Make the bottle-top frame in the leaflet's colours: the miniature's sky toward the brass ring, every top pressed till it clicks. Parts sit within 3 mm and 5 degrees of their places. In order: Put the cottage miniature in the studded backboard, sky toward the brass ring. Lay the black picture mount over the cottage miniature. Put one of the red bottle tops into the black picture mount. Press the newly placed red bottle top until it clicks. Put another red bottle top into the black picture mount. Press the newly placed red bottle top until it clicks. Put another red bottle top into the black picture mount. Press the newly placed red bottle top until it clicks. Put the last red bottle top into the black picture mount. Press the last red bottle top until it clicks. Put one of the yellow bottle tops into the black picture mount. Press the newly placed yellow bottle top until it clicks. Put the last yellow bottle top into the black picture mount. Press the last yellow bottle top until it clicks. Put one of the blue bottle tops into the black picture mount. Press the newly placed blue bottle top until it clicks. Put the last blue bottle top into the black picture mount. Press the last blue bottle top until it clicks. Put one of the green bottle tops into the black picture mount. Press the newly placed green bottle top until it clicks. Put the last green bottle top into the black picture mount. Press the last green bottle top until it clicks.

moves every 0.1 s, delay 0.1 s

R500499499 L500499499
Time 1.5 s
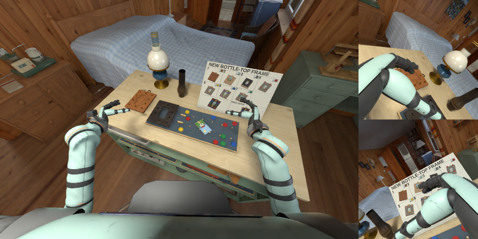C554 R555598336437523574575493566081t513490603i518589604m503590605e581627226 L435606342570523568572480433080t513510603i518411604m503411605e420629233 E501552

R500501499e495504500 L500501499
R500507500e485512499 L500507500e504509501
R500514500e479520500 L500514500e507516502
R500520500e479525499 L500520500e506521501
R500525500e481526498 L500525500e506523499
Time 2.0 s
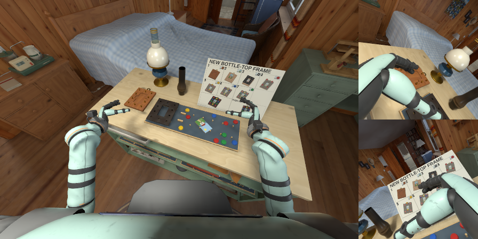C555 R555599335437523574575493566081t513490603i518589604m503590605e574629223 L435606340570524568572479433080t513510603i518411604m503411605e422629231 E501552

R500525500500500500500e484525498 L500525500e505523499
R500521500e488523501 L500521500500500500500e503522501
R500518500e490522502 L500518499e502521502
R500518499e491521501 L500518499e502521501
R500518499e492521501 L500518499500500500500e501521501
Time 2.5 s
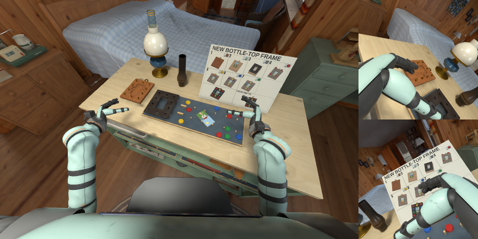C557 R555599329437523574575493566081t513490603i518589604m503590605e567628218 L434607335570524568572479433080t513510603i518411604m503411605e424629225 E501552

R500518499e492521501 L500518500e501521502
R500518499500500500500e494521501 L500518500e501521502
R500519500e511519501 L500517499e501521501
R500520501499500500500e518518501 L501515498e501521502
R500518501e511519504 L501511499e500521504
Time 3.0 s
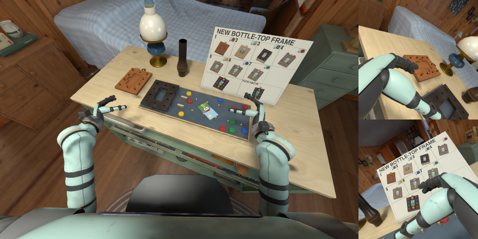C560 R555598323437524574575494566081t513490603i518589604m503590605e569627212 L434604329570524568572479434080t513510603i518411604m503411605e424627220 E501552

R501510500e504514503 L500504499e500514504
Re501505501 L500499499501500500500
R500498498500500500500
L500499498
R500500499
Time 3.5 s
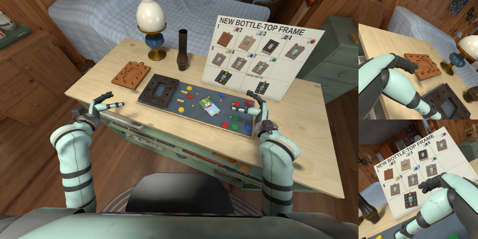C561 R555596321437524574575494566081t513490603i518589604m503590605e570626210 L434601326570523568572480433080t513510603i518411604m503411605e424627219 E501552

hold
B500501497
B499503490
B497505480
B496508470
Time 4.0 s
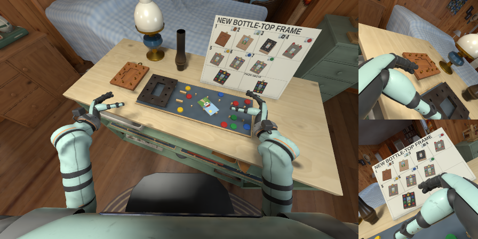C561 R555597321437524574575494566081t513490603i518589604m503590605e569626210 L434601326570523568572480433080t513510603i518411604m503411605e424627218 E501552

B495511461
B494513453
B493515445
B492518438
B491520431
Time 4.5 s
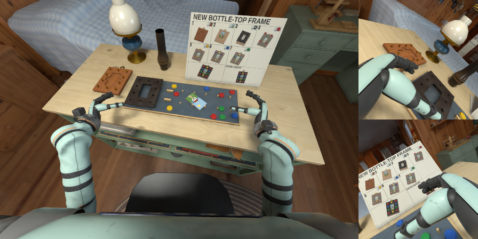C561 R555597321437524574575494566081t513490603i518589604m503590605e569626210 L434601327570523568572480433080t513510603i518411604m503411605e424627218 E501552

B491520427
B491521424
B491522422
B490522421
B490522422
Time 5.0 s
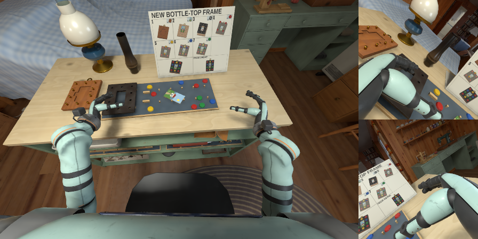C561 R555597321437524574575494566081t513490603i518589604m503590605e570626210 L434601327570523568572480433080t513510603i518411604m503411605e424627219 E501552

B491522424
B491521427
B491519431
B492518436
B493516443
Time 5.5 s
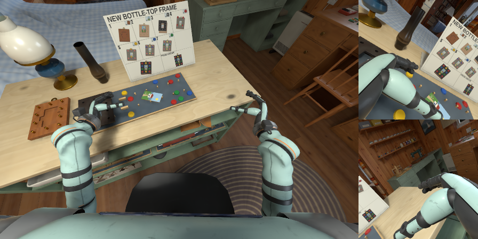C561 R555597322437524574575494566081t513490603i518589604m503590605e570626210 L434601327570523568572480433080t513510603i518411604m503411605e424627219 E501552

B494514451
B495512459
B496509468
B497506478
B498503488
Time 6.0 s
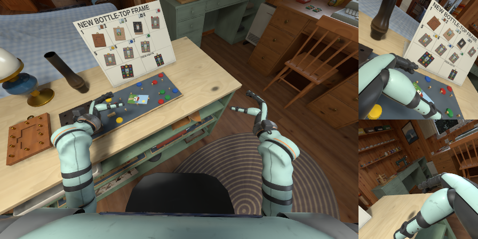C561 R555597322437524574575494566081t513490603i518589604m503590605e570626210 L434601327570523568572480433080t513510603i518411604m503411605e424627219 E501552

hold
hold
hold
hold
hold
hold
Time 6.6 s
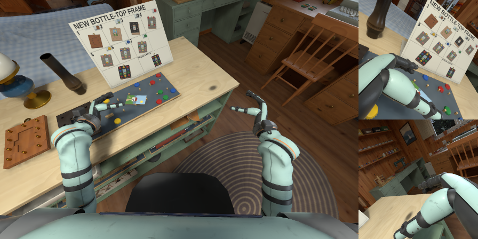C561 R555597321437524574575494566081t513490603i518589604m503590605e570626210 L434601327570523568572480433080t513510603i518411604m503411605e424627219 E501552

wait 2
E507498
E528493
E561484
E593476
E616470
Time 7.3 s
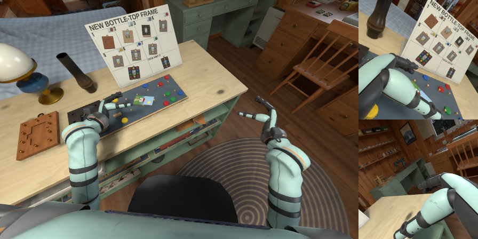C558 R568597311449524583584494554081t513490603i518589604m503590605e565627199 L450602335579523556561480423080t513510603i518411604m503411605e423628230 E510549

E623468
E612471
E585478
hold
hold
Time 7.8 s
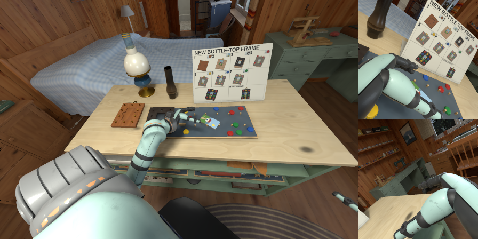C547 R600601259502524597600494499081t513490603i518589604m503590605e536630166 L513605343597523504509480403080t513510603i518411604m503411605e433631269 E543541

hold
hold
hold
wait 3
Li499500500m500508500
Li497500500m500529494
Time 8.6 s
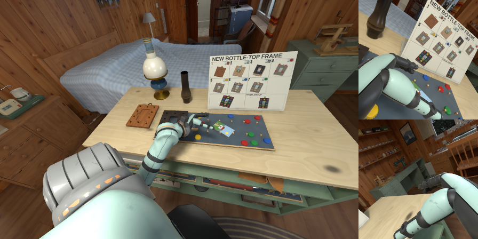C546 R601601254507524597600494495081t513490603i518589604m503590605e533630164 L518606342597523500505480402080t513510603i518411604m503412605e435631272 E546540

Li496500500m501547476
Li496500500m502543463
Lm502525466
hold
Lm500502493
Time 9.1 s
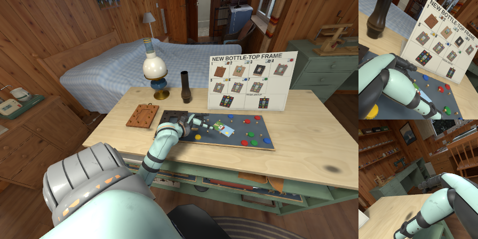C546 R601601254507524597600494495081t513490603i518589604m503590605e533630164 L518606342597523500505480402060t513510603i513412604m505463567e435631272 E546540

Lm500501495
L500498499500501500500t500499500i499500500
L502500501502503502500i499500500
L505501503503506504500t500497501i500504501
L509503504505510505500t500494502i501502501
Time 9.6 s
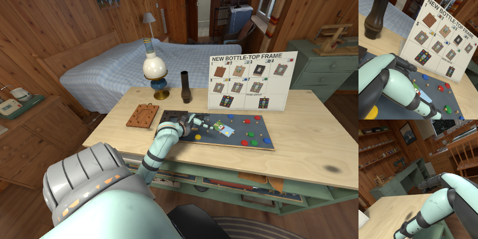C546 R601601254507524597600494495081t513490603i518589604m503590605e533630164 L520606343596526495500482402058t513509603i512413605m505463563e434631276 E546540

L511505505506513507500t500486503i501510503m500500499
L512506506507514508500t500495500i500504500m501500500
L512507506507515508500t500497500i500504500m501500500
L513507506507515508500t500501499m500500501
L514507506508515509500t500499500i500501500
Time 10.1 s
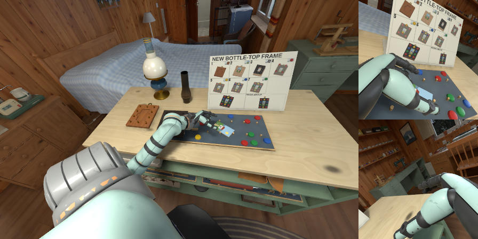C546 R601601254507524597600494495081t513490603i518589604m503590605e533630164 L527611345587542475476493403046t513501605i513420606m506464562e428625295 E546540

L514508506508515509500t500490501i500510501m499500499
L513509506507515508500t500499500i500502500m500500499
L513510506507515508500t500494500i500507500
L514510506508515509500t500506499i500495499
L514511505508515509500t500500499i500501500
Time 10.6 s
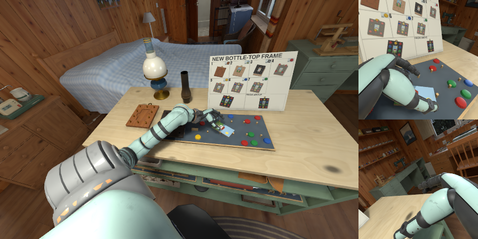C546 R601601254507525597600494495081t513490603i518589604m503590605e533630164 L534618349569560459449500414038t513496605i513427606m505464562e430616313 E546540

L514511505507514508500t500503499i500496499m500500501e516489522
L514511505507514508500e518491519
L512510504506512507500
L508507503505509505500
L505503501503506504500
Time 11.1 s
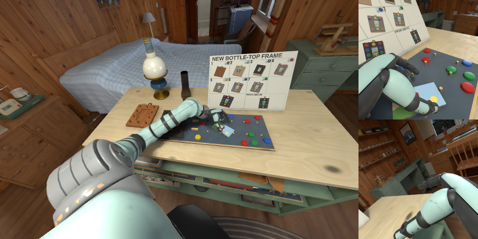C546 R600601254507525597600494495081t513490603i518589604m503590605e533630164 L540625351550573453430501429043t513499604i513423605m505464563e438611322 E546540

L502500500
hold
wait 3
L500498498
hold
L500498498
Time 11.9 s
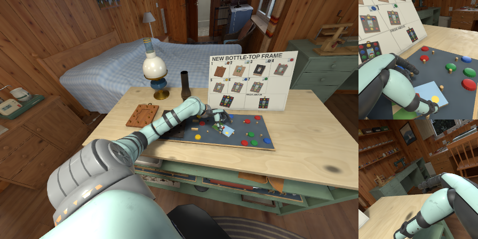C546 R600601254507524597600494495081t513490603i518589604m503590605e533630164 L541625351547574452429500430043t513499604i513423605m505464563e439610323 E546540

hold
hold
L502502497503500502500
L505506494505501504500
L506508492505501505500
L506509492505501505500
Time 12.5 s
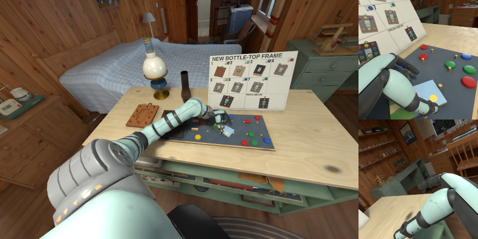C546 R601601254507524597600494495081t513490603i518589604m503590605e533630164 L542628350544578455428501431043t513499604i513423605m505464563e441611323 E546540

L505507494504500503500
L503505496502500502500
L501504498
L500504498
L500505498
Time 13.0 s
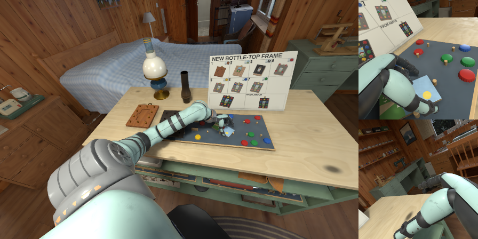C546 R600601254507524597600494495081t513490603i518589604m503590605e533630164 L544632348540582459428501431043t513499604i513423605m505464563e442612322 E546540

L500504499
L500502499
hold
L500501498t498500500
hold
L500501498501500500500t497500500
L501500498504500503500i499500501
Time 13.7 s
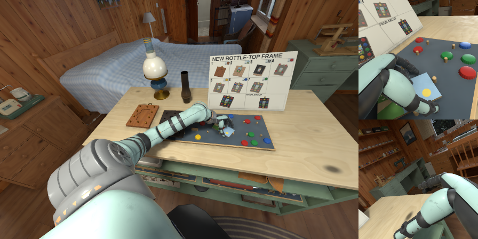C546 R601601254507524597600494495081t513490603i518589604m503590605e533630164 L544633348540582459427500431043t514499604i513422605m505464563e443612322 E546540

L501499497507500506500
L501497497510500509500
L502497497512500511500t497500500
L502496497514500512500t499497500i500501500m500500499
L501496497514500513500t500491501i501507501m500500498
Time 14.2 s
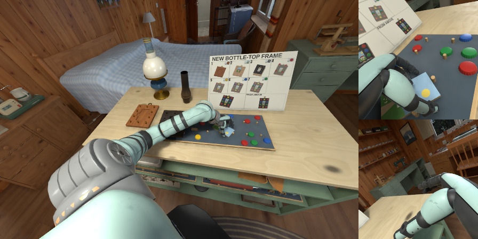C546 R601601254507524597600494495081t513490603i518589604m503590605e533630164 L544633347526593473427500431043t513499604i512422606m505464563e447610326 E546540

L501497497514500513500t501486500i501512500m500500497e516497504
L502497497513500512500t500502500i500499499m500500501
L502498498511500511500t500507500i500495499
L501499498509500509500t500508500i500494499m500500502
L500500498506500505500
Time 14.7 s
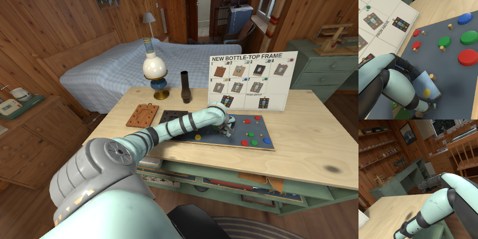C546 R600601254507524597600494495081t513490603i518589604m503590605e533630164 L545633347504600496427500431041t513497605i513424606m505464562e454608328 E546540

L500500499503500502500t500501500i500499500
L500500499501500501500
hold
Lt500499499
hold
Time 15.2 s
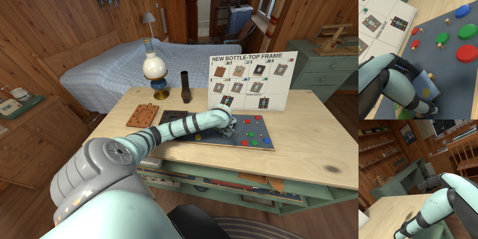C546 R601601254507524597600494495081t513490603i518589604m503590605e533630164 L545633347500600500427500431044t513499604i513422605m505464563e456608328 E546540

Lt500498499
hold
L499499499500500501500t500500501i500501500
Lt500493501i500505500
Li500511500
L500499500499500500500t500489500i500512500
Lt500498500i500503500m500500499
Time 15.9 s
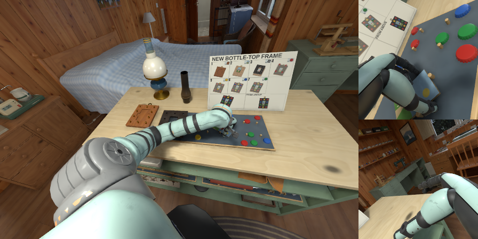C546 R601601254507524597600494495081t513490603i518589604m503590605e533630164 L545633347500600500427500431037t513495605i513426605m505464563e456608328 E546540

L499500499t500499500i500501500m500500498
hold
Lt500498500i500503500m500500498
Lm500500498
Lt500498500
Lt500499500i500502500
Lt501500500i500499500m500500501
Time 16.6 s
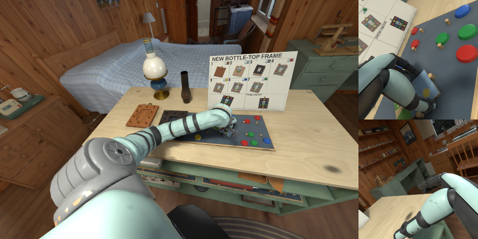C546 R601601254507524597600494495081t513490603i518589604m503590605e533630164 L545633347500600500427500431037t513495605i513426605m505463560e456608328 E546540

Lt500501500
Lt500502500i500498500
Lt500503500i500497500
hold
hold
Li500497500
Li500496500
L500501500t500499500
L500502500t500499500i500496500
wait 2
Li500496499
Li500495499
L500502500502500504500
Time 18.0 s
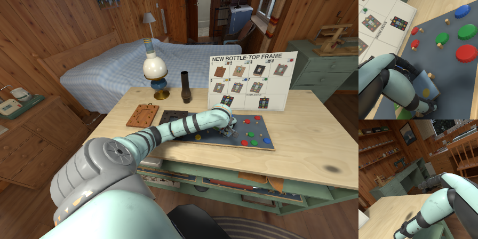C546 R601601254507524597600494495081t513490603i518589604m503590605e533630164 L545633347500600500427500431040t513496605i512424605m505463560e456608328 E546540

L501502499506500509500
L501502498506500509500
L500502499503500505500
Lt500498500i501504501m500500502
Lt500493500i501508501
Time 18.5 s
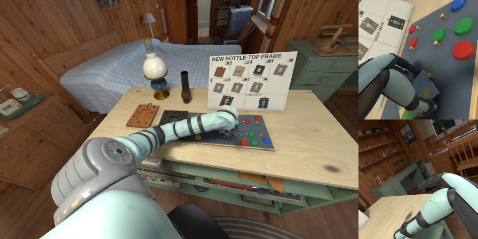C546 R601601254507524597600494495081t513490603i518589604m503590605e533630165 L545633347490599508427498431040t513496605i512422605m505463561e460608328 E546540

Lt500491500
Lt500497500
L499502500t500499500
Lt500502500i501505501
Lt500500499m500500499
Li501505501m500500498
Lt500499500m500500497
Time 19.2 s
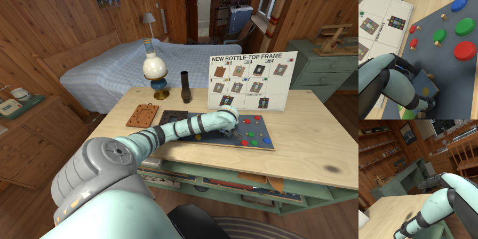C546 R601601254507524597600494495081t513490603i518589604m503590605e533630164 L545633347491599508427499431035t513491604i512424605m505463561e460608328 E546540

Li501506500
hold
Lt500499500
L498502499500500500500
L497502498501500499500t500498500
L498502498501500499500i500506501
hold
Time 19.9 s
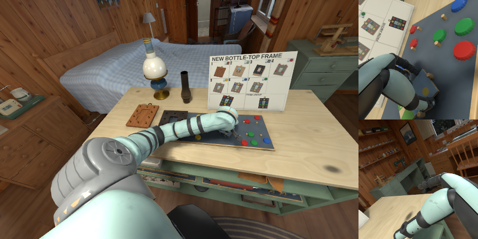C546 R601601254507524597600494495081t513490603i518589604m503590605e533630164 L545633347492599509427500431033t512490604i513425605m505463559e459608328 E546540

hold
L498502500
Li501504500
L499501502498498497500i500501500
L500499503495497495500t500501500i500499500
L499499503496498496500t500501500i500498500
L499500501t500501500i500497500
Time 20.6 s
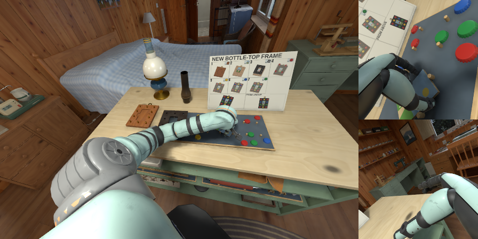C546 R601601254507524597600494495081t513490603i518589604m503590605e533630164 L545633347496600504429500429035t512491604i512424605m505463559e458608328 E546540

Lt500502500i500497500
Li500497500
Lt500498500i500503500m500500503
Lt500495500i500509500
Li500512500
Lt500498500i500501500
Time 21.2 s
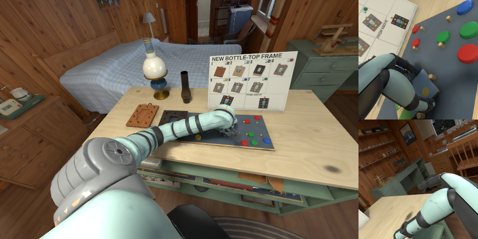C546 R601601254507524597600494495081t513490603i518589604m503590605e533630164 L545633348496600504429500429034t512491604i512426605m505463562e458608328 E546540

Lm500500499
hold
Lm500500498
Lt501497500i501501500
hold
L500498500
L499492500496500495500
L499487499493500491500t500497500i500502500
L503489495493500492500
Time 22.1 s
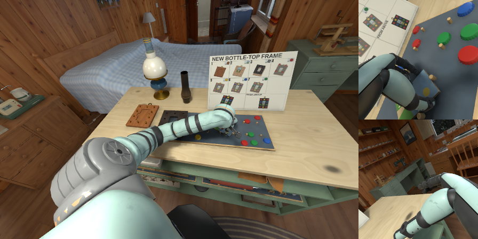C546 R600601254507524597600494495081t513490603i518589604m503590605e533630164 L545631347501600500430500429032t513489604i513425605m505463560e456608328 E546540

L508494491495500495500t500498500i500502500
L507499492t500499500i500503500m500500502
L503501496501500500500t500499500i500506500
Lm500500502
Li500505500
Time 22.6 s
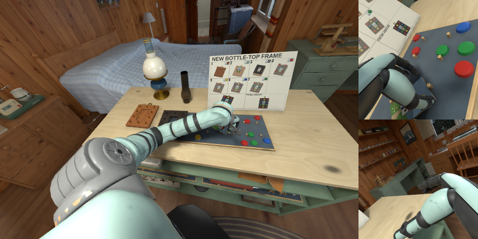C546 R600601254507524597600494495081t513490603i518589604m503590605e533630164 L548630345507600495430501429028t513488604i513430605m505464562e457609327 E546540

Lt500498500i500501500
Lt500499500i500502500
Lt500499500i500502500
L500496499t500499500
L499491499t500501500i500501500
L499487499
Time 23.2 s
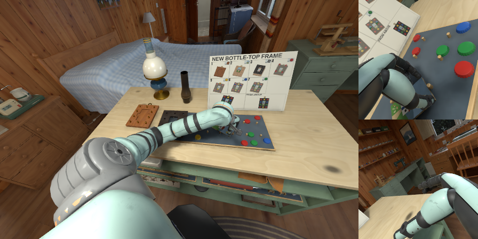C546 R600601254507524597600494495081t513490603i518589604m503590605e533630164 L548629345507600495430501429024t513486604i513435605m505464562e457608327 E546540

L500487499t500501500
L500490500
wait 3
Li500499500
Lt500505501i500495501
Lt500513501i500486501
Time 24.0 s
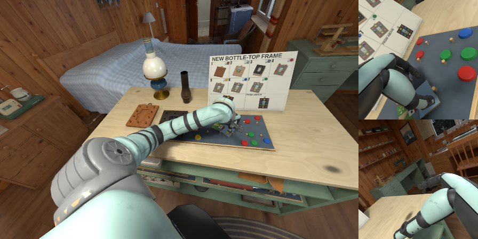C546 R600601254507524597600494495081t513490603i518589604m503590605e533630164 L548625345507600495430501429027t513488604i513433605m505464562e458607328 E546540

Lt500517500i500479499
Lt500516499i500484498
hold
Lt500506499i500495499
Lt500504499i500498500
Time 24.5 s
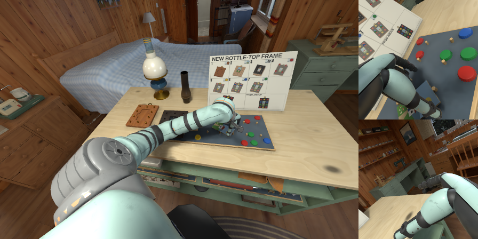C546 R600601254507524597600494495081t513490603i518589604m503590605e533630164 L548625345507600495430501429058t513508604i513412604m505464562e458607328 E546540

Lt500503499i500498500
L499498499
L500497498501502501500
L501495496503506502500
L502490493507512505500
L504485490511520508500e509490507
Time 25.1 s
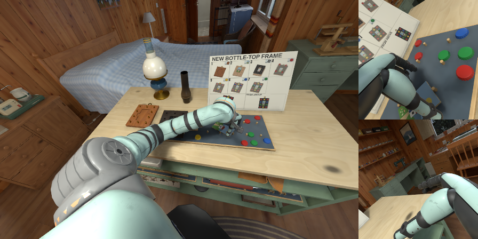C546 R600601254507524597600494495081t513490603i518589604m503590605e533630164 L548623343503600500423502436059t513510603i513413605m505464562e459606330 E546540

L505482487514527511500e512487509
L504478485518533514500e514483512
L503475485523538517500e516479514
L502471485527543520500e518474514
L502468485530548523500e519470514
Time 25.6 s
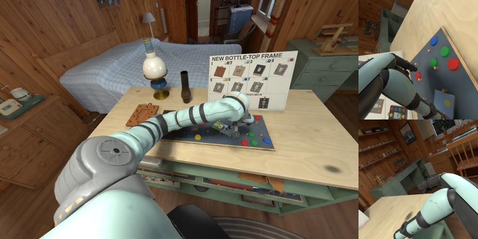C546 R600601254507524597600494495081t513490603i518589604m503590605e533630164 L550611337488590543401488496060t513511603i513413605m505463562e467595336 E546540

L501465487533552525500e518466514
L500463488536555528500e518463514
L499462488539556531500
L499462488540556533500
L500462489541556536500
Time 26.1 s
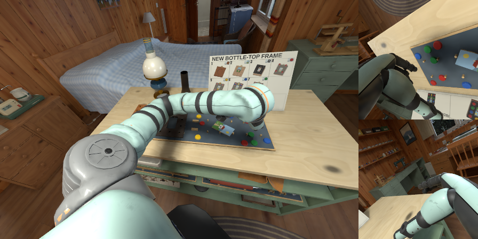C546 R600601254507524597600494495081t513490603i518589604m503590605e533630164 L551590332526540588458423547060t513511603i513413605m505463562e476575343 E546540

L499463488541555538500e512455506
L498466487541553539500e509454504
L496470487539549539500e505456502
L495474487537545540500e504459500
L493478488535541539500e503461497
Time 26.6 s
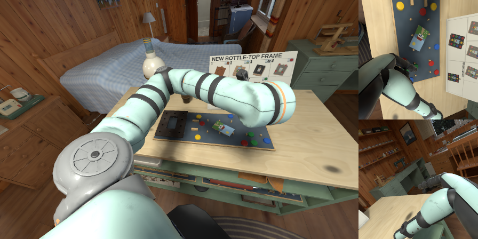C546 R600601254507524597600494495081t513490603i518589604m503590605e533630164 L552573324581525552544415472060t513511603i513413605m505464562e480551345 E546540

L491483489532537538500e500466497
L489486491528532536500e499471496
L489488493525526533500e499473496
L489491495521521528500e499479496
L490493497517517523500e497484497
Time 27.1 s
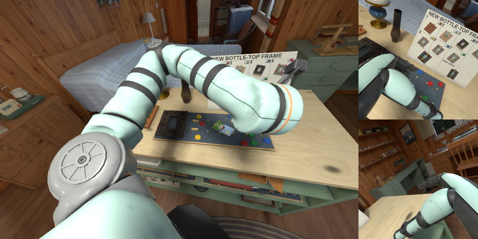C546 R600601254507524597600494495081t513490603i518589604m503590605e533630164 L547567319576559526546479414060t513511603i513413605m505464562e480535343 E546540

L492495498512513518500e497487497
L494495498508508513500e499491498
L496497499504504507500e500498499
Le499501501
L499499499
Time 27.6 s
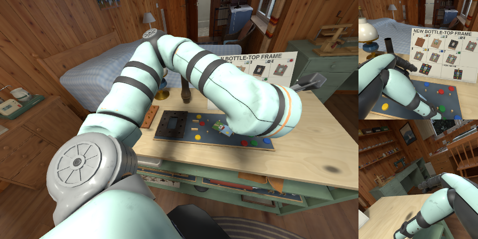C546 R601601254507524597600494495081t513490603i518589604m503590605e533630164 L544567319566571525535500407060t513511603i513413605m505464562e479531342 E546540

hold
hold
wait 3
L498499499
hold
hold
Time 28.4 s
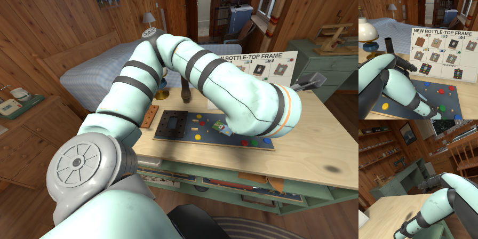C546 R600601254507524597600494495081t513490603i518589604m503590605e533630164 L543566319566571525536499407060t513511603i513413605m505464562e478530342 E546540

hold
L504491499499502501500t500498501i499500500e500497499
L510482498498503503500t500493502i500503501e501493497
L517472496495505504500t500493501i500505501e502488495
L524466496493506506500i500507499e504484493
L531463500492508507500t500494497i500511490e510491493
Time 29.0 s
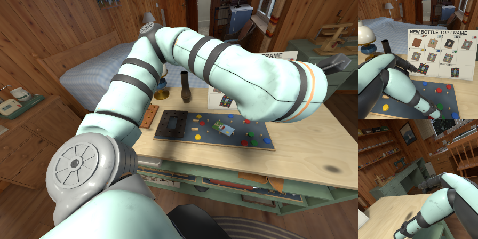C546 R601601254507524597600494495081t513490603i518589604m503590605e533630164 L550558318563576517531496405052t513505604i513417606m505463562e480524339 E546540

L534468506491509509500t500491493i500511487e518507496
L532488518491507510500t500493493i500509487e519522500
L526510529491505510500t501496495i501509493
L515527532493502508500t496503492i501509498
L505537531495499506500t498505490i501504500
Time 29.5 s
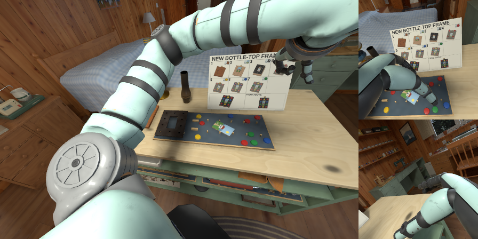C546 R600601254507524597600494495081t513490603i518589604m503590605e533630164 L565553326548587496521484404029t514491607i513434591m505464562e487534340 E546540

L497541529497497505500t498501487i500504500
L492543526497496505500t499494492i500502500e494543508
L489543524497494505500t501489495e494545506
L487544523497493504500t500496500e492541504
L485544521498492504500t500503501i500502500m500500499e489536503
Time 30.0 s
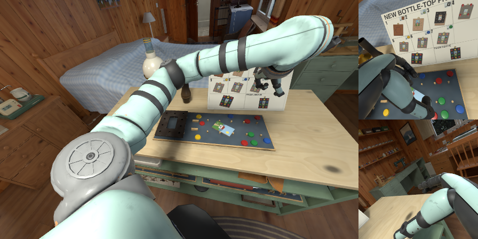C546 R600601253507525597600494495081t513490603i518589604m503590605e533630164 L563577341540592492530479407023t513487591i514439592m505463562e484556343 E546540

L482543519498492504500t500497499i500501500m500500501e487533501
L480543517497492504500i500499500m500500501e486530501
L478542516497491504500t500500499i500500499m499500500e485527500
L476542515496490505500t500502499m500500498e484525499
L475541514496489504500t500499499i500501500m500500499
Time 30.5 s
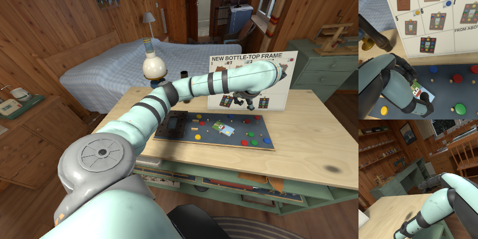C546 R600601254507524597600494495081t513490603i518589604m503590605e533630164 L552602352534594493546477415021t513485591i514440591m505463562e476572344 E546540

L473541512496488504500t500498499
L471539511496488505500m500500499
L471536509496489504500t500499500
L474532507496489503500t501498500i500499500m500500501
L480523505497491503500
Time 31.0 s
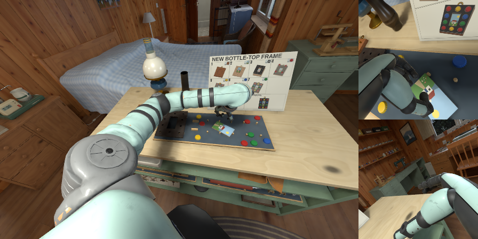C546 R600601254507524597600494495081t513490603i518589604m503590605e533630164 L537624358528596491565474429019t513484590i514440591m505463561e466581343 E546540

L486514503498495502500
L493506500499498501500
L498501499
hold
hold
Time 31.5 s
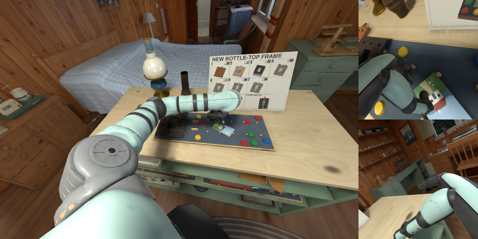C546 R601601254507524597600494495081t513490603i518589604m503590605e533630164 L532631360526596491571474434018t514482590i514439591m505464562e464583343 E546540

hold
hold
L500498499
L501497499
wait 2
L499499499
hold
L499501499
L499506498500499500500
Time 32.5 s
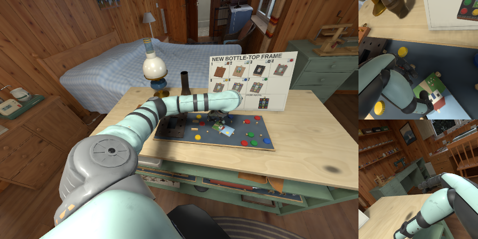C546 R601601254507524597600494495081t513490603i518589604m503590605e533630164 L532630360526596491571474434018t514482590i514439591m505464562e464583343 E546540

L499509497
L499508498
L499507498
L499505499500499500500
L499502499
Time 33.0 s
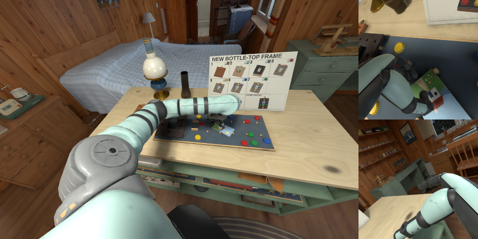C546 R600601254507524597600494495081t513490603i518589604m503590605e533630164 L532636359526596491572474435018t514482590i514439591m505464562e464586342 E546540

hold
hold
L501499498
L502499497
L502499496
L503499496i500499501
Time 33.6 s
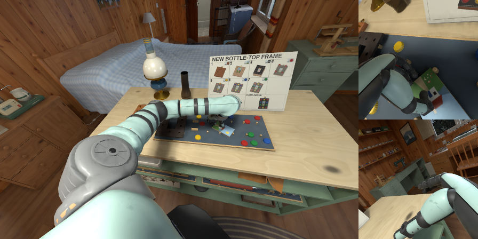C546 R601601254507524597600494495081t513490603i518589604m503590605e533630164 L533636359526596491572475436018t514482590i514439591m505464562e465586342 E546540

L503499496
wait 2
Li499501501
hold
Li499502501
hold
L500498498
L500497498
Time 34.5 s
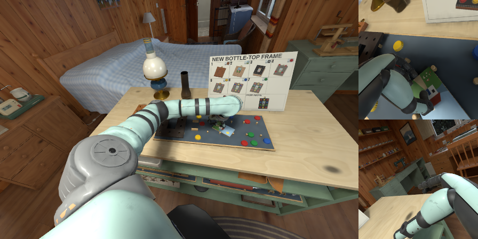C546 R601601254507524597600494495081t513490603i518589604m503590605e533630164 L533635358526596491572475436018t514482590i514439592m505464562e465585342 E546540

L500495498i500502500e501502500
L500492498
L500492498
L501492499
L501493499i500503499
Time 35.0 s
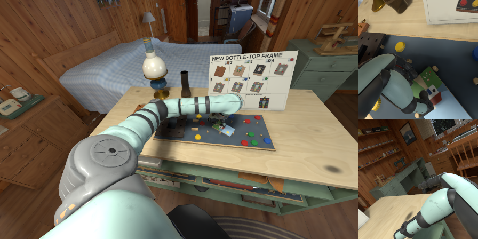C546 R600601253507524597600494495081t513490603i518589604m503590605e533630164 L533633357526596491572474436018t514482590i513438593m505464562e465584342 E546540

L501494499
L503495501502500499500i500503498
L505497503504499499500
L506498504505499499500
L507499504506499498500
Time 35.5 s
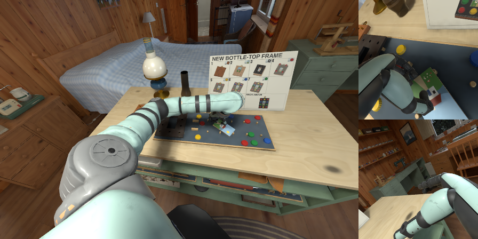C546 R600601254507525597600494495081t513490603i518589604m503590605e533630164 L535631359527596495572476435018t514482590i514439592m505464562e467584342 E546540

L507499504506499498500i500503499
L506500503505499498500
L504500501503499499500
L502501500
L501501499
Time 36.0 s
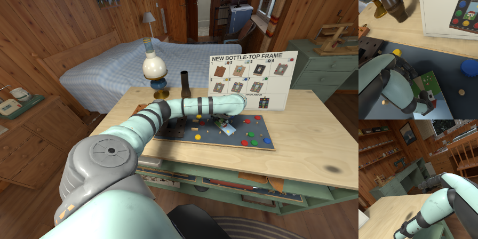C546 R600601253507525597600494495081t513490603i518589604m503590605e533630164 L538631362529596502573479435018t514482590i514439591m505464562e468585341 E546540

L500501498
hold
L500499498i500503499
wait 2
L499499499i500503500
L499500500
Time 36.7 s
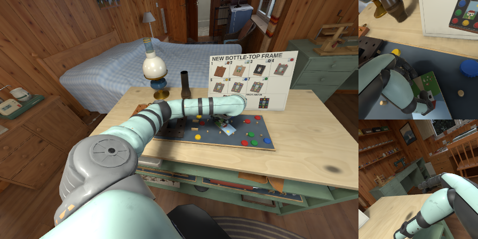C546 R600601253507525597600494495081t513490603i518589604m503590605e533630164 L538632362530596503573479435018t514482590i514439591m505464562e468585341 E546540

L498499501
L498497502
L498495502i500499500
L498492501i500498500
L499487500
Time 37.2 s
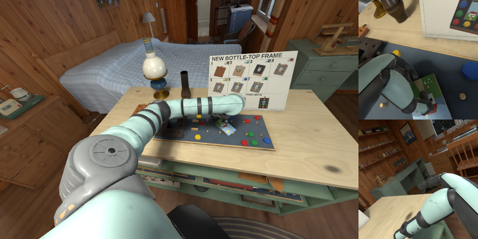C546 R600601254507524597600494495081t513490603i518589604m503590605e533630164 L537632363530596503573479435017t514482590i514441591m505464562e467585341 E546540

L499484500
L499485500i500499500
L500487499
L499492499
hold
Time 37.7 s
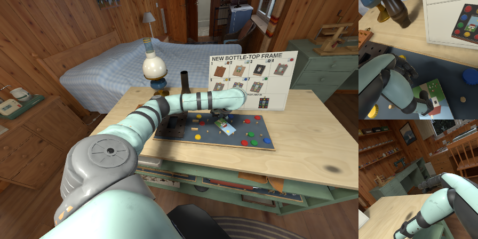C546 R600601254507524597600494495081t513490603i518589604m503590605e533630164 L537625363530595503573479435018t514482590i514439591m505464562e467581343 E546540

hold
L500498499
Li500500501
Lt500501503i499498504
Lt500509511i498488512
Lt501519514i498478513
Lt500525510i500476508
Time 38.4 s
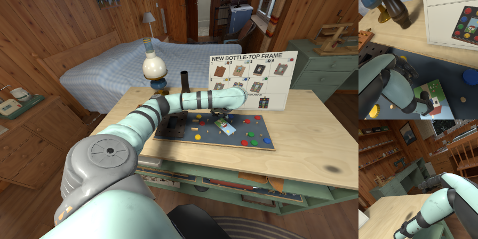C546 R600601254507524597600494495081t513490603i518589604m503590605e533630164 L537625363530596503573479435026t514486597i512432600m505464562e467580343 E546540

Lt501521503
Lt498512499
Li500498499
hold
hold
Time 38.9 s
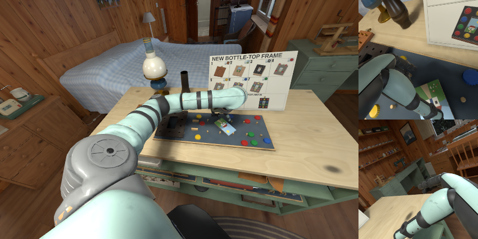C546 R600601254507524597600494495081t513490603i518589604m503590605e533630164 L537625363530596503573479435059t513510603i513413604m505464562e467580343 E546540

L499498499501500499500
L499498500501498499500
L500496501501496497500
L500493501501493495500e499502499
L499491503502489493500e499501499
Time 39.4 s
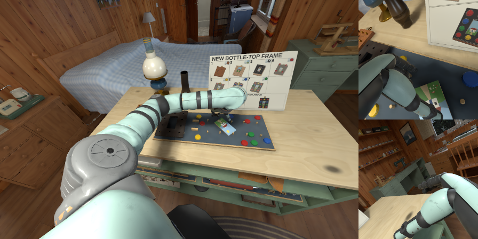C546 R600601254507524597600494495081t513490603i518589604m503590605e533630164 L537624364533594505575478438058t513510603i513414605m505464562e466581343 E546540

L499489504503485491500e498499501
L499487505503482488500e497497502
L499484506504479486500e497497502
L498481507504475485500e496496502
L497480507504472483500e496495502
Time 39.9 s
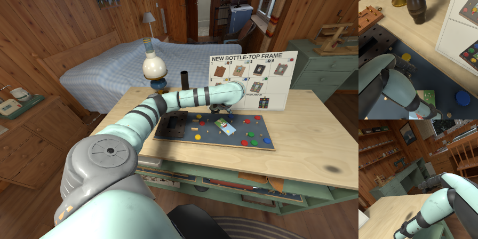C546 R600601254507524597600494495081t513490603i518589604m503590605e533630164 L537617368547585524585463464058t513510603i513414605m505464562e464579344 E546540

L496477508504470480500e494494502
L494475508504467479500e493494502
L491474507503464477500e493494502
L490474506502462476500e492493503
L489473505502460474500e492492503
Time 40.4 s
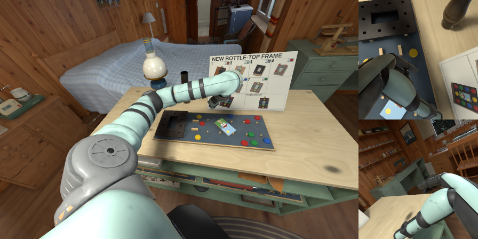C546 R600601254507524597600494495081t513490603i518589604m503590605e533630164 L534604374550561561571431512059t513510603i513414605m505464562e460575346 E546540

L488472504501458473500e492492502
L486471502499456472500e492491502
L485472499498455470500e491491502
L485473497497455469500e490491502
L486473495496454469500e491491502
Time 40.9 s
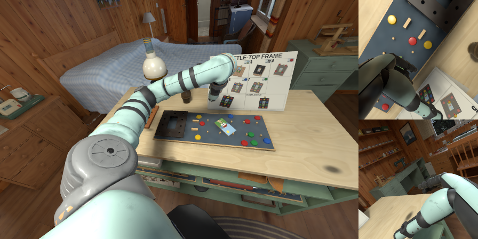C546 R600601254507524597600494495081t513490603i518589604m503590605e533630164 L526589376513544589499410544059t513510603i513414605m505464562e454570347 E546540

L488474493495454468500e491491501
L489475491493454467500e490490501
L490475488492455466500e489490501
L492475487490456466500e489491501
L494475487489457466500e490490500
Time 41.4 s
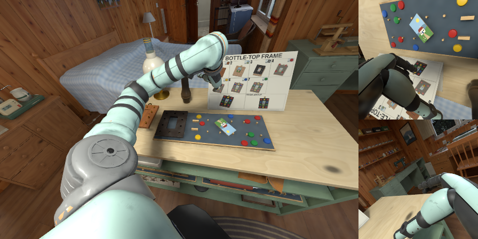C546 R600601254507524597600494495081t513490603i518589604m503590605e533630164 L518576371471561573419443515059t513510603i513414605m505464562e448564347 E546540

L496475486488459466500e489490499
L498474486488461466500e490491499
L499474486487462467500e490490499
L500475486486464467500e490491499
L501474487486467468500e491492499
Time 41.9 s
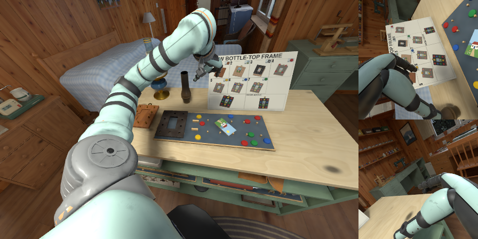C546 R601601254507524597600494495081t513490603i518589604m503590605e533630164 L517564363480593533412498452059t513510603i513413605m505464562e442558347 E546540

L501474488486470469500e491494499
L501474489486472470500e491493498
L500475489486474472500e492493498
L499476489487476473500e493494498
L499478491487479475500e493495498
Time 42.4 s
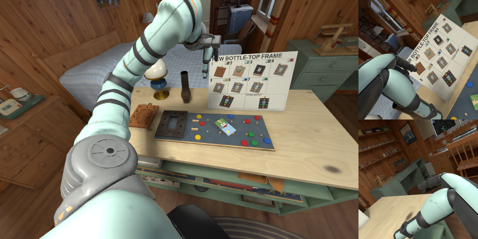C546 R601601254507524597600494495081t513490603i518589604m503590605e533630164 L519550356526596507457518412059t513510603i513413604m505464562e437554346 E546540

L499480493488482478500e494494498
L499482493489484480500e495494498
L498483493490486482500e497497499
L498485494492488485500e497496499
L498488495493490487500e496498499
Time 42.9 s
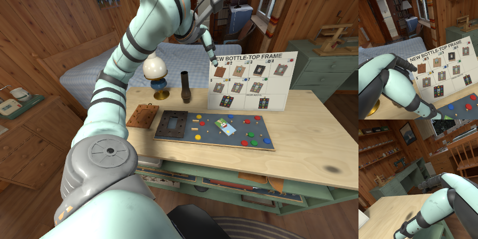C546 R601601254507525597600494495081t513490603i518589604m503590605e533630164 L519540352560580502493508401059t513510603i513413604m505464562e434551345 E546540

L498490496494492490500e498497499
L498492497496495493500e500500500
L499495497498497496500
L500497498
hold
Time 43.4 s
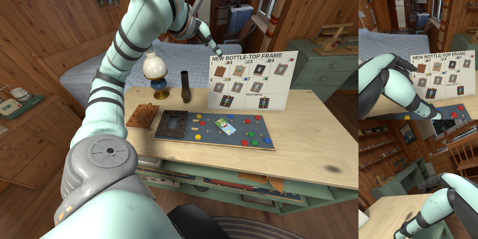C546 R600601254507525597600494495081t513490603i518589604m503590605e533630164 L519536351570571503505500400059t513510603i513413604m505464562e433549344 E546540

hold
hold
L501506502500501500500t500499501i500499500
L503516506501503501500t500497502i500502501
L506527511501504502500
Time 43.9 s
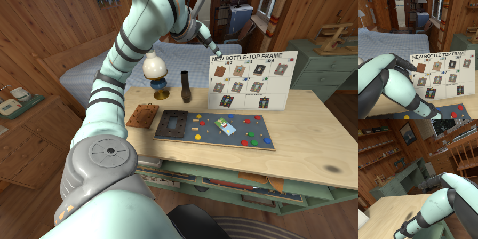C546 R600601254507524597600494495081t513490603i518589604m503590605e533630164 L520540353570571502503500400059t513510603i513412604m505464562e433554345 E546540

L508536514502506503500t500496501e508545500
L509542514502508504500t500496501i500504501e510554497
L510546513503510505500t500492502i500506502m500500499
L511547511504511505500t500498500i500501500m500499500
L512547508504513506500t500497499i500501499m500500501
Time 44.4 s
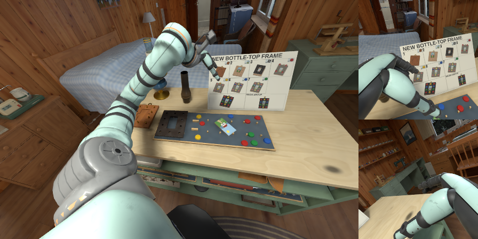C546 R601601254507525597600494495081t513490603i518589604m503590605e533630164 L525564360564577494486504401048t513502606i513420606m505463562e437580342 E546540

L513546505504514507500t500499499m500500501e509539485
L513544503504514507500t500499500i500501500e509534485
L512543501504515507500t500489501i500511501m500500498e506527487
L512541499505516507500t500499500i500501500m500500499e505522489
L512538497505516507500t500501499i500499499e506517491
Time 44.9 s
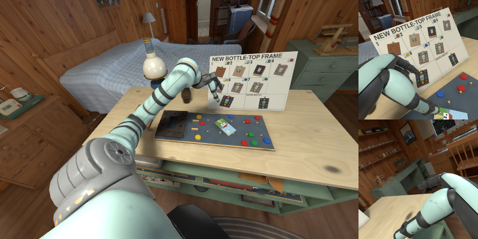C546 R600601254507525597600494495081t513490603i518589604m503590605e533630164 L532590362549585484457507410039t513496605i513426606m505463562e441597334 E546540

L511535496504515508500t500505499m500500501e507513492
L511534494504515508500
L511533493504515507500i500499500
L511531493504515507500
L511529493505516507500
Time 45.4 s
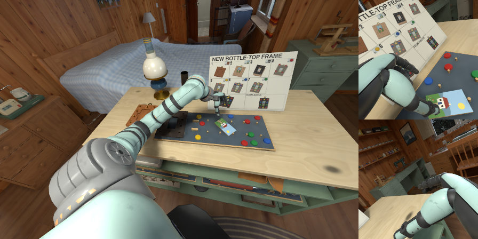C546 R601601254507525597600494495081t513490603i518589604m503590605e533630164 L538610359531593478432506427046t513501604i513420605m505463563e445603331 E546540

L510527493504515507500
L508524492503513506500
L506518494503509505500
L504511496502506503500
L502504497
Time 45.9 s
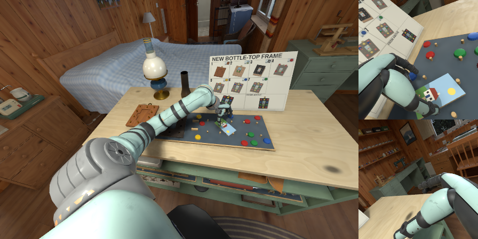C546 R601601254507524597600494495081t513490603i518589604m503590605e533630164 L542623357516596479417502444046t513501604i513420605m505463563e449604330 E546540

hold
L499498499500500500500
hold
L500499499
L500505498
L500511497500500501500
L500512497e502508494
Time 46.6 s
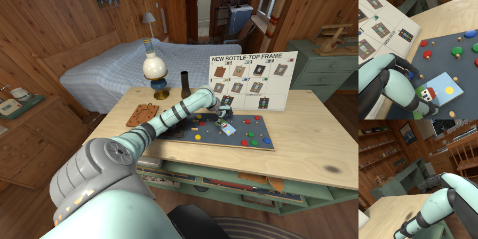C546 R601601254507524597600494495081t513490603i518589604m503590605e533630164 L542625356516596479417501444046t513501604i513420605m505463563e449606329 E546540

L500510497e502508494
L500509497
L500508498
L500508498
L500507499
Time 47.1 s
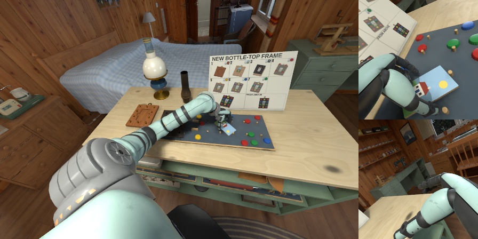C546 R600601254507524597600494495081t513490603i518589604m503590605e533630164 L542631355515597479417500444046t513501604i513420605m505463563e449609327 E546540

L500503499
hold
hold
Lt500497500i500503500
Lt500492500i500509500
Lt500488500i500512500
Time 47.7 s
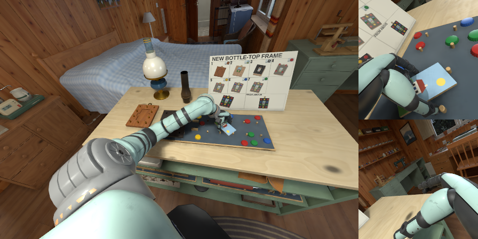C546 R600601254507524597600494495081t513490603i518589604m503590605e533630164 L542633355515597479417501444042t513499604i513424605m505463563e449609326 E546540

Lt500488500i500511500
Lt500497500i500503500m500500499
Lt501494500i501506500m500500497
Lt501491500i501510500
Lm500500497
Lt500489499i501512499m500500497
Lt500488499
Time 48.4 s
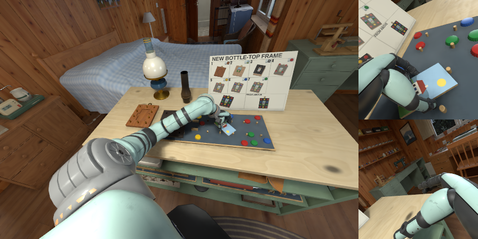C546 R600601254507524597600494495081t513490603i518589604m503590605e533630164 L542633355515597479417501444034t513493605i513430605m505463558e449609326 E546540

Lm500500497
L499497499
L499493499
L499488499m500500498
L496485500500498500500
L492485502500496500500
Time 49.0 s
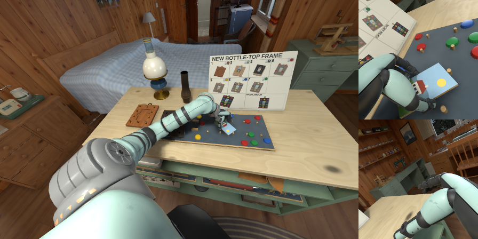C546 R600601254507524597600494495081t513490603i518589604m503590605e533630164 L542630355515597479417501444034t513493604i513430605m505463555e448608328 E546540

L487489503501493500500m500499498
L482493504500490499500
L479496505500489499500
L478498505500488499500
L478497506500488500500
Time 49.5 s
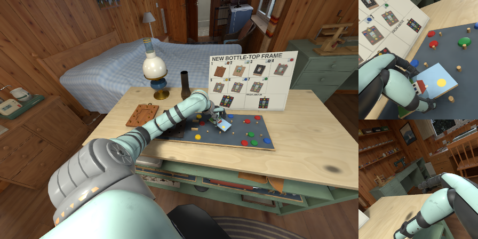C546 R600601254507524597600494495081t513490603i518589604m503590605e533630164 L533626358520596482428502431035t513493604i513430605m505462553e440608326 E546540

L478497506500488500500e486503492
L479497505501488499500
L479497505501488499500
L478498505500488500500
L478498505500488500500
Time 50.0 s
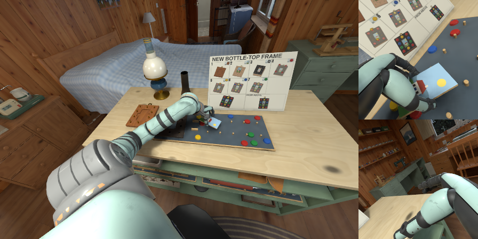C546 R601601254507524597600494495081t513490603i518589604m503590605e533630164 L521625362525596488446503416035t513493604i513430605m505462553e431609322 E546540

L479497505501488500500
L479497505500488499500
L479498505500489499500
L479498505500489500500
L479498505501488500500
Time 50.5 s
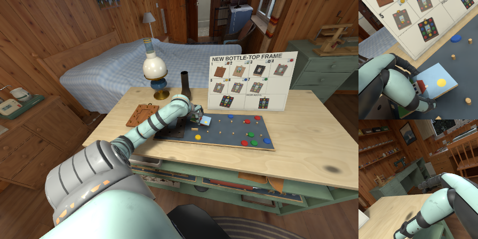C546 R601601254507524597600494495081t513490603i518589604m503590605e533630164 L510625365528596494466504406035t513493604i513430605m505462553e424610318 E546540

L479498505501488500500
L479498505500488499500
L478498505500488499500
L479498505500488500500
L479498505501488500500
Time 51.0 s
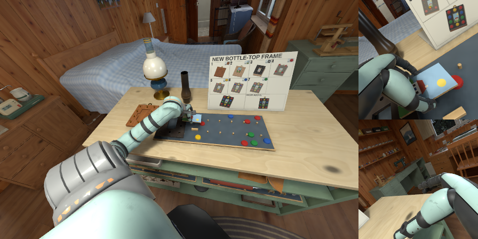C546 R601601254507524597600494495081t513490603i518589604m503590605e533630164 L498625369530595501489504401035t513493604i513430605m505462553e419611313 E546540

L479498505501488500500
L479499505500488500500
L479498505500488499500
L479499504501488499500
L479499505501488500500
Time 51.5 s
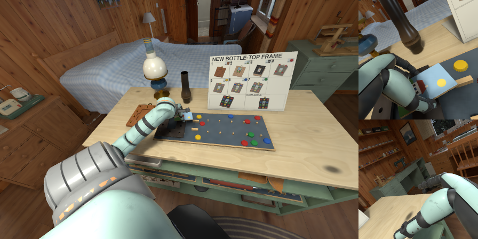C546 R601601254507524597600494495081t513490603i518589604m503590605e533630164 L486624372531595508512505401035t513493604i513430605m505462553e416612308 E546540

L479498505500488500500
L479498505500488500500t501488499i500511499
L480499505501488500500
L480499505501488500500
L479499505500488499500
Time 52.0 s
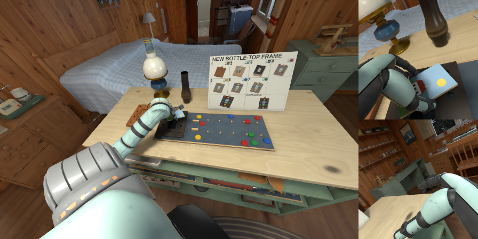C546 R601601254507524597600494495081t513490603i518589604m503590605e533630164 L475625376529594516534505406034t513493604i512429605m505462553e415614304 E546540

L479499505500488499500
L479499505500487500500
L479499505500488500500
L480499505501488500500
L480499505501488500500
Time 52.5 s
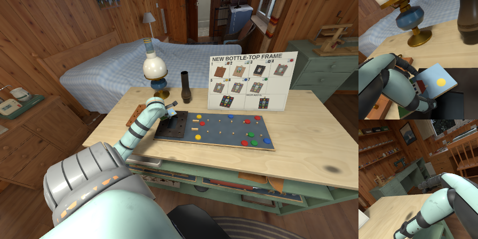C546 R601601254507524597600494495081t513490603i518589604m503590605e533630164 L463625379526594522555504416034t513493604i512429605m505462553e416616302 E546540

L479499505501488499500e501502498
L479500505500488499500e500501499
L479500505500488500500e502502500
L480499505501488500500e504502500
L480499505501488500500e504502500
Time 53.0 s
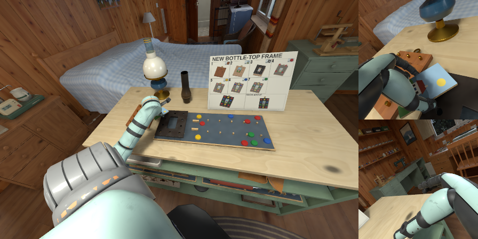C546 R601601254507525597600494495081t513490603i518589604m503590605e533630164 L451625383522594528572504431034t513493604i512429605m505462553e417617301 E546540

L480499505500488499500e504502501
L479500505500488499500
L479500505501488500500
L479500505500488500500
L479500505500488500500
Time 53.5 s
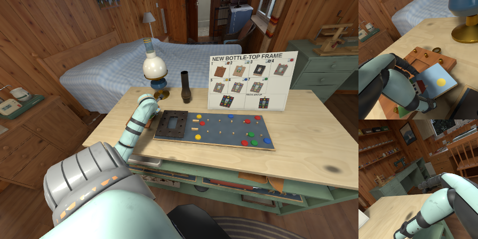C546 R601601254507525597600494495081t513490603i518589604m503590605e533630164 L439626387516593533586503449034t513493604i512429605m505462553e419618301 E546540

L480500505501488500500
L480500505501488500500e503499504
L481500504500488499500e503498505
L483499504500489499500
L486500503501491500500
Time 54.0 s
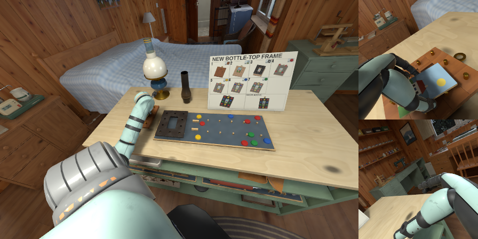C546 R601601254507524597600494495081t513490603i518589604m503590605e533630164 L428627390510593535595501470034t513493604i512429605m505462553e421618304 E546540

L489499502501494500500t500489499
L493499501500496500500
L496498500500497501500
hold
hold
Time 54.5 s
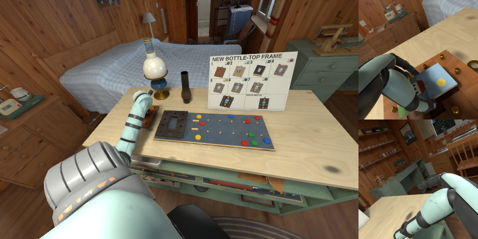C546 R601601254507525597600494495081t513490603i518589604m503590605e533630164 L424628391506593537598501479035t513493604i512430605m505462553e422617305 E546540

hold
L500502499501501500500
L500506500501501499500
L500507500501501499500
L501507500
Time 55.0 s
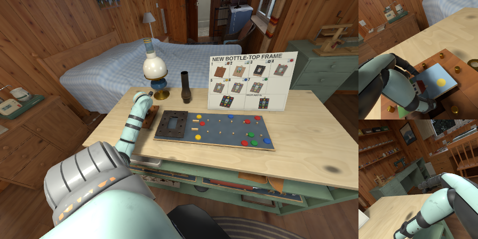C546 R601601254507524597600494495081t513490603i518589604m503590605e533630164 L424631392508592538598501478035t513493604i512430605m505462553e421617304 E546540

L500505499501500500500
L500504499
L500503499
L500503499
Lt499489500i502511500
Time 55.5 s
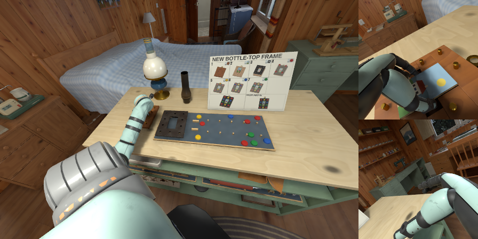C546 R601601254507524597600494495081t513490603i518589604m503590605e533630164 L424633392508592538598501478035t514493604i512430605m505462553e420618303 E546540

hold
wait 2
Lt498492500i500509500
Lt499497500i500503500
Lt500501500i500499500
Lt500502500i500499500
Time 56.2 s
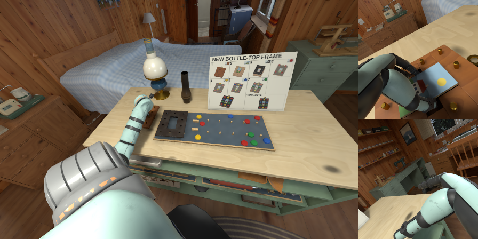C546 R601601254507524597600494495081t513490603i518589604m503590605e533630165 L424633392508592538598501478035t514493604i513429606m505462553e420618303 E546540

Lt500503500i500498500
Lt500504500i500498500
L501502500500500500500i500498500
Lt499505500i500498500
L500500500
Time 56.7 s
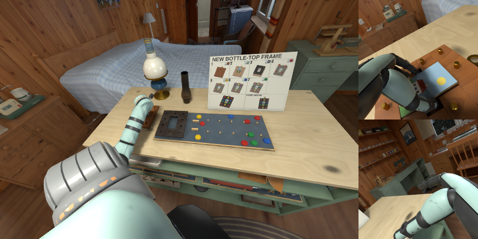C546 R601601254507524597600494495081t513490603i518589604m503590605e533630165 L424633392508592539598500478038t515495604i513426606m505462553e420618303 E546540

L500492500t499504500e498498503
L501483500500501500500t498505500i500498500
L506478498500506501500t499502500m500501503
L513479496499511503500t499502500i500497500m500500505
L517484495498514504500m500500505
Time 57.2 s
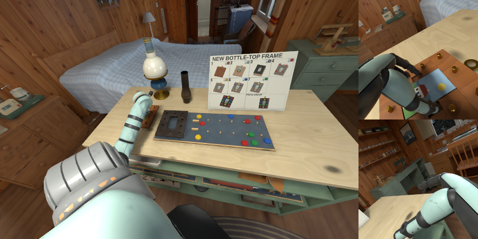C546 R601601254507525597600494495081t513490603i518589604m503590605e533630164 L426627391509592537596502472044t513500604i513423606m505463554e420617304 E546540

L520490496497517504500t500502500i500496500m500500505
L521493497497518504500t500502500m500500504e490493502
L521493497497518504500t500503500i500496500m500501504e490492503
L521493496497518504500e491492503
L521494496497518504500t500502500i500498500
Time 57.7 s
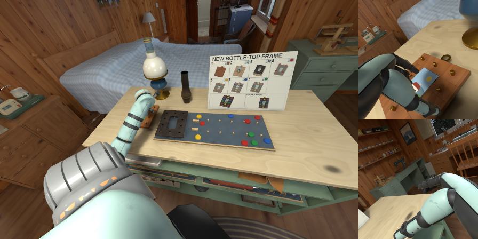C546 R601601254507524597600494495081t513490603i518589604m503590605e533630164 L437623390512595529582507443050t513503604i513418606m505463561e415613305 E546540

L521494496497518504500
L521495497497518504500
L521496497497518503500
L521496496497518503500
L521496496497518504500
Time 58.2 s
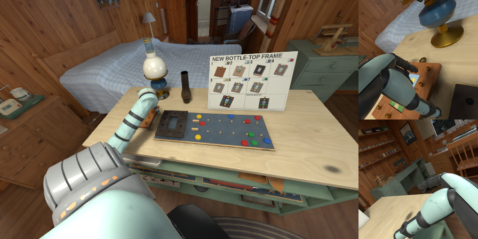C546 R601601254507525597600494495081t513490603i518589604m503590605e533630164 L449621388512597519557509418052t513505604i513416606m505464562e413609308 E546540

L522496496497518504500
L522497496497518504500e496490509
L521497497497518504500
L521497497497518503500
L522498496497518503500
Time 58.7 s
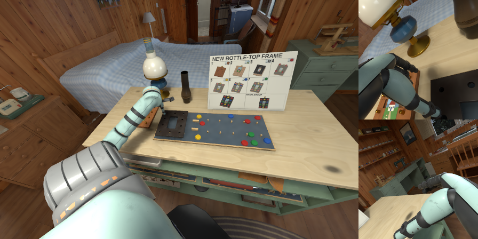C546 R601601254507525597600494495081t513490603i518589604m503590605e533630164 L461620386508599509525507403052t513505604i513417606m505464562e411604313 E546540

L522499496497518504500
L521500496497518504500
L520499497497517503500
L519499497498515503500
L514499497499511502500
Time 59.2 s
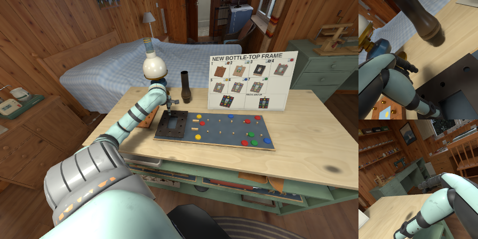C546 R601601254507525597600494495081t513490603i518589604m503590605e533630164 L472621385502600502492502400052t513505604i513417606m505464562e414601318 E546540

L509499497499508501500
L504499498
hold
L500498499500500500500
hold
hold
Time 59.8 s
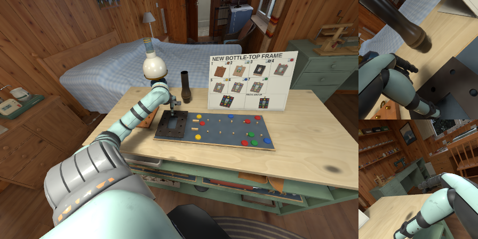C546 R601601254507525597600494495081t513490603i518589604m503590605e533630164 L476621384500600500482500402052t513505604i513417606m505464562e414601319 E546540

Lt500501500i501499500m500500504
Lt500503499i503497499m499496519
Lt500504499i505495499m499476537
Lt500505499i506495499m500456538
Lm501455525
Lm501466508
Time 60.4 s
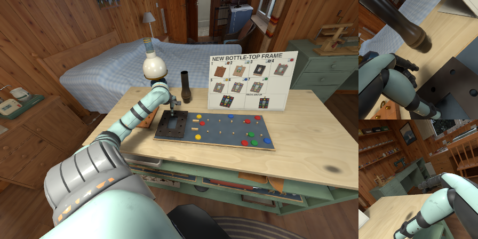C546 R601601254507525597600494495081t513490603i518589604m503590605e533630164 L476621384500600500482500402072t513509603i519412605m504436602e414601319 E546540

Lm501482501
Lm500492499
L500499499t500497501i500503501m500503500
L500506499499500500500t500495502i500505501m500504500
L501513499t500493501i500505501m500505500
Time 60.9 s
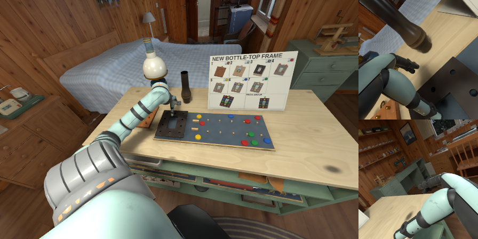C546 R601601254507524597600494495081t513490603i518589604m503590605e533630164 L476622384500600500482500402080t513510604i520413605m505413605e414601319 E546540

L501514499i500503500m500504500
L500512499t500495500i500500499m500504500
L499510499t500496500i500498499m500505500
L500508499500500500500i500497498
L500504499i501496498
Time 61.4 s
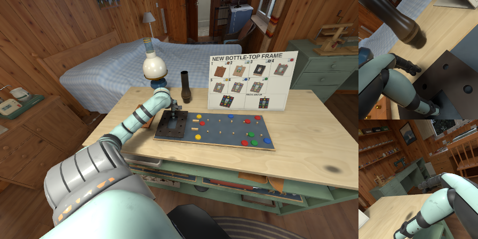C546 R601601254507525597600494495081t513490603i518589604m503590605e533630164 L476630385500600499482499402068t513501605i519421607m505420605e415604317 E546540

Li501494498m501500500
Lt500495501m500502500
Lt500498500i500494498
Lt500493500i500501499m500508500
Lt500491500i500505499m500512500
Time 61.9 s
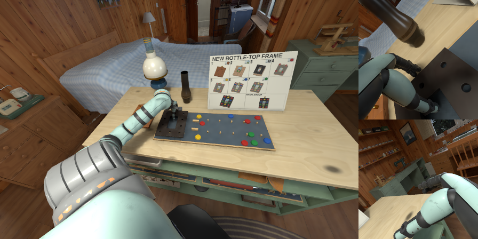C546 R601601254507524597600494495081t513490603i518589604m503590605e533630164 L476631385500600499482499402064t513498605i520419607m505423605e415604317 E546540

Lt500490500m500512500
Lt500491500m500505500
Lt500503499i500504498m500498499
Li500508499
Li500510500
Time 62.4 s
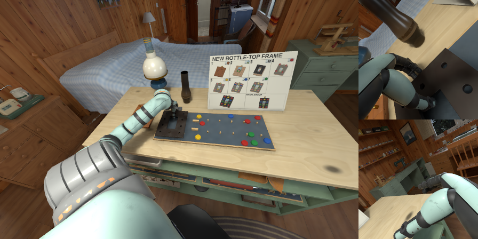C546 R601601254507524597600494495081t513490603i518589604m503590605e533630164 L476631385500600499482499402050t513492605i520427605m505430605e415604317 E546540

L500499499t500496500i500499500m500503500
Lt500488500i500501500m500507500
L500498498t501482499i500503500m500509499
Lt501483498m500508499
Lt501483498i499507500m500511498
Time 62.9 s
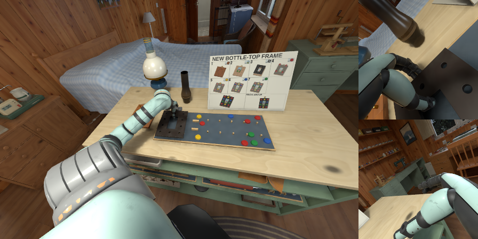C546 R601601254507524597600494495081t513490603i518589604m503590605e533630164 L476631384500600499482499402045t513489605i520431606m506431605e415604317 E546540

Lt501483497i499507499
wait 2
L500493499
L499487499
L495483502
L488483505
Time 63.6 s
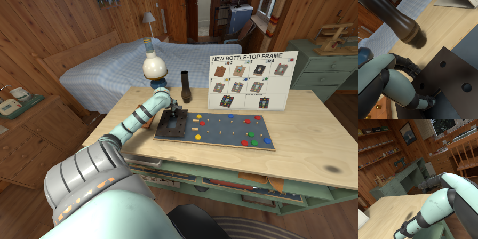C546 R601601254507524597600494495081t513490603i518589604m503590605e533630164 L475627385500600499482499402045t513489605i520431605m506432605e414602318 E546540

L479486509
L471490513
L466493516500501500500
L463495517
L462497518
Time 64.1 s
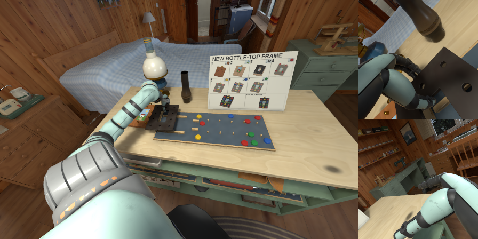C546 R601601254507524597600494495081t513490603i518589604m503590605e533630164 L459623393501600499481499402045t514489605i520431605m506432605e407597316 E546540

L463498518
L464499517501501501500
L464501516e497498498
L466503515
L469503514500500500500
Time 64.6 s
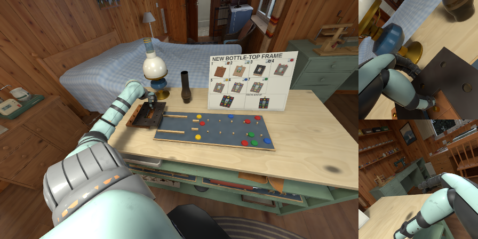C546 R601601254507524597600494495081t513490603i518589604m503590605e534630164 L439624403500600499480499402045t514489605i520431605m506432605e404595315 E546540

L474503513
L479503510
L484501507
L489500504
L494499501
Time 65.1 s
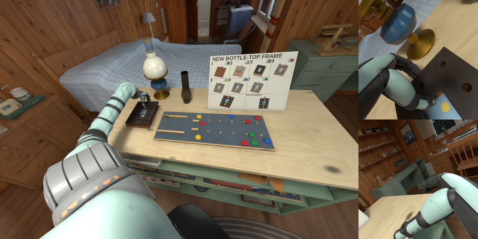C546 R601601254507525597600494495081t513490603i518589604m503590605e534630164 L428627409501600499480500402045t514489605i520431605m506432605e405593316 E546540

Lt499483498i500506500
hold
hold
L501500499499502503500
L501502499499503505500
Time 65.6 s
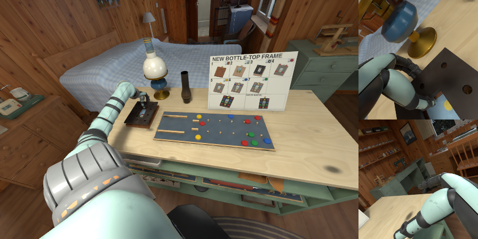C546 R601601254507525597600494495081t513490603i518589604m503590605e534630164 L428627409499600499478499402045t512489605i520431605m506432605e405593317 E546540

L501503499499502503500
L500503499
L500503498
L500503498
L500504499t501483497
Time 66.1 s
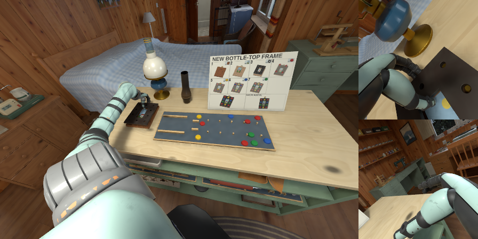C546 R601601254507524597600494495081t513490603i518589604m503590605e533630164 L428630409496600498477497403045t513489605i520431605m506432605e406594317 E546540

L500504499
hold
hold
hold
hold
L500498499t500487498i500505499m499508498
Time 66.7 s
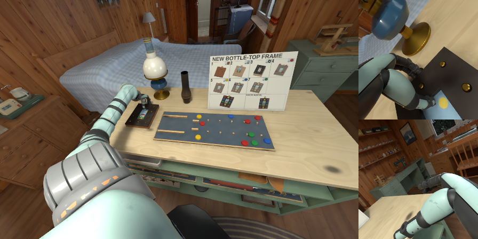C546 R601601254507525597600494495081t513490603i518589604m503590605e533630164 L428632409496600498477497403045t513489605i520431605m506432605e406595317 E546540

Lt500496500i500502500m500503500
Lt500501500i500499500m500499500
Lt500501500i500498500m500498500
Lt500501500i500498500m500498500
Lt500502500i500497500m500498500
Lt500506500i500495500m500495500
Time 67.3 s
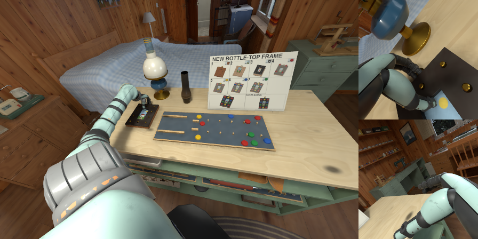C546 R601601254507524597600494495081t513490603i518589604m503590605e533630164 L428632409496600498477497403049t513491605i520429605m506429605e406594317 E546540

Lt500506500m500495500
hold
hold
L500497498
L500491498
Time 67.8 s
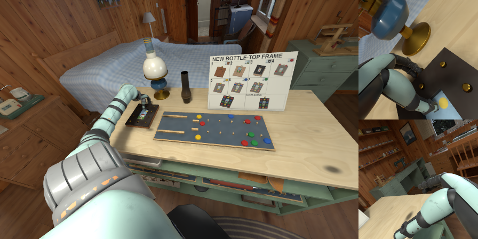C546 R601601254507525597600494495081t513490603i518589604m503590605e533630164 L428632409496600498477497403060t513497605i520424605m506424606e406594317 E546540

L500484499
L500482499
L501484499
L501489499
L500495499
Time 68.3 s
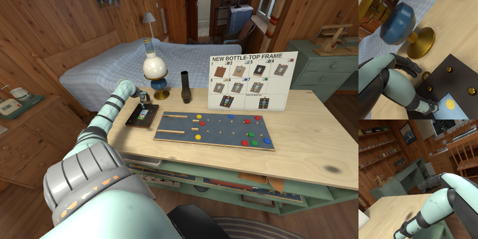C546 R601601254507524597600494495081t513490603i518589604m503590605e533630164 L428625409496600498477497403060t513497605i520424605m506424605e405591318 E546540

hold
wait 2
Lt499501500i499498500m499505499
Lt500505500i497493500m499519492
Lt500510499i495489499m499532477
Lt500511499i494489499m500533466
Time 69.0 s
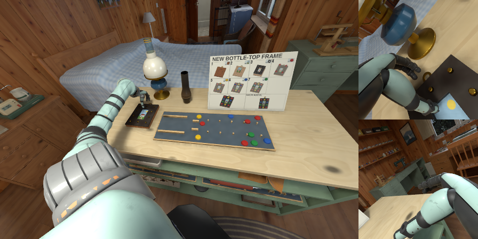C546 R601601254507525597600494495081t513490603i518589604m503590605e533630164 L428625409496600498477497403059t513502605i518418605m505443598e404591318 E546540

Lt500509498m500521466
Lt500505499i498497499
Li499499500
Lm500500496
Lm500500498
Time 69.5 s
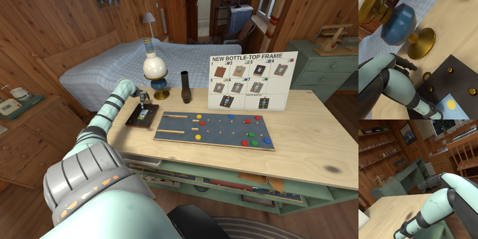C546 R601601254507525597600494495081t513490603i518589604m503590605e533630164 L428625409496600498477497403061t513511603i514411604m505463564e404591318 E546540

L504497496t500498501i499502501
L511497492500501498500
L520497485499501496500t500495501i500504501
L530496478498501494500t500494501i500505501e499510492
L538496474498501493500t500492498i500507497
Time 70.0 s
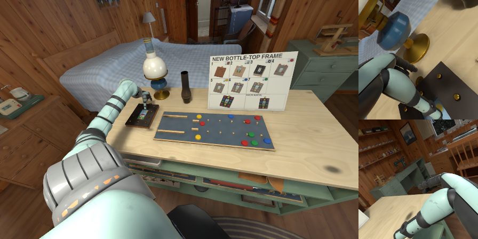C546 R601601254507525597600494495081t513490603i518589604m503590605e534630164 L437624403501600497475497403054t513507604i513417606m505463562e404594315 E546540

L542496472498501492500t500490494i500502499
L544497471497501491500t500492493i500506492
L544497470497502491500i500509487
L544497470497502491500t497501492i500510487e506512495
L544498470497501491500i501509492
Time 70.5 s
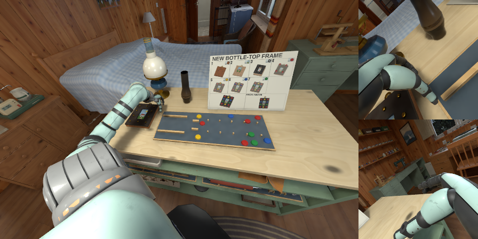C546 R601601254507525597600494495081t513490603i518589604m503590605e533630164 L461623388516598493473497404027t521487604i513430594m505463562e405599312 E546540

L545498470497501491500t492508491i500503497
L544498470497502491500t488511492i500504500
L544499471497502491500i500504500e514515498
L544499471498501491500t497504488e517518497
L544499470498501491500t499495492e517517497
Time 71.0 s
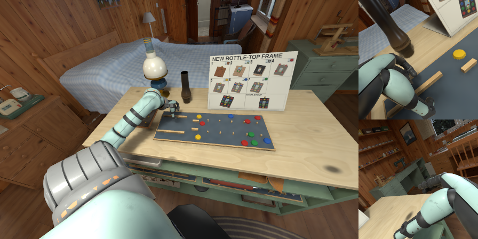C546 R601601254507525597600494495081t513490603i518589604m503590605e533630164 L486623372531594488471497404030t513493596i513437592m505463562e411606310 E546540

L544500470497502491500t500496498e519517497
L544500471497502491500i501504499m500500499e522518496
L543501471498501491500t500500498i500500499m501500500
L543501470498501491500t500498497i500499500m500500501
L543501470497502491500m500500501
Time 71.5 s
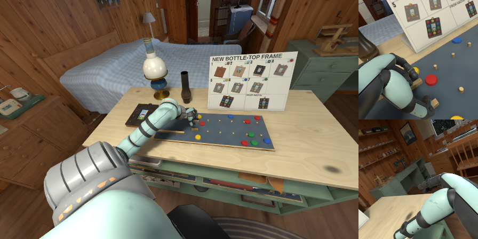C546 R601601254507525597600494495081t513490603i518589604m503590605e533630164 L510625356546587483468498405025t513489592i514438591m506463562e423616308 E546540

L543502471497502491500t500496499
L543502471498501491500t500498500i500503500m500500499
L543503471498501492500t500495499i501506498m500500497
L543503471498501492500t500499500i499500500m500500499
L541503472498501492500t501499500i500497500m500500501
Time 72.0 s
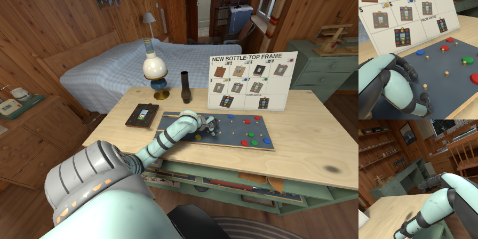C546 R601601254507525597600494494081t513490603i518589604m503590605e533630164 L535627341558578478466499406019t513484590i514441590m505463561e440625302 E546540

L539503474498502492500
L532503478498501493500m500500501
L522502484499500495500
L512500491500500497500
L504499496
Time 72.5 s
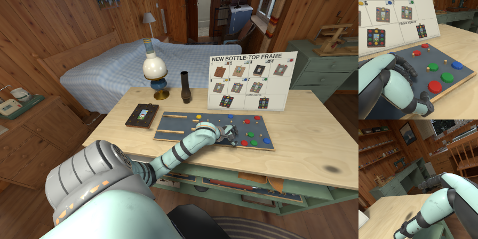C546 R601601254507524597600494495081t513490603i518589604m503590605e533630164 L551628331566571475464500407021t514484590i514437591m505463563e450629295 E546540

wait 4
L499499500
hold
L499499500
hold
hold
L505502499
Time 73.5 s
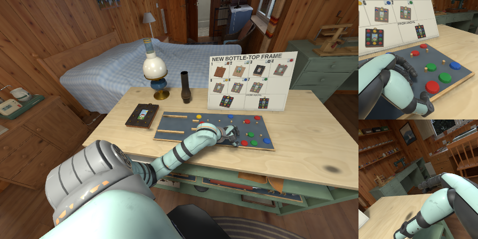C546 R601601254507524597600494495081t513490603i518589604m503590605e533630164 L551628331566571475464500407021t514484590i514437591m505463563e450629295 E546540

L512505498499501499500
L516507497
L516509497
L512509497
L507508498
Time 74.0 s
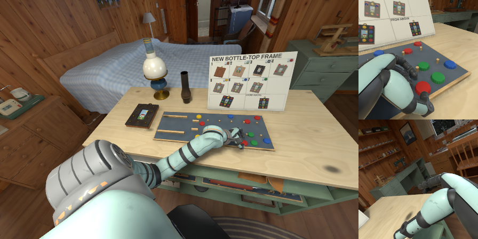C546 R601601254507524597600494495081t513490603i518589604m503590605e533630164 L558633329566570474463500407021t514484590i514437591m505463563e455629295 E546540

L503508499
L501507499
L500504499
hold
Lt499500500
Lt499497500i499502501
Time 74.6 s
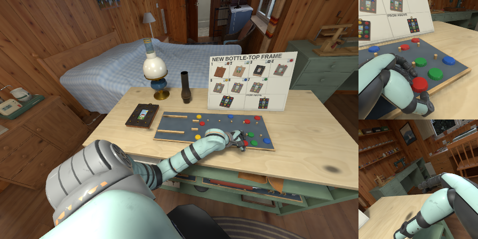C546 R601601254507524597600494495081t513490603i518589604m503590605e533630164 L560637329566570474464500407021t514484590i514437591m505463563e456630294 E546540

Lt500492500i500508501
L500501499t501488500i501511501
Lt501490500i501511500
Lt499498499i500502499m500500499
Lt500494496i501507496m500500497
Lt500490495i502511494
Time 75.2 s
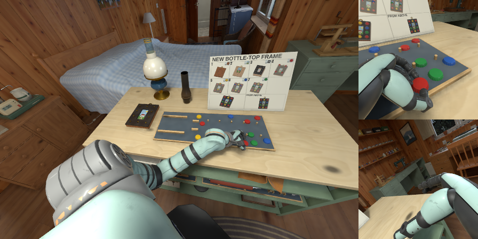C546 R601601254507524597600494495081t513490603i518589604m503590605e533630164 L560636330566570474464500407014t515479591i514441592m505463562e456630294 E546540

Lm500500497
Lt500487496i502513496m500500497
hold
Li501513495m500500497
L500500499
L500495499
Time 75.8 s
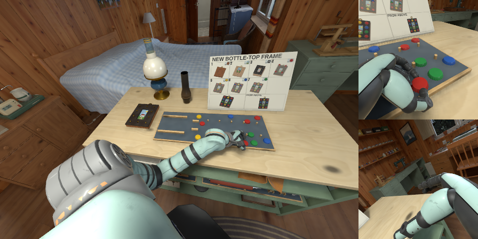C546 R601601254507524597600494495081t513490603i518589604m503590605e533630164 L560636330566570474463500407014t515479591i514441591m505463556e456630294 E546540

L498490499m500500498
L494483501500499500500t500489495i502511496m500500498
L489481503500498500500t500493497i501507498m500500498
L481486505500496500500t500495497i501506498m500499498
L474492508500495499500
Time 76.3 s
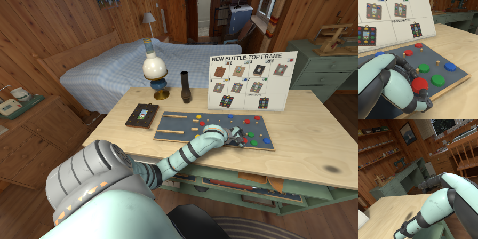C546 R601601254507524597600494495081t513490603i518589604m503590605e533630164 L555630331567571476467500406014t514479591i514441591m505463554e454630294 E546540

L470495510500495499500t500494497
L468497510500494500500t500492497i501507497
L467497510500494500500t500491497i501509497
L467497510500494500500t501489496i502510496
L468497510500494500500t501488496i502511496
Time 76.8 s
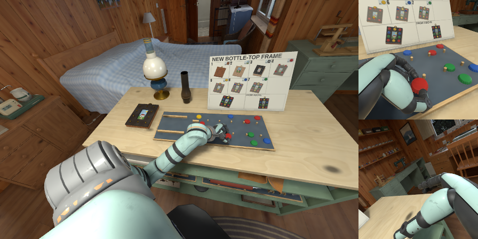C546 R601601254507524597600494495081t513490603i518589604m503590605e533630164 L538628337570570484477500403015t514479590i514442591m505462553e442630290 E546540

L469497509500494500500t501487495i502512495
L470497509500494500500t501489496i502511496
L470497510500494501500t501487495i502512495
L470497510500494501500t501489496i502511496
L470497509500493500500t501493498i501507498
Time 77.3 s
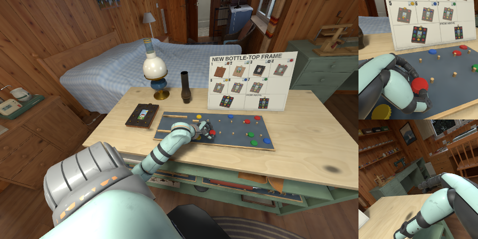C546 R601601254507524597600494495081t513490603i518589604m503590605e533630164 L521627343571570491488500401014t514479591i515442591m505462553e430628286 E546540

L469498509500493500500i501506498e478495493
L469498509500494500500i500506498
L469498509500494500500t500494498i500505498
L469498509500494500500
L470499509500494500500
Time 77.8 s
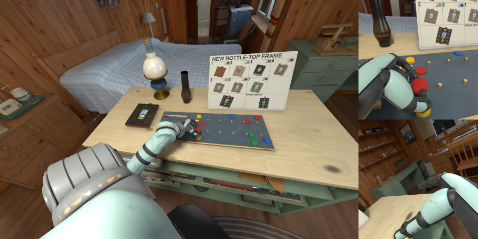C546 R601601254507524597600494495081t513490603i518589604m503590605e533630164 L504626348571570500501499400015t514479591i514442591m505462553e419624281 E546540

L469499510500494500500
L469498510500494500500
L469498509501493501500
L469499509501493500500
L469499509500494500500
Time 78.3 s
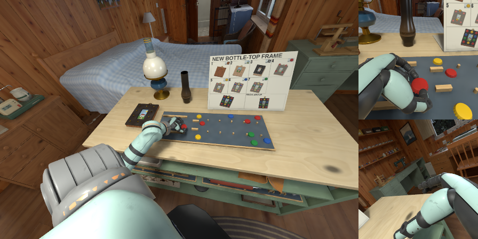C546 R601601254507524597600494495081t513490603i518589604m503590605e533630164 L486626354571570509513500401015t514479591i514442591m505462553e410620276 E546540

L469499509500494500500
L469499510500493500500
L470499510500493501500
L470500509500494500500
L469500509500494500500
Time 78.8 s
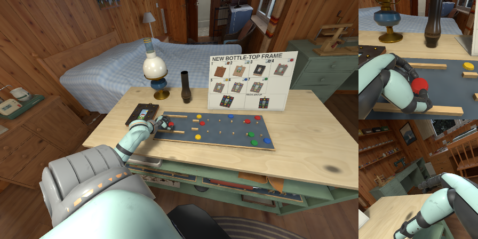C546 R601601254507524597600494495081t513490603i518589604m503590605e533630164 L469627360569570516524499403015t514479591i514442591m505462553e403615272 E546540

L469499509501493500500
L469500509501493500500
L469501509500494501500
L469500510500494501500
L469500510500494500500
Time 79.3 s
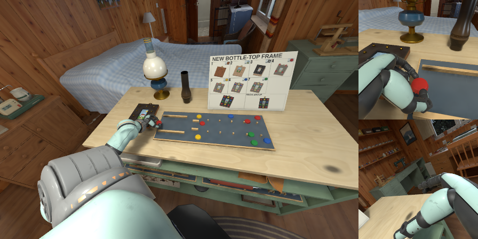C546 R601601254507524597600494495081t513490603i518589604m503590605e533630164 L452628366567570525535499406015t514479591i514442591m505462553e398610268 E546540

L470500509500493500500
L471501509500493500500
L474501508500494500500
L478500507501495501500
L483500505501496501500
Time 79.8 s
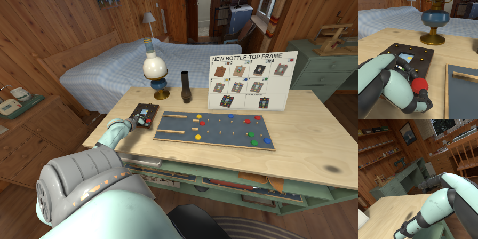C546 R601601254507524597600494495081t513490603i518589604m503590605e534630164 L437629372564570532545499411015t514479591i514442591m505462553e395607267 E546540

L488499503
L494498501500499500500
hold
hold
hold
hold
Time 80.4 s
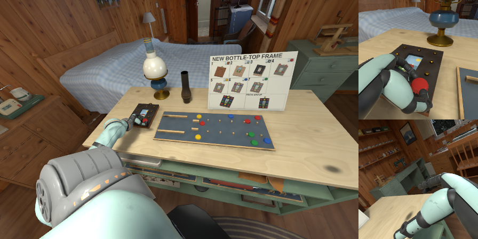C546 R601601254507524597600494495081t513490603i518589604m503590605e534630164 L433629373563570533547499412015t514479591i514442591m505462553e394607267 E546540

hold
L502498498
hold
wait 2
L500501499
L500503499
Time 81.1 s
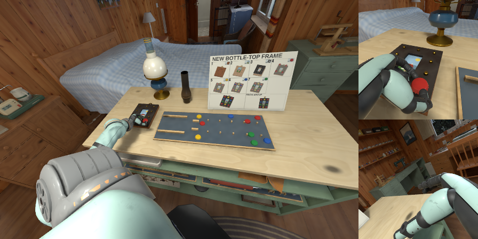C546 R601601254507524597600494495081t513490603i518589604m503590605e534630164 L434629373563570533547500412015t514479591i514442591m505462553e395607267 E546540

L501503499
L500504499
L500503499
L500501499t501495498i501504499
L500500499t500499500i500501500
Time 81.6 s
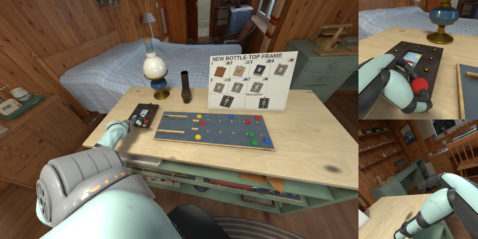C546 R601601254507524597600494495081t513490603i518589604m503590605e534630164 L434632372563570533547499412015t514479591i514442591m505462553e396608266 E546540

Lt500501500i500499500
Lt500502500
Lt500503500i500498500
Li500498500
hold
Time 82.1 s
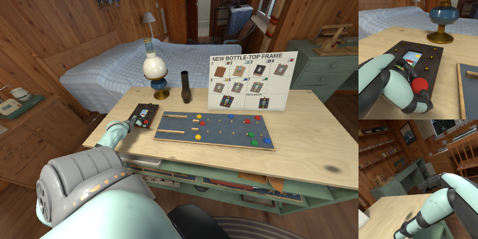C546 R601601254507524597600494495081t513490603i518589604m503590605e534630164 L434632372563570533547499412018t514481591i514440592m505462553e396608266 E546540

hold
Lm500501504
Lm500500505
L500496499m500500505
L500492499m500500505
L501488499m500500504
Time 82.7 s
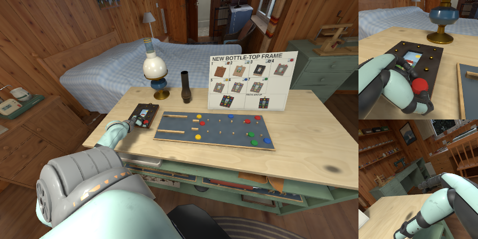C546 R601601254507524597600494495081t513490603i518589604m503590605e534630164 L434631372563570533547499412019t514482591i514438592m505463558e395608267 E546540

L503490496497500498500m500501504
L505494491494500497500
L507496489493500497500
L507498490494500497500
L505502493496500498500
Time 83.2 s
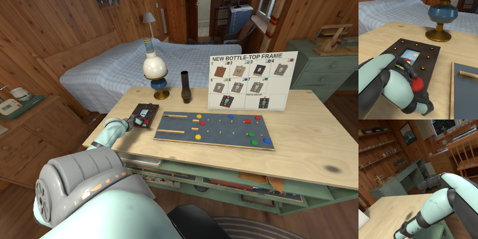C546 R601601254507524597600494495081t513490603i518589604m503590605e534630164 L437628368566570527547489413019t514483591i514438592m505464562e393605267 E546540

L502506497499500499500
L500508499
L500508499
L500507499
L500506500
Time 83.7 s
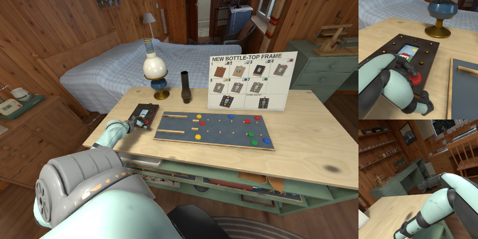C546 R601601254507524597600494495081t513490603i518589604m503590605e533630165 L437631368566570527547489413019t514483591i516439590m505464562e394606267 E546540

Li497499502
hold
L501504500
L501496499i497498503
L504487499498501499500i496499503
L518480500500504500500
L534476499502507501500t500501500i500500499
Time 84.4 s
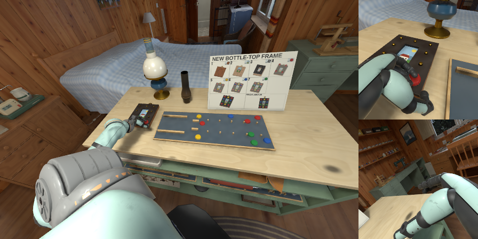C546 R601601254507525597600494495081t513490603i518589604m503590605e534630164 L439627368567570526546488412019t514482591i513437593m505464562e393605268 E546540

L545477498502509501500t499501500
L551480498502510501500
L553483498502510501500i500500499
L553485499501510500500t500501500
L553487499501511501500
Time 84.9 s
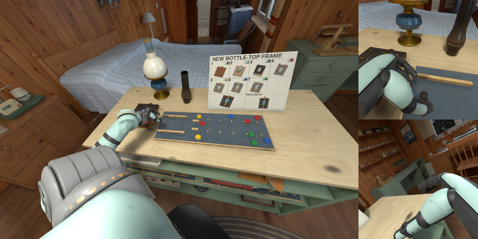C546 R601601254507524597600494495081t513490603i518589604m503590605e533630164 L465617367568571517531493405020t513483591i514437592m505464562e397607285 E546540

L553488498501511501500
L553490497501511501500
L554492497501511501500
L554495498502511500500
L554497498502512500500
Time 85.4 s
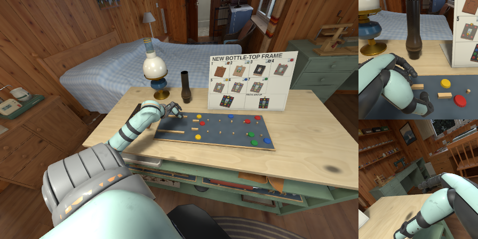C546 R601601254507525597600494494081t513490603i518589604m503590605e533630164 L495613366569572504511495401021t514484591i514437591m505464562e411610305 E546540

L554499498501512501500e538506528
L554501498501511501500
L554503498501511501500
L554505497501511501500
L554508497501511500500
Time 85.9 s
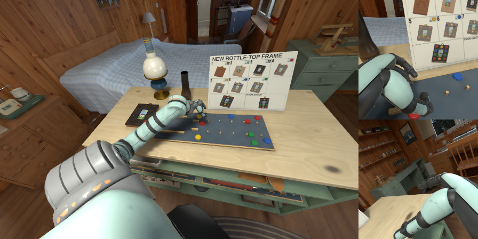C546 R601601254507525597600494494081t513490603i518589604m503590605e533630164 L525615365566574491489497401021t514484591i514437591m505464562e433612319 E546540

L553510498501510500500
L552512498502510501500
L552513498502511501500
L549514498501510500500
L544514498501508500500
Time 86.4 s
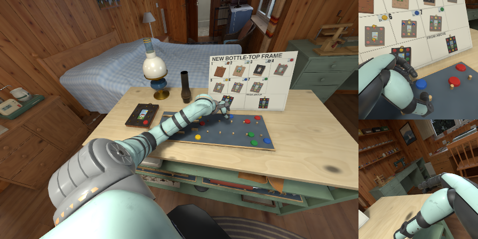C546 R600601254507525597600494494081t513490603i518589604m503590605e533630164 L554622364562576480470499405021t514484591i514437591m505464562e455611324 E546540

L533511498501506500500
L521507498501504500500
L510503498
L503500499500501500500
hold
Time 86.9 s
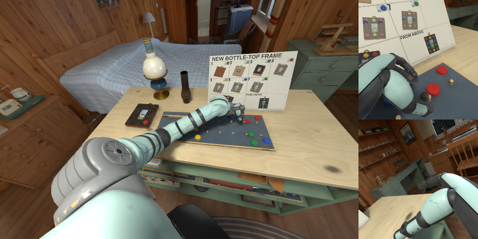C546 R600601254507524597600494495081t513490603i518589604m503590605e533630164 L567627364559577475462500408021t514484591i514437591m505464562e464610325 E546540

L499499499
L500500499
L505503498
L510507496
L513510496
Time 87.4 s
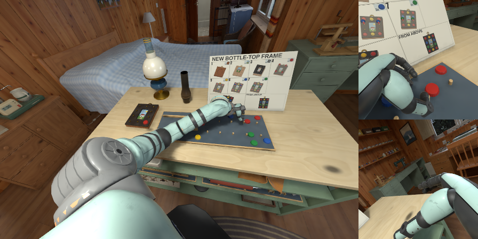C546 R600601254507524597600494495081t513490603i518589604m503590605e533630164 L569628363559577475461500408021t514484591i514437591m505464562e467610324 E546540

L513512496501500499500
L510511496
L505509497
L502509498
L501508499
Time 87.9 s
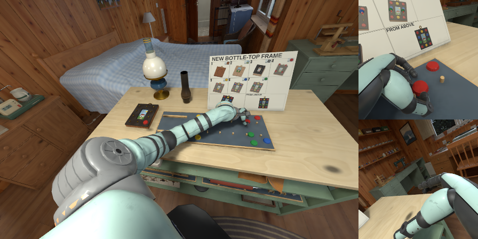C546 R600601254507524597600494495081t513490603i518589604m503590605e533630164 L574635362560576475461501408021t514484591i514437591m505464562e470611322 E546540

L500504500
hold
hold
Lt499497500i500502500
Lt500491500i501508501
hold
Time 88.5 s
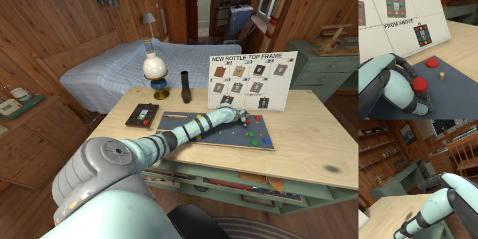C546 R601601254507524597600494495081t513490603i518589604m503590605e533630164 L574636362560576475461501408020t514484590i514438591m505464562e471611322 E546540

Lt500494499i501504499m500500499
Lt500491497i501507496m500500497
Lt500488495i502510494
L500501499m500500497
Lt500487495i502512495m500500497
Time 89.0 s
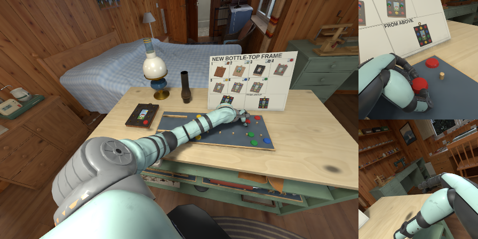C546 R601601254507524597600494495081t513490603i518589604m503590605e533630164 L574637362560576475461501408014t516479590i515442591m505464560e471611322 E546540

hold
Lm500500497
hold
L500500499
L500495499m500500498
L499489499
L495484501500499500500t500489496i501511496m500500498
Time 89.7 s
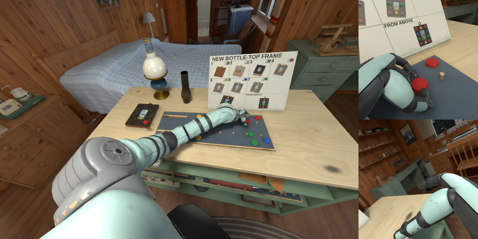C546 R600601254507525597600494495081t513490603i518589604m503590605e533630164 L574635362560576475461500408014t515479590i515442591m505464555e471611322 E546540

L489483502t499493498i500507498m500499498
L483486504500499500500t499494498i500505499
L478490506500498499500
L473494509500498499500
L471497509500498500500t501494498i501506498
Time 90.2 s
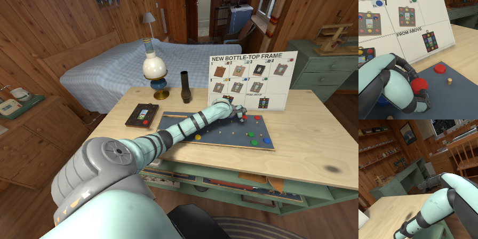C546 R600601254507524597600494495081t513490603i518589604m503590605e533630164 L566629364561576477464501407014t514479591i514442591m505463553e462611324 E546540

L471498509500497500500
L472497508500497500500
L472496508500497500500
L472497508500497500500
L471497509500496500500
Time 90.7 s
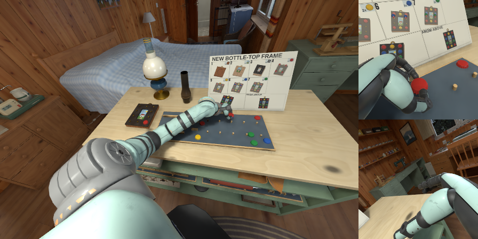C546 R600601254507524597600494495081t513490603i518589604m503590605e533630164 L550628370562576481469501405014t514479591i514442591m505463553e449612323 E546540

L471497509500496500500
L471497509500496500500
L472497508500496500500
L471498508500496500500
L470497509500495500500
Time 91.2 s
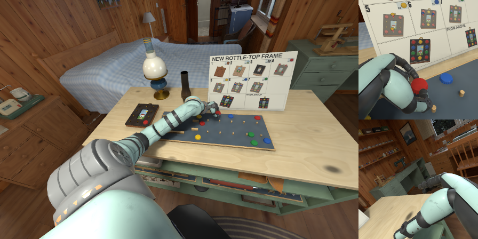C546 R601601254507524597600494495081t513490603i518589604m503590605e533630164 L535627375564576486477501403014t514479591i514442591m505463553e437611322 E546540

L470497509500495500500e478494497
L470498508500495500500e478494497
L469498509500494500500
L469498509500494500500
L468498509500493501500
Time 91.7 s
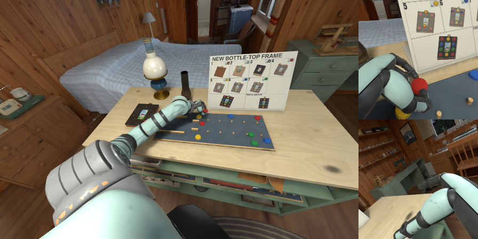C546 R601601254507524597600494495081t513490603i518589604m503590605e533630164 L518627381565576492487501401014t514479591i514442591m505463553e425608319 E546540

L467498509500492500500
L467498510500492500500
L466498510500492500500
L466499510500492500500
L465499510500491501500
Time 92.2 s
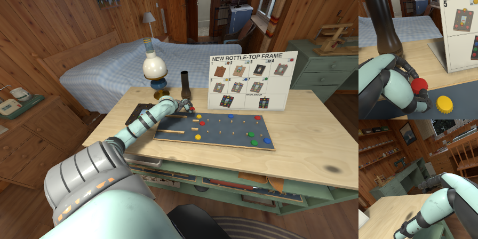C546 R601601254507524597600494495081t513490603i518589604m503590605e533630164 L499627387565576501502500400014t514479591i514442591m505463553e414606314 E546540

L465499510501491501500
L465499510501491500500
L466499510500490500500t501492497i501507497
L466499510500489500500t501494498i501506498
L466499510500489500500t500492497i501507497
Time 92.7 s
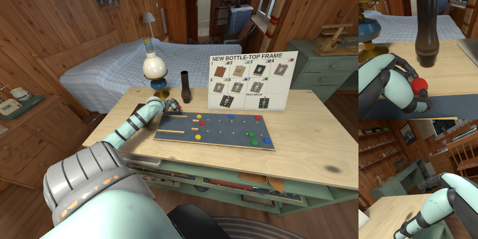C546 R601601254507524597600494495081t513490603i518589604m503590605e533630164 L480627393564576513519500402014t515479591i514442591m505463553e407605308 E546540

L466500509500490501500t500494498i501506498
L467500509500490501500t500492497i501507497
L468500509500489500500t501494498i501505498
L468500509501489500500
L468500509501489500500t500493498i501507498
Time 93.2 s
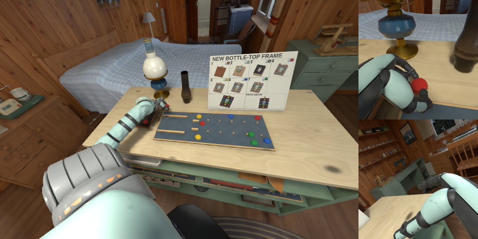C546 R601601254507524597600494495081t513490603i518589604m503590605e533630164 L461628400560576525538500408014t515479591i514442591m505463553e404605304 E546540

L470500509500489500500t500492497i501508497
L472500508500489501500t500490496i501509496
L475500506500490501500t500491497i501508497
L478500505500491500500t501490496i502509496
L483499504500493500500t500491497i501508497
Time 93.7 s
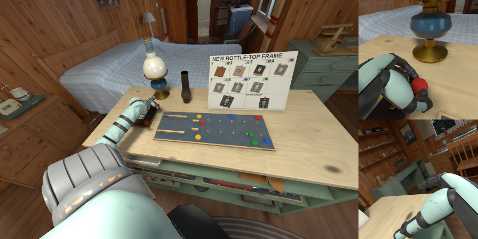C546 R601601254507525597600494495081t513490603i518589604m503590605e533630164 L445629405554576536556500417014t515479591i514442591m505463553e404606302 E546540

L489499503501495500500t500494498i501505498
L494498501
L498498499500499501500
hold
hold
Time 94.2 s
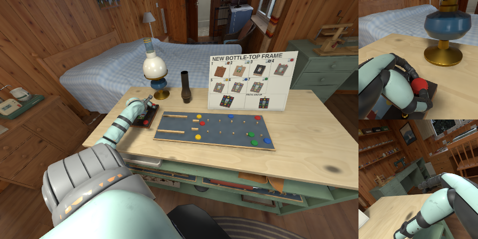C546 R601601254507525597600494495081t513490603i518589604m503590605e533630164 L441630406551576539561500421014t514479591i514442591m505463553e404606302 E546540

hold
hold
L500497499
hold
L500497498
L500497498
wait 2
L500500500
L501502501
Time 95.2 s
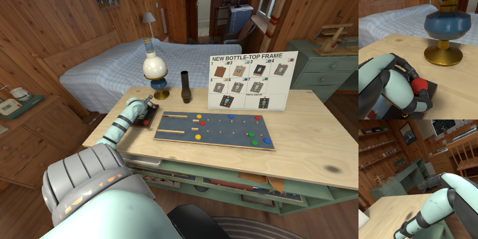C546 R601601254507525597600494495081t513490603i518589604m503590605e533630164 L441629406551576539561500421014t514479591i514442591m505463553e404606302 E546540

L501503500
L500503499
L500502499
L500501499t500496499i500504499
Lt500499500i500501500
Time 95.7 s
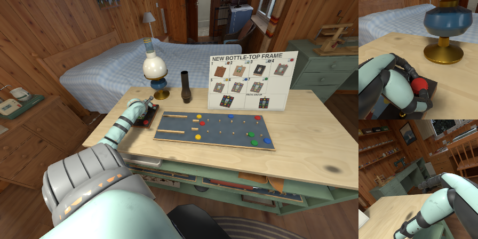C546 R601601254507524597600494495081t513490603i518589604m503590605e533630164 L441632407551576540561500421014t514479591i514442591m505463553e405607302 E546540

L500499498t500501500i500499500
Lt500502500i500498500
Lt500502500i500498500
L500498499t500503500i500498500
Li500498500
Lm500500502
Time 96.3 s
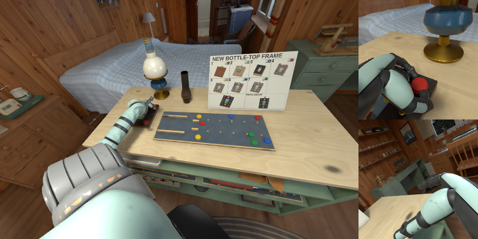C546 R601601254507525597600494495081t513490603i518589604m503590605e533630164 L441632407551576539561500421019t514483591i514439592m505463553e405607302 E546540

Lm500500505
L500497499t499500500m500501507
L500495499m500501506
L500491499m500500505
L500488498500500499500m500500503
L503490495498500497500
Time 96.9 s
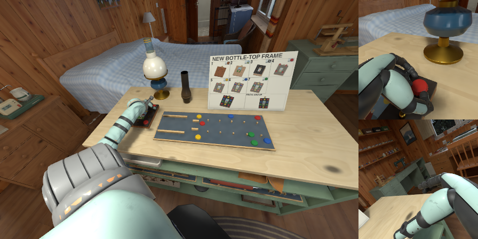C546 R601601254507525597600494495081t513490603i518589604m503590605e533630164 L441630407551576539561500421019t514483591i514438592m505464561e405607302 E546540

L506493491495500496500
L507495489494500495500
L508497489494500495500
L505501493
L501504497e499498500
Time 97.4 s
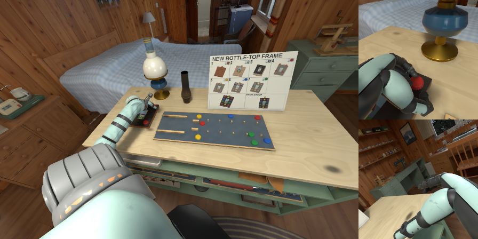C546 R601601254507525597600494495081t513490603i518589604m503590605e533630164 L445629403557575533561489421019t514483591i514438592m505464562e404606302 E546540

L500506499
L499507499
L500507498499500500500
Li498499501
hold
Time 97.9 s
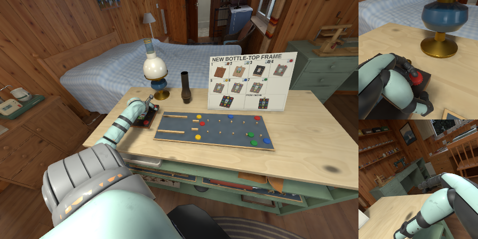C546 R601601254507524597600494495081t513490603i518589604m503590605e533630165 L445631403557575533560489421019t514483591i516438590m505464562e404606303 E546540

Li498500502
L500503499
L500496499i497500502
L503487498i497500502
L518478494500502500500
L534475489502504501500i500500499
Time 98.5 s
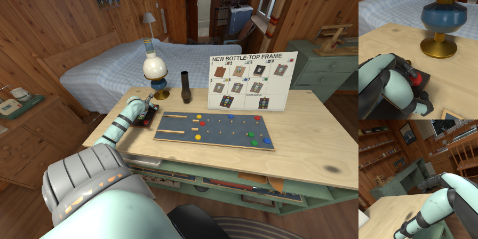C546 R601601254507525597600494495081t513490603i518589604m503590605e534630164 L446628402557576532560488421019t514483591i513438593m505464562e404605303 E546540

L545477486502505501500
L550481486501506501500t500501500
L551484486501506501500
L551485485501507501500
L551486485500507501500
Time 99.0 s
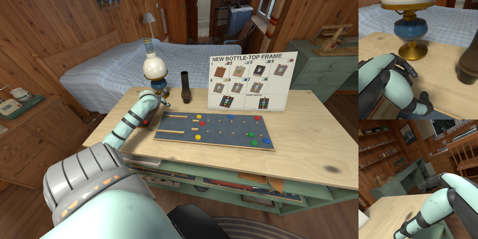C546 R601601254507525597600494495081t513490603i518589604m503590605e533630164 L472618395558576529552492415020t514484591i514438591m505464562e413608311 E546540

L551488485500506502500e525502520
L552490485501506502500
L552491485501507501500
L552493485500507501500
L553495484500507501500
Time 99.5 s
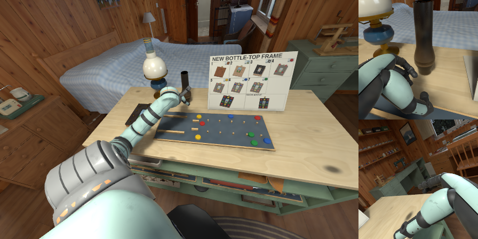C546 R601601254507525597600494494081t513490603i518589604m503590605e533630164 L501613387558578523542495409020t514484591i514438591m505464562e430610320 E546540

L553497485501507501500
L552499485501506501500e538501510
L552500485501506501500e538499509
L552502485501507501500e539499506
L552504485500507502500e539498503
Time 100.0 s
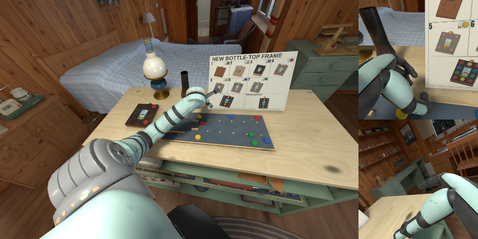C546 R601601254507525597600494494081t513490603i518589604m503590605e533630164 L530613379558579517531497405020t513484591i514438591m505464562e451611325 E546540

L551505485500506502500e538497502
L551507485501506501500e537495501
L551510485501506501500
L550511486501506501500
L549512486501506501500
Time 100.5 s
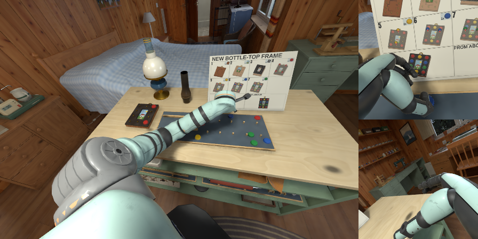C546 R600601254507524597600494494081t513490603i518589604m503590605e533630164 L559618371557582511520499402020t513484591i514438591m505464562e473608325 E546540

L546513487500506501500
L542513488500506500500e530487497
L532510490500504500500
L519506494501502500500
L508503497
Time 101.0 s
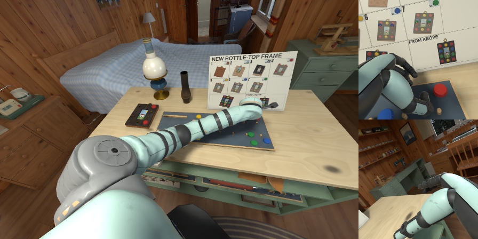C546 R600601254507524597600494494081t513490603i518589604m503590605e532630164 L581625365556583506511500401020t513484591i514438591m505464562e488603322 E546540

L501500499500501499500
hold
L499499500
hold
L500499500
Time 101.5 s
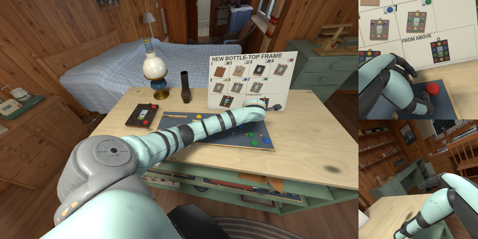C546 R600601254507524597600494495081t513490603i518589604m503590605e533630164 L583626365556582506510501400020t513484591i514438591m505464562e488603322 E546540

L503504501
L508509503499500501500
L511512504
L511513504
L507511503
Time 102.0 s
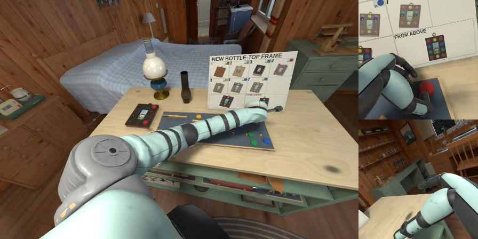C546 R600601254507524597600494495081t513490603i518589604m503590605e532630164 L587632367555583505510500400020t513484591i514438591m505464562e493600321 E546540

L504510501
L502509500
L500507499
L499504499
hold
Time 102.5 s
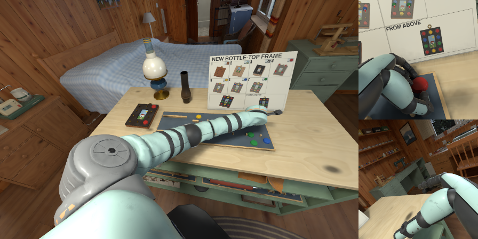C546 R600601254507524597600494495081t513490603i518589604m503590605e533630164 L589636367556583505509500400020t514484590i514438591m505464562e495600320 E546540

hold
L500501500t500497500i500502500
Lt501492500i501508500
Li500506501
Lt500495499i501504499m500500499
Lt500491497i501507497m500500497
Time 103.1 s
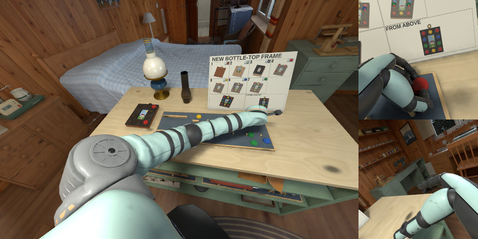C546 R601601254507524597600494495081t513490603i518589604m503590605e533630164 L589637368556583505509500400014t515480591i514442591m505464562e496599320 E546540

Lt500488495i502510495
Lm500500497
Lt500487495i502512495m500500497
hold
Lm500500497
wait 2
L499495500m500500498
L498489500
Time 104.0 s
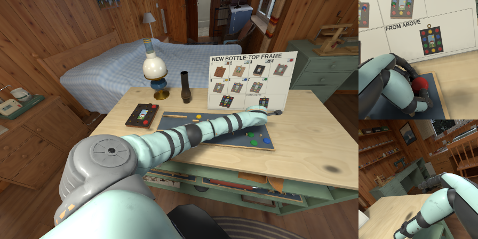C546 R600601254507524597600494495081t513490603i518589604m503590605e533630164 L589636368555583505510500400014t515479590i514442591m505463555e495599320 E546540

L495483500t500489496i501511496m500499498
L491480501500499500500t500493498i501507498e493499507
L484482503500498500500t500494498i501505498m500499499
L479487505500498500500i501505498
L474490507500498500500t500493498i501507498
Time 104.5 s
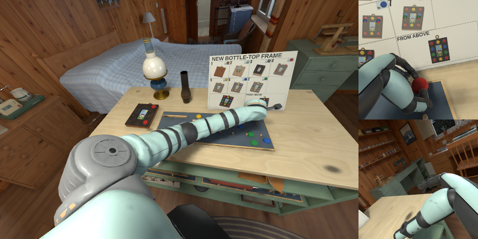C546 R600601254507524597600494495081t513490603i518589604m503590605e533630164 L583628369555583507512500401014t514479591i514442591m505462553e489601323 E546540

L471492507500498500500t500491497i501508497
L470491507500497500500t501490496i502509496
L469491507500497500500t501489496i502510496e477505506
L469491507500497500500t501487495i502512495
L469491507
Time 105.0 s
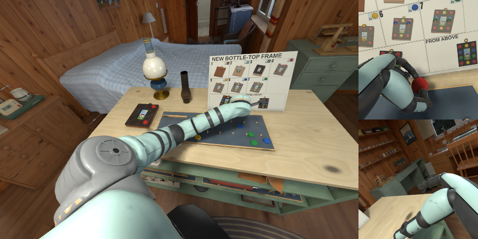C546 R600601254507524597600494495081t513490603i518589604m503590605e533630164 L567624373555583509517500401014t514479591i515442591m505462553e476606326 E546540

L469492507500498501500t502486495i502513495
L469492507500497501500
L469492507500497500500
L469493508500497500500e477502504
L470494507500497500500e477500504
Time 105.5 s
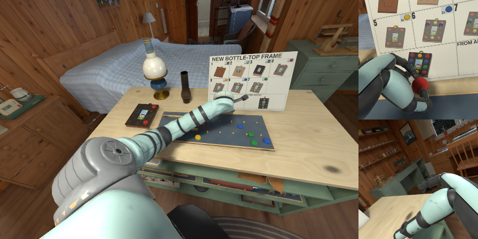C546 R600601254507524597600494495081t513490603i518589604m503590605e533630164 L549620378554583512521500402014t515479591i515442592m505462553e463608327 E546540

L470494507500497500500
L470494507500497500500t501487495i501512495
L470494507t500491497i500508497
L471495506500498501500t500493497i500507497
L471495506500497501500i501506497
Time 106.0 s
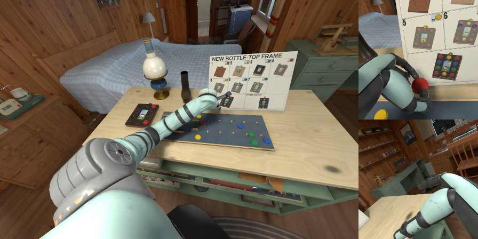C546 R601601254507524597600494495081t513490603i518589604m503590605e533630164 L533618382554583514526500403014t515479591i514442592m505462553e450609327 E546540

L471495507500497500500
L472496507500497500500e477496500
L472497506
L472496506500498500500
L472497506500497500500
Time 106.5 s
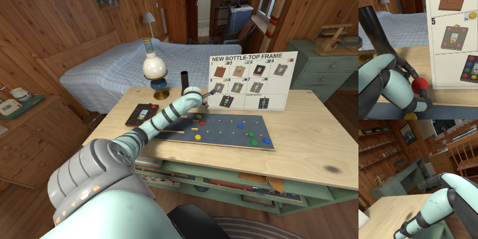C546 R601601254507524597600494495081t513490603i518589604m503590605e533630164 L517616386553583517530500405014t514479591i514442591m505462553e438607326 E546540

L472497506500497500500
L473497506500497500500
L473497506
L472498506500498501500
L472498506500497501500
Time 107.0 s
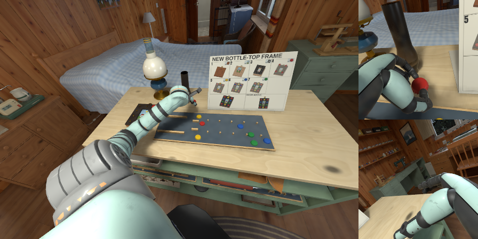C546 R601601254507524597600494495081t513490603i518589604m503590605e533630164 L502616390552583519535500406014t514479591i514442591m505462553e427605323 E546540

L472499506500497500500
L472499506500497500500e480493495
L472499506500497500500
L471499506
L470500506500497501500
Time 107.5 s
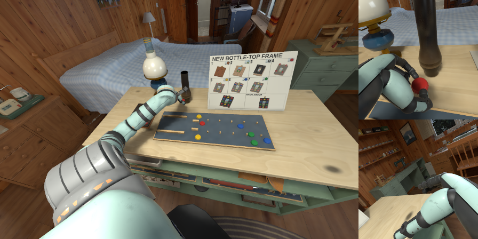C546 R601601254507524597600494495081t513490603i518589604m503590605e533630164 L486616394551583521539499408014t514479591i514442591m505462553e416602319 E546540

L470500507500497501500
L471500507501497500500
L470500506501497500500
L469501506500497500500
L469502507500497500500
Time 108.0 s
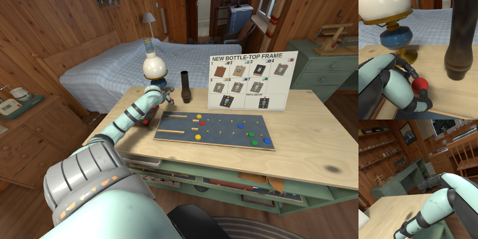C546 R601601254507524597600494495081t513490603i518589604m503590605e533630164 L469617398550583524544499410014t514479591i514442591m505462553e407599314 E546540

L469502507500497500500
L469503507500497501500
L469503507501497501500
L468503507501497500500
L468503506500497500500
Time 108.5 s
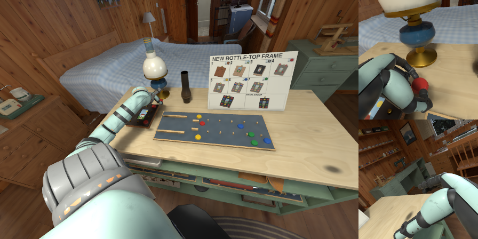C546 R601601254507524597600494495081t513490603i518589604m503590605e533630164 L452620403549583527549500413014t514479591i514442591m505462553e401597309 E546540

L468504506500497500500e490494493
L468505507501497500500
L468505507501497501500
L469505507500497501500
L468506507500497500500
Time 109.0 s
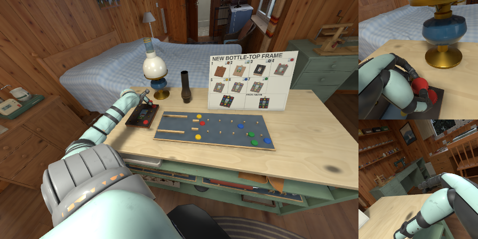C546 R601601254507524597600494495081t513490603i518589604m503590605e534630164 L434623407547583529553500415014t514479591i514442591m505462553e397595306 E546540

L469506506500497500500
L471505506500497500500
L474505505500497501500
L477505504501497501500
L483503503
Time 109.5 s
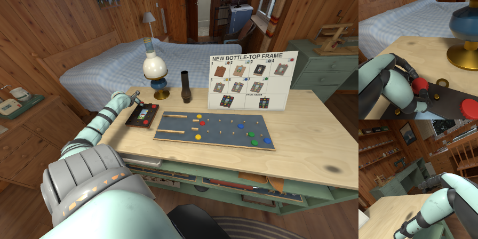C546 R601601254507524597600494495081t513490603i518589604m503590605e534630164 L419627411545583532557500418014t514479591i514442591m505462553e396593305 E546540

L488501502
L493500500500499500500
hold
L500498499
hold
hold
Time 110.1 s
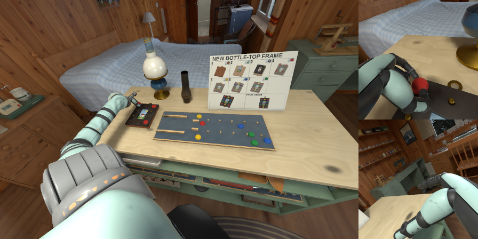C546 R601601254507525597600494495081t513490603i518589604m503590605e534630164 L415628412545583532558500419014t514479591i514442591m505462553e396593305 E546540

L501501499
L501504499
L501505499
L500505499t502493498i501506498
L500503499
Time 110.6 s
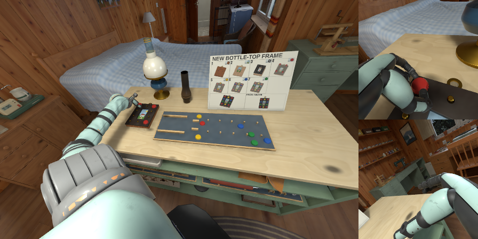C546 R601601254507525597600494495081t513490603i518589604m503590605e534630164 L416631412545583532558500419014t515479591i514442591m505462553e397594305 E546540

L500501499t501495498i501505498
Lt499498500i500502500
Lt499501500i500499500
Lt499502500i500498500
Lt500503500i500497500
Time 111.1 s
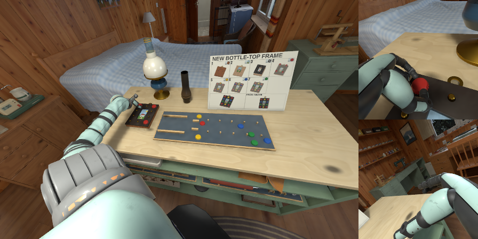C546 R601601254507525597600494495081t513490603i518589604m503590605e534630164 L416632412545583532558500419016t515480591i514441591m505462553e397595305 E546540

Lt499503500
Lm500501502
Lm500501505
Lm500502506
Lm500501506
L500496498m500500505
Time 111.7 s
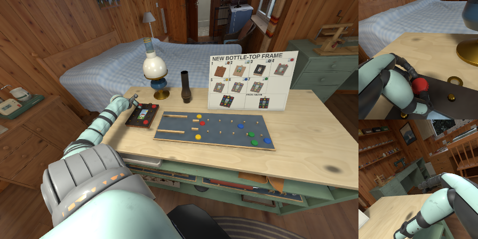C546 R601601254507525597600494495081t513490603i518589604m503590605e534630164 L416632412545583532558500419019t514483591i514439591m505464558e397595305 E546540

L500492498
L501489498
L503490495497500498500
L505493492495500496500
L507495490494500495500
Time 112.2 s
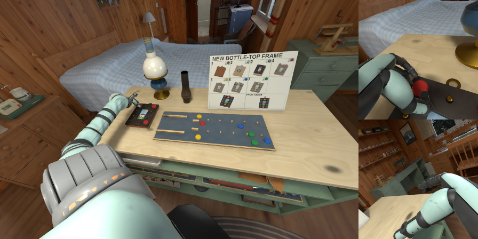C546 R601601254507524597600494495081t513490603i518589604m503590605e534630164 L417629411547583530559496419019t514483591i514439591m505464562e395593305 E546540

L507497490494501496500
L504501493496501498500
L502505497
L500507498
L500507499
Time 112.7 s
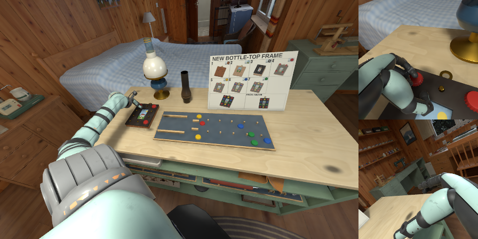C546 R601601254507524597600494495081t513490603i518589604m503590605e534630164 L419630408551583524558488419019t514483591i514439591m505464562e395592305 E546540

L500506498i499499501
L500505499
Li498499502
hold
L500503499
L500496498i498498502
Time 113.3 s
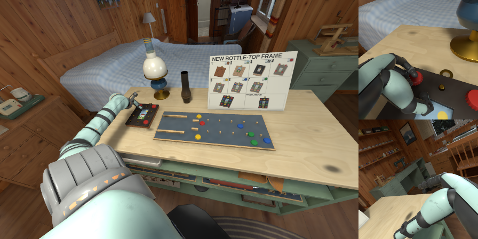C546 R601601254507524597600494495081t513490603i518589604m503590605e533630165 L419631408550583525558489419019t514483591i515439590m505464562e395593306 E546540

L503488497i497498502
L513484494500505500500i498499501
L524484488502512501500i500500499
L533488484503516501500i500501499
L539492482502517501500t500501500
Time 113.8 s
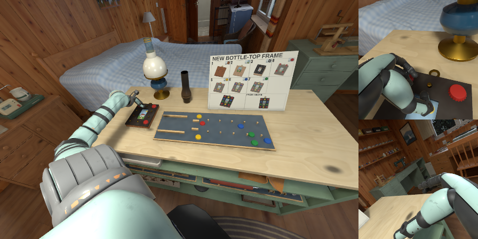C546 R601601254507524597600494495081t513490603i518589604m503590605e534630164 L429625403552583518545491411020t514483591i513437592m505464562e393591303 E546540

L541494482501518502500
L541495481501519502500
L542496481502519501500
L542495481502519501500
L542495481502519501500
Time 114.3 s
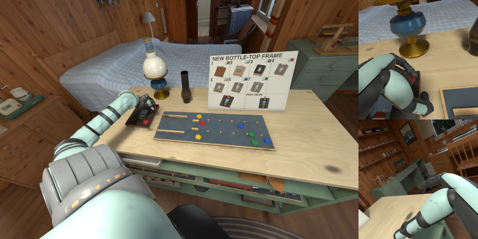C546 R601601254507525597600494495081t513490603i518589604m503590605e534630164 L451623393553585503513495401020t514484591i514438592m505464562e393590305 E546540

L542497481501518501500
L542498480501518501500
L542497480502519501500
L542498481502519501500
L542499481501519502500
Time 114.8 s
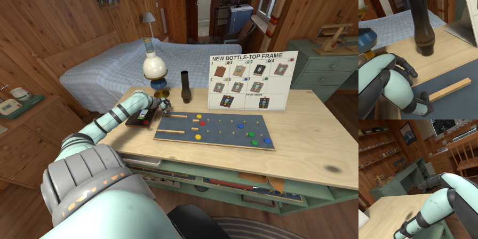C546 R601601254507525597600494495081t513490603i518589604m503590605e533630164 L474623383548587488479498402020t514484591i514438592m505464562e397590311 E546540

L542499481501519502500e516504516
L542499480502518501500
L543500480502518501500
L542501481502519501500
L540501482502518501500
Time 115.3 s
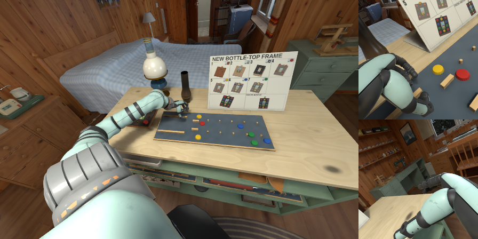C546 R601601254507525597600494494081t513490603i518589604m503590605e533630164 L497625372539589475447500416020t514484591i514438592m505464562e408592321 E546540

L536501483501516501500
L527500487501512501500
L518499491501507500500
L509499495500504500500
hold
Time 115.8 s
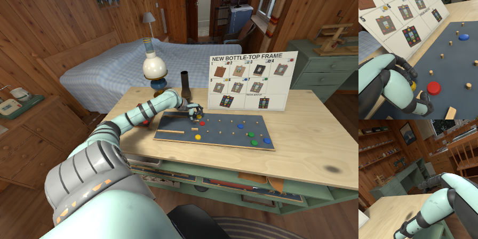C546 R601601254507524597600494495081t513490603i518589604m503590605e533630164 L510626366532590470431500427020t514484591i514438592m505464562e416593326 E546540

hold
hold
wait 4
L503504497
L507510495501499500500e507513496
L509513494
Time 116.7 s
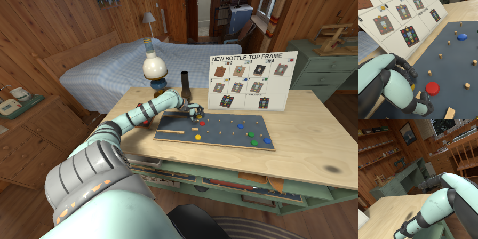C546 R601601254507525597600494495081t513490603i518589604m503590605e533630164 L511628366532590469431500427020t514484591i514438592m505464562e418596325 E546540

L509514494
L506512495
L503510497
L501509498
L501508498
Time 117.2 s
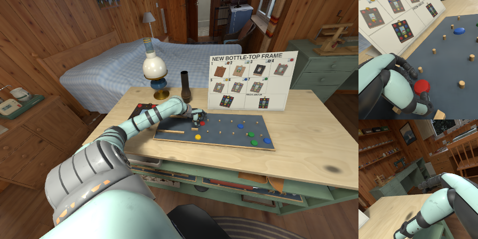C546 R601601254507524597600494495081t513490603i518589604m503590605e533630164 L514635364532590470432500427020t514484591i514438592m505464562e420601323 E546540

L501504498
Li500499500
Lt501494500i501506500
Lt501489500i501511500
L500501499t500497500i500503500
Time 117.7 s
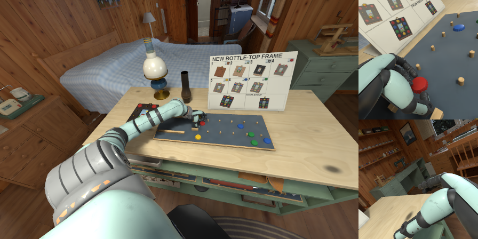C546 R601601254507524597600494495081t513490603i518589604m503590605e533630164 L515637364532590470432500427018t514483590i514440591m505464562e421601323 E546540

Lt500493498i501505498m500500498
Lt500488496i502509495m500500497
Lt500487496i502510495
Lt500486495i502512495m500500497
Lm500500497
hold
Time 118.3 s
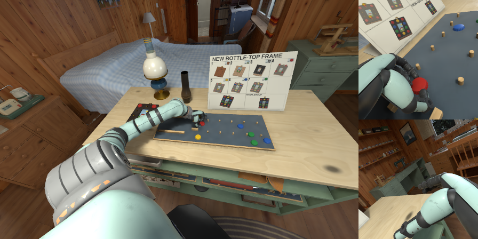C546 R601601254507524597600494495081t513490603i518589604m503590605e533630164 L514637364532590470432500427015t515480590i515442591m505464557e421601324 E546540

Lm500500497
hold
L500498499
L500493499m500500498
L499487500
L496482499500499500500t500490497i501509497m500499498
L491483499500497500500t500494498i500506498
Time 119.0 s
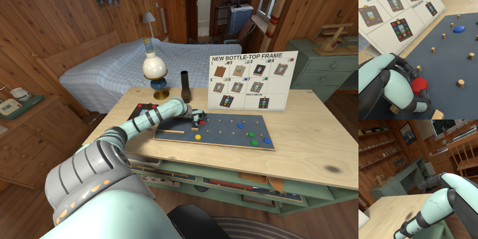C546 R601601254507525597600494495081t513490603i518589604m503590605e533630164 L514633364532590470432500427014t514480590i515442591m505463554e419599324 E546540

L484487500500495500500
L479492501500494500500i501506498
L474495502500493500500
L472497502500493500500e480497486
L471497502500493500500t501493498
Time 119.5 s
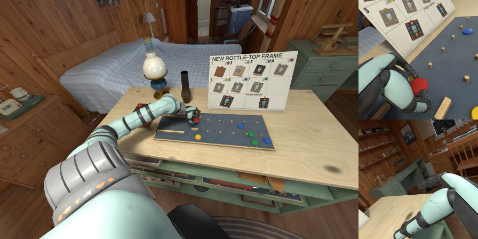C546 R601601254507524597600494495081t513490603i518589604m503590605e533630164 L503629365535590474440500420015t514480591i514442591m505463553e409595320 E546540

L471496502500492500500t501492497i501508497
L471496502500491500500t501490497i502509497
L471496502500492500500t501489496i502510496
L470496503500492500500t501488496i502511495
L470497502500491501500t501486495i502513494
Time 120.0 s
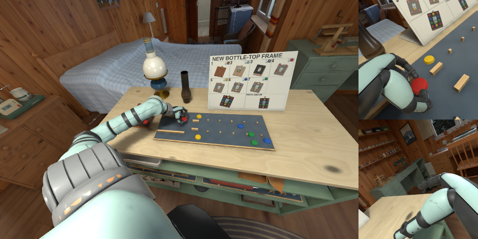C546 R601601254507524597600494495081t513490603i518589604m503590605e533630164 L487627367539590480453500412015t514480591i515442592m505463553e398591311 E546540

L470498502500491501500
L470497502501492500500
L470497502501492500500
L470497502500491500500e489499481
L470498502500491500500e491500482
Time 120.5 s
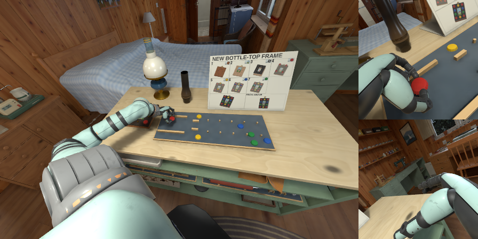C546 R601601254507524597600494495081t513490603i518589604m503590605e534630164 L470627369542590487469501405015t514479591i515442592m505463553e391589300 E546540

L471498502500492501500e491498483
L471498502500492501500
L470498502500492500500t501488495i501512495
L470499502500492500500t501492497i501508497
L471498502500491500500t501493498i501506498
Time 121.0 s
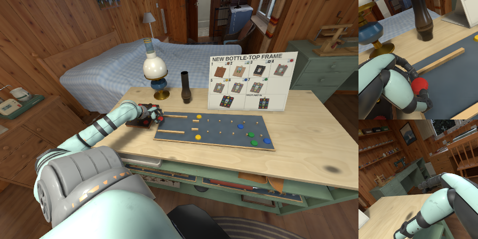C546 R601601254507524597600494495081t513490603i518589604m503590605e534630164 L454627371544590493484500401015t515480591i514442592m505463553e386588291 E546540

L471498502500491500500
L470499503500491501500
L469500503500491501500
L469500502501491500500
L469500502501491500500
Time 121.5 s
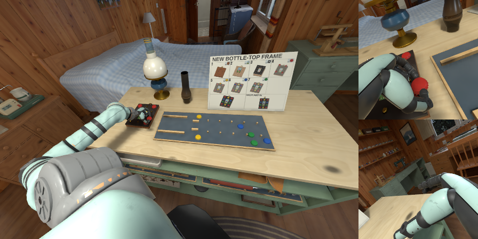C546 R601601254507524597600494495081t513490603i518589604m503590605e534630164 L437627374544590500501500400015t515479591i515442592m505463553e383587283 E546540

L469500502500491500500
L468500503500491501500e498501489
L469500503500491501500e499502491
L471500502500492500500
L473500502500492500500
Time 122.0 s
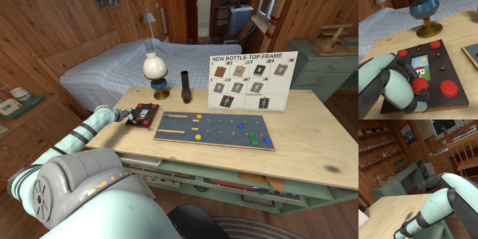C546 R601601254507525597600494495081t513490603i518589604m503590605e534630164 L419628376543590508518500402015t515479591i515442592m505463553e382586278 E546540

L476500502500493501500
L481500501500494501500
L486500500501495500500
L492499500501497500500
hold
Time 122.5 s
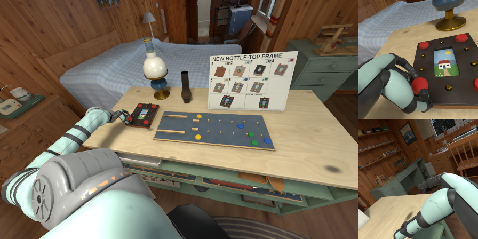C546 R601601254507524597600494495081t513490603i518589604m503590605e534630164 L408629377542590513529500404015t515479591i515442592m505463553e382586276 E546540

hold
hold
hold
L502500500
L503503500
L502504500
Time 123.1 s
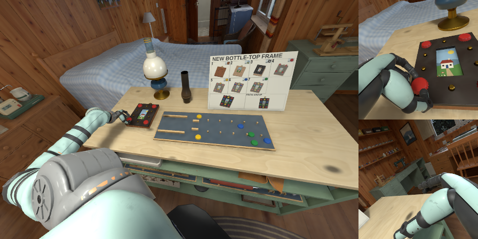C546 R601601254507524597600494495081t513490603i518589604m503590605e534630164 L409630377542590513529500404015t515479591i515442592m505463553e382587277 E546540

L500503500t500493497
L500503499i500506498
L501502499t500495498i500505498
Lt500498500i500502500
Lt500501500i501500500
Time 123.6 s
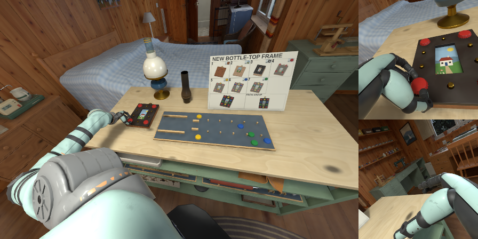C546 R601601254507524597600494495081t513490603i518589604m503590605e534630164 L409632378542590513529501404015t515479591i514441592m505463553e383588277 E546540

L500499498t500502500i501499500
Lt500503500i500497500
Lt500504500
Li500497500
Li500499500
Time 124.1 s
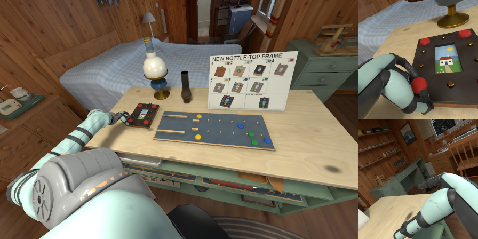C546 R601601254507524597600494495081t513490603i518589604m503590605e534630164 L409632377542590513529500404019t515483591i515439592m505463553e383588277 E546540

Lm500500502
Lt499500500i499500500m500500505
L501496499m500502506
L501491499m500501506
L500488499499500500500m500500505
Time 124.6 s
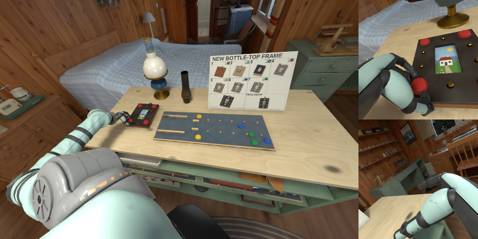C546 R601601254507524597600494495081t513490603i518589604m503590605e534630164 L409631377542590513529500404019t514483591i514438592m505464559e382588277 E546540

L501490495496500499500
L503494491494500498500
L503497488493500498500m500500501
L504498488493500498500
L502501492495500498500
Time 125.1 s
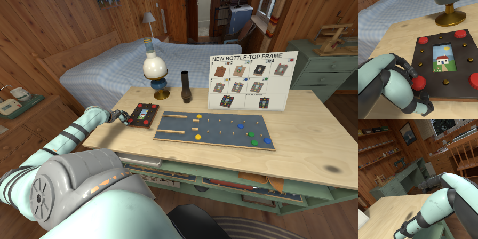C546 R601601254507524597600494495081t513490603i518589604m503590605e534630164 L410629373544589504529489405020t514483591i514438592m505463562e380582277 E546540

L501505497
L500507499
L500507499
L501506499
L501505499
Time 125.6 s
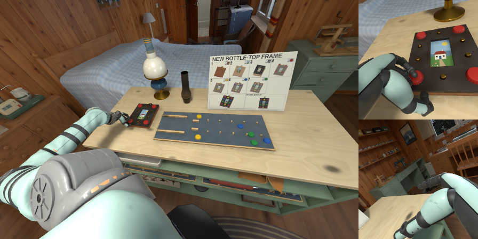C546 R601601254507524597600494495081t513490603i518589604m503590605e533630165 L410631373545589503529489405019t514483591i515438590m505463562e380583277 E546540

Li499500502
hold
L501503499
L501495498i498499503
L505487499
L521483500501500499500e500498504
L537485500503499499500i500500499
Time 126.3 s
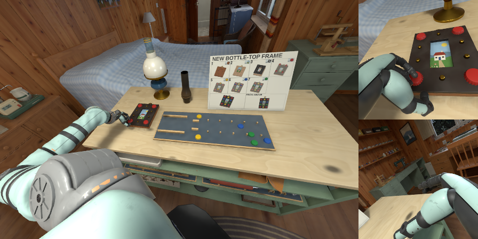C546 R601601254507525597600494495081t513490603i518589604m503590605e534630164 L412628372545589503529488405020t514483591i513438593m505463562e380581277 E546540

L548489500503498499500
L553493500502499499500t500501500
L554495500502499498500
L554495500503499498500
L553496500503499498500
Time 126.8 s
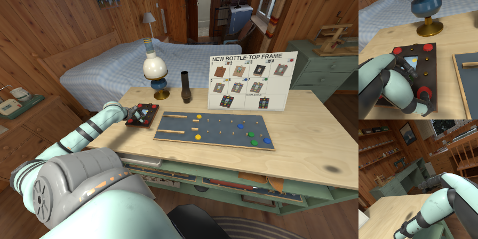C546 R601601254507525597600494495081t513490603i518589604m503590605e533630164 L439624373547588508532492405020t514484591i514438592m505463562e385588287 E546540

L553497500502499498500
L554497500502499498500
L554498500503499498500e528524528
L554499500503499498500
L553500500502499498500
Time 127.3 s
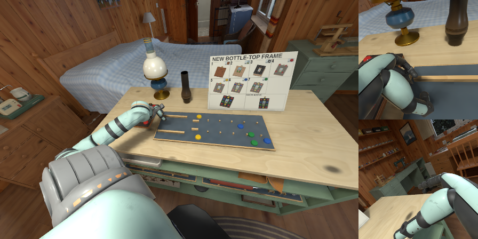C546 R601601254507525597600494494081t513490603i518589604m503590605e533630164 L469624374550586514534496406021t514484591i514438592m505463562e398600302 E546540

L553501500502499498500
L553502499503499499500
L550502499503499499500
L545502499502499498500
L534501499
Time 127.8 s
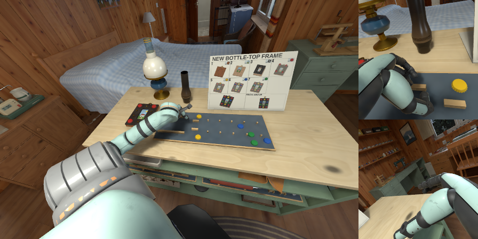C546 R601601254507525597600494494081t513490603i518589604m503590605e533630164 L498626374551584519536499407021t514484591i514438592m505463562e421611313 E546540

L522500499501500499500
L510500499
hold
hold
hold
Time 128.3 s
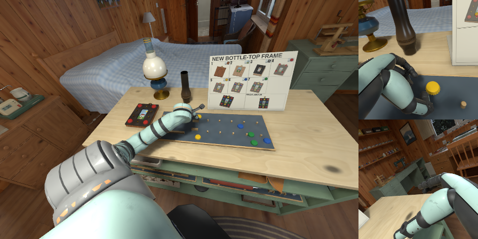C546 R601601254507524597600494495081t513490603i518589604m503590605e533630164 L506627374552583520536500407021t514484591i514438592m505463562e427613315 E546540

L500498499
hold
L502501500
L506505503
L509509506e507500504
L510512507501499500500e508500504
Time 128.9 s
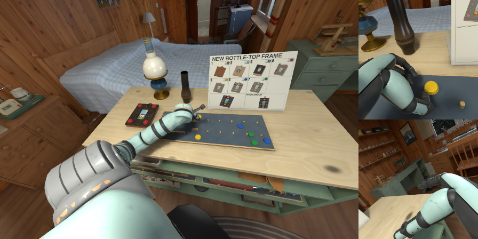C546 R601601254507524597600494495081t513490603i518589604m503590605e533630164 L508628376552583520536500407021t514484591i514438592m505463562e429613316 E546540

L509512506
L506510503
L503509501
L501508500
L500506499
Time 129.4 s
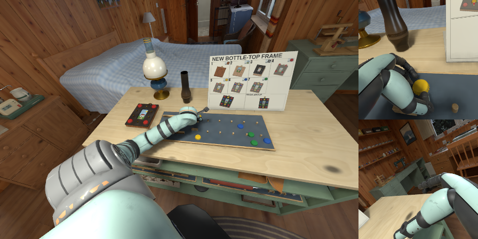C546 R601601254507524597600494495081t513490603i518589604m503590605e533630164 L512635378552583521537500407021t514484591i514438592m505463562e431614316 E546540

L500502499
hold
Lt499500500
Lt500494500i500505500
Lt500489500i501511500
Lt500497499i501503499
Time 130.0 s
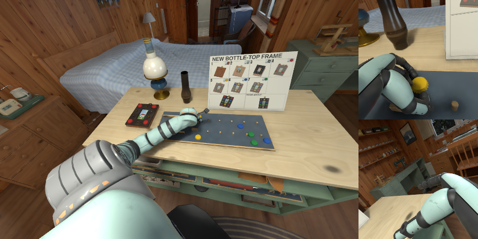C546 R601601254507524597600494495081t513490603i518589604m503590605e533630164 L512636379552583521537500407018t514482590i514439591m505463562e432615316 E546540

Lt500493498i501506498m500500498
Lt500489496i502509495m500500497
Lt500488496i501510495
Lt501487496i502512496m500500497
Li502512495m500500497
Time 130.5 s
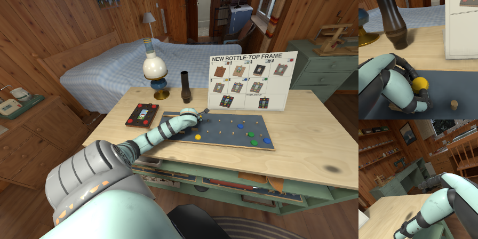C546 R601601254507524597600494495081t513490603i518589604m503590605e533630164 L512637378552583521537500407014t515479590i514442591m505463559e431615316 E546540

hold
Lt500487495m500500497
hold
L500497500
L500492500m500500498
L497486501t500489496i501511496
L494482501t500493497i501507498m500499498
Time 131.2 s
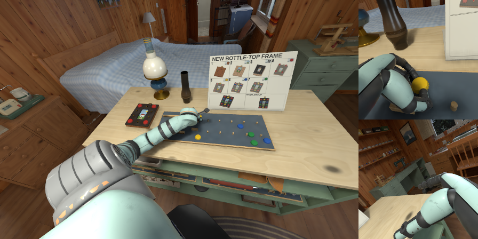C546 R601601254507525597600494495081t513490603i518589604m503590605e533630164 L512635378552583521537500407014t515479591i514442591m505463554e431614316 E546540

L489483502t500495498i501505499
L484487504m500499499e486491503
L480492506e482490502
L476495507e480491499
L475496508t500494498i500507498e479491498
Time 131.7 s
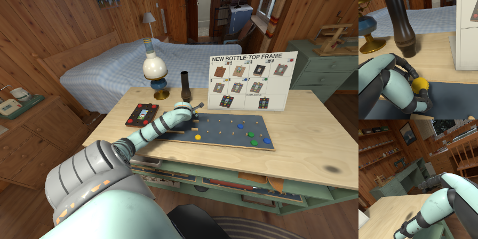C546 R601601254507524597600494495081t513490603i518589604m503590605e533630164 L504629381552583521537500407014t514479591i515442592m505462553e424610317 E546540

L476496508e481490498
L477496507e482490497
L477496507e483490497
L477496507e483490496
L477497507e484490496
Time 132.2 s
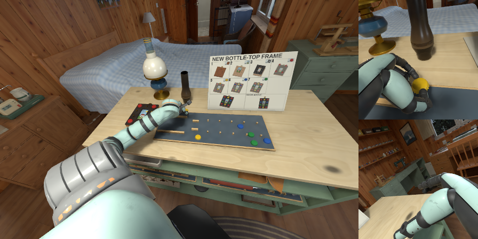C546 R601601254507524597600494495081t513490603i518589604m503590605e533630164 L491628386552583521537500407014t514479591i514442592m505462553e413604315 E546540

L477497507e484490496
L477497508e485491496
L477497508e486490495
L477497507e486490495
L476497507e487490495
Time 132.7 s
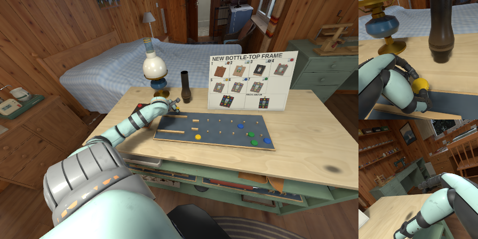C546 R601601254507524597600494495081t513490603i518589604m503590605e533630164 L478627391552583521537500407014t514479591i514442592m505462553e405599312 E546540

L476498507e488491495
L476497508e488490495
L476498508e489491495
L477498507e490491495
L477498507
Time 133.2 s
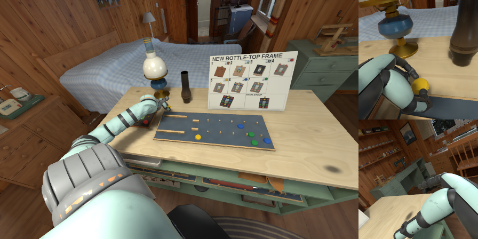C546 R601601254507524597600494495081t513490603i518589604m503590605e533630164 L464626395552583521537500407014t514479591i514442592m505462553e399593310 E546540

L476499507
L476499508
L476499508
L477499507
L477499507
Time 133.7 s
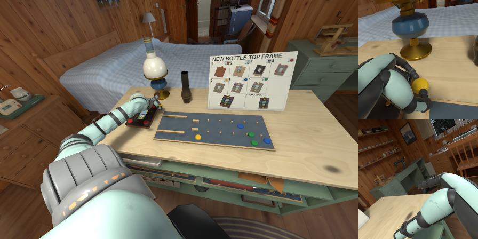C546 R601601254507525597600494495081t513490603i518589604m503590605e534630164 L452627400552583521537500407014t514479591i514442592m505462553e395588308 E546540

L477499507501499500500
L478500506
L479500506
L480500507
L480500506
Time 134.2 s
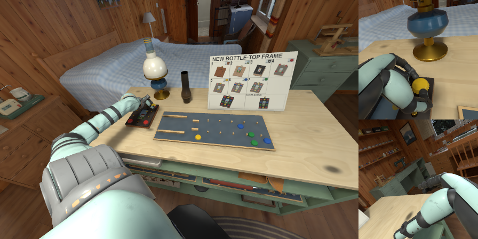C546 R601601254507524597600494495081t513490603i518589604m503590605e534630164 L439628405552583521537500407014t514479591i514442592m505462553e392585307 E546540

L481500505
L483500505500500500500
L485500504
L488499503
L492498502
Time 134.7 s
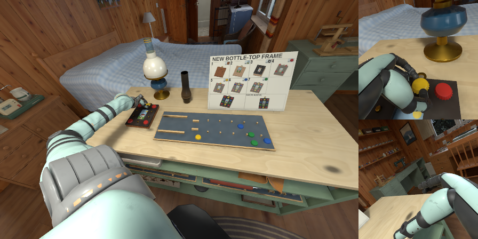C546 R601601254507524597600494495081t513490603i518589604m503590605e534630164 L430629408552583521537500407014t514479591i514442592m505462553e391582308 E546540

hold
hold
hold
L500501500
L499505501
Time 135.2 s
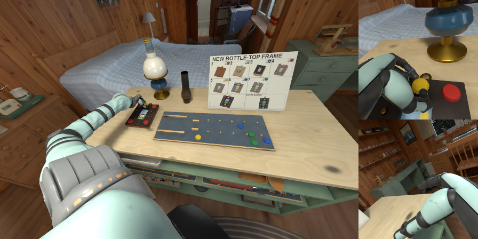C546 R601601254507524597600494495081t513490603i518589604m503590605e534630164 L428629409552583521537500407014t514479591i514442592m505462553e392582308 E546540

L499505500
L500503499
L500502499
L500502499t501496499i501505498
Lt500499499i500502499
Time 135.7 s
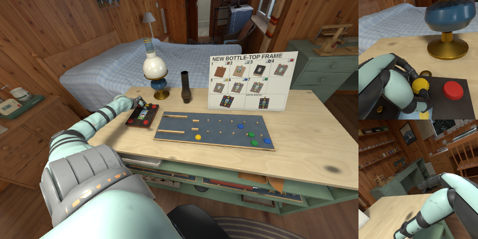C546 R601601254507524597600494495081t513490603i518589604m503590605e534630164 L428632409552583521537501407014t514479591i514442592m505462553e393584308 E546540

Lt500501500i500499500
Li500498500
Lt499502500i499497500
Lt499503500i499497500
Lt499503500i499497500
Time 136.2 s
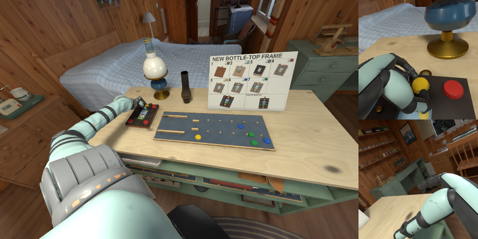C546 R601601254507525597600494495081t513490603i518589604m503590605e534630164 L428633409552583521537500407018t514481591i514439592m505462553e393584308 E546540

Li500498500m500501502
Li500499500m500501506
L500497498m500502506
L500496499i500501500m500501506
L500492499m500500504
L501488498m500499503
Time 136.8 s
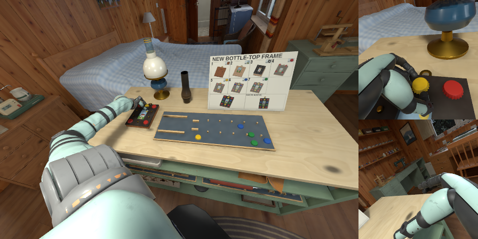C546 R601601254507525597600494495081t513490603i518589604m503590605e534630164 L428632409552583521537500407020t514483591i514438592m505464560e392583308 E546540

L502490494497500499500
L504493490494500497500m500500501
L506495488492500497500m500500501
L506497488492501497500
L503501492
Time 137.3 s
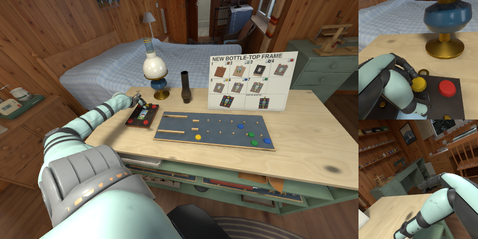C546 R601601254507524597600494495081t513490603i518589604m503590605e534630164 L430629405555582514537490408020t514483591i514438592m505463562e390578308 E546540

L501505496
L500507498
L500506499
L500506498
Li499499501
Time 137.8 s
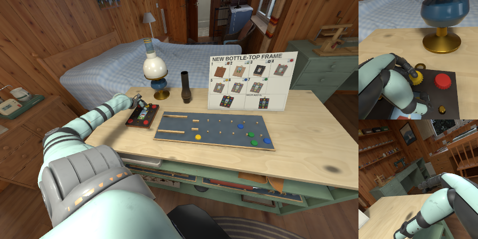C546 R601601254507524597600494495081t513490603i518589604m503590605e533630165 L431631404556582512537489408019t514483591i514439590m505463562e391580308 E546540

hold
hold
L500496499i498499502
L502488497
L511484490500505499500
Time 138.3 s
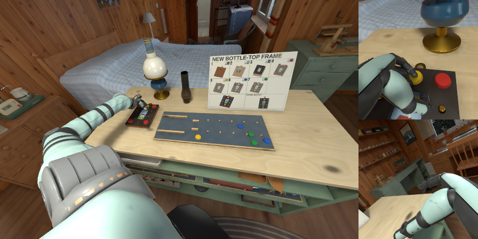C546 R601601254507525597600494495081t513490603i518589604m503590605e533630164 L431629403556582512537488408020t514483591i513438592m505463562e390578308 E546540

L522485481501511500500
L529488475502515500500i500500499
L533492471502517499500
L535494470502518499500
L536495470502518499500
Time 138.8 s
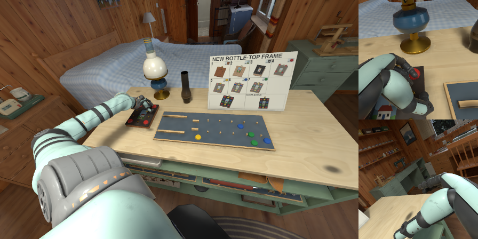C546 R601601254507524597600494495081t513490603i518589604m503590605e534630164 L447624390557582499511492401020t514483591i514438591m505463562e387576304 E546540

L537496470502518499500
L537496470501518499500
L536497470501518499500
L536498470501518499500
L537498470502518499500
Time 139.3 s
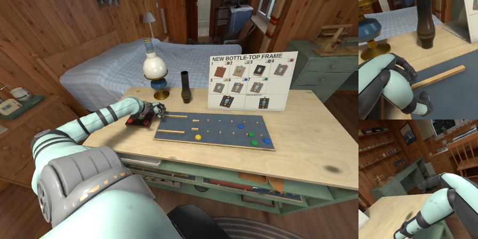C546 R601601254507525597600494495081t513490603i518589604m503590605e534630164 L467624374555582483478495403020t514483591i514437591m505463562e388577305 E546540

L537499470502518499500
L537499470501519499500
L536500469501518500500
L536501469502518500500
L537501470502518499500
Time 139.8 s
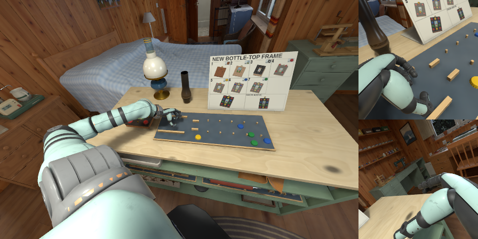C546 R601601254507525597600494495081t513490603i518589604m503590605e533630164 L486625357547583468446498416020t514483591i514437591m505463562e392579311 E546540

L535502472501517499500
L531502474501515499500
L523501480501511499500e513510510
L515500487501508500500e509509506
L508498493
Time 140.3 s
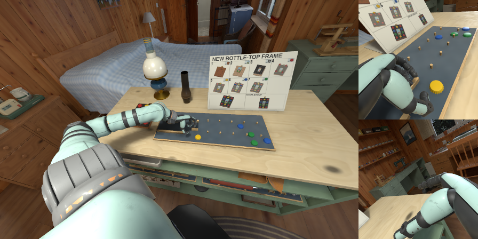C546 R601601254507525597600494495081t513490603i518589604m503590605e533630164 L500627346538583459428500431020t514483591i514437591m505463562e399584317 E546540

hold
hold
hold
L504504496
L508509493500500499500
L510511492
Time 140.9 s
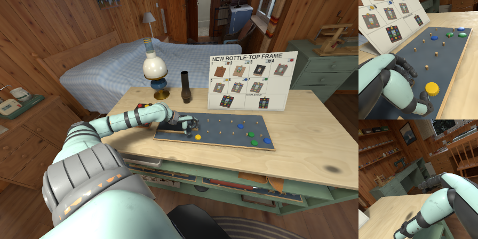C546 R601601254507525597600494495081t513490603i518589604m503590605e533630164 L502628344538583459427500432020t514483591i514437591m505463562e401586318 E546540

L511512492
L508511493
L504510495
L502509497
L501507498
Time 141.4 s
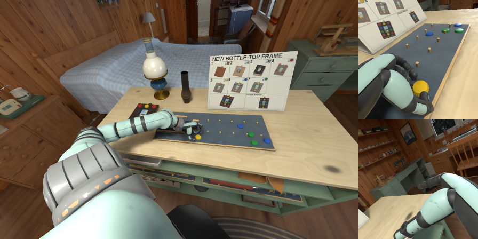C546 R601601254507525597600494495081t513490603i518589604m503590605e533630164 L506635341539583459427500432020t514483591i514437591m505463562e404592317 E546540

L500504499
hold
hold
Lt500497500i500502500
Lt501492501i501508501
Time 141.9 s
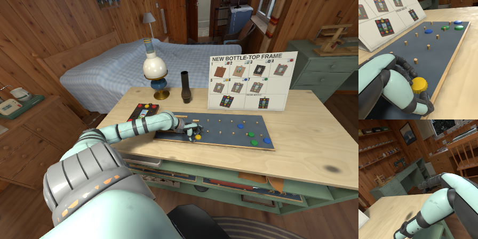C546 R601601254507524597600494495081t513490603i518589604m503590605e533630164 L507637342539583459427500432020t514483590i514437591m505463562e404593317 E546540

Lt500489500i501511501
Lt499494500i500502500
Lt499495498i500504498m500500498
Lt500490495i502509495m500500497
Lt500489495i502511495
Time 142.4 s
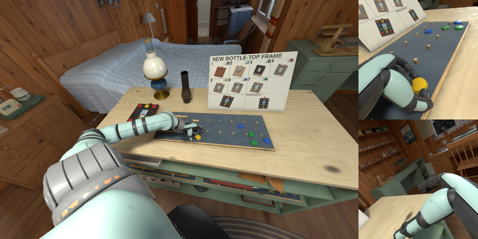C546 R601601254507524597600494495081t513490603i518589604m503590605e533630164 L507637342539583459427500432014t515479590i514441591m505463561e404593317 E546540

Lt500487495i502512495m500500497
Lm500500497
hold
Lm500500497
L500499499
L500495499
L500490499m500500498
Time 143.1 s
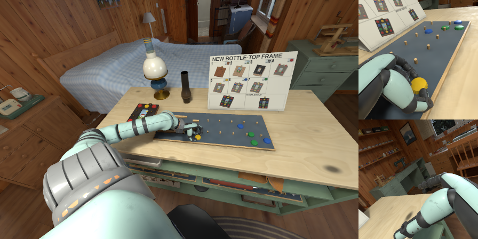C546 R601601254507525597600494495081t513490603i518589604m503590605e533630164 L506636341539583459427500432014t515479590i514441591m505463555e404593317 E546540

L497485500500499500500t500491497i501509497m500500498
L493483501500497500500t500494498i501506498m500500498
L487485502500495500500m500499498
L481489505501493499500
L476493508500492499500e483492485
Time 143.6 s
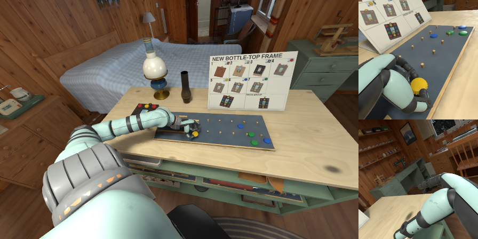C546 R601601254507524597600494495081t513490603i518589604m503590605e533630164 L501629343542583463432501426015t515479590i514442591m505462553e399587315 E546540

L472496510500492500500t500492498i501507498e483493483
L472496510500491500500t500491497i501509497
L472496509500490500500t501489496i502510496
L472497509500490500500t501488495i502511495
L472496509500490500500t501487495i502513495
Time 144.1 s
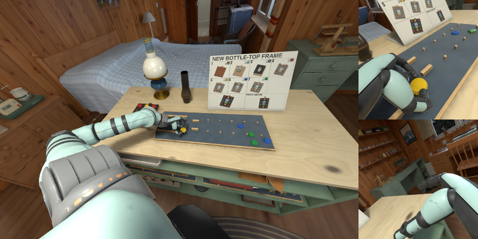C546 R601601254507524597600494495081t513490603i518589604m503590605e534630164 L486628349548582470446501416014t514479591i514442591m505462552e390582305 E546540

L473496508501491500500
L475497508501491501500t501486495
L475497508500491501500
L475497508500491500500
L475498508500491500500t501487495i502512495
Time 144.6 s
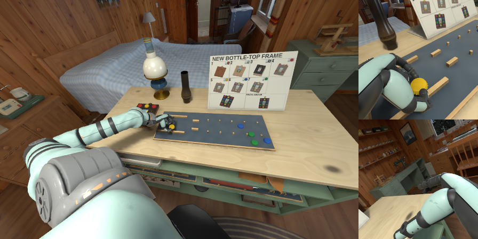C546 R601601254507524597600494495081t513490603i518589604m503590605e534630164 L471627355553582479462501408014t514479591i514442592m505462552e384579295 E546540

L474498508500491500500t501486494i502513494
L474498508500491500500t501490496i502510496
L475498508500491500500t500494498i501506498
L474499509500491500500
L473499509500490500500e497502486
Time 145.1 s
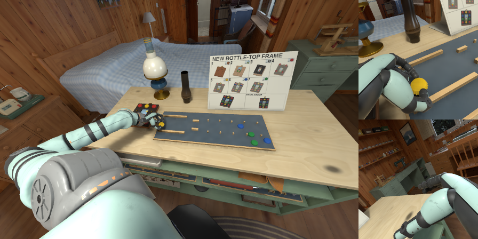C546 R601601254507524597600494495081t513490603i518589604m503590605e534630164 L457626361556582488478500402014t515479591i514442592m505462552e381577288 E546540

L473499509500490501500e497504485
L473499509501490501500e497501487
L473499509501490500500e497498489
L472500509500490500500e498500490
L471500510500490500500
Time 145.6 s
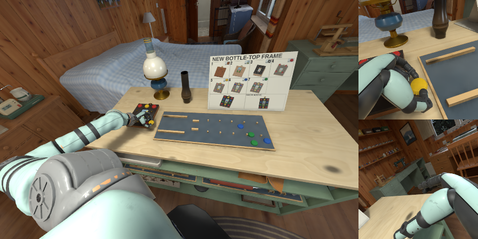C546 R601601254507524597600494495081t513490603i518589604m503590605e534630164 L442627367557582499497501400014t514479591i514442592m505462552e379578281 E546540

L471500510500490500500
L472500509500490500500t501493497i501507497
L474501509500490501500t501494498i501506498
L476501508500491501500
L479501507501492500500
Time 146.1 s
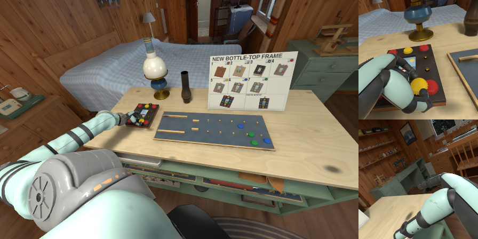C546 R601601254507524597600494495081t513490603i518589604m503590605e534630164 L427628372556582509515500401014t515479591i514442592m505462552e379578278 E546540

L483500505501494500500
L488499503500495501500
L494498501
L499498500
hold
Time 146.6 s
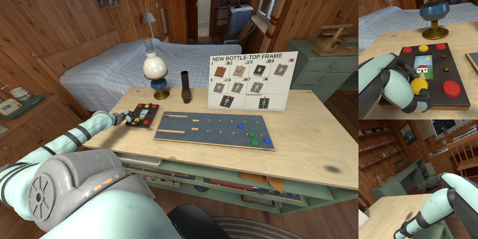C546 R601601254507524597600494495081t513490603i518589604m503590605e534630164 L421629375555583513523500403014t515479591i514442592m505462552e379579277 E546540

hold
L502502500
L503505501
L502504501
L501503500
L500503499
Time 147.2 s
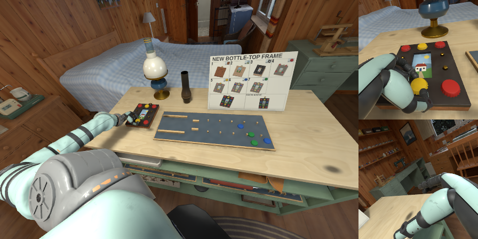C546 R601601254507524597600494495081t513490603i518589604m503590605e534630164 L422632375555583513523500403014t515479591i514442592m505462552e380581278 E546540

L500502498t500495498i500505498
Lt500499500i500501500
L500500499t500501500i500499500
Lt499502500i500498500
Lt499503500i500497500
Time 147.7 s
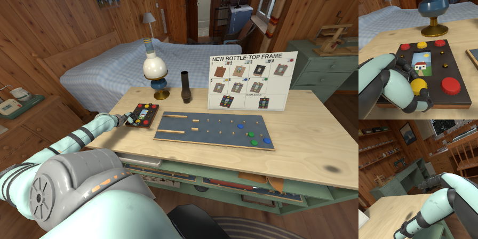C546 R601601254507524597600494495081t513490603i518589604m503590605e533630164 L422632375555583513522501403015t516480591i514441591m505462552e380581278 E546540

Lt499503500i500497500
Lt499503500i499497500
Lm500500502
Lt499501500i499499500m500501505
L501497499
L501496499i500501500m500500505
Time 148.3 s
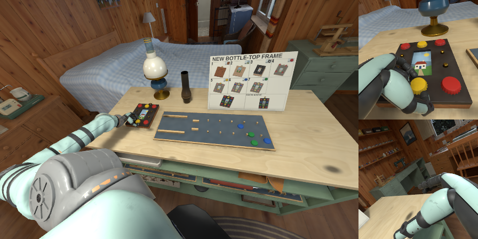C546 R601601254507524597600494495081t513490603i518589604m503590605e534630164 L422633375555583513523500403020t514483591i514438591m505463555e380581278 E546540

L500492499m500500505
L500488498m500500505
L501490494497500499500
L502493490493500498500
L503496488492500498500
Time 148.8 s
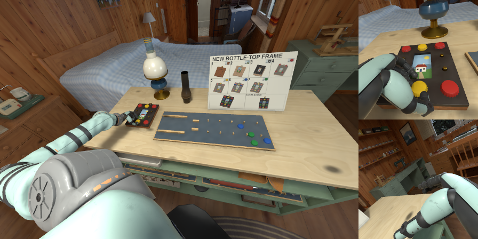C546 R601601254507524597600494495081t513490603i518589604m503590605e534630164 L422629373556582510523497403020t514483591i514438591m505463562e379577278 E546540

L503498487493500498500
L502501491495500499500
L501505497
L501507499
L500507499
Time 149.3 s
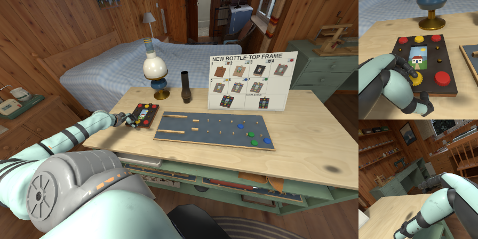C546 R601601254507524597600494495081t513490603i518589604m503590605e534630164 L423630370557582503523488403019t514483591i514439591m505463562e378575278 E546540

L500507499
Li499498502
hold
Li498498503
L501503499i498497504
L501496499i497497504
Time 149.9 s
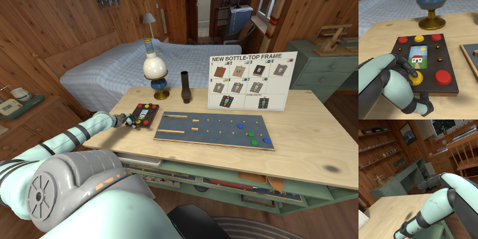C546 R601601254507524597600494495081t513490603i518589604m503590605e533630165 L423631370557582504523489403019t514483591i515439590m505463562e378575279 E546540

L505488499499501499500
L521485498500503499500i498498502e500497504
L539487495501505499500i500500499e502503508
L550490494502506499500i500501498e505510513
L554493494502507499500
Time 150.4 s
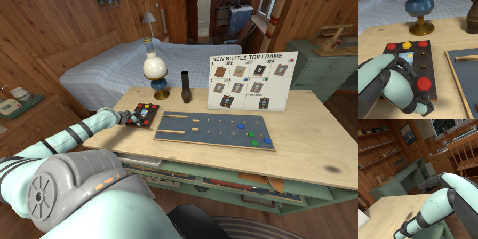C546 R601601254507524597600494495081t513490603i518589604m503590605e534630164 L438626368558581501516490402020t514483591i513437593m505463562e379576281 E546540

L554495494502508498500
L554495494501508498500t500501500
L554496494501507499500
L554496493501507499500
L554496493501508498500
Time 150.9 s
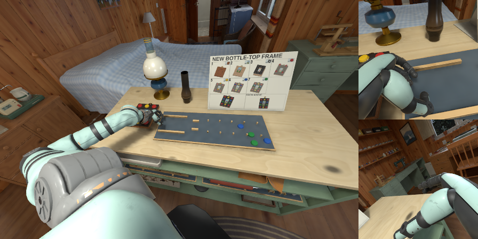C546 R601601254507525597600494495081t513490603i518589604m503590605e534630164 L468624365560580495502492400021t514484591i514438592m505463562e386584295 E546540

L553497494501508498500
L553498494502507498500
L554498493502507498500
L554498493501507499500
L553499494501508499500
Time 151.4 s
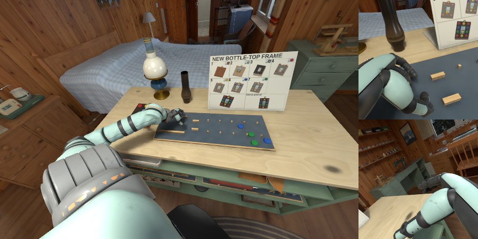C546 R601601254507525597600494494081t513490603i518589604m503590605e533630164 L497624362560579489488495401021t514484591i514438592m505463562e401595311 E546540

L553499493501508498500
L554500493501507498500
L554501493501507498500
L554501493501508498500
L554501493501508499500
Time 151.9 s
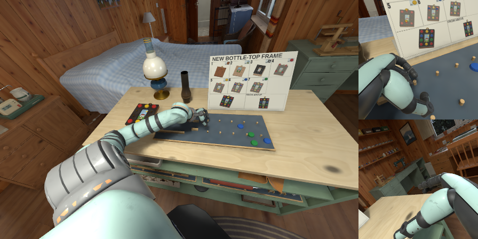C546 R601601254507525597600494494081t513490603i518589604m503590605e533630164 L527625358560577482474497403021t514484591i514438592m505463562e424604323 E546540

L553502494501507499500
L550503494501507498500
L546502494501506498500
L535501495501504499500
L522501496501503499500
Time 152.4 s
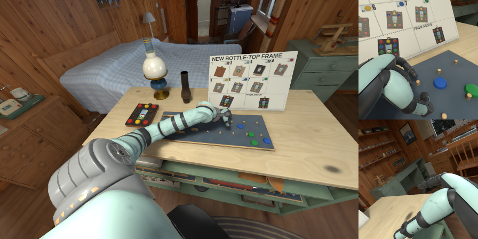C546 R600601254507525597600494494081t513490603i518589604m503590605e533630164 L553627356559577476463499407021t514484591i514438592m505463562e447608327 E546540

L510500498
hold
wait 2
L500499499
hold
L503501499
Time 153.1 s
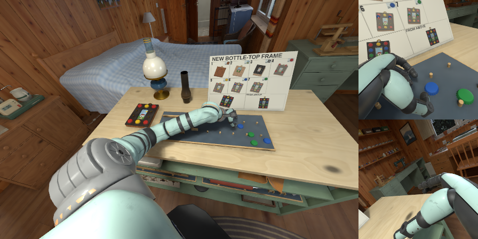C546 R600601254507524597600494495081t513490603i518589604m503590605e533630164 L556627355560576476462500408021t514484591i514438592m505463562e449609327 E546540

L507505498
L511508497
L514511497
L513511497
L508510498
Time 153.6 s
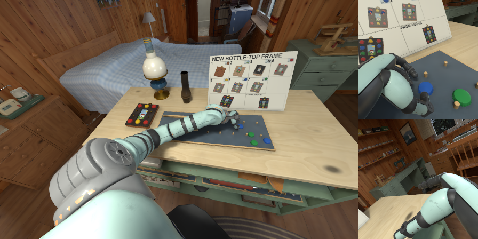C546 R600601254507525597600494495081t513490603i518589604m503590605e533630164 L561632355560576475462500408021t514484591i514438592m505463562e455611325 E546540

L504509498
L501508499
L500505499
L500502499
hold
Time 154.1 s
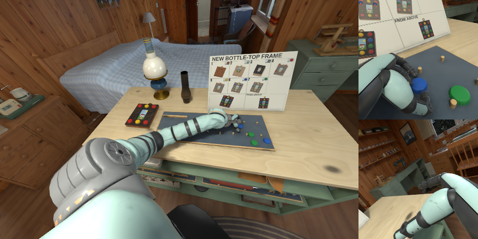C546 R601601254507524597600494495081t513490603i518589604m503590605e533630164 L563636354560576476462500408021t514484590i514438591m505463562e457612324 E546540

hold
Lt500494500i500505500
Lt500489500i501511500
Lt500495500i500503500
Lt500494498i501505498m500500498
Lt500490496i502509495m500500497
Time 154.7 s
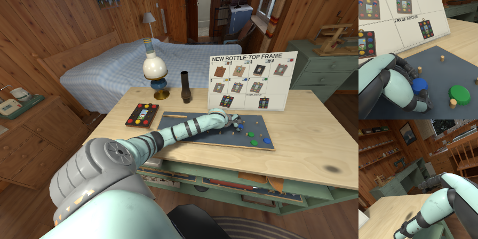C546 R601601254507524597600494495081t513490603i518589604m503590605e533630164 L563636355560576476462500408015t515480591i514442592m505463562e457612324 E546540

Lt500489496i502510495
Lt500487496i502512496m500500497
Lm500500497
Lt500487495i502512495
L500501499m500500497
hold
L500498499
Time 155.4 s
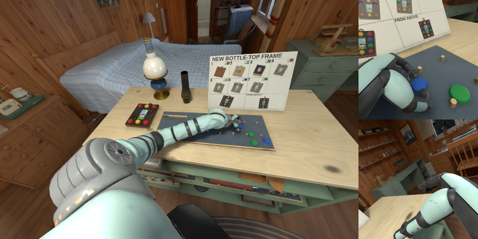C546 R601601254507524597600494495081t513490603i518589604m503590605e533630164 L563636354560576476462500408014t515480590i515442591m505463556e457612324 E546540

L500493499m500500498
L498487500t500488496i501511496m500500498
L493481501500499500500t500493498i501507498
L486482503500497500500t500494498i500505498m500499498
L479488505500495500500
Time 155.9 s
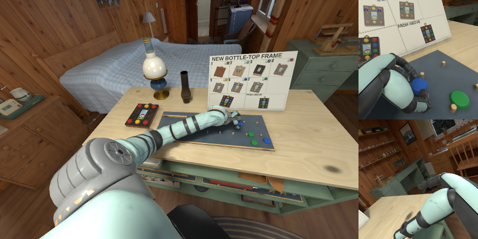C546 R600601254507524597600494495081t513490603i518589604m503590605e533630164 L560630355560577477464500407014t515480591i515442591m505463553e454611325 E546540

L473493507500493500500
L469496509500492500500i501506498
L468497509500493500500t500492497i501507497
L468497509500493500500t500490497i501509497
L468496509500492500500t501489496i502510496
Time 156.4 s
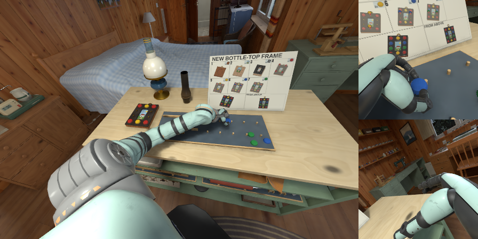C546 R601601254507524597600494495081t513490603i518589604m503590605e533630164 L544628360563576485477500403015t514480591i514442591m505462552e441612322 E546540

L469496509500492500500t501488495i502511495
L470497509500493500500t501487495i502512495
L469497509501493500500
L469497509501493500500
L469497509500492500500t501486495e478495494
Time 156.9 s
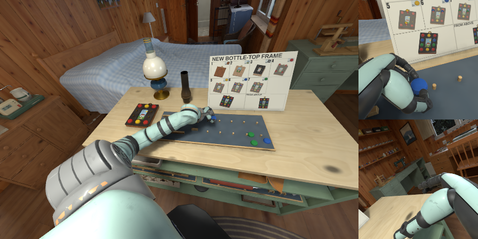C546 R601601254507524597600494495081t513490603i518589604m503590605e533630164 L527627366564576495491501400015t514480591i514442591m505462552e428611318 E546540

L469497509500492500500t501487495
L468498509500492500500t501489495i502510496
L468498509500492500500t501490496i502509497
L468498509500492501500t501489495i502510496
L467498509500492501500t501488495i502512495
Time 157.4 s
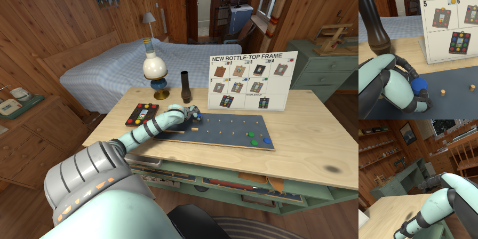C546 R601601254507524597600494495081t513490603i518589604m503590605e533630164 L509627372564576504507500400015t515479591i515442592m505462552e417608314 E546540

L467498509500492500500t501486495i502513495
L467498509500492500500t501486494i502513494
L466499510500492500500
L466499510501491500500t501487495i501512495e483493490
L466498510501491501500t501489495i501511495e485493490
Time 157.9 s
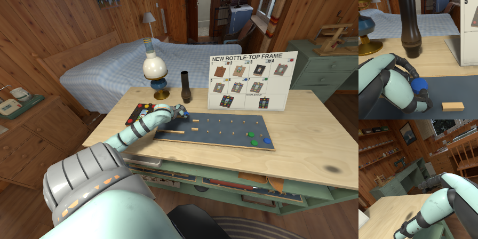C546 R601601254507524597600494495081t513490603i518589604m503590605e533630164 L490626378563576514522500402014t515479591i515442592m505462552e407605307 E546540

L466498510500491501500t501487495i501512495e487495489
L466499509500492500500t500488495i501511495
L466500509500492500500t500490496i501510496
L466500510500491500500t500493498i501506498
L466500510501491500500t500493497i501507497
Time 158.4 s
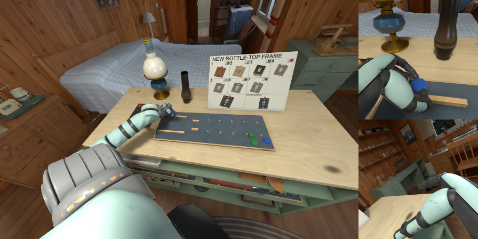C546 R601601254507524597600494495081t513490603i518589604m503590605e533630164 L471627385560576524537500407015t515479591i514442592m505462552e400602301 E546540

L466500510501492501500
L466499509500492501500
L467500509500491500500i501506498e492495493
L468500509500491500500
L468500509500492500500
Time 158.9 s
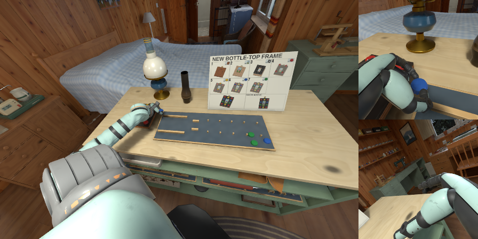C546 R601601254507525597600494495081t513490603i518589604m503590605e534630164 L452628391556576533551500414015t515480591i514442592m505462552e395600297 E546540

L472500508501493500500
L476500507501493501500
L480500505500494501500
L486499503500496500500
L492498502
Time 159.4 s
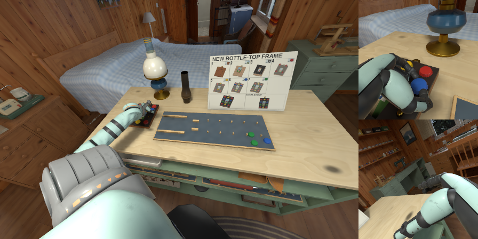C546 R601601254507525597600494495081t513490603i518589604m503590605e534630164 L440629395552576539560500420015t515480591i514442592m505462552e394599294 E546540

L496498500
hold
hold
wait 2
L501501500
L502504501
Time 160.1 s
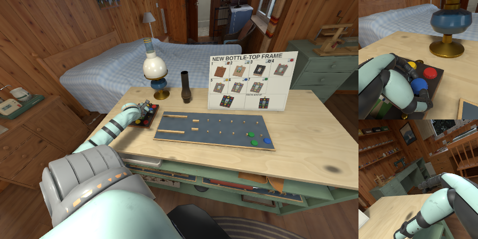C546 R601601254507524597600494495081t513490603i518589604m503590605e533630164 L439629395551576539561500421015t515480591i514442592m505462552e394599294 E546540

L501504500
L500504499
L500503498t500494498
L500501498t500495498i501504498
L500500499t500498500i500502500
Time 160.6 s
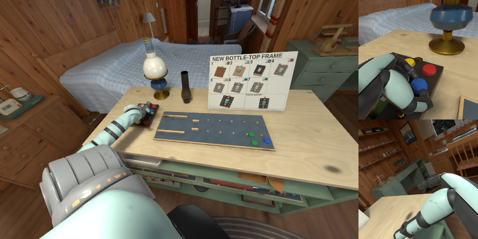C546 R601601254507524597600494495081t513490603i518589604m503590605e534630164 L439632396551576539561500421015t515479591i514442592m505462552e395601294 E546540

Lt500501500i500499500
Lt500502500
Lt500503500i500498500
Lt500503500i500497500
hold
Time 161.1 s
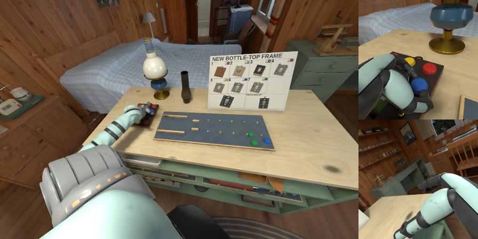C546 R601601254507525597600494495081t513490603i518589604m503590605e534630164 L439633396551576539561500421018t515482591i514440592m505462552e395601294 E546540

Lm500500502
Lm500501502
L500497499t499500500m500501504
L500495499m500500505
L500491499m500500505
L501488498m500500505
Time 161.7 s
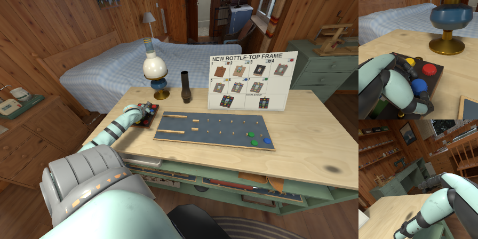C546 R601601254507525597600494495081t513490603i518589604m503590605e533630164 L439631396551576539561500421020t514483591i514438592m505463558e395600294 E546540

L503490495498500498500m500501504
L506493491495500496500
L508495489494500495500m500500502e495492502
L508497489494500496500
L505500492496500498500
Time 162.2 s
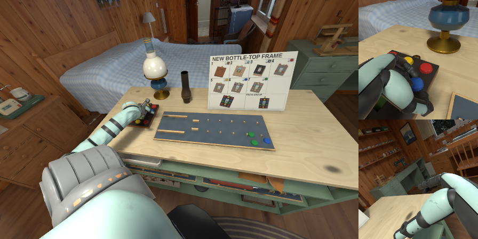C546 R601601254507525597600494495081t513490603i518589604m503590605e533630164 L442628392556576533561490421020t514483591i514438592m505463562e393597295 E546540

L501504496
L500507499
L500507499
hold
Li498500501
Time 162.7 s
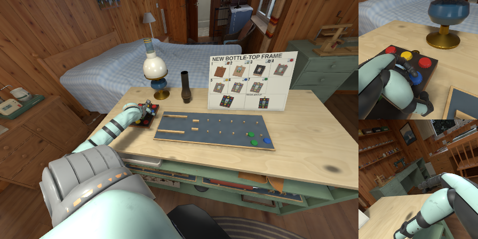C546 R601601254507524597600494495081t513490603i518589604m503590605e533630165 L442631391556576533561489421020t514483591i515438591m505463562e393598295 E546540

L501504500499500499500i498500501
hold
L500503499i498500502
L501496499
L504488498i497499502
L516484493500505500500i498500501
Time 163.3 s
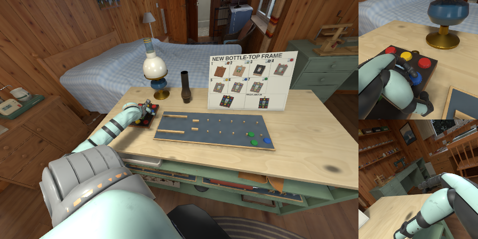C546 R601601254507525597600494495081t513490603i518589604m503590605e533630164 L443629391556576532561488421020t514483591i513438592m505463562e393598295 E546540

L530486486502510501500i500500499
L540490482502512502500
L545493481502514501500
L547495481502515501500
L547495480501515501500e508500514
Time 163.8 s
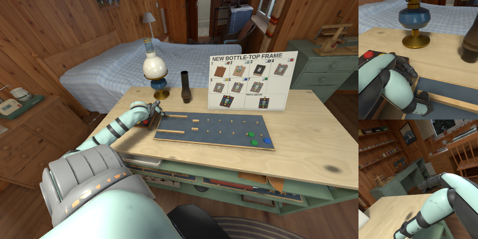C546 R601601254507524597600494495081t513490603i518589604m503590605e533630164 L465625382560577521541493409020t514483591i514438591m505463562e395599299 E546540

L547496480501515501500e509500516
L547496480501515500500e512502517
L547496480501515500500
L548496480501515501500
L548497480501515501500
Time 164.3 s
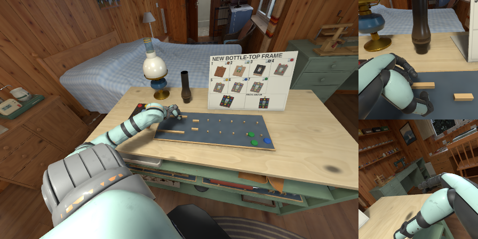C546 R601601254507525597600494494081t513490603i518589604m503590605e533630164 L491624371563578506515496401020t514483591i514438591m505463562e403600308 E546540

L547497480501515501500
L547497480501515501500
L548498480501515501500
L548499480501515500500
L547499480501515500500
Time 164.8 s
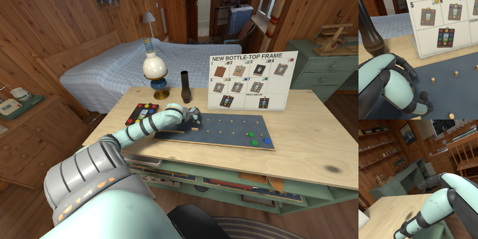C546 R601601254507525597600494494081t513490603i518589604m503590605e533630164 L517624360560579491487498401020t514483591i514438591m505463562e418604319 E546540

L548499480501515501500
L548499480501515501500
L548499480501515501500
L548500480501515501500
L548500480501515501500
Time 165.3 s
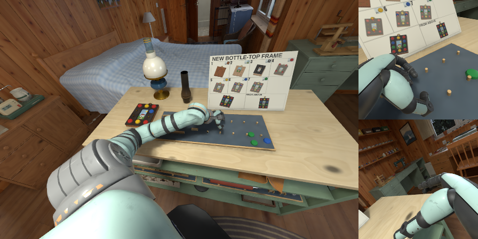C546 R601601254507525597600494494081t513490603i518589604m503590605e533630164 L544624349553581476460499408020t514483591i514438591m505463562e439607326 E546540

L547500480501514501500
L548501480501515500500
L548502481501515500500
L545501482501513501500
L540501483501512501500
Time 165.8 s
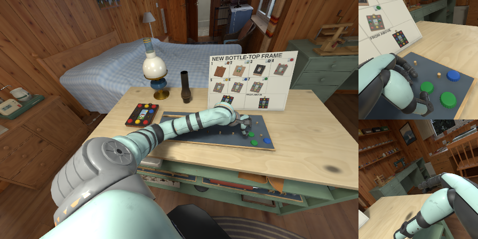C546 R600601254507525597600494494081t513490603i518589604m503590605e533630164 L569626338543583464437499423020t514483591i514438591m505463562e463606329 E546540

L530500487501509500500
L519500491501506500500
L509499496
hold
hold
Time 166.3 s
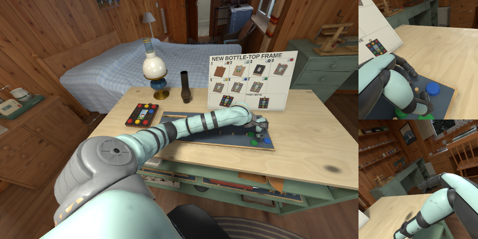C546 R600601254507524597600494495081t513490603i518589604m503590605e533630164 L579627334539583461429500429020t514483591i514438591m505463562e472604329 E546540

hold
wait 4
L503503497
L507508494
L509511492499501499500
L509512491
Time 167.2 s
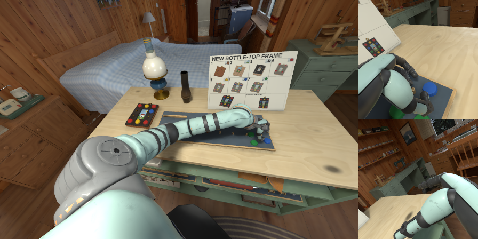C546 R600601254507524597600494495081t513490603i518589604m503590605e533630164 L582630332539583460429500430020t514483591i514438591m505463562e474605327 E546540

L506511493
L503510495
L501509498
L501507499
L500504499
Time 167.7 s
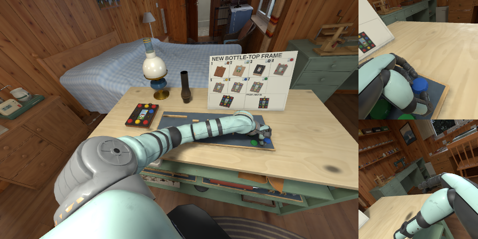C546 R600601254507524597600494495081t513490603i518589604m503590605e533630164 L584636330539583460429500430020t514483591i514438591m505463562e476607324 E546540

Lt500501500i500499500
hold
Lt500497500i500502500
Lt501491501i501508501
Lt500492501i500505501
Lt500495499i501504499m500500499
Lt499492496i501508496m500500497
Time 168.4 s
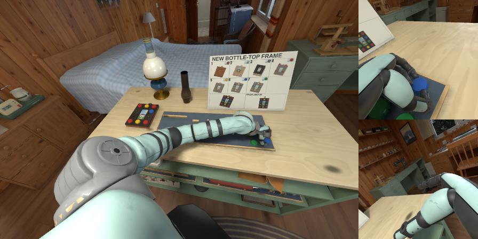C546 R601601254507524597600494495081t513490603i518589604m503590605e533630164 L584636330540583460429500430014t515479591i514442592m505463562e476607324 E546540

Lt500489495i502511495
Lm500500497
Lt500487496i502512496m500500497
Li502512495
Lt500487495m500500497
hold
L499499499
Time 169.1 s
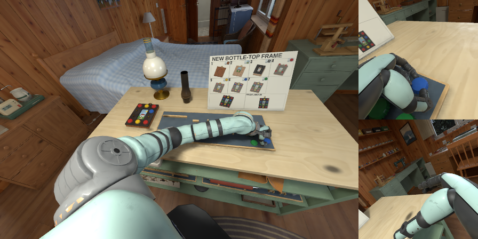C546 R600601254507524597600494495081t513490603i518589604m503590605e533630164 L584636330539583460429500430014t515479590i515442591m505463556e476607324 E546540

L499495499m500500498
L499489500
L495483503500498500500t500491497i501509497m500500498
L490482506500497500500t500494498i501506498m500499498
L484486511500495500500
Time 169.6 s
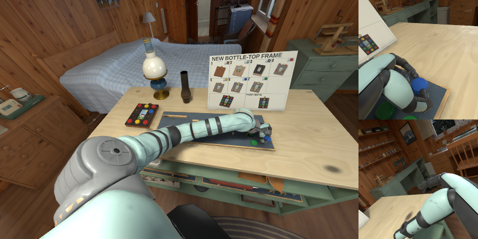C546 R600601254507524597600494495081t513490603i518589604m503590605e533630164 L582631332540583461430500428014t515479591i514442591m505463554e474606326 E546540

L478492516500494500500
L473496520500493499500
L471498521500492500500i500506498
L471497521499492500500t500493497i500507497
L472497520499492500500t501491497i501508497
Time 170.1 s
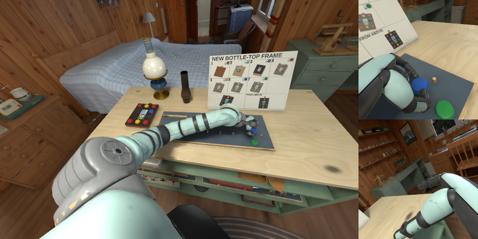C546 R600601254507524597600494495081t513490603i518589604m503590605e533630164 L568629343546582466441500419015t515479591i514442591m505462553e461607328 E546540

L472497519500492500500t500494498i501506498
L472497518501492500500e476496503
L471497518500492500500t500493498e476495503
L471497518500492500500t500494498
L472498517500492500500
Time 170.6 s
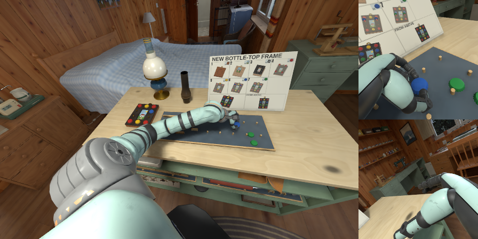C546 R601601254507524597600494495081t513490603i518589604m503590605e533630164 L553628354551582474455500411015t514479591i514442591m505462553e448606329 E546540

L472497516500492500500
L471497516500492501500
L471497516500493501500t501493498
L472498515500492500500t501494498
L471498515500492500500
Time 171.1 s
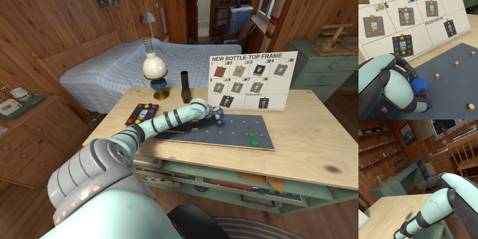C546 R601601254507524597600494495081t513490603i518589604m503590605e533630164 L537627363554582482468500405015t515479591i514442591m505462553e435604328 E546540

L471498515500492500500t500494498
L471498514500492500500
L470498514500492500500
L470498514501492501500
L470498513501491501500
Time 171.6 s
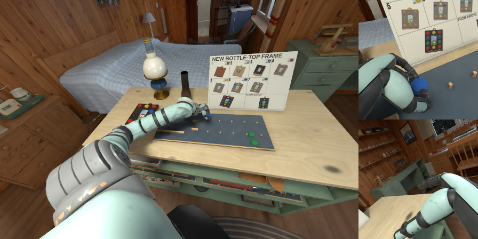C546 R601601254507524597600494495081t513490603i518589604m503590605e533630164 L521627372556582490483500401015t515479591i514442591m505462553e424601325 E546540

L470498512500491500500
L469498513500492500500
L468498513500492500500
L468499512500491500500
L467499511500491501500
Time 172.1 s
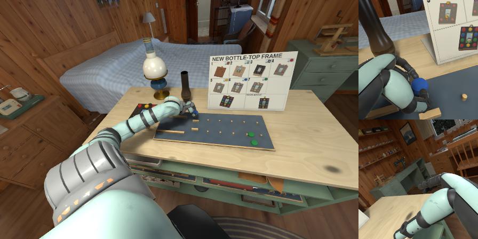C546 R601601254507524597600494495081t513490603i518589604m503590605e533630164 L503627380557582499500499400015t515479591i514442591m505462553e413598320 E546540

L467498511500491501500t501493497
L467498511501491500500t500491497i501508497
L467498511501491500500t501490496i502509496
L466499510500491501500t501489496i502511496
L465499510500491501500t501487495i502512495
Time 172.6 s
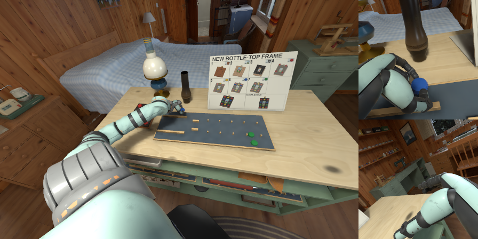C546 R601601254507524597600494495081t513490603i518589604m503590605e533630164 L485627387556582509516499401014t515479591i515442591m505462553e404595315 E546540

L465499509500491500500e486493490
L466499508500491500500t501486494i502513494e487494490
L466499508501491500500t501488495i502511495e489496489
L465499508501491501500t500492497i501508497
L465499507500491501500t500493498i501506498
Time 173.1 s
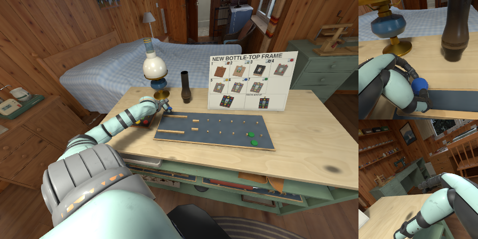C546 R601601254507524597600494495081t513490603i518589604m503590605e533630164 L465627392554582518533500405015t515479591i514442591m505462553e397592308 E546540

L466500507500491500500
L465500507500491500500
L465499506500491501500
L466499505500491501500
L466499504501491500500
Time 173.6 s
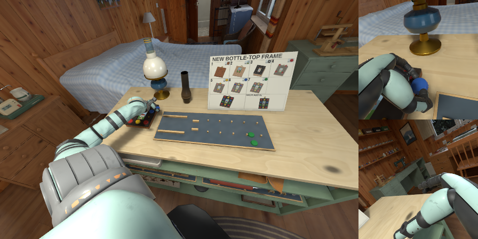C546 R601601254507525597600494495081t513490603i518589604m503590605e534630164 L446628397550583526548499412015t515479591i514442591m505462553e393591303 E546540

L465499504501491500500
L464500504500491500500
L464500504500491501500
L466500503500492501500i501507497
L468500502500492500500i501506498
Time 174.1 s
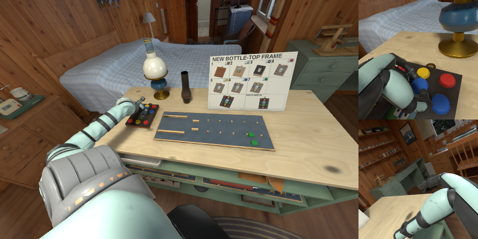C546 R601601254507524597600494495081t513490603i518589604m503590605e534630164 L426629400545583534562499421015t515479591i514442591m505462553e390590298 E546540

L471499502501492500500e496497495
L475499501501494501500
L481499501500495501500
L487499500500496500500
L494499499
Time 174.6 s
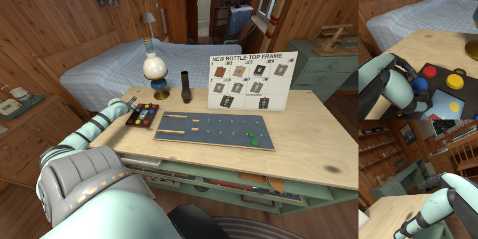C546 R601601254507524597600494495081t513490603i518589604m503590605e534630164 L414629401541583539570499428014t515479591i514442592m505462553e388589296 E546540

hold
L500498499
hold
hold
hold
L501498499
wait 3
L500500498
L501503498
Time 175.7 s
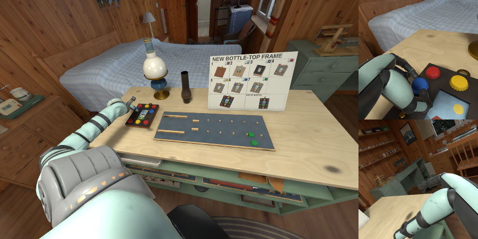C546 R601601254507524597600494495081t513490603i518589604m503590605e534630164 L413630401541583539570499429014t515479591i514442592m505462553e388589296 E546540

L501504499
L500503499
L500502499
L500501499t500495498i500505498
L500501499t500498500i500502500
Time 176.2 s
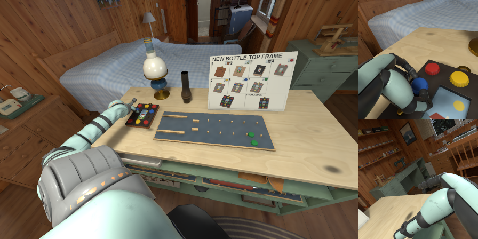C546 R601601254507524597600494495081t513490603i518589604m503590605e534630164 L413632401541582539570500429014t515479591i514442591m505462553e389590296 E546540

Lt500501500i500499500
L500500499t500502500
Lt500503500i500498500
Lt500503500i500497500
hold
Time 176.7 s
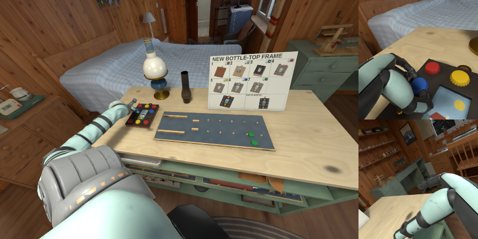C546 R601601254507525597600494495081t513490603i518589604m503590605e534630164 L413633401541583539570499429018t515482591i514440592m505462553e389591296 E546540

hold
Lt499501500m500501504
L500497499m500500505
L500496499m500500505
L500492499m500500505
L501488498m500501504
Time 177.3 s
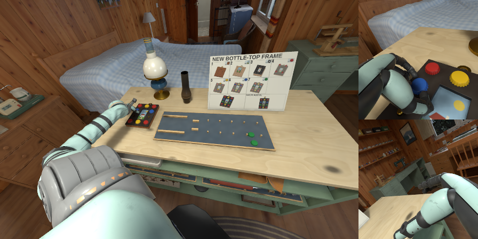C546 R601601254507524597600494495081t513490603i518589604m503590605e534630164 L413631401541583539570499429020t514483591i514438592m505462558e389590296 E546540

L503490496498500498500m500501504
L506493493495500495500
L508496490495500495500
L509497490495500495500
L506500493
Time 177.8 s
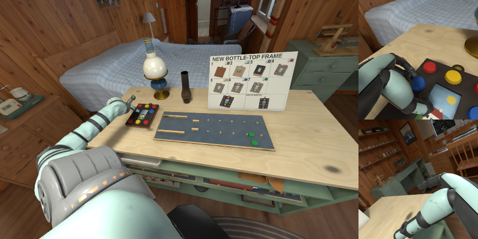C546 R601601254507524597600494495081t513490603i518589604m503590605e534630164 L417629397547582533570489429020t514483591i514438592m505463562e387587296 E546540

L502504497
L500507499
L500508499
Li499500501
L501505499
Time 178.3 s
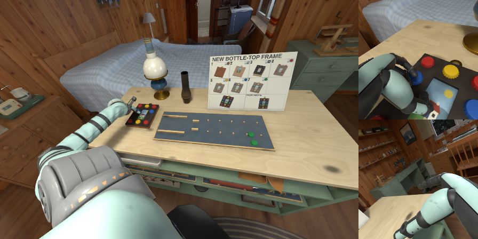C546 R601601254507524597600494495081t513490603i518589604m503590605e533630165 L417631397547582533570489429020t514483591i515438590m505463562e388589296 E546540

hold
Li498500502
L501503499
L501496499
L504488497499501499500i498500502
L518484492500505499500
L534485487502510499500i500500499
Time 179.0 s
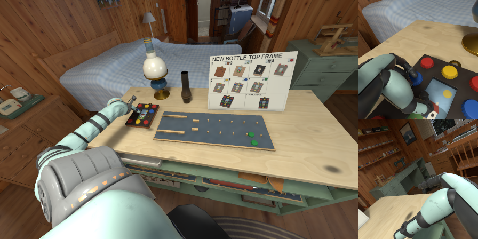C546 R601601254507525597600494495081t513490603i518589604m503590605e534630164 L419628396547582532568488428020t514483591i513438593m505463562e387587295 E546540

L544490483502513498500
L548494481502514498500
L550496481501515498500e502501504
L550497482501515497500t500501500e503500507
L551497482501515497500
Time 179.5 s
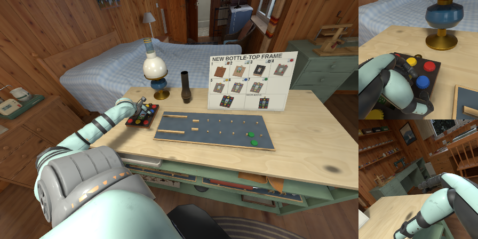C546 R601601254507525597600494495081t513490603i518589604m503590605e533630164 L444625387556580522548489413020t514483591i514438591m505463562e388588296 E546540

L551496481501515498500
L551497481501515498500
L551497481501515497500
L551497481501515497500
L550498481501515498500
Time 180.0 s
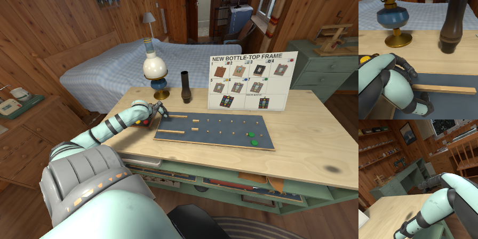C546 R601601254507525597600494495081t513490603i518589604m503590605e533630164 L472624377563577507523490403021t514484591i514438591m505463562e394592304 E546540

L551498481501515498500
L551498482501515497500
L551498482502515497500
L551499481502515498500
L551499481501515498500
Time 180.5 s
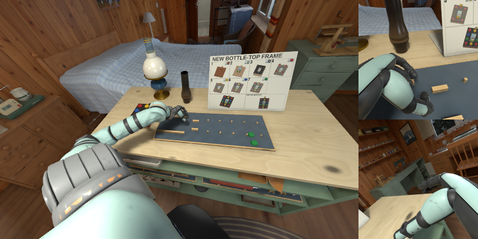C546 R601601254507525597600494494081t513490603i518589604m503590605e533630164 L500624367566575491495492400021t514484591i514438591m505463562e406597314 E546540

L551499481501515497500
L551500481501515497500
L551500482501515498500
L551501482501515498500
L551501482501515498500
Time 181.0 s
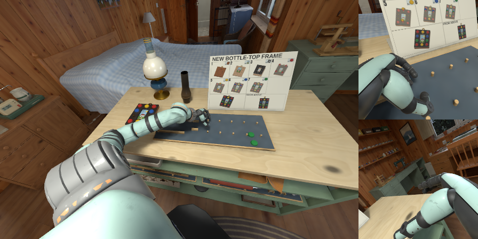C546 R601601254507525597600494494081t513490603i518589604m503590605e533630164 L528625357564573474467495406021t514484591i514438591m505463562e425603324 E546540

L551501482502514498500
L550501482502514497500
L548502482501514497500
L544502484501512498500
L533500488501509499500
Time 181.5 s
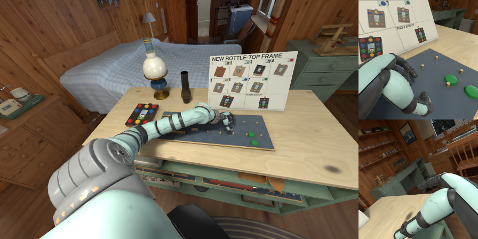C546 R601601254507525597600494494081t513490603i518589604m503590605e533630164 L555627347558571459444499417021t514484591i514438591m505463562e447606329 E546540

L522499491501506499500
L511499495501503499500
hold
hold
hold
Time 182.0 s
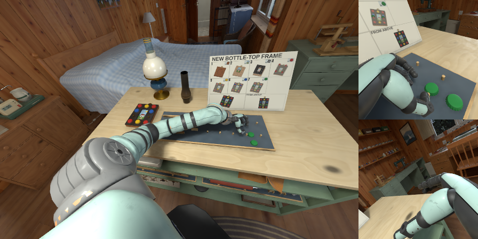C546 R600601254507524597600494495081t513490603i518589604m503590605e533630164 L563628344555571456437500422021t514484591i514438591m505463562e452606330 E546540

hold
hold
L499499499
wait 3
L505502497
L510506494500501500500
L514508492
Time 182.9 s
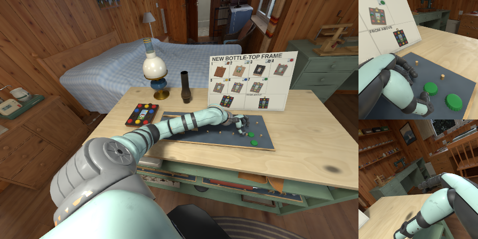C546 R601601254507524597600494495081t513490603i518589604m503590605e533630164 L565629343555571455437500422021t514484591i514438591m505463562e454607329 E546540

L514509492
L510509493
L506509495
L503508497
L501508498
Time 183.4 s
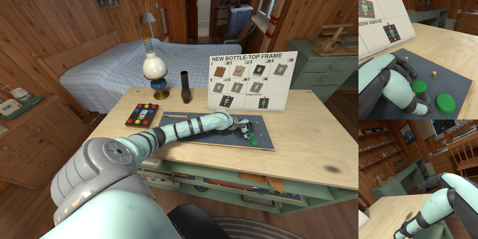C546 R600601254507524597600494495081t513490603i518589604m503590605e533630164 L571635340555571455437500423021t514484591i514438591m505463562e459609326 E546540

hold
L499501499
Lt500497500i500503500
Lt501491500i501508501
Lt500492500i500506500
Lt500495499i501505499m500500499
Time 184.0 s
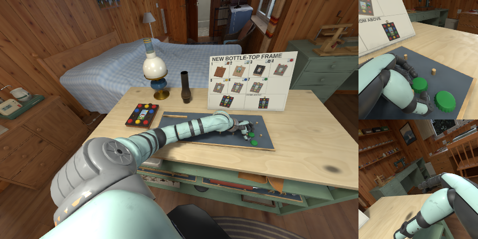C546 R601601254507524597600494495081t513490603i518589604m503590605e533630164 L571636340555571455437500423015t515480591i514441591m505463562e459610326 E546540

Lt499492496i501508496m500500497
Lt500489495i502511495
Lm500500497
Lt500487495i502512495m500500497
Li502513495
Lm500500497
hold
L500499500
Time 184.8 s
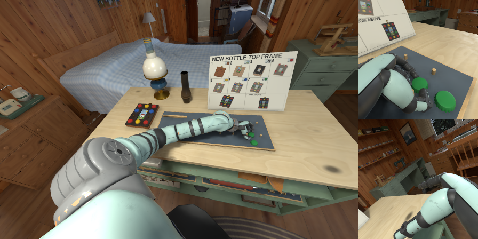C546 R601601254507524597600494495081t513490603i518589604m503590605e533630164 L571636340555571455437500423014t515479590i515442591m505463556e459610326 E546540

L499494500m500500498
L498488500
L494483501500498500500t500491497i501509497m500500498
L489482502500496500500t500494498i501506498m500499498
L481486504500495500500
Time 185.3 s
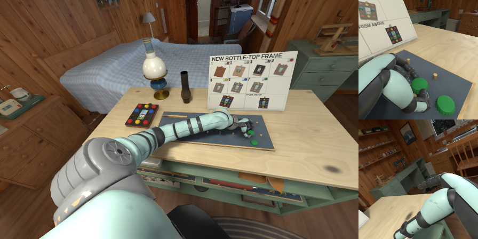C546 R600601254507524597600494495081t513490603i518589604m503590605e533630164 L568631341556571457439500421014t515479591i514442591m505463553e457609327 E546540

L474492507500493500500
L470495509500492499500t500493497i501507497
L468497509500491499500t500491497i501508497
L467497509500491500500t500490496i501510496
L467497509500491500500t501489496i502511496
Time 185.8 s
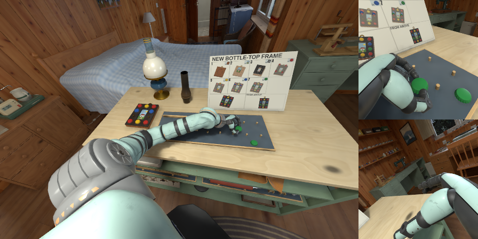C546 R601601254507524597600494495081t513490603i518589604m503590605e533630164 L552628346562571467452500412014t514479591i514442591m505462553e442610324 E546540

L468497509500491500500t501487495i502512495
L468497509500491500500
L467497509500490500500t502486494i502513494
L467497509500490500500
L467497509500490500500
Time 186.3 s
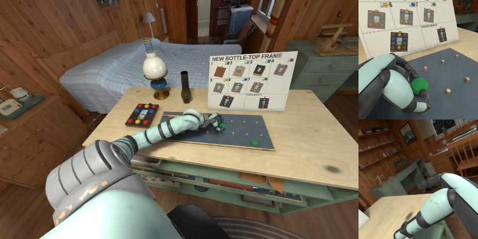C546 R601601254507524597600494495081t513490603i518589604m503590605e533630164 L534627352568570478469500405014t515479591i514442591m505462553e427611318 E546540

L466497509500490501500
L466497509500490500500
L466498510500490500500
L466498510500490500500
L466498510500489500500
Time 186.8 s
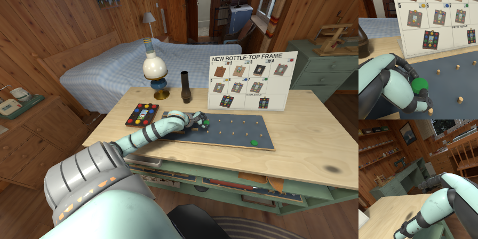C546 R601601254507524597600494495081t513490603i518589604m503590605e533630164 L515626358571570491488500401014t515479591i514442591m505462553e414609310 E546540

L466499509500489501500
L466499509500490501500
L466498510501490500500
L466498510501489500500
L466499509500489500500e485496484
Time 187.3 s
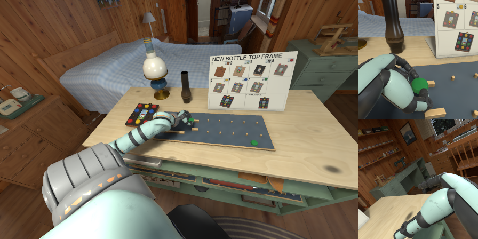C546 R601601254507524597600494495081t513490603i518589604m503590605e533630164 L496626365571571506508500400014t515479591i514442591m505462553e404608300 E546540

L466499509500490500500
L467499509500490500500
L468499509500490500500
L468499509501490501500
L468499509501490501500t500488495i502511495
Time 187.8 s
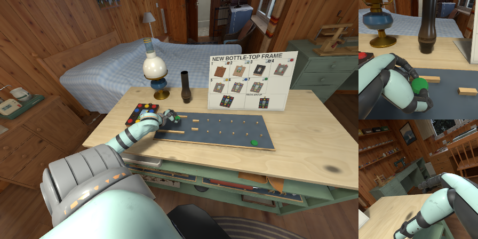C546 R601601254507524597600494495081t513490603i518589604m503590605e533630164 L478626371568571519527500404014t515479591i514442591m505462553e398605292 E546540

L468499509500490500500t500486495i502513495
L468500509500490500500t500486494i502513494
L468500509500490500500e494497489
L468500509501490500500t500488495i502511495e494497490
L468500510501490500500t500492497i501508497
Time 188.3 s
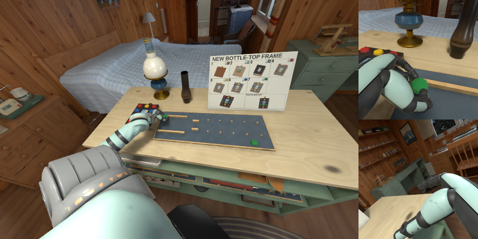C546 R601601254507524597600494495081t513490603i518589604m503590605e534630164 L460627377564570531544500410014t515479591i514442591m505462553e394604285 E546540

L468500510500490501500i501507497
L468500509500490501500t500493498i501506498
L470500508500490500500t500492497i501508497
L473500507500491500500t500493498i501506498
L476499507501492500500
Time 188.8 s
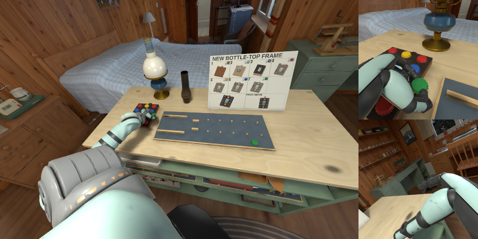C546 R601601254507524597600494495081t513490603i518589604m503590605e534630164 L443628382557571542559500420014t514479591i514442592m505462553e393603282 E546540

L481499505501494500500
L487499503500496501500t501493497
L493499501500497501500
hold
hold
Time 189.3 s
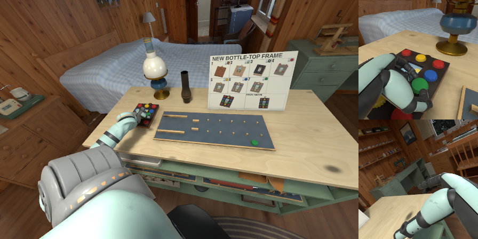C546 R601601254507524597600494495081t513490603i518589604m503590605e534630164 L436628384553571546565500424014t515479591i514442592m505462553e393604281 E546540

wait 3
L501497499
hold
L501498499
hold
hold
L499502499
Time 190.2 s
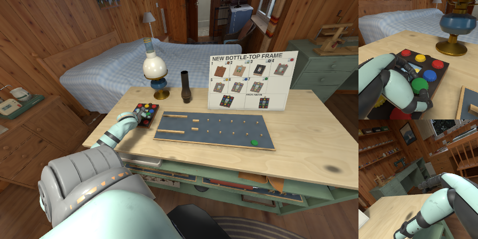C546 R601601254507524597600494495081t513490603i518589604m503590605e534630164 L436628384553571546565500424014t515479591i514442592m505462553e393604281 E546540

L499505498e499499498
L499505498
L500504499
L500503499
L500502499t500495498i501505498
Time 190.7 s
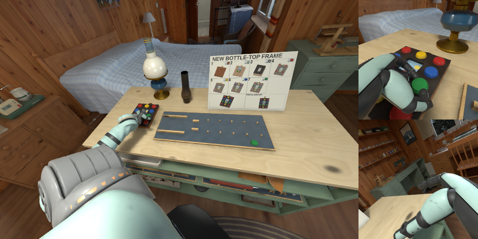C546 R601601254507524597600494495081t513490603i518589604m503590605e534630164 L436632384553571546565500424014t515479591i514442592m505462553e394605280 E546540

L500501499t500498500i500502500
Lt500501500i500499500
Lt499502500i500498500
Lt499503500i500497500
Lt499503500
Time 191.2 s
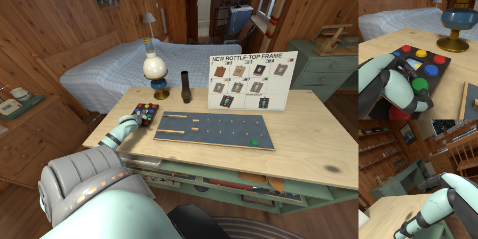C546 R601601254507524597600494495081t513490603i518589604m503590605e534630164 L436632384553571546565500424016t515480590i514441592m505462553e394605280 E546540

Lt499503500
Lt500501500i500499500m500500501
hold
L500497499m500501505
L500496499t499500500m500500505
L500492499m500500505
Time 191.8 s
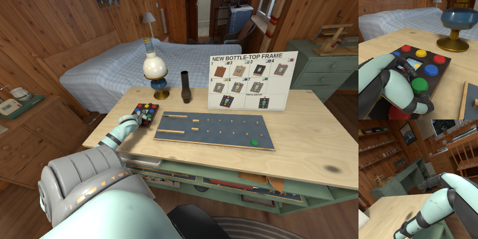C546 R601601254507524597600494495081t513490603i518589604m503590605e534630164 L436632384553571546565500424019t514483590i514438592m505463556e394605280 E546540

L501488498m500500505
L504490496497500497500
L507493493495500495500m500501503
L508495490494500495500
L508496489494500495500
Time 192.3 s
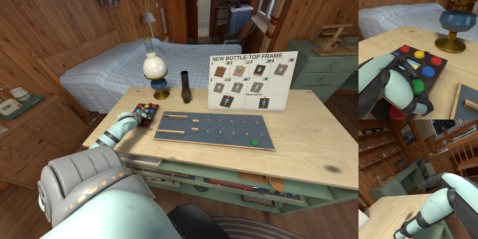C546 R601601254507524597600494495081t513490603i518589604m503590605e534630164 L439628382557570542565492425019t514483591i514438592m505464562e392603281 E546540

L506500493
L502504497
L500507499
L500507499
L501506499i499499500
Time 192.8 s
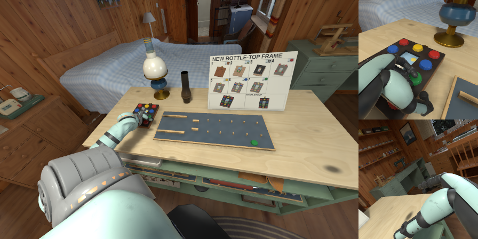C546 R601601254507524597600494495081t513490603i518589604m503590605e533630165 L440630380559570540565489425019t514483591i515439591m505464562e393604280 E546540

Li498499501
hold
hold
L501495499i497499502
L504486498499501499500
L517484494500506499500i499500501e494491505
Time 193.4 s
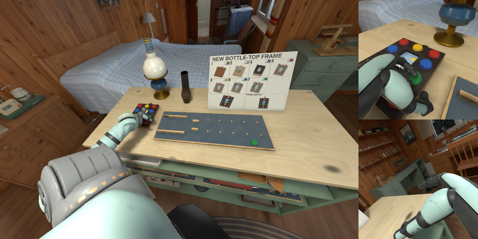C546 R601601254507524597600494495081t513490603i518589604m503590605e533630164 L441629380559570540565489425019t514483591i513438592m505464562e392603281 E546540

L532487487502512500500t500501500e496493505
L543491482502515500500i500500499
L548494481502517500500
L549495481502518500500
L550495481501518500500
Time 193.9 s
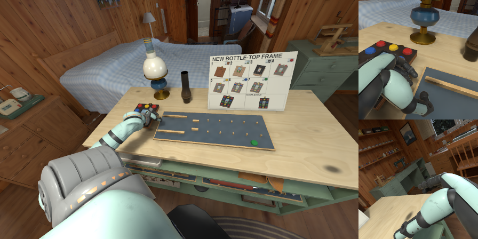C546 R601601254507524597600494495081t513490603i518589604m503590605e533630164 L461625372567569526544491411020t514484591i514438591m505464562e393603285 E546540

L550496481501518500500
L550497481501518499500e509501522
L550497480501518499500e511501524
L550497480502518500500e515503525
L550498481502518500500e518504527
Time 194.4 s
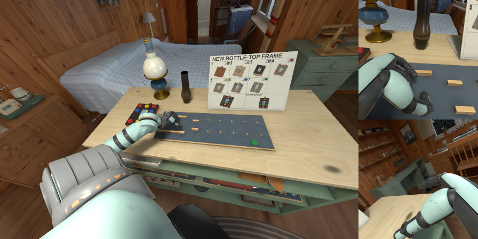C546 R601601254507525597600494495081t513490603i518589604m503590605e533630164 L489624361572569505513494401020t514484591i514438591m505464562e400605297 E546540

L550498481501518499500
L551498481501518499500
L551499481501518500500
L550499481501518500500
L550499481501518500500
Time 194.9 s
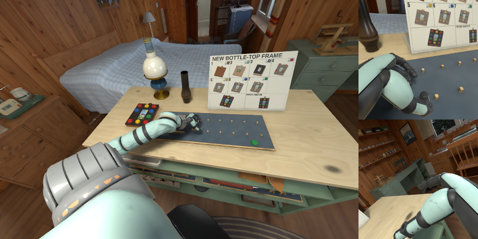C546 R601601254507525597600494494081t513490603i518589604m503590605e533630164 L517624350570569483480496402020t514484591i514438591m505464562e414607312 E546540

L551500480501518500500
L551501480502518499500
L551501481502518499500
L550502482501517500500
L548502482501516500500
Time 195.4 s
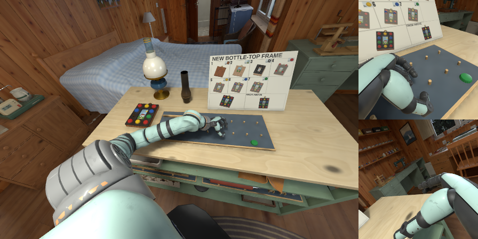C546 R601601254507525597600494494081t513490603i518589604m503590605e533630164 L544626339561570463449499414020t514484591i514438591m505464562e436609324 E546540

L544501483502515500500
L533500487501512500500
L521500491501507500500
L510499496501503499500
L503498498
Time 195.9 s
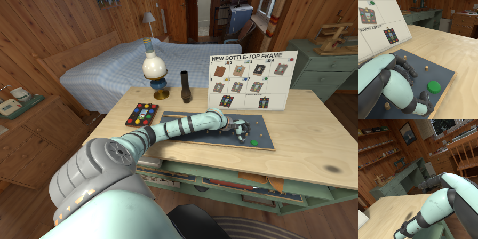C546 R600601254507524597600494494081t513490603i518589604m503590605e533630164 L562627332552571452432500427020t514484591i514438591m505464562e450607328 E546540

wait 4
L499499500
hold
L499499499
L499499499
hold
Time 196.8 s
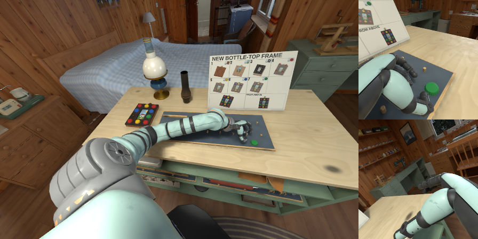C546 R600601254507524597600494495081t513490603i518589604m503590605e533630164 L562628332552571452432500427020t514484591i514438591m505464562e450608328 E546540

hold
L505502496
L510506493
L513508491500501500500
L514509491
L510509493
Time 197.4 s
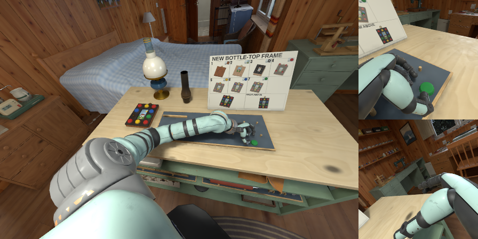C546 R600601254507524597600494495081t513490603i518589604m503590605e533630164 L567631330551571451431500428020t514484591i514438591m505464562e456610326 E546540

L505509495
L502509497
L501507498
L500504498
hold
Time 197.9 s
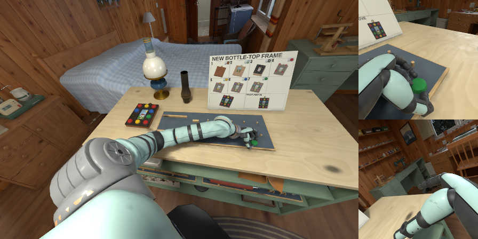C546 R600601254507524597600494495081t513490603i518589604m503590605e533630164 L570636328552571451431500428020t514484590i514438591m505464562e457612324 E546540

hold
Lt500498500i500502500
Lt501492500i501508500
Lt500489500i501511500
Lt500493500i500504500
Lt499495498i500504498m500500499
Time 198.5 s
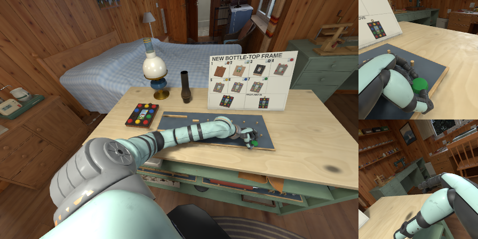C546 R600601254507524597600494495081t513490603i518589604m503590605e533630164 L570636328552571451431501428014t515480591i514442592m505464562e457612324 E546540

L500501499t500490495i502508495m500500497
Lt500489495i502511495
Lt500487495i502512495m500500497
Lm500500497
hold
Lm500500497
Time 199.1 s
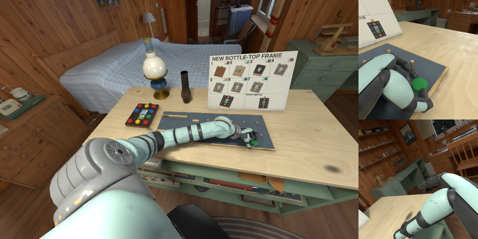C546 R600601254507524597600494495081t513490603i518589604m503590605e533630164 L570636328551571451431500428014t515479590i514442591m506464557e457612324 E546540

L500499500
L500494500
L499489500m500500498
L495484502500498500500t500490496i501509497
L490482506500497500500t500494498i501505499m500499498
L483486511500495500500
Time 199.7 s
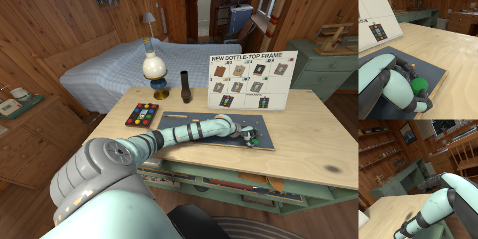C546 R600601254507524597600494495081t513490603i518589604m503590605e533630164 L568632329552571452432500426014t514479591i514442591m506464554e455611325 E546540

L478492516500494500500
L474495519500493500500m500499499
L472497520500492500500t501494498
L472497520500491500500i501506498
L472497519500491500500t501492497i501508497
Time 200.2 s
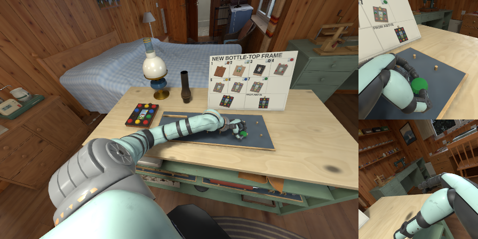C546 R600601254507524597600494495081t513490603i518589604m503590605e533630164 L555628339558571460443500418015t514479591i514442591m505462553e443609325 E546540

L472497518500491500500t501491497i501509497
L472496518500491500500t501489496i501510496
L471497518500492500500t501488495i502511495
L471497517500491500500t501486495i502512495
L471497517500491500500
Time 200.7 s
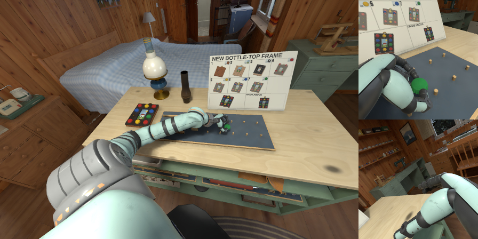C546 R600601254507524597600494495081t513490603i518589604m503590605e533630164 L540627350564571470457500410015t514479591i514442591m505462552e429608322 E546540

L470497517500491500500i502513494
L469498516500491500500t501486494
L469498516501491500500
L469497515501490500500
L468497515500490500500
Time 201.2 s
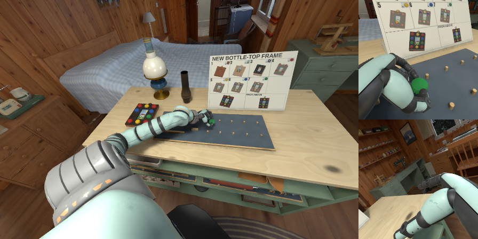C546 R601601254507524597600494495081t513490603i518589604m503590605e533630164 L523626360569570482474500403014t515479591i514442591m505462552e417605317 E546540

L468498515500490500500
L468498514500490500500
L467498513500490500500
L467498513501490501500
L467498513501490501500
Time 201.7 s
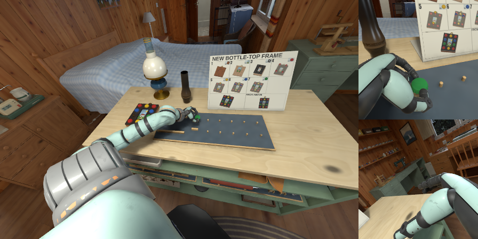C546 R601601254507524597600494495081t513490603i518589604m503590605e533630164 L505626369571570495493500400014t515479591i514442591m505462552e407603310 E546540

L467498512500490500500
L466498511500491500500
L466498511500491500500
L467499510500490500500
L468499509500490501500
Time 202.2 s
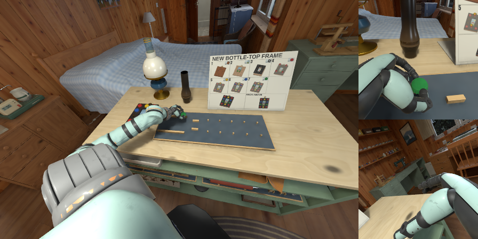C546 R601601254507524597600494495081t513490603i518589604m503590605e533630164 L486626376571570507510500401014t515479591i514442591m505462552e399600303 E546540

L467499509501490501500
L467499508501491500500
L467499507500491500500e490495487
L467499507500490500500t501488495i502511496e491496488
L467498507501490500500t500492497i501508498
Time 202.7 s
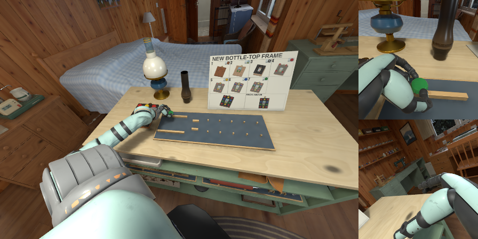C546 R601601254507524597600494495081t513490603i518589604m503590605e533630164 L468626382568571520528500404014t515479591i514442591m505462552e394599295 E546540

L467498506501491500500t501491496i502509497
L467499505500491501500t501489496i502510496
L467500505500491501500t501491496i502509496
L467499505500491500500t500494498i500506498
L467499504500491500500
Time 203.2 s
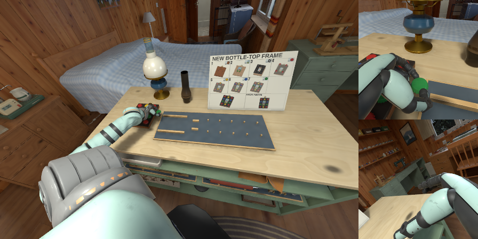C546 R601601254507524597600494495081t513490603i518589604m503590605e534630164 L449626386563571531544500410014t515479591i515442592m505462552e390597289 E546540

L466499504500490500500
L465499503501490500500
L465500502501491501500t500493497i501507497
L466500502500491501500i501506497
L467500502500491500500
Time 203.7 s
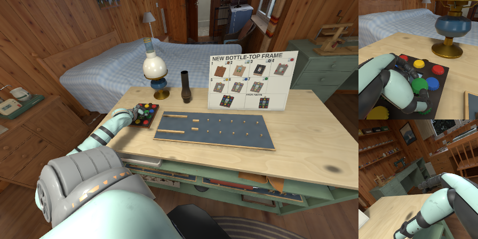C546 R601601254507524597600494495081t513490603i518589604m503590605e534630164 L430627389557571542559500419014t515479591i514442592m505462552e389597283 E546540

L468500501500491500500
L471499501500492500500i501506498e498498494
L476499500500493500500e498498496
L482499500501495501500e499499497
L488499500501496501500
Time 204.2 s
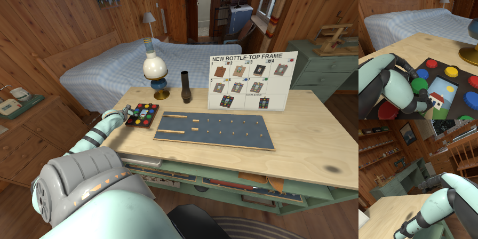C546 R601601254507525597600494495081t513490603i518589604m503590605e534630164 L414628390551571549570500429014t514479591i514442592m505462552e388596280 E546540

L493498499
hold
hold
L501498499
hold
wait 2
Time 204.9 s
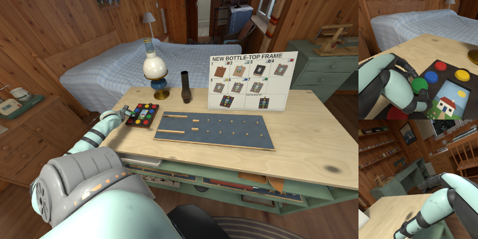C546 R601601254507524597600494495081t513490603i518589604m503590605e534630164 L411628390549571551572501431014t514479591i514442592m505462552e388597280 E546540

L501497499
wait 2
L501498499
hold
L500500498
L499504497
L499506497
L500505498
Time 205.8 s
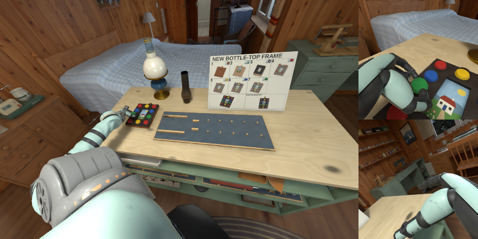C546 R601601254507524597600494495081t513490603i518589604m503590605e534630164 L411630390549571551572501431014t514479591i514442592m505462552e388598279 E546540

L500504498t501494498
L500502499
L500500499t500497499i500503499
L501500499t499500500i500500501
Lt499501500i500499500
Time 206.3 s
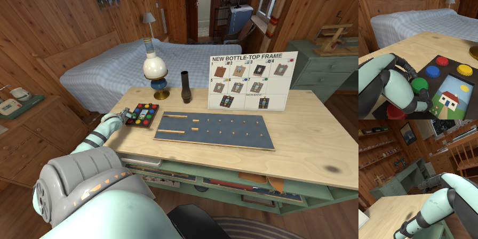C546 R601601254507524597600494495081t513490603i518589604m503590605e534630164 L411632390549571551572501431015t515479591i514441591m505462552e389599279 E546540

Lt499502500i500498500
Lt500503500i500498499
hold
Lt500502500i500498500
Li500499500
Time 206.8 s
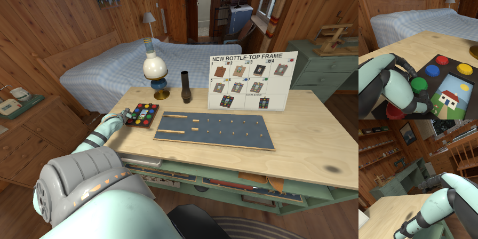C546 R601601254507524597600494495081t513490603i518589604m503590605e534630164 L411632390549571551572501431020t514482591i514438591m505462552e389599279 E546540

Lm500501502
L500497499m500501505
L500493499m500502506
L500489499m500501506
L502489497498500498500m500500505
L506492495496500496500
L508494493495500495500m500500502
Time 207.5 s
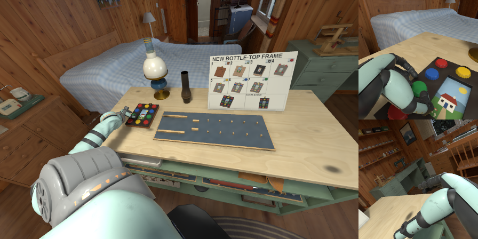C546 R601601254507524597600494495081t513490603i518589604m503590605e534630164 L412629389550571550572498431019t514483591i514438591m505464560e387596279 E546540

L510496491495500494500
L508499492495500495500m500500501
L504503496
L501505498
L500507499
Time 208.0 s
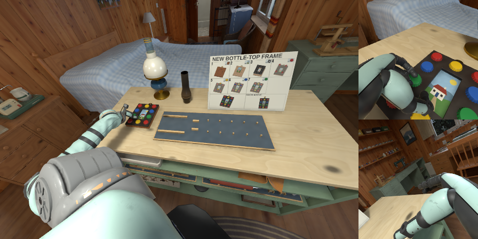C546 R601601254507524597600494495081t513490603i518589604m503590605e534630164 L415630386555570545572487431019t514483591i514438591m505464562e386595279 E546540

L500507499
Li499500501
Li498500502
hold
hold
L501497499
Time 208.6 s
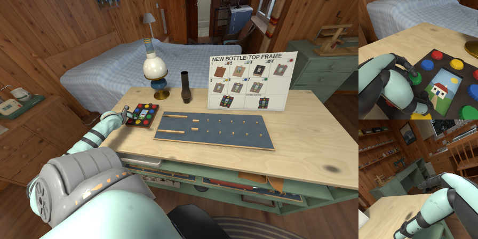C546 R601601254507524597600494495081t513490603i518589604m503590605e533630165 L415631387555570545572489431019t514483591i515438591m505464562e387596279 E546540

L501489498499500499500t499503500i497497502
L502479490t499506500i497494501
L503470480t499503500i499498500
L505468471501500500500t499506501i500495499
L507469465t500503500i500498498
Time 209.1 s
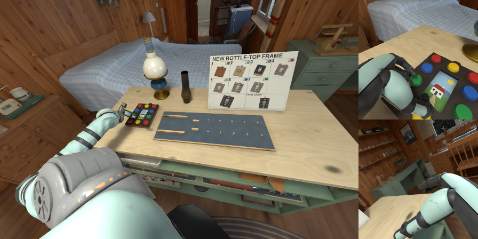C546 R601601254507524597600494495081t513490603i518589604m503590605e534630164 L416621380555570545572488431025t513487591i513434593m505464562e383590272 E546540

L507471462t500507504i500492504
L507474461t500507506i500493507e492479469
L507478462i500494506e495481469
L506483466t500504503e501493469
L505488474e506505475
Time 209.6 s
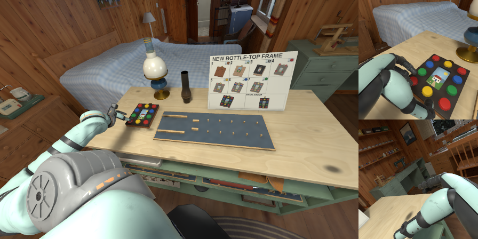C546 R601601254507524597600494495081t513490603i518589604m503590605e534630164 L420608360555570546572489432039t513496597i513425598m505464562e381583255 E546540

L503492483e505505483
L502496492e502500494
Le500499499
L500498500
hold
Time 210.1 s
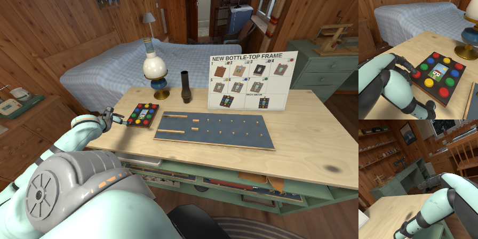C546 R601601254507524597600494495081t513490603i518589604m503590605e534630164 L421605354555570545572488431040t513497597i513425598m505464562e382583251 E546540

hold
hold
hold
hold
hold
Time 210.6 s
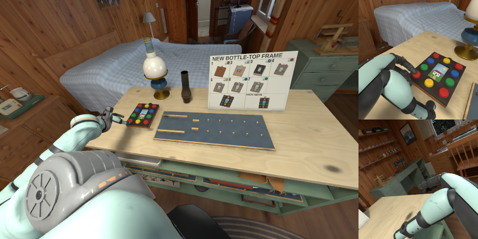C546 R601600254507524597600494495081t513490603i518589604m503590605e534630164 L421605354555570545572488431040t513497597i513425598m505464562e382583251 E546540

hold
hold
hold
hold
hold
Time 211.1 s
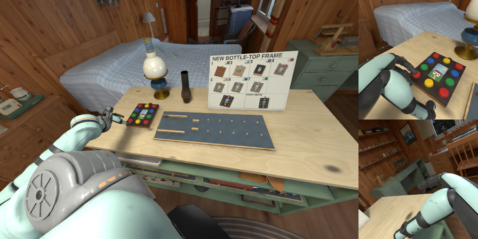C546 R601600254507524597600494495081t513490603i518589604m503590605e534630164 L421605354555570545572488431040t513497597i513425598m505464562e382583251 E546540

done
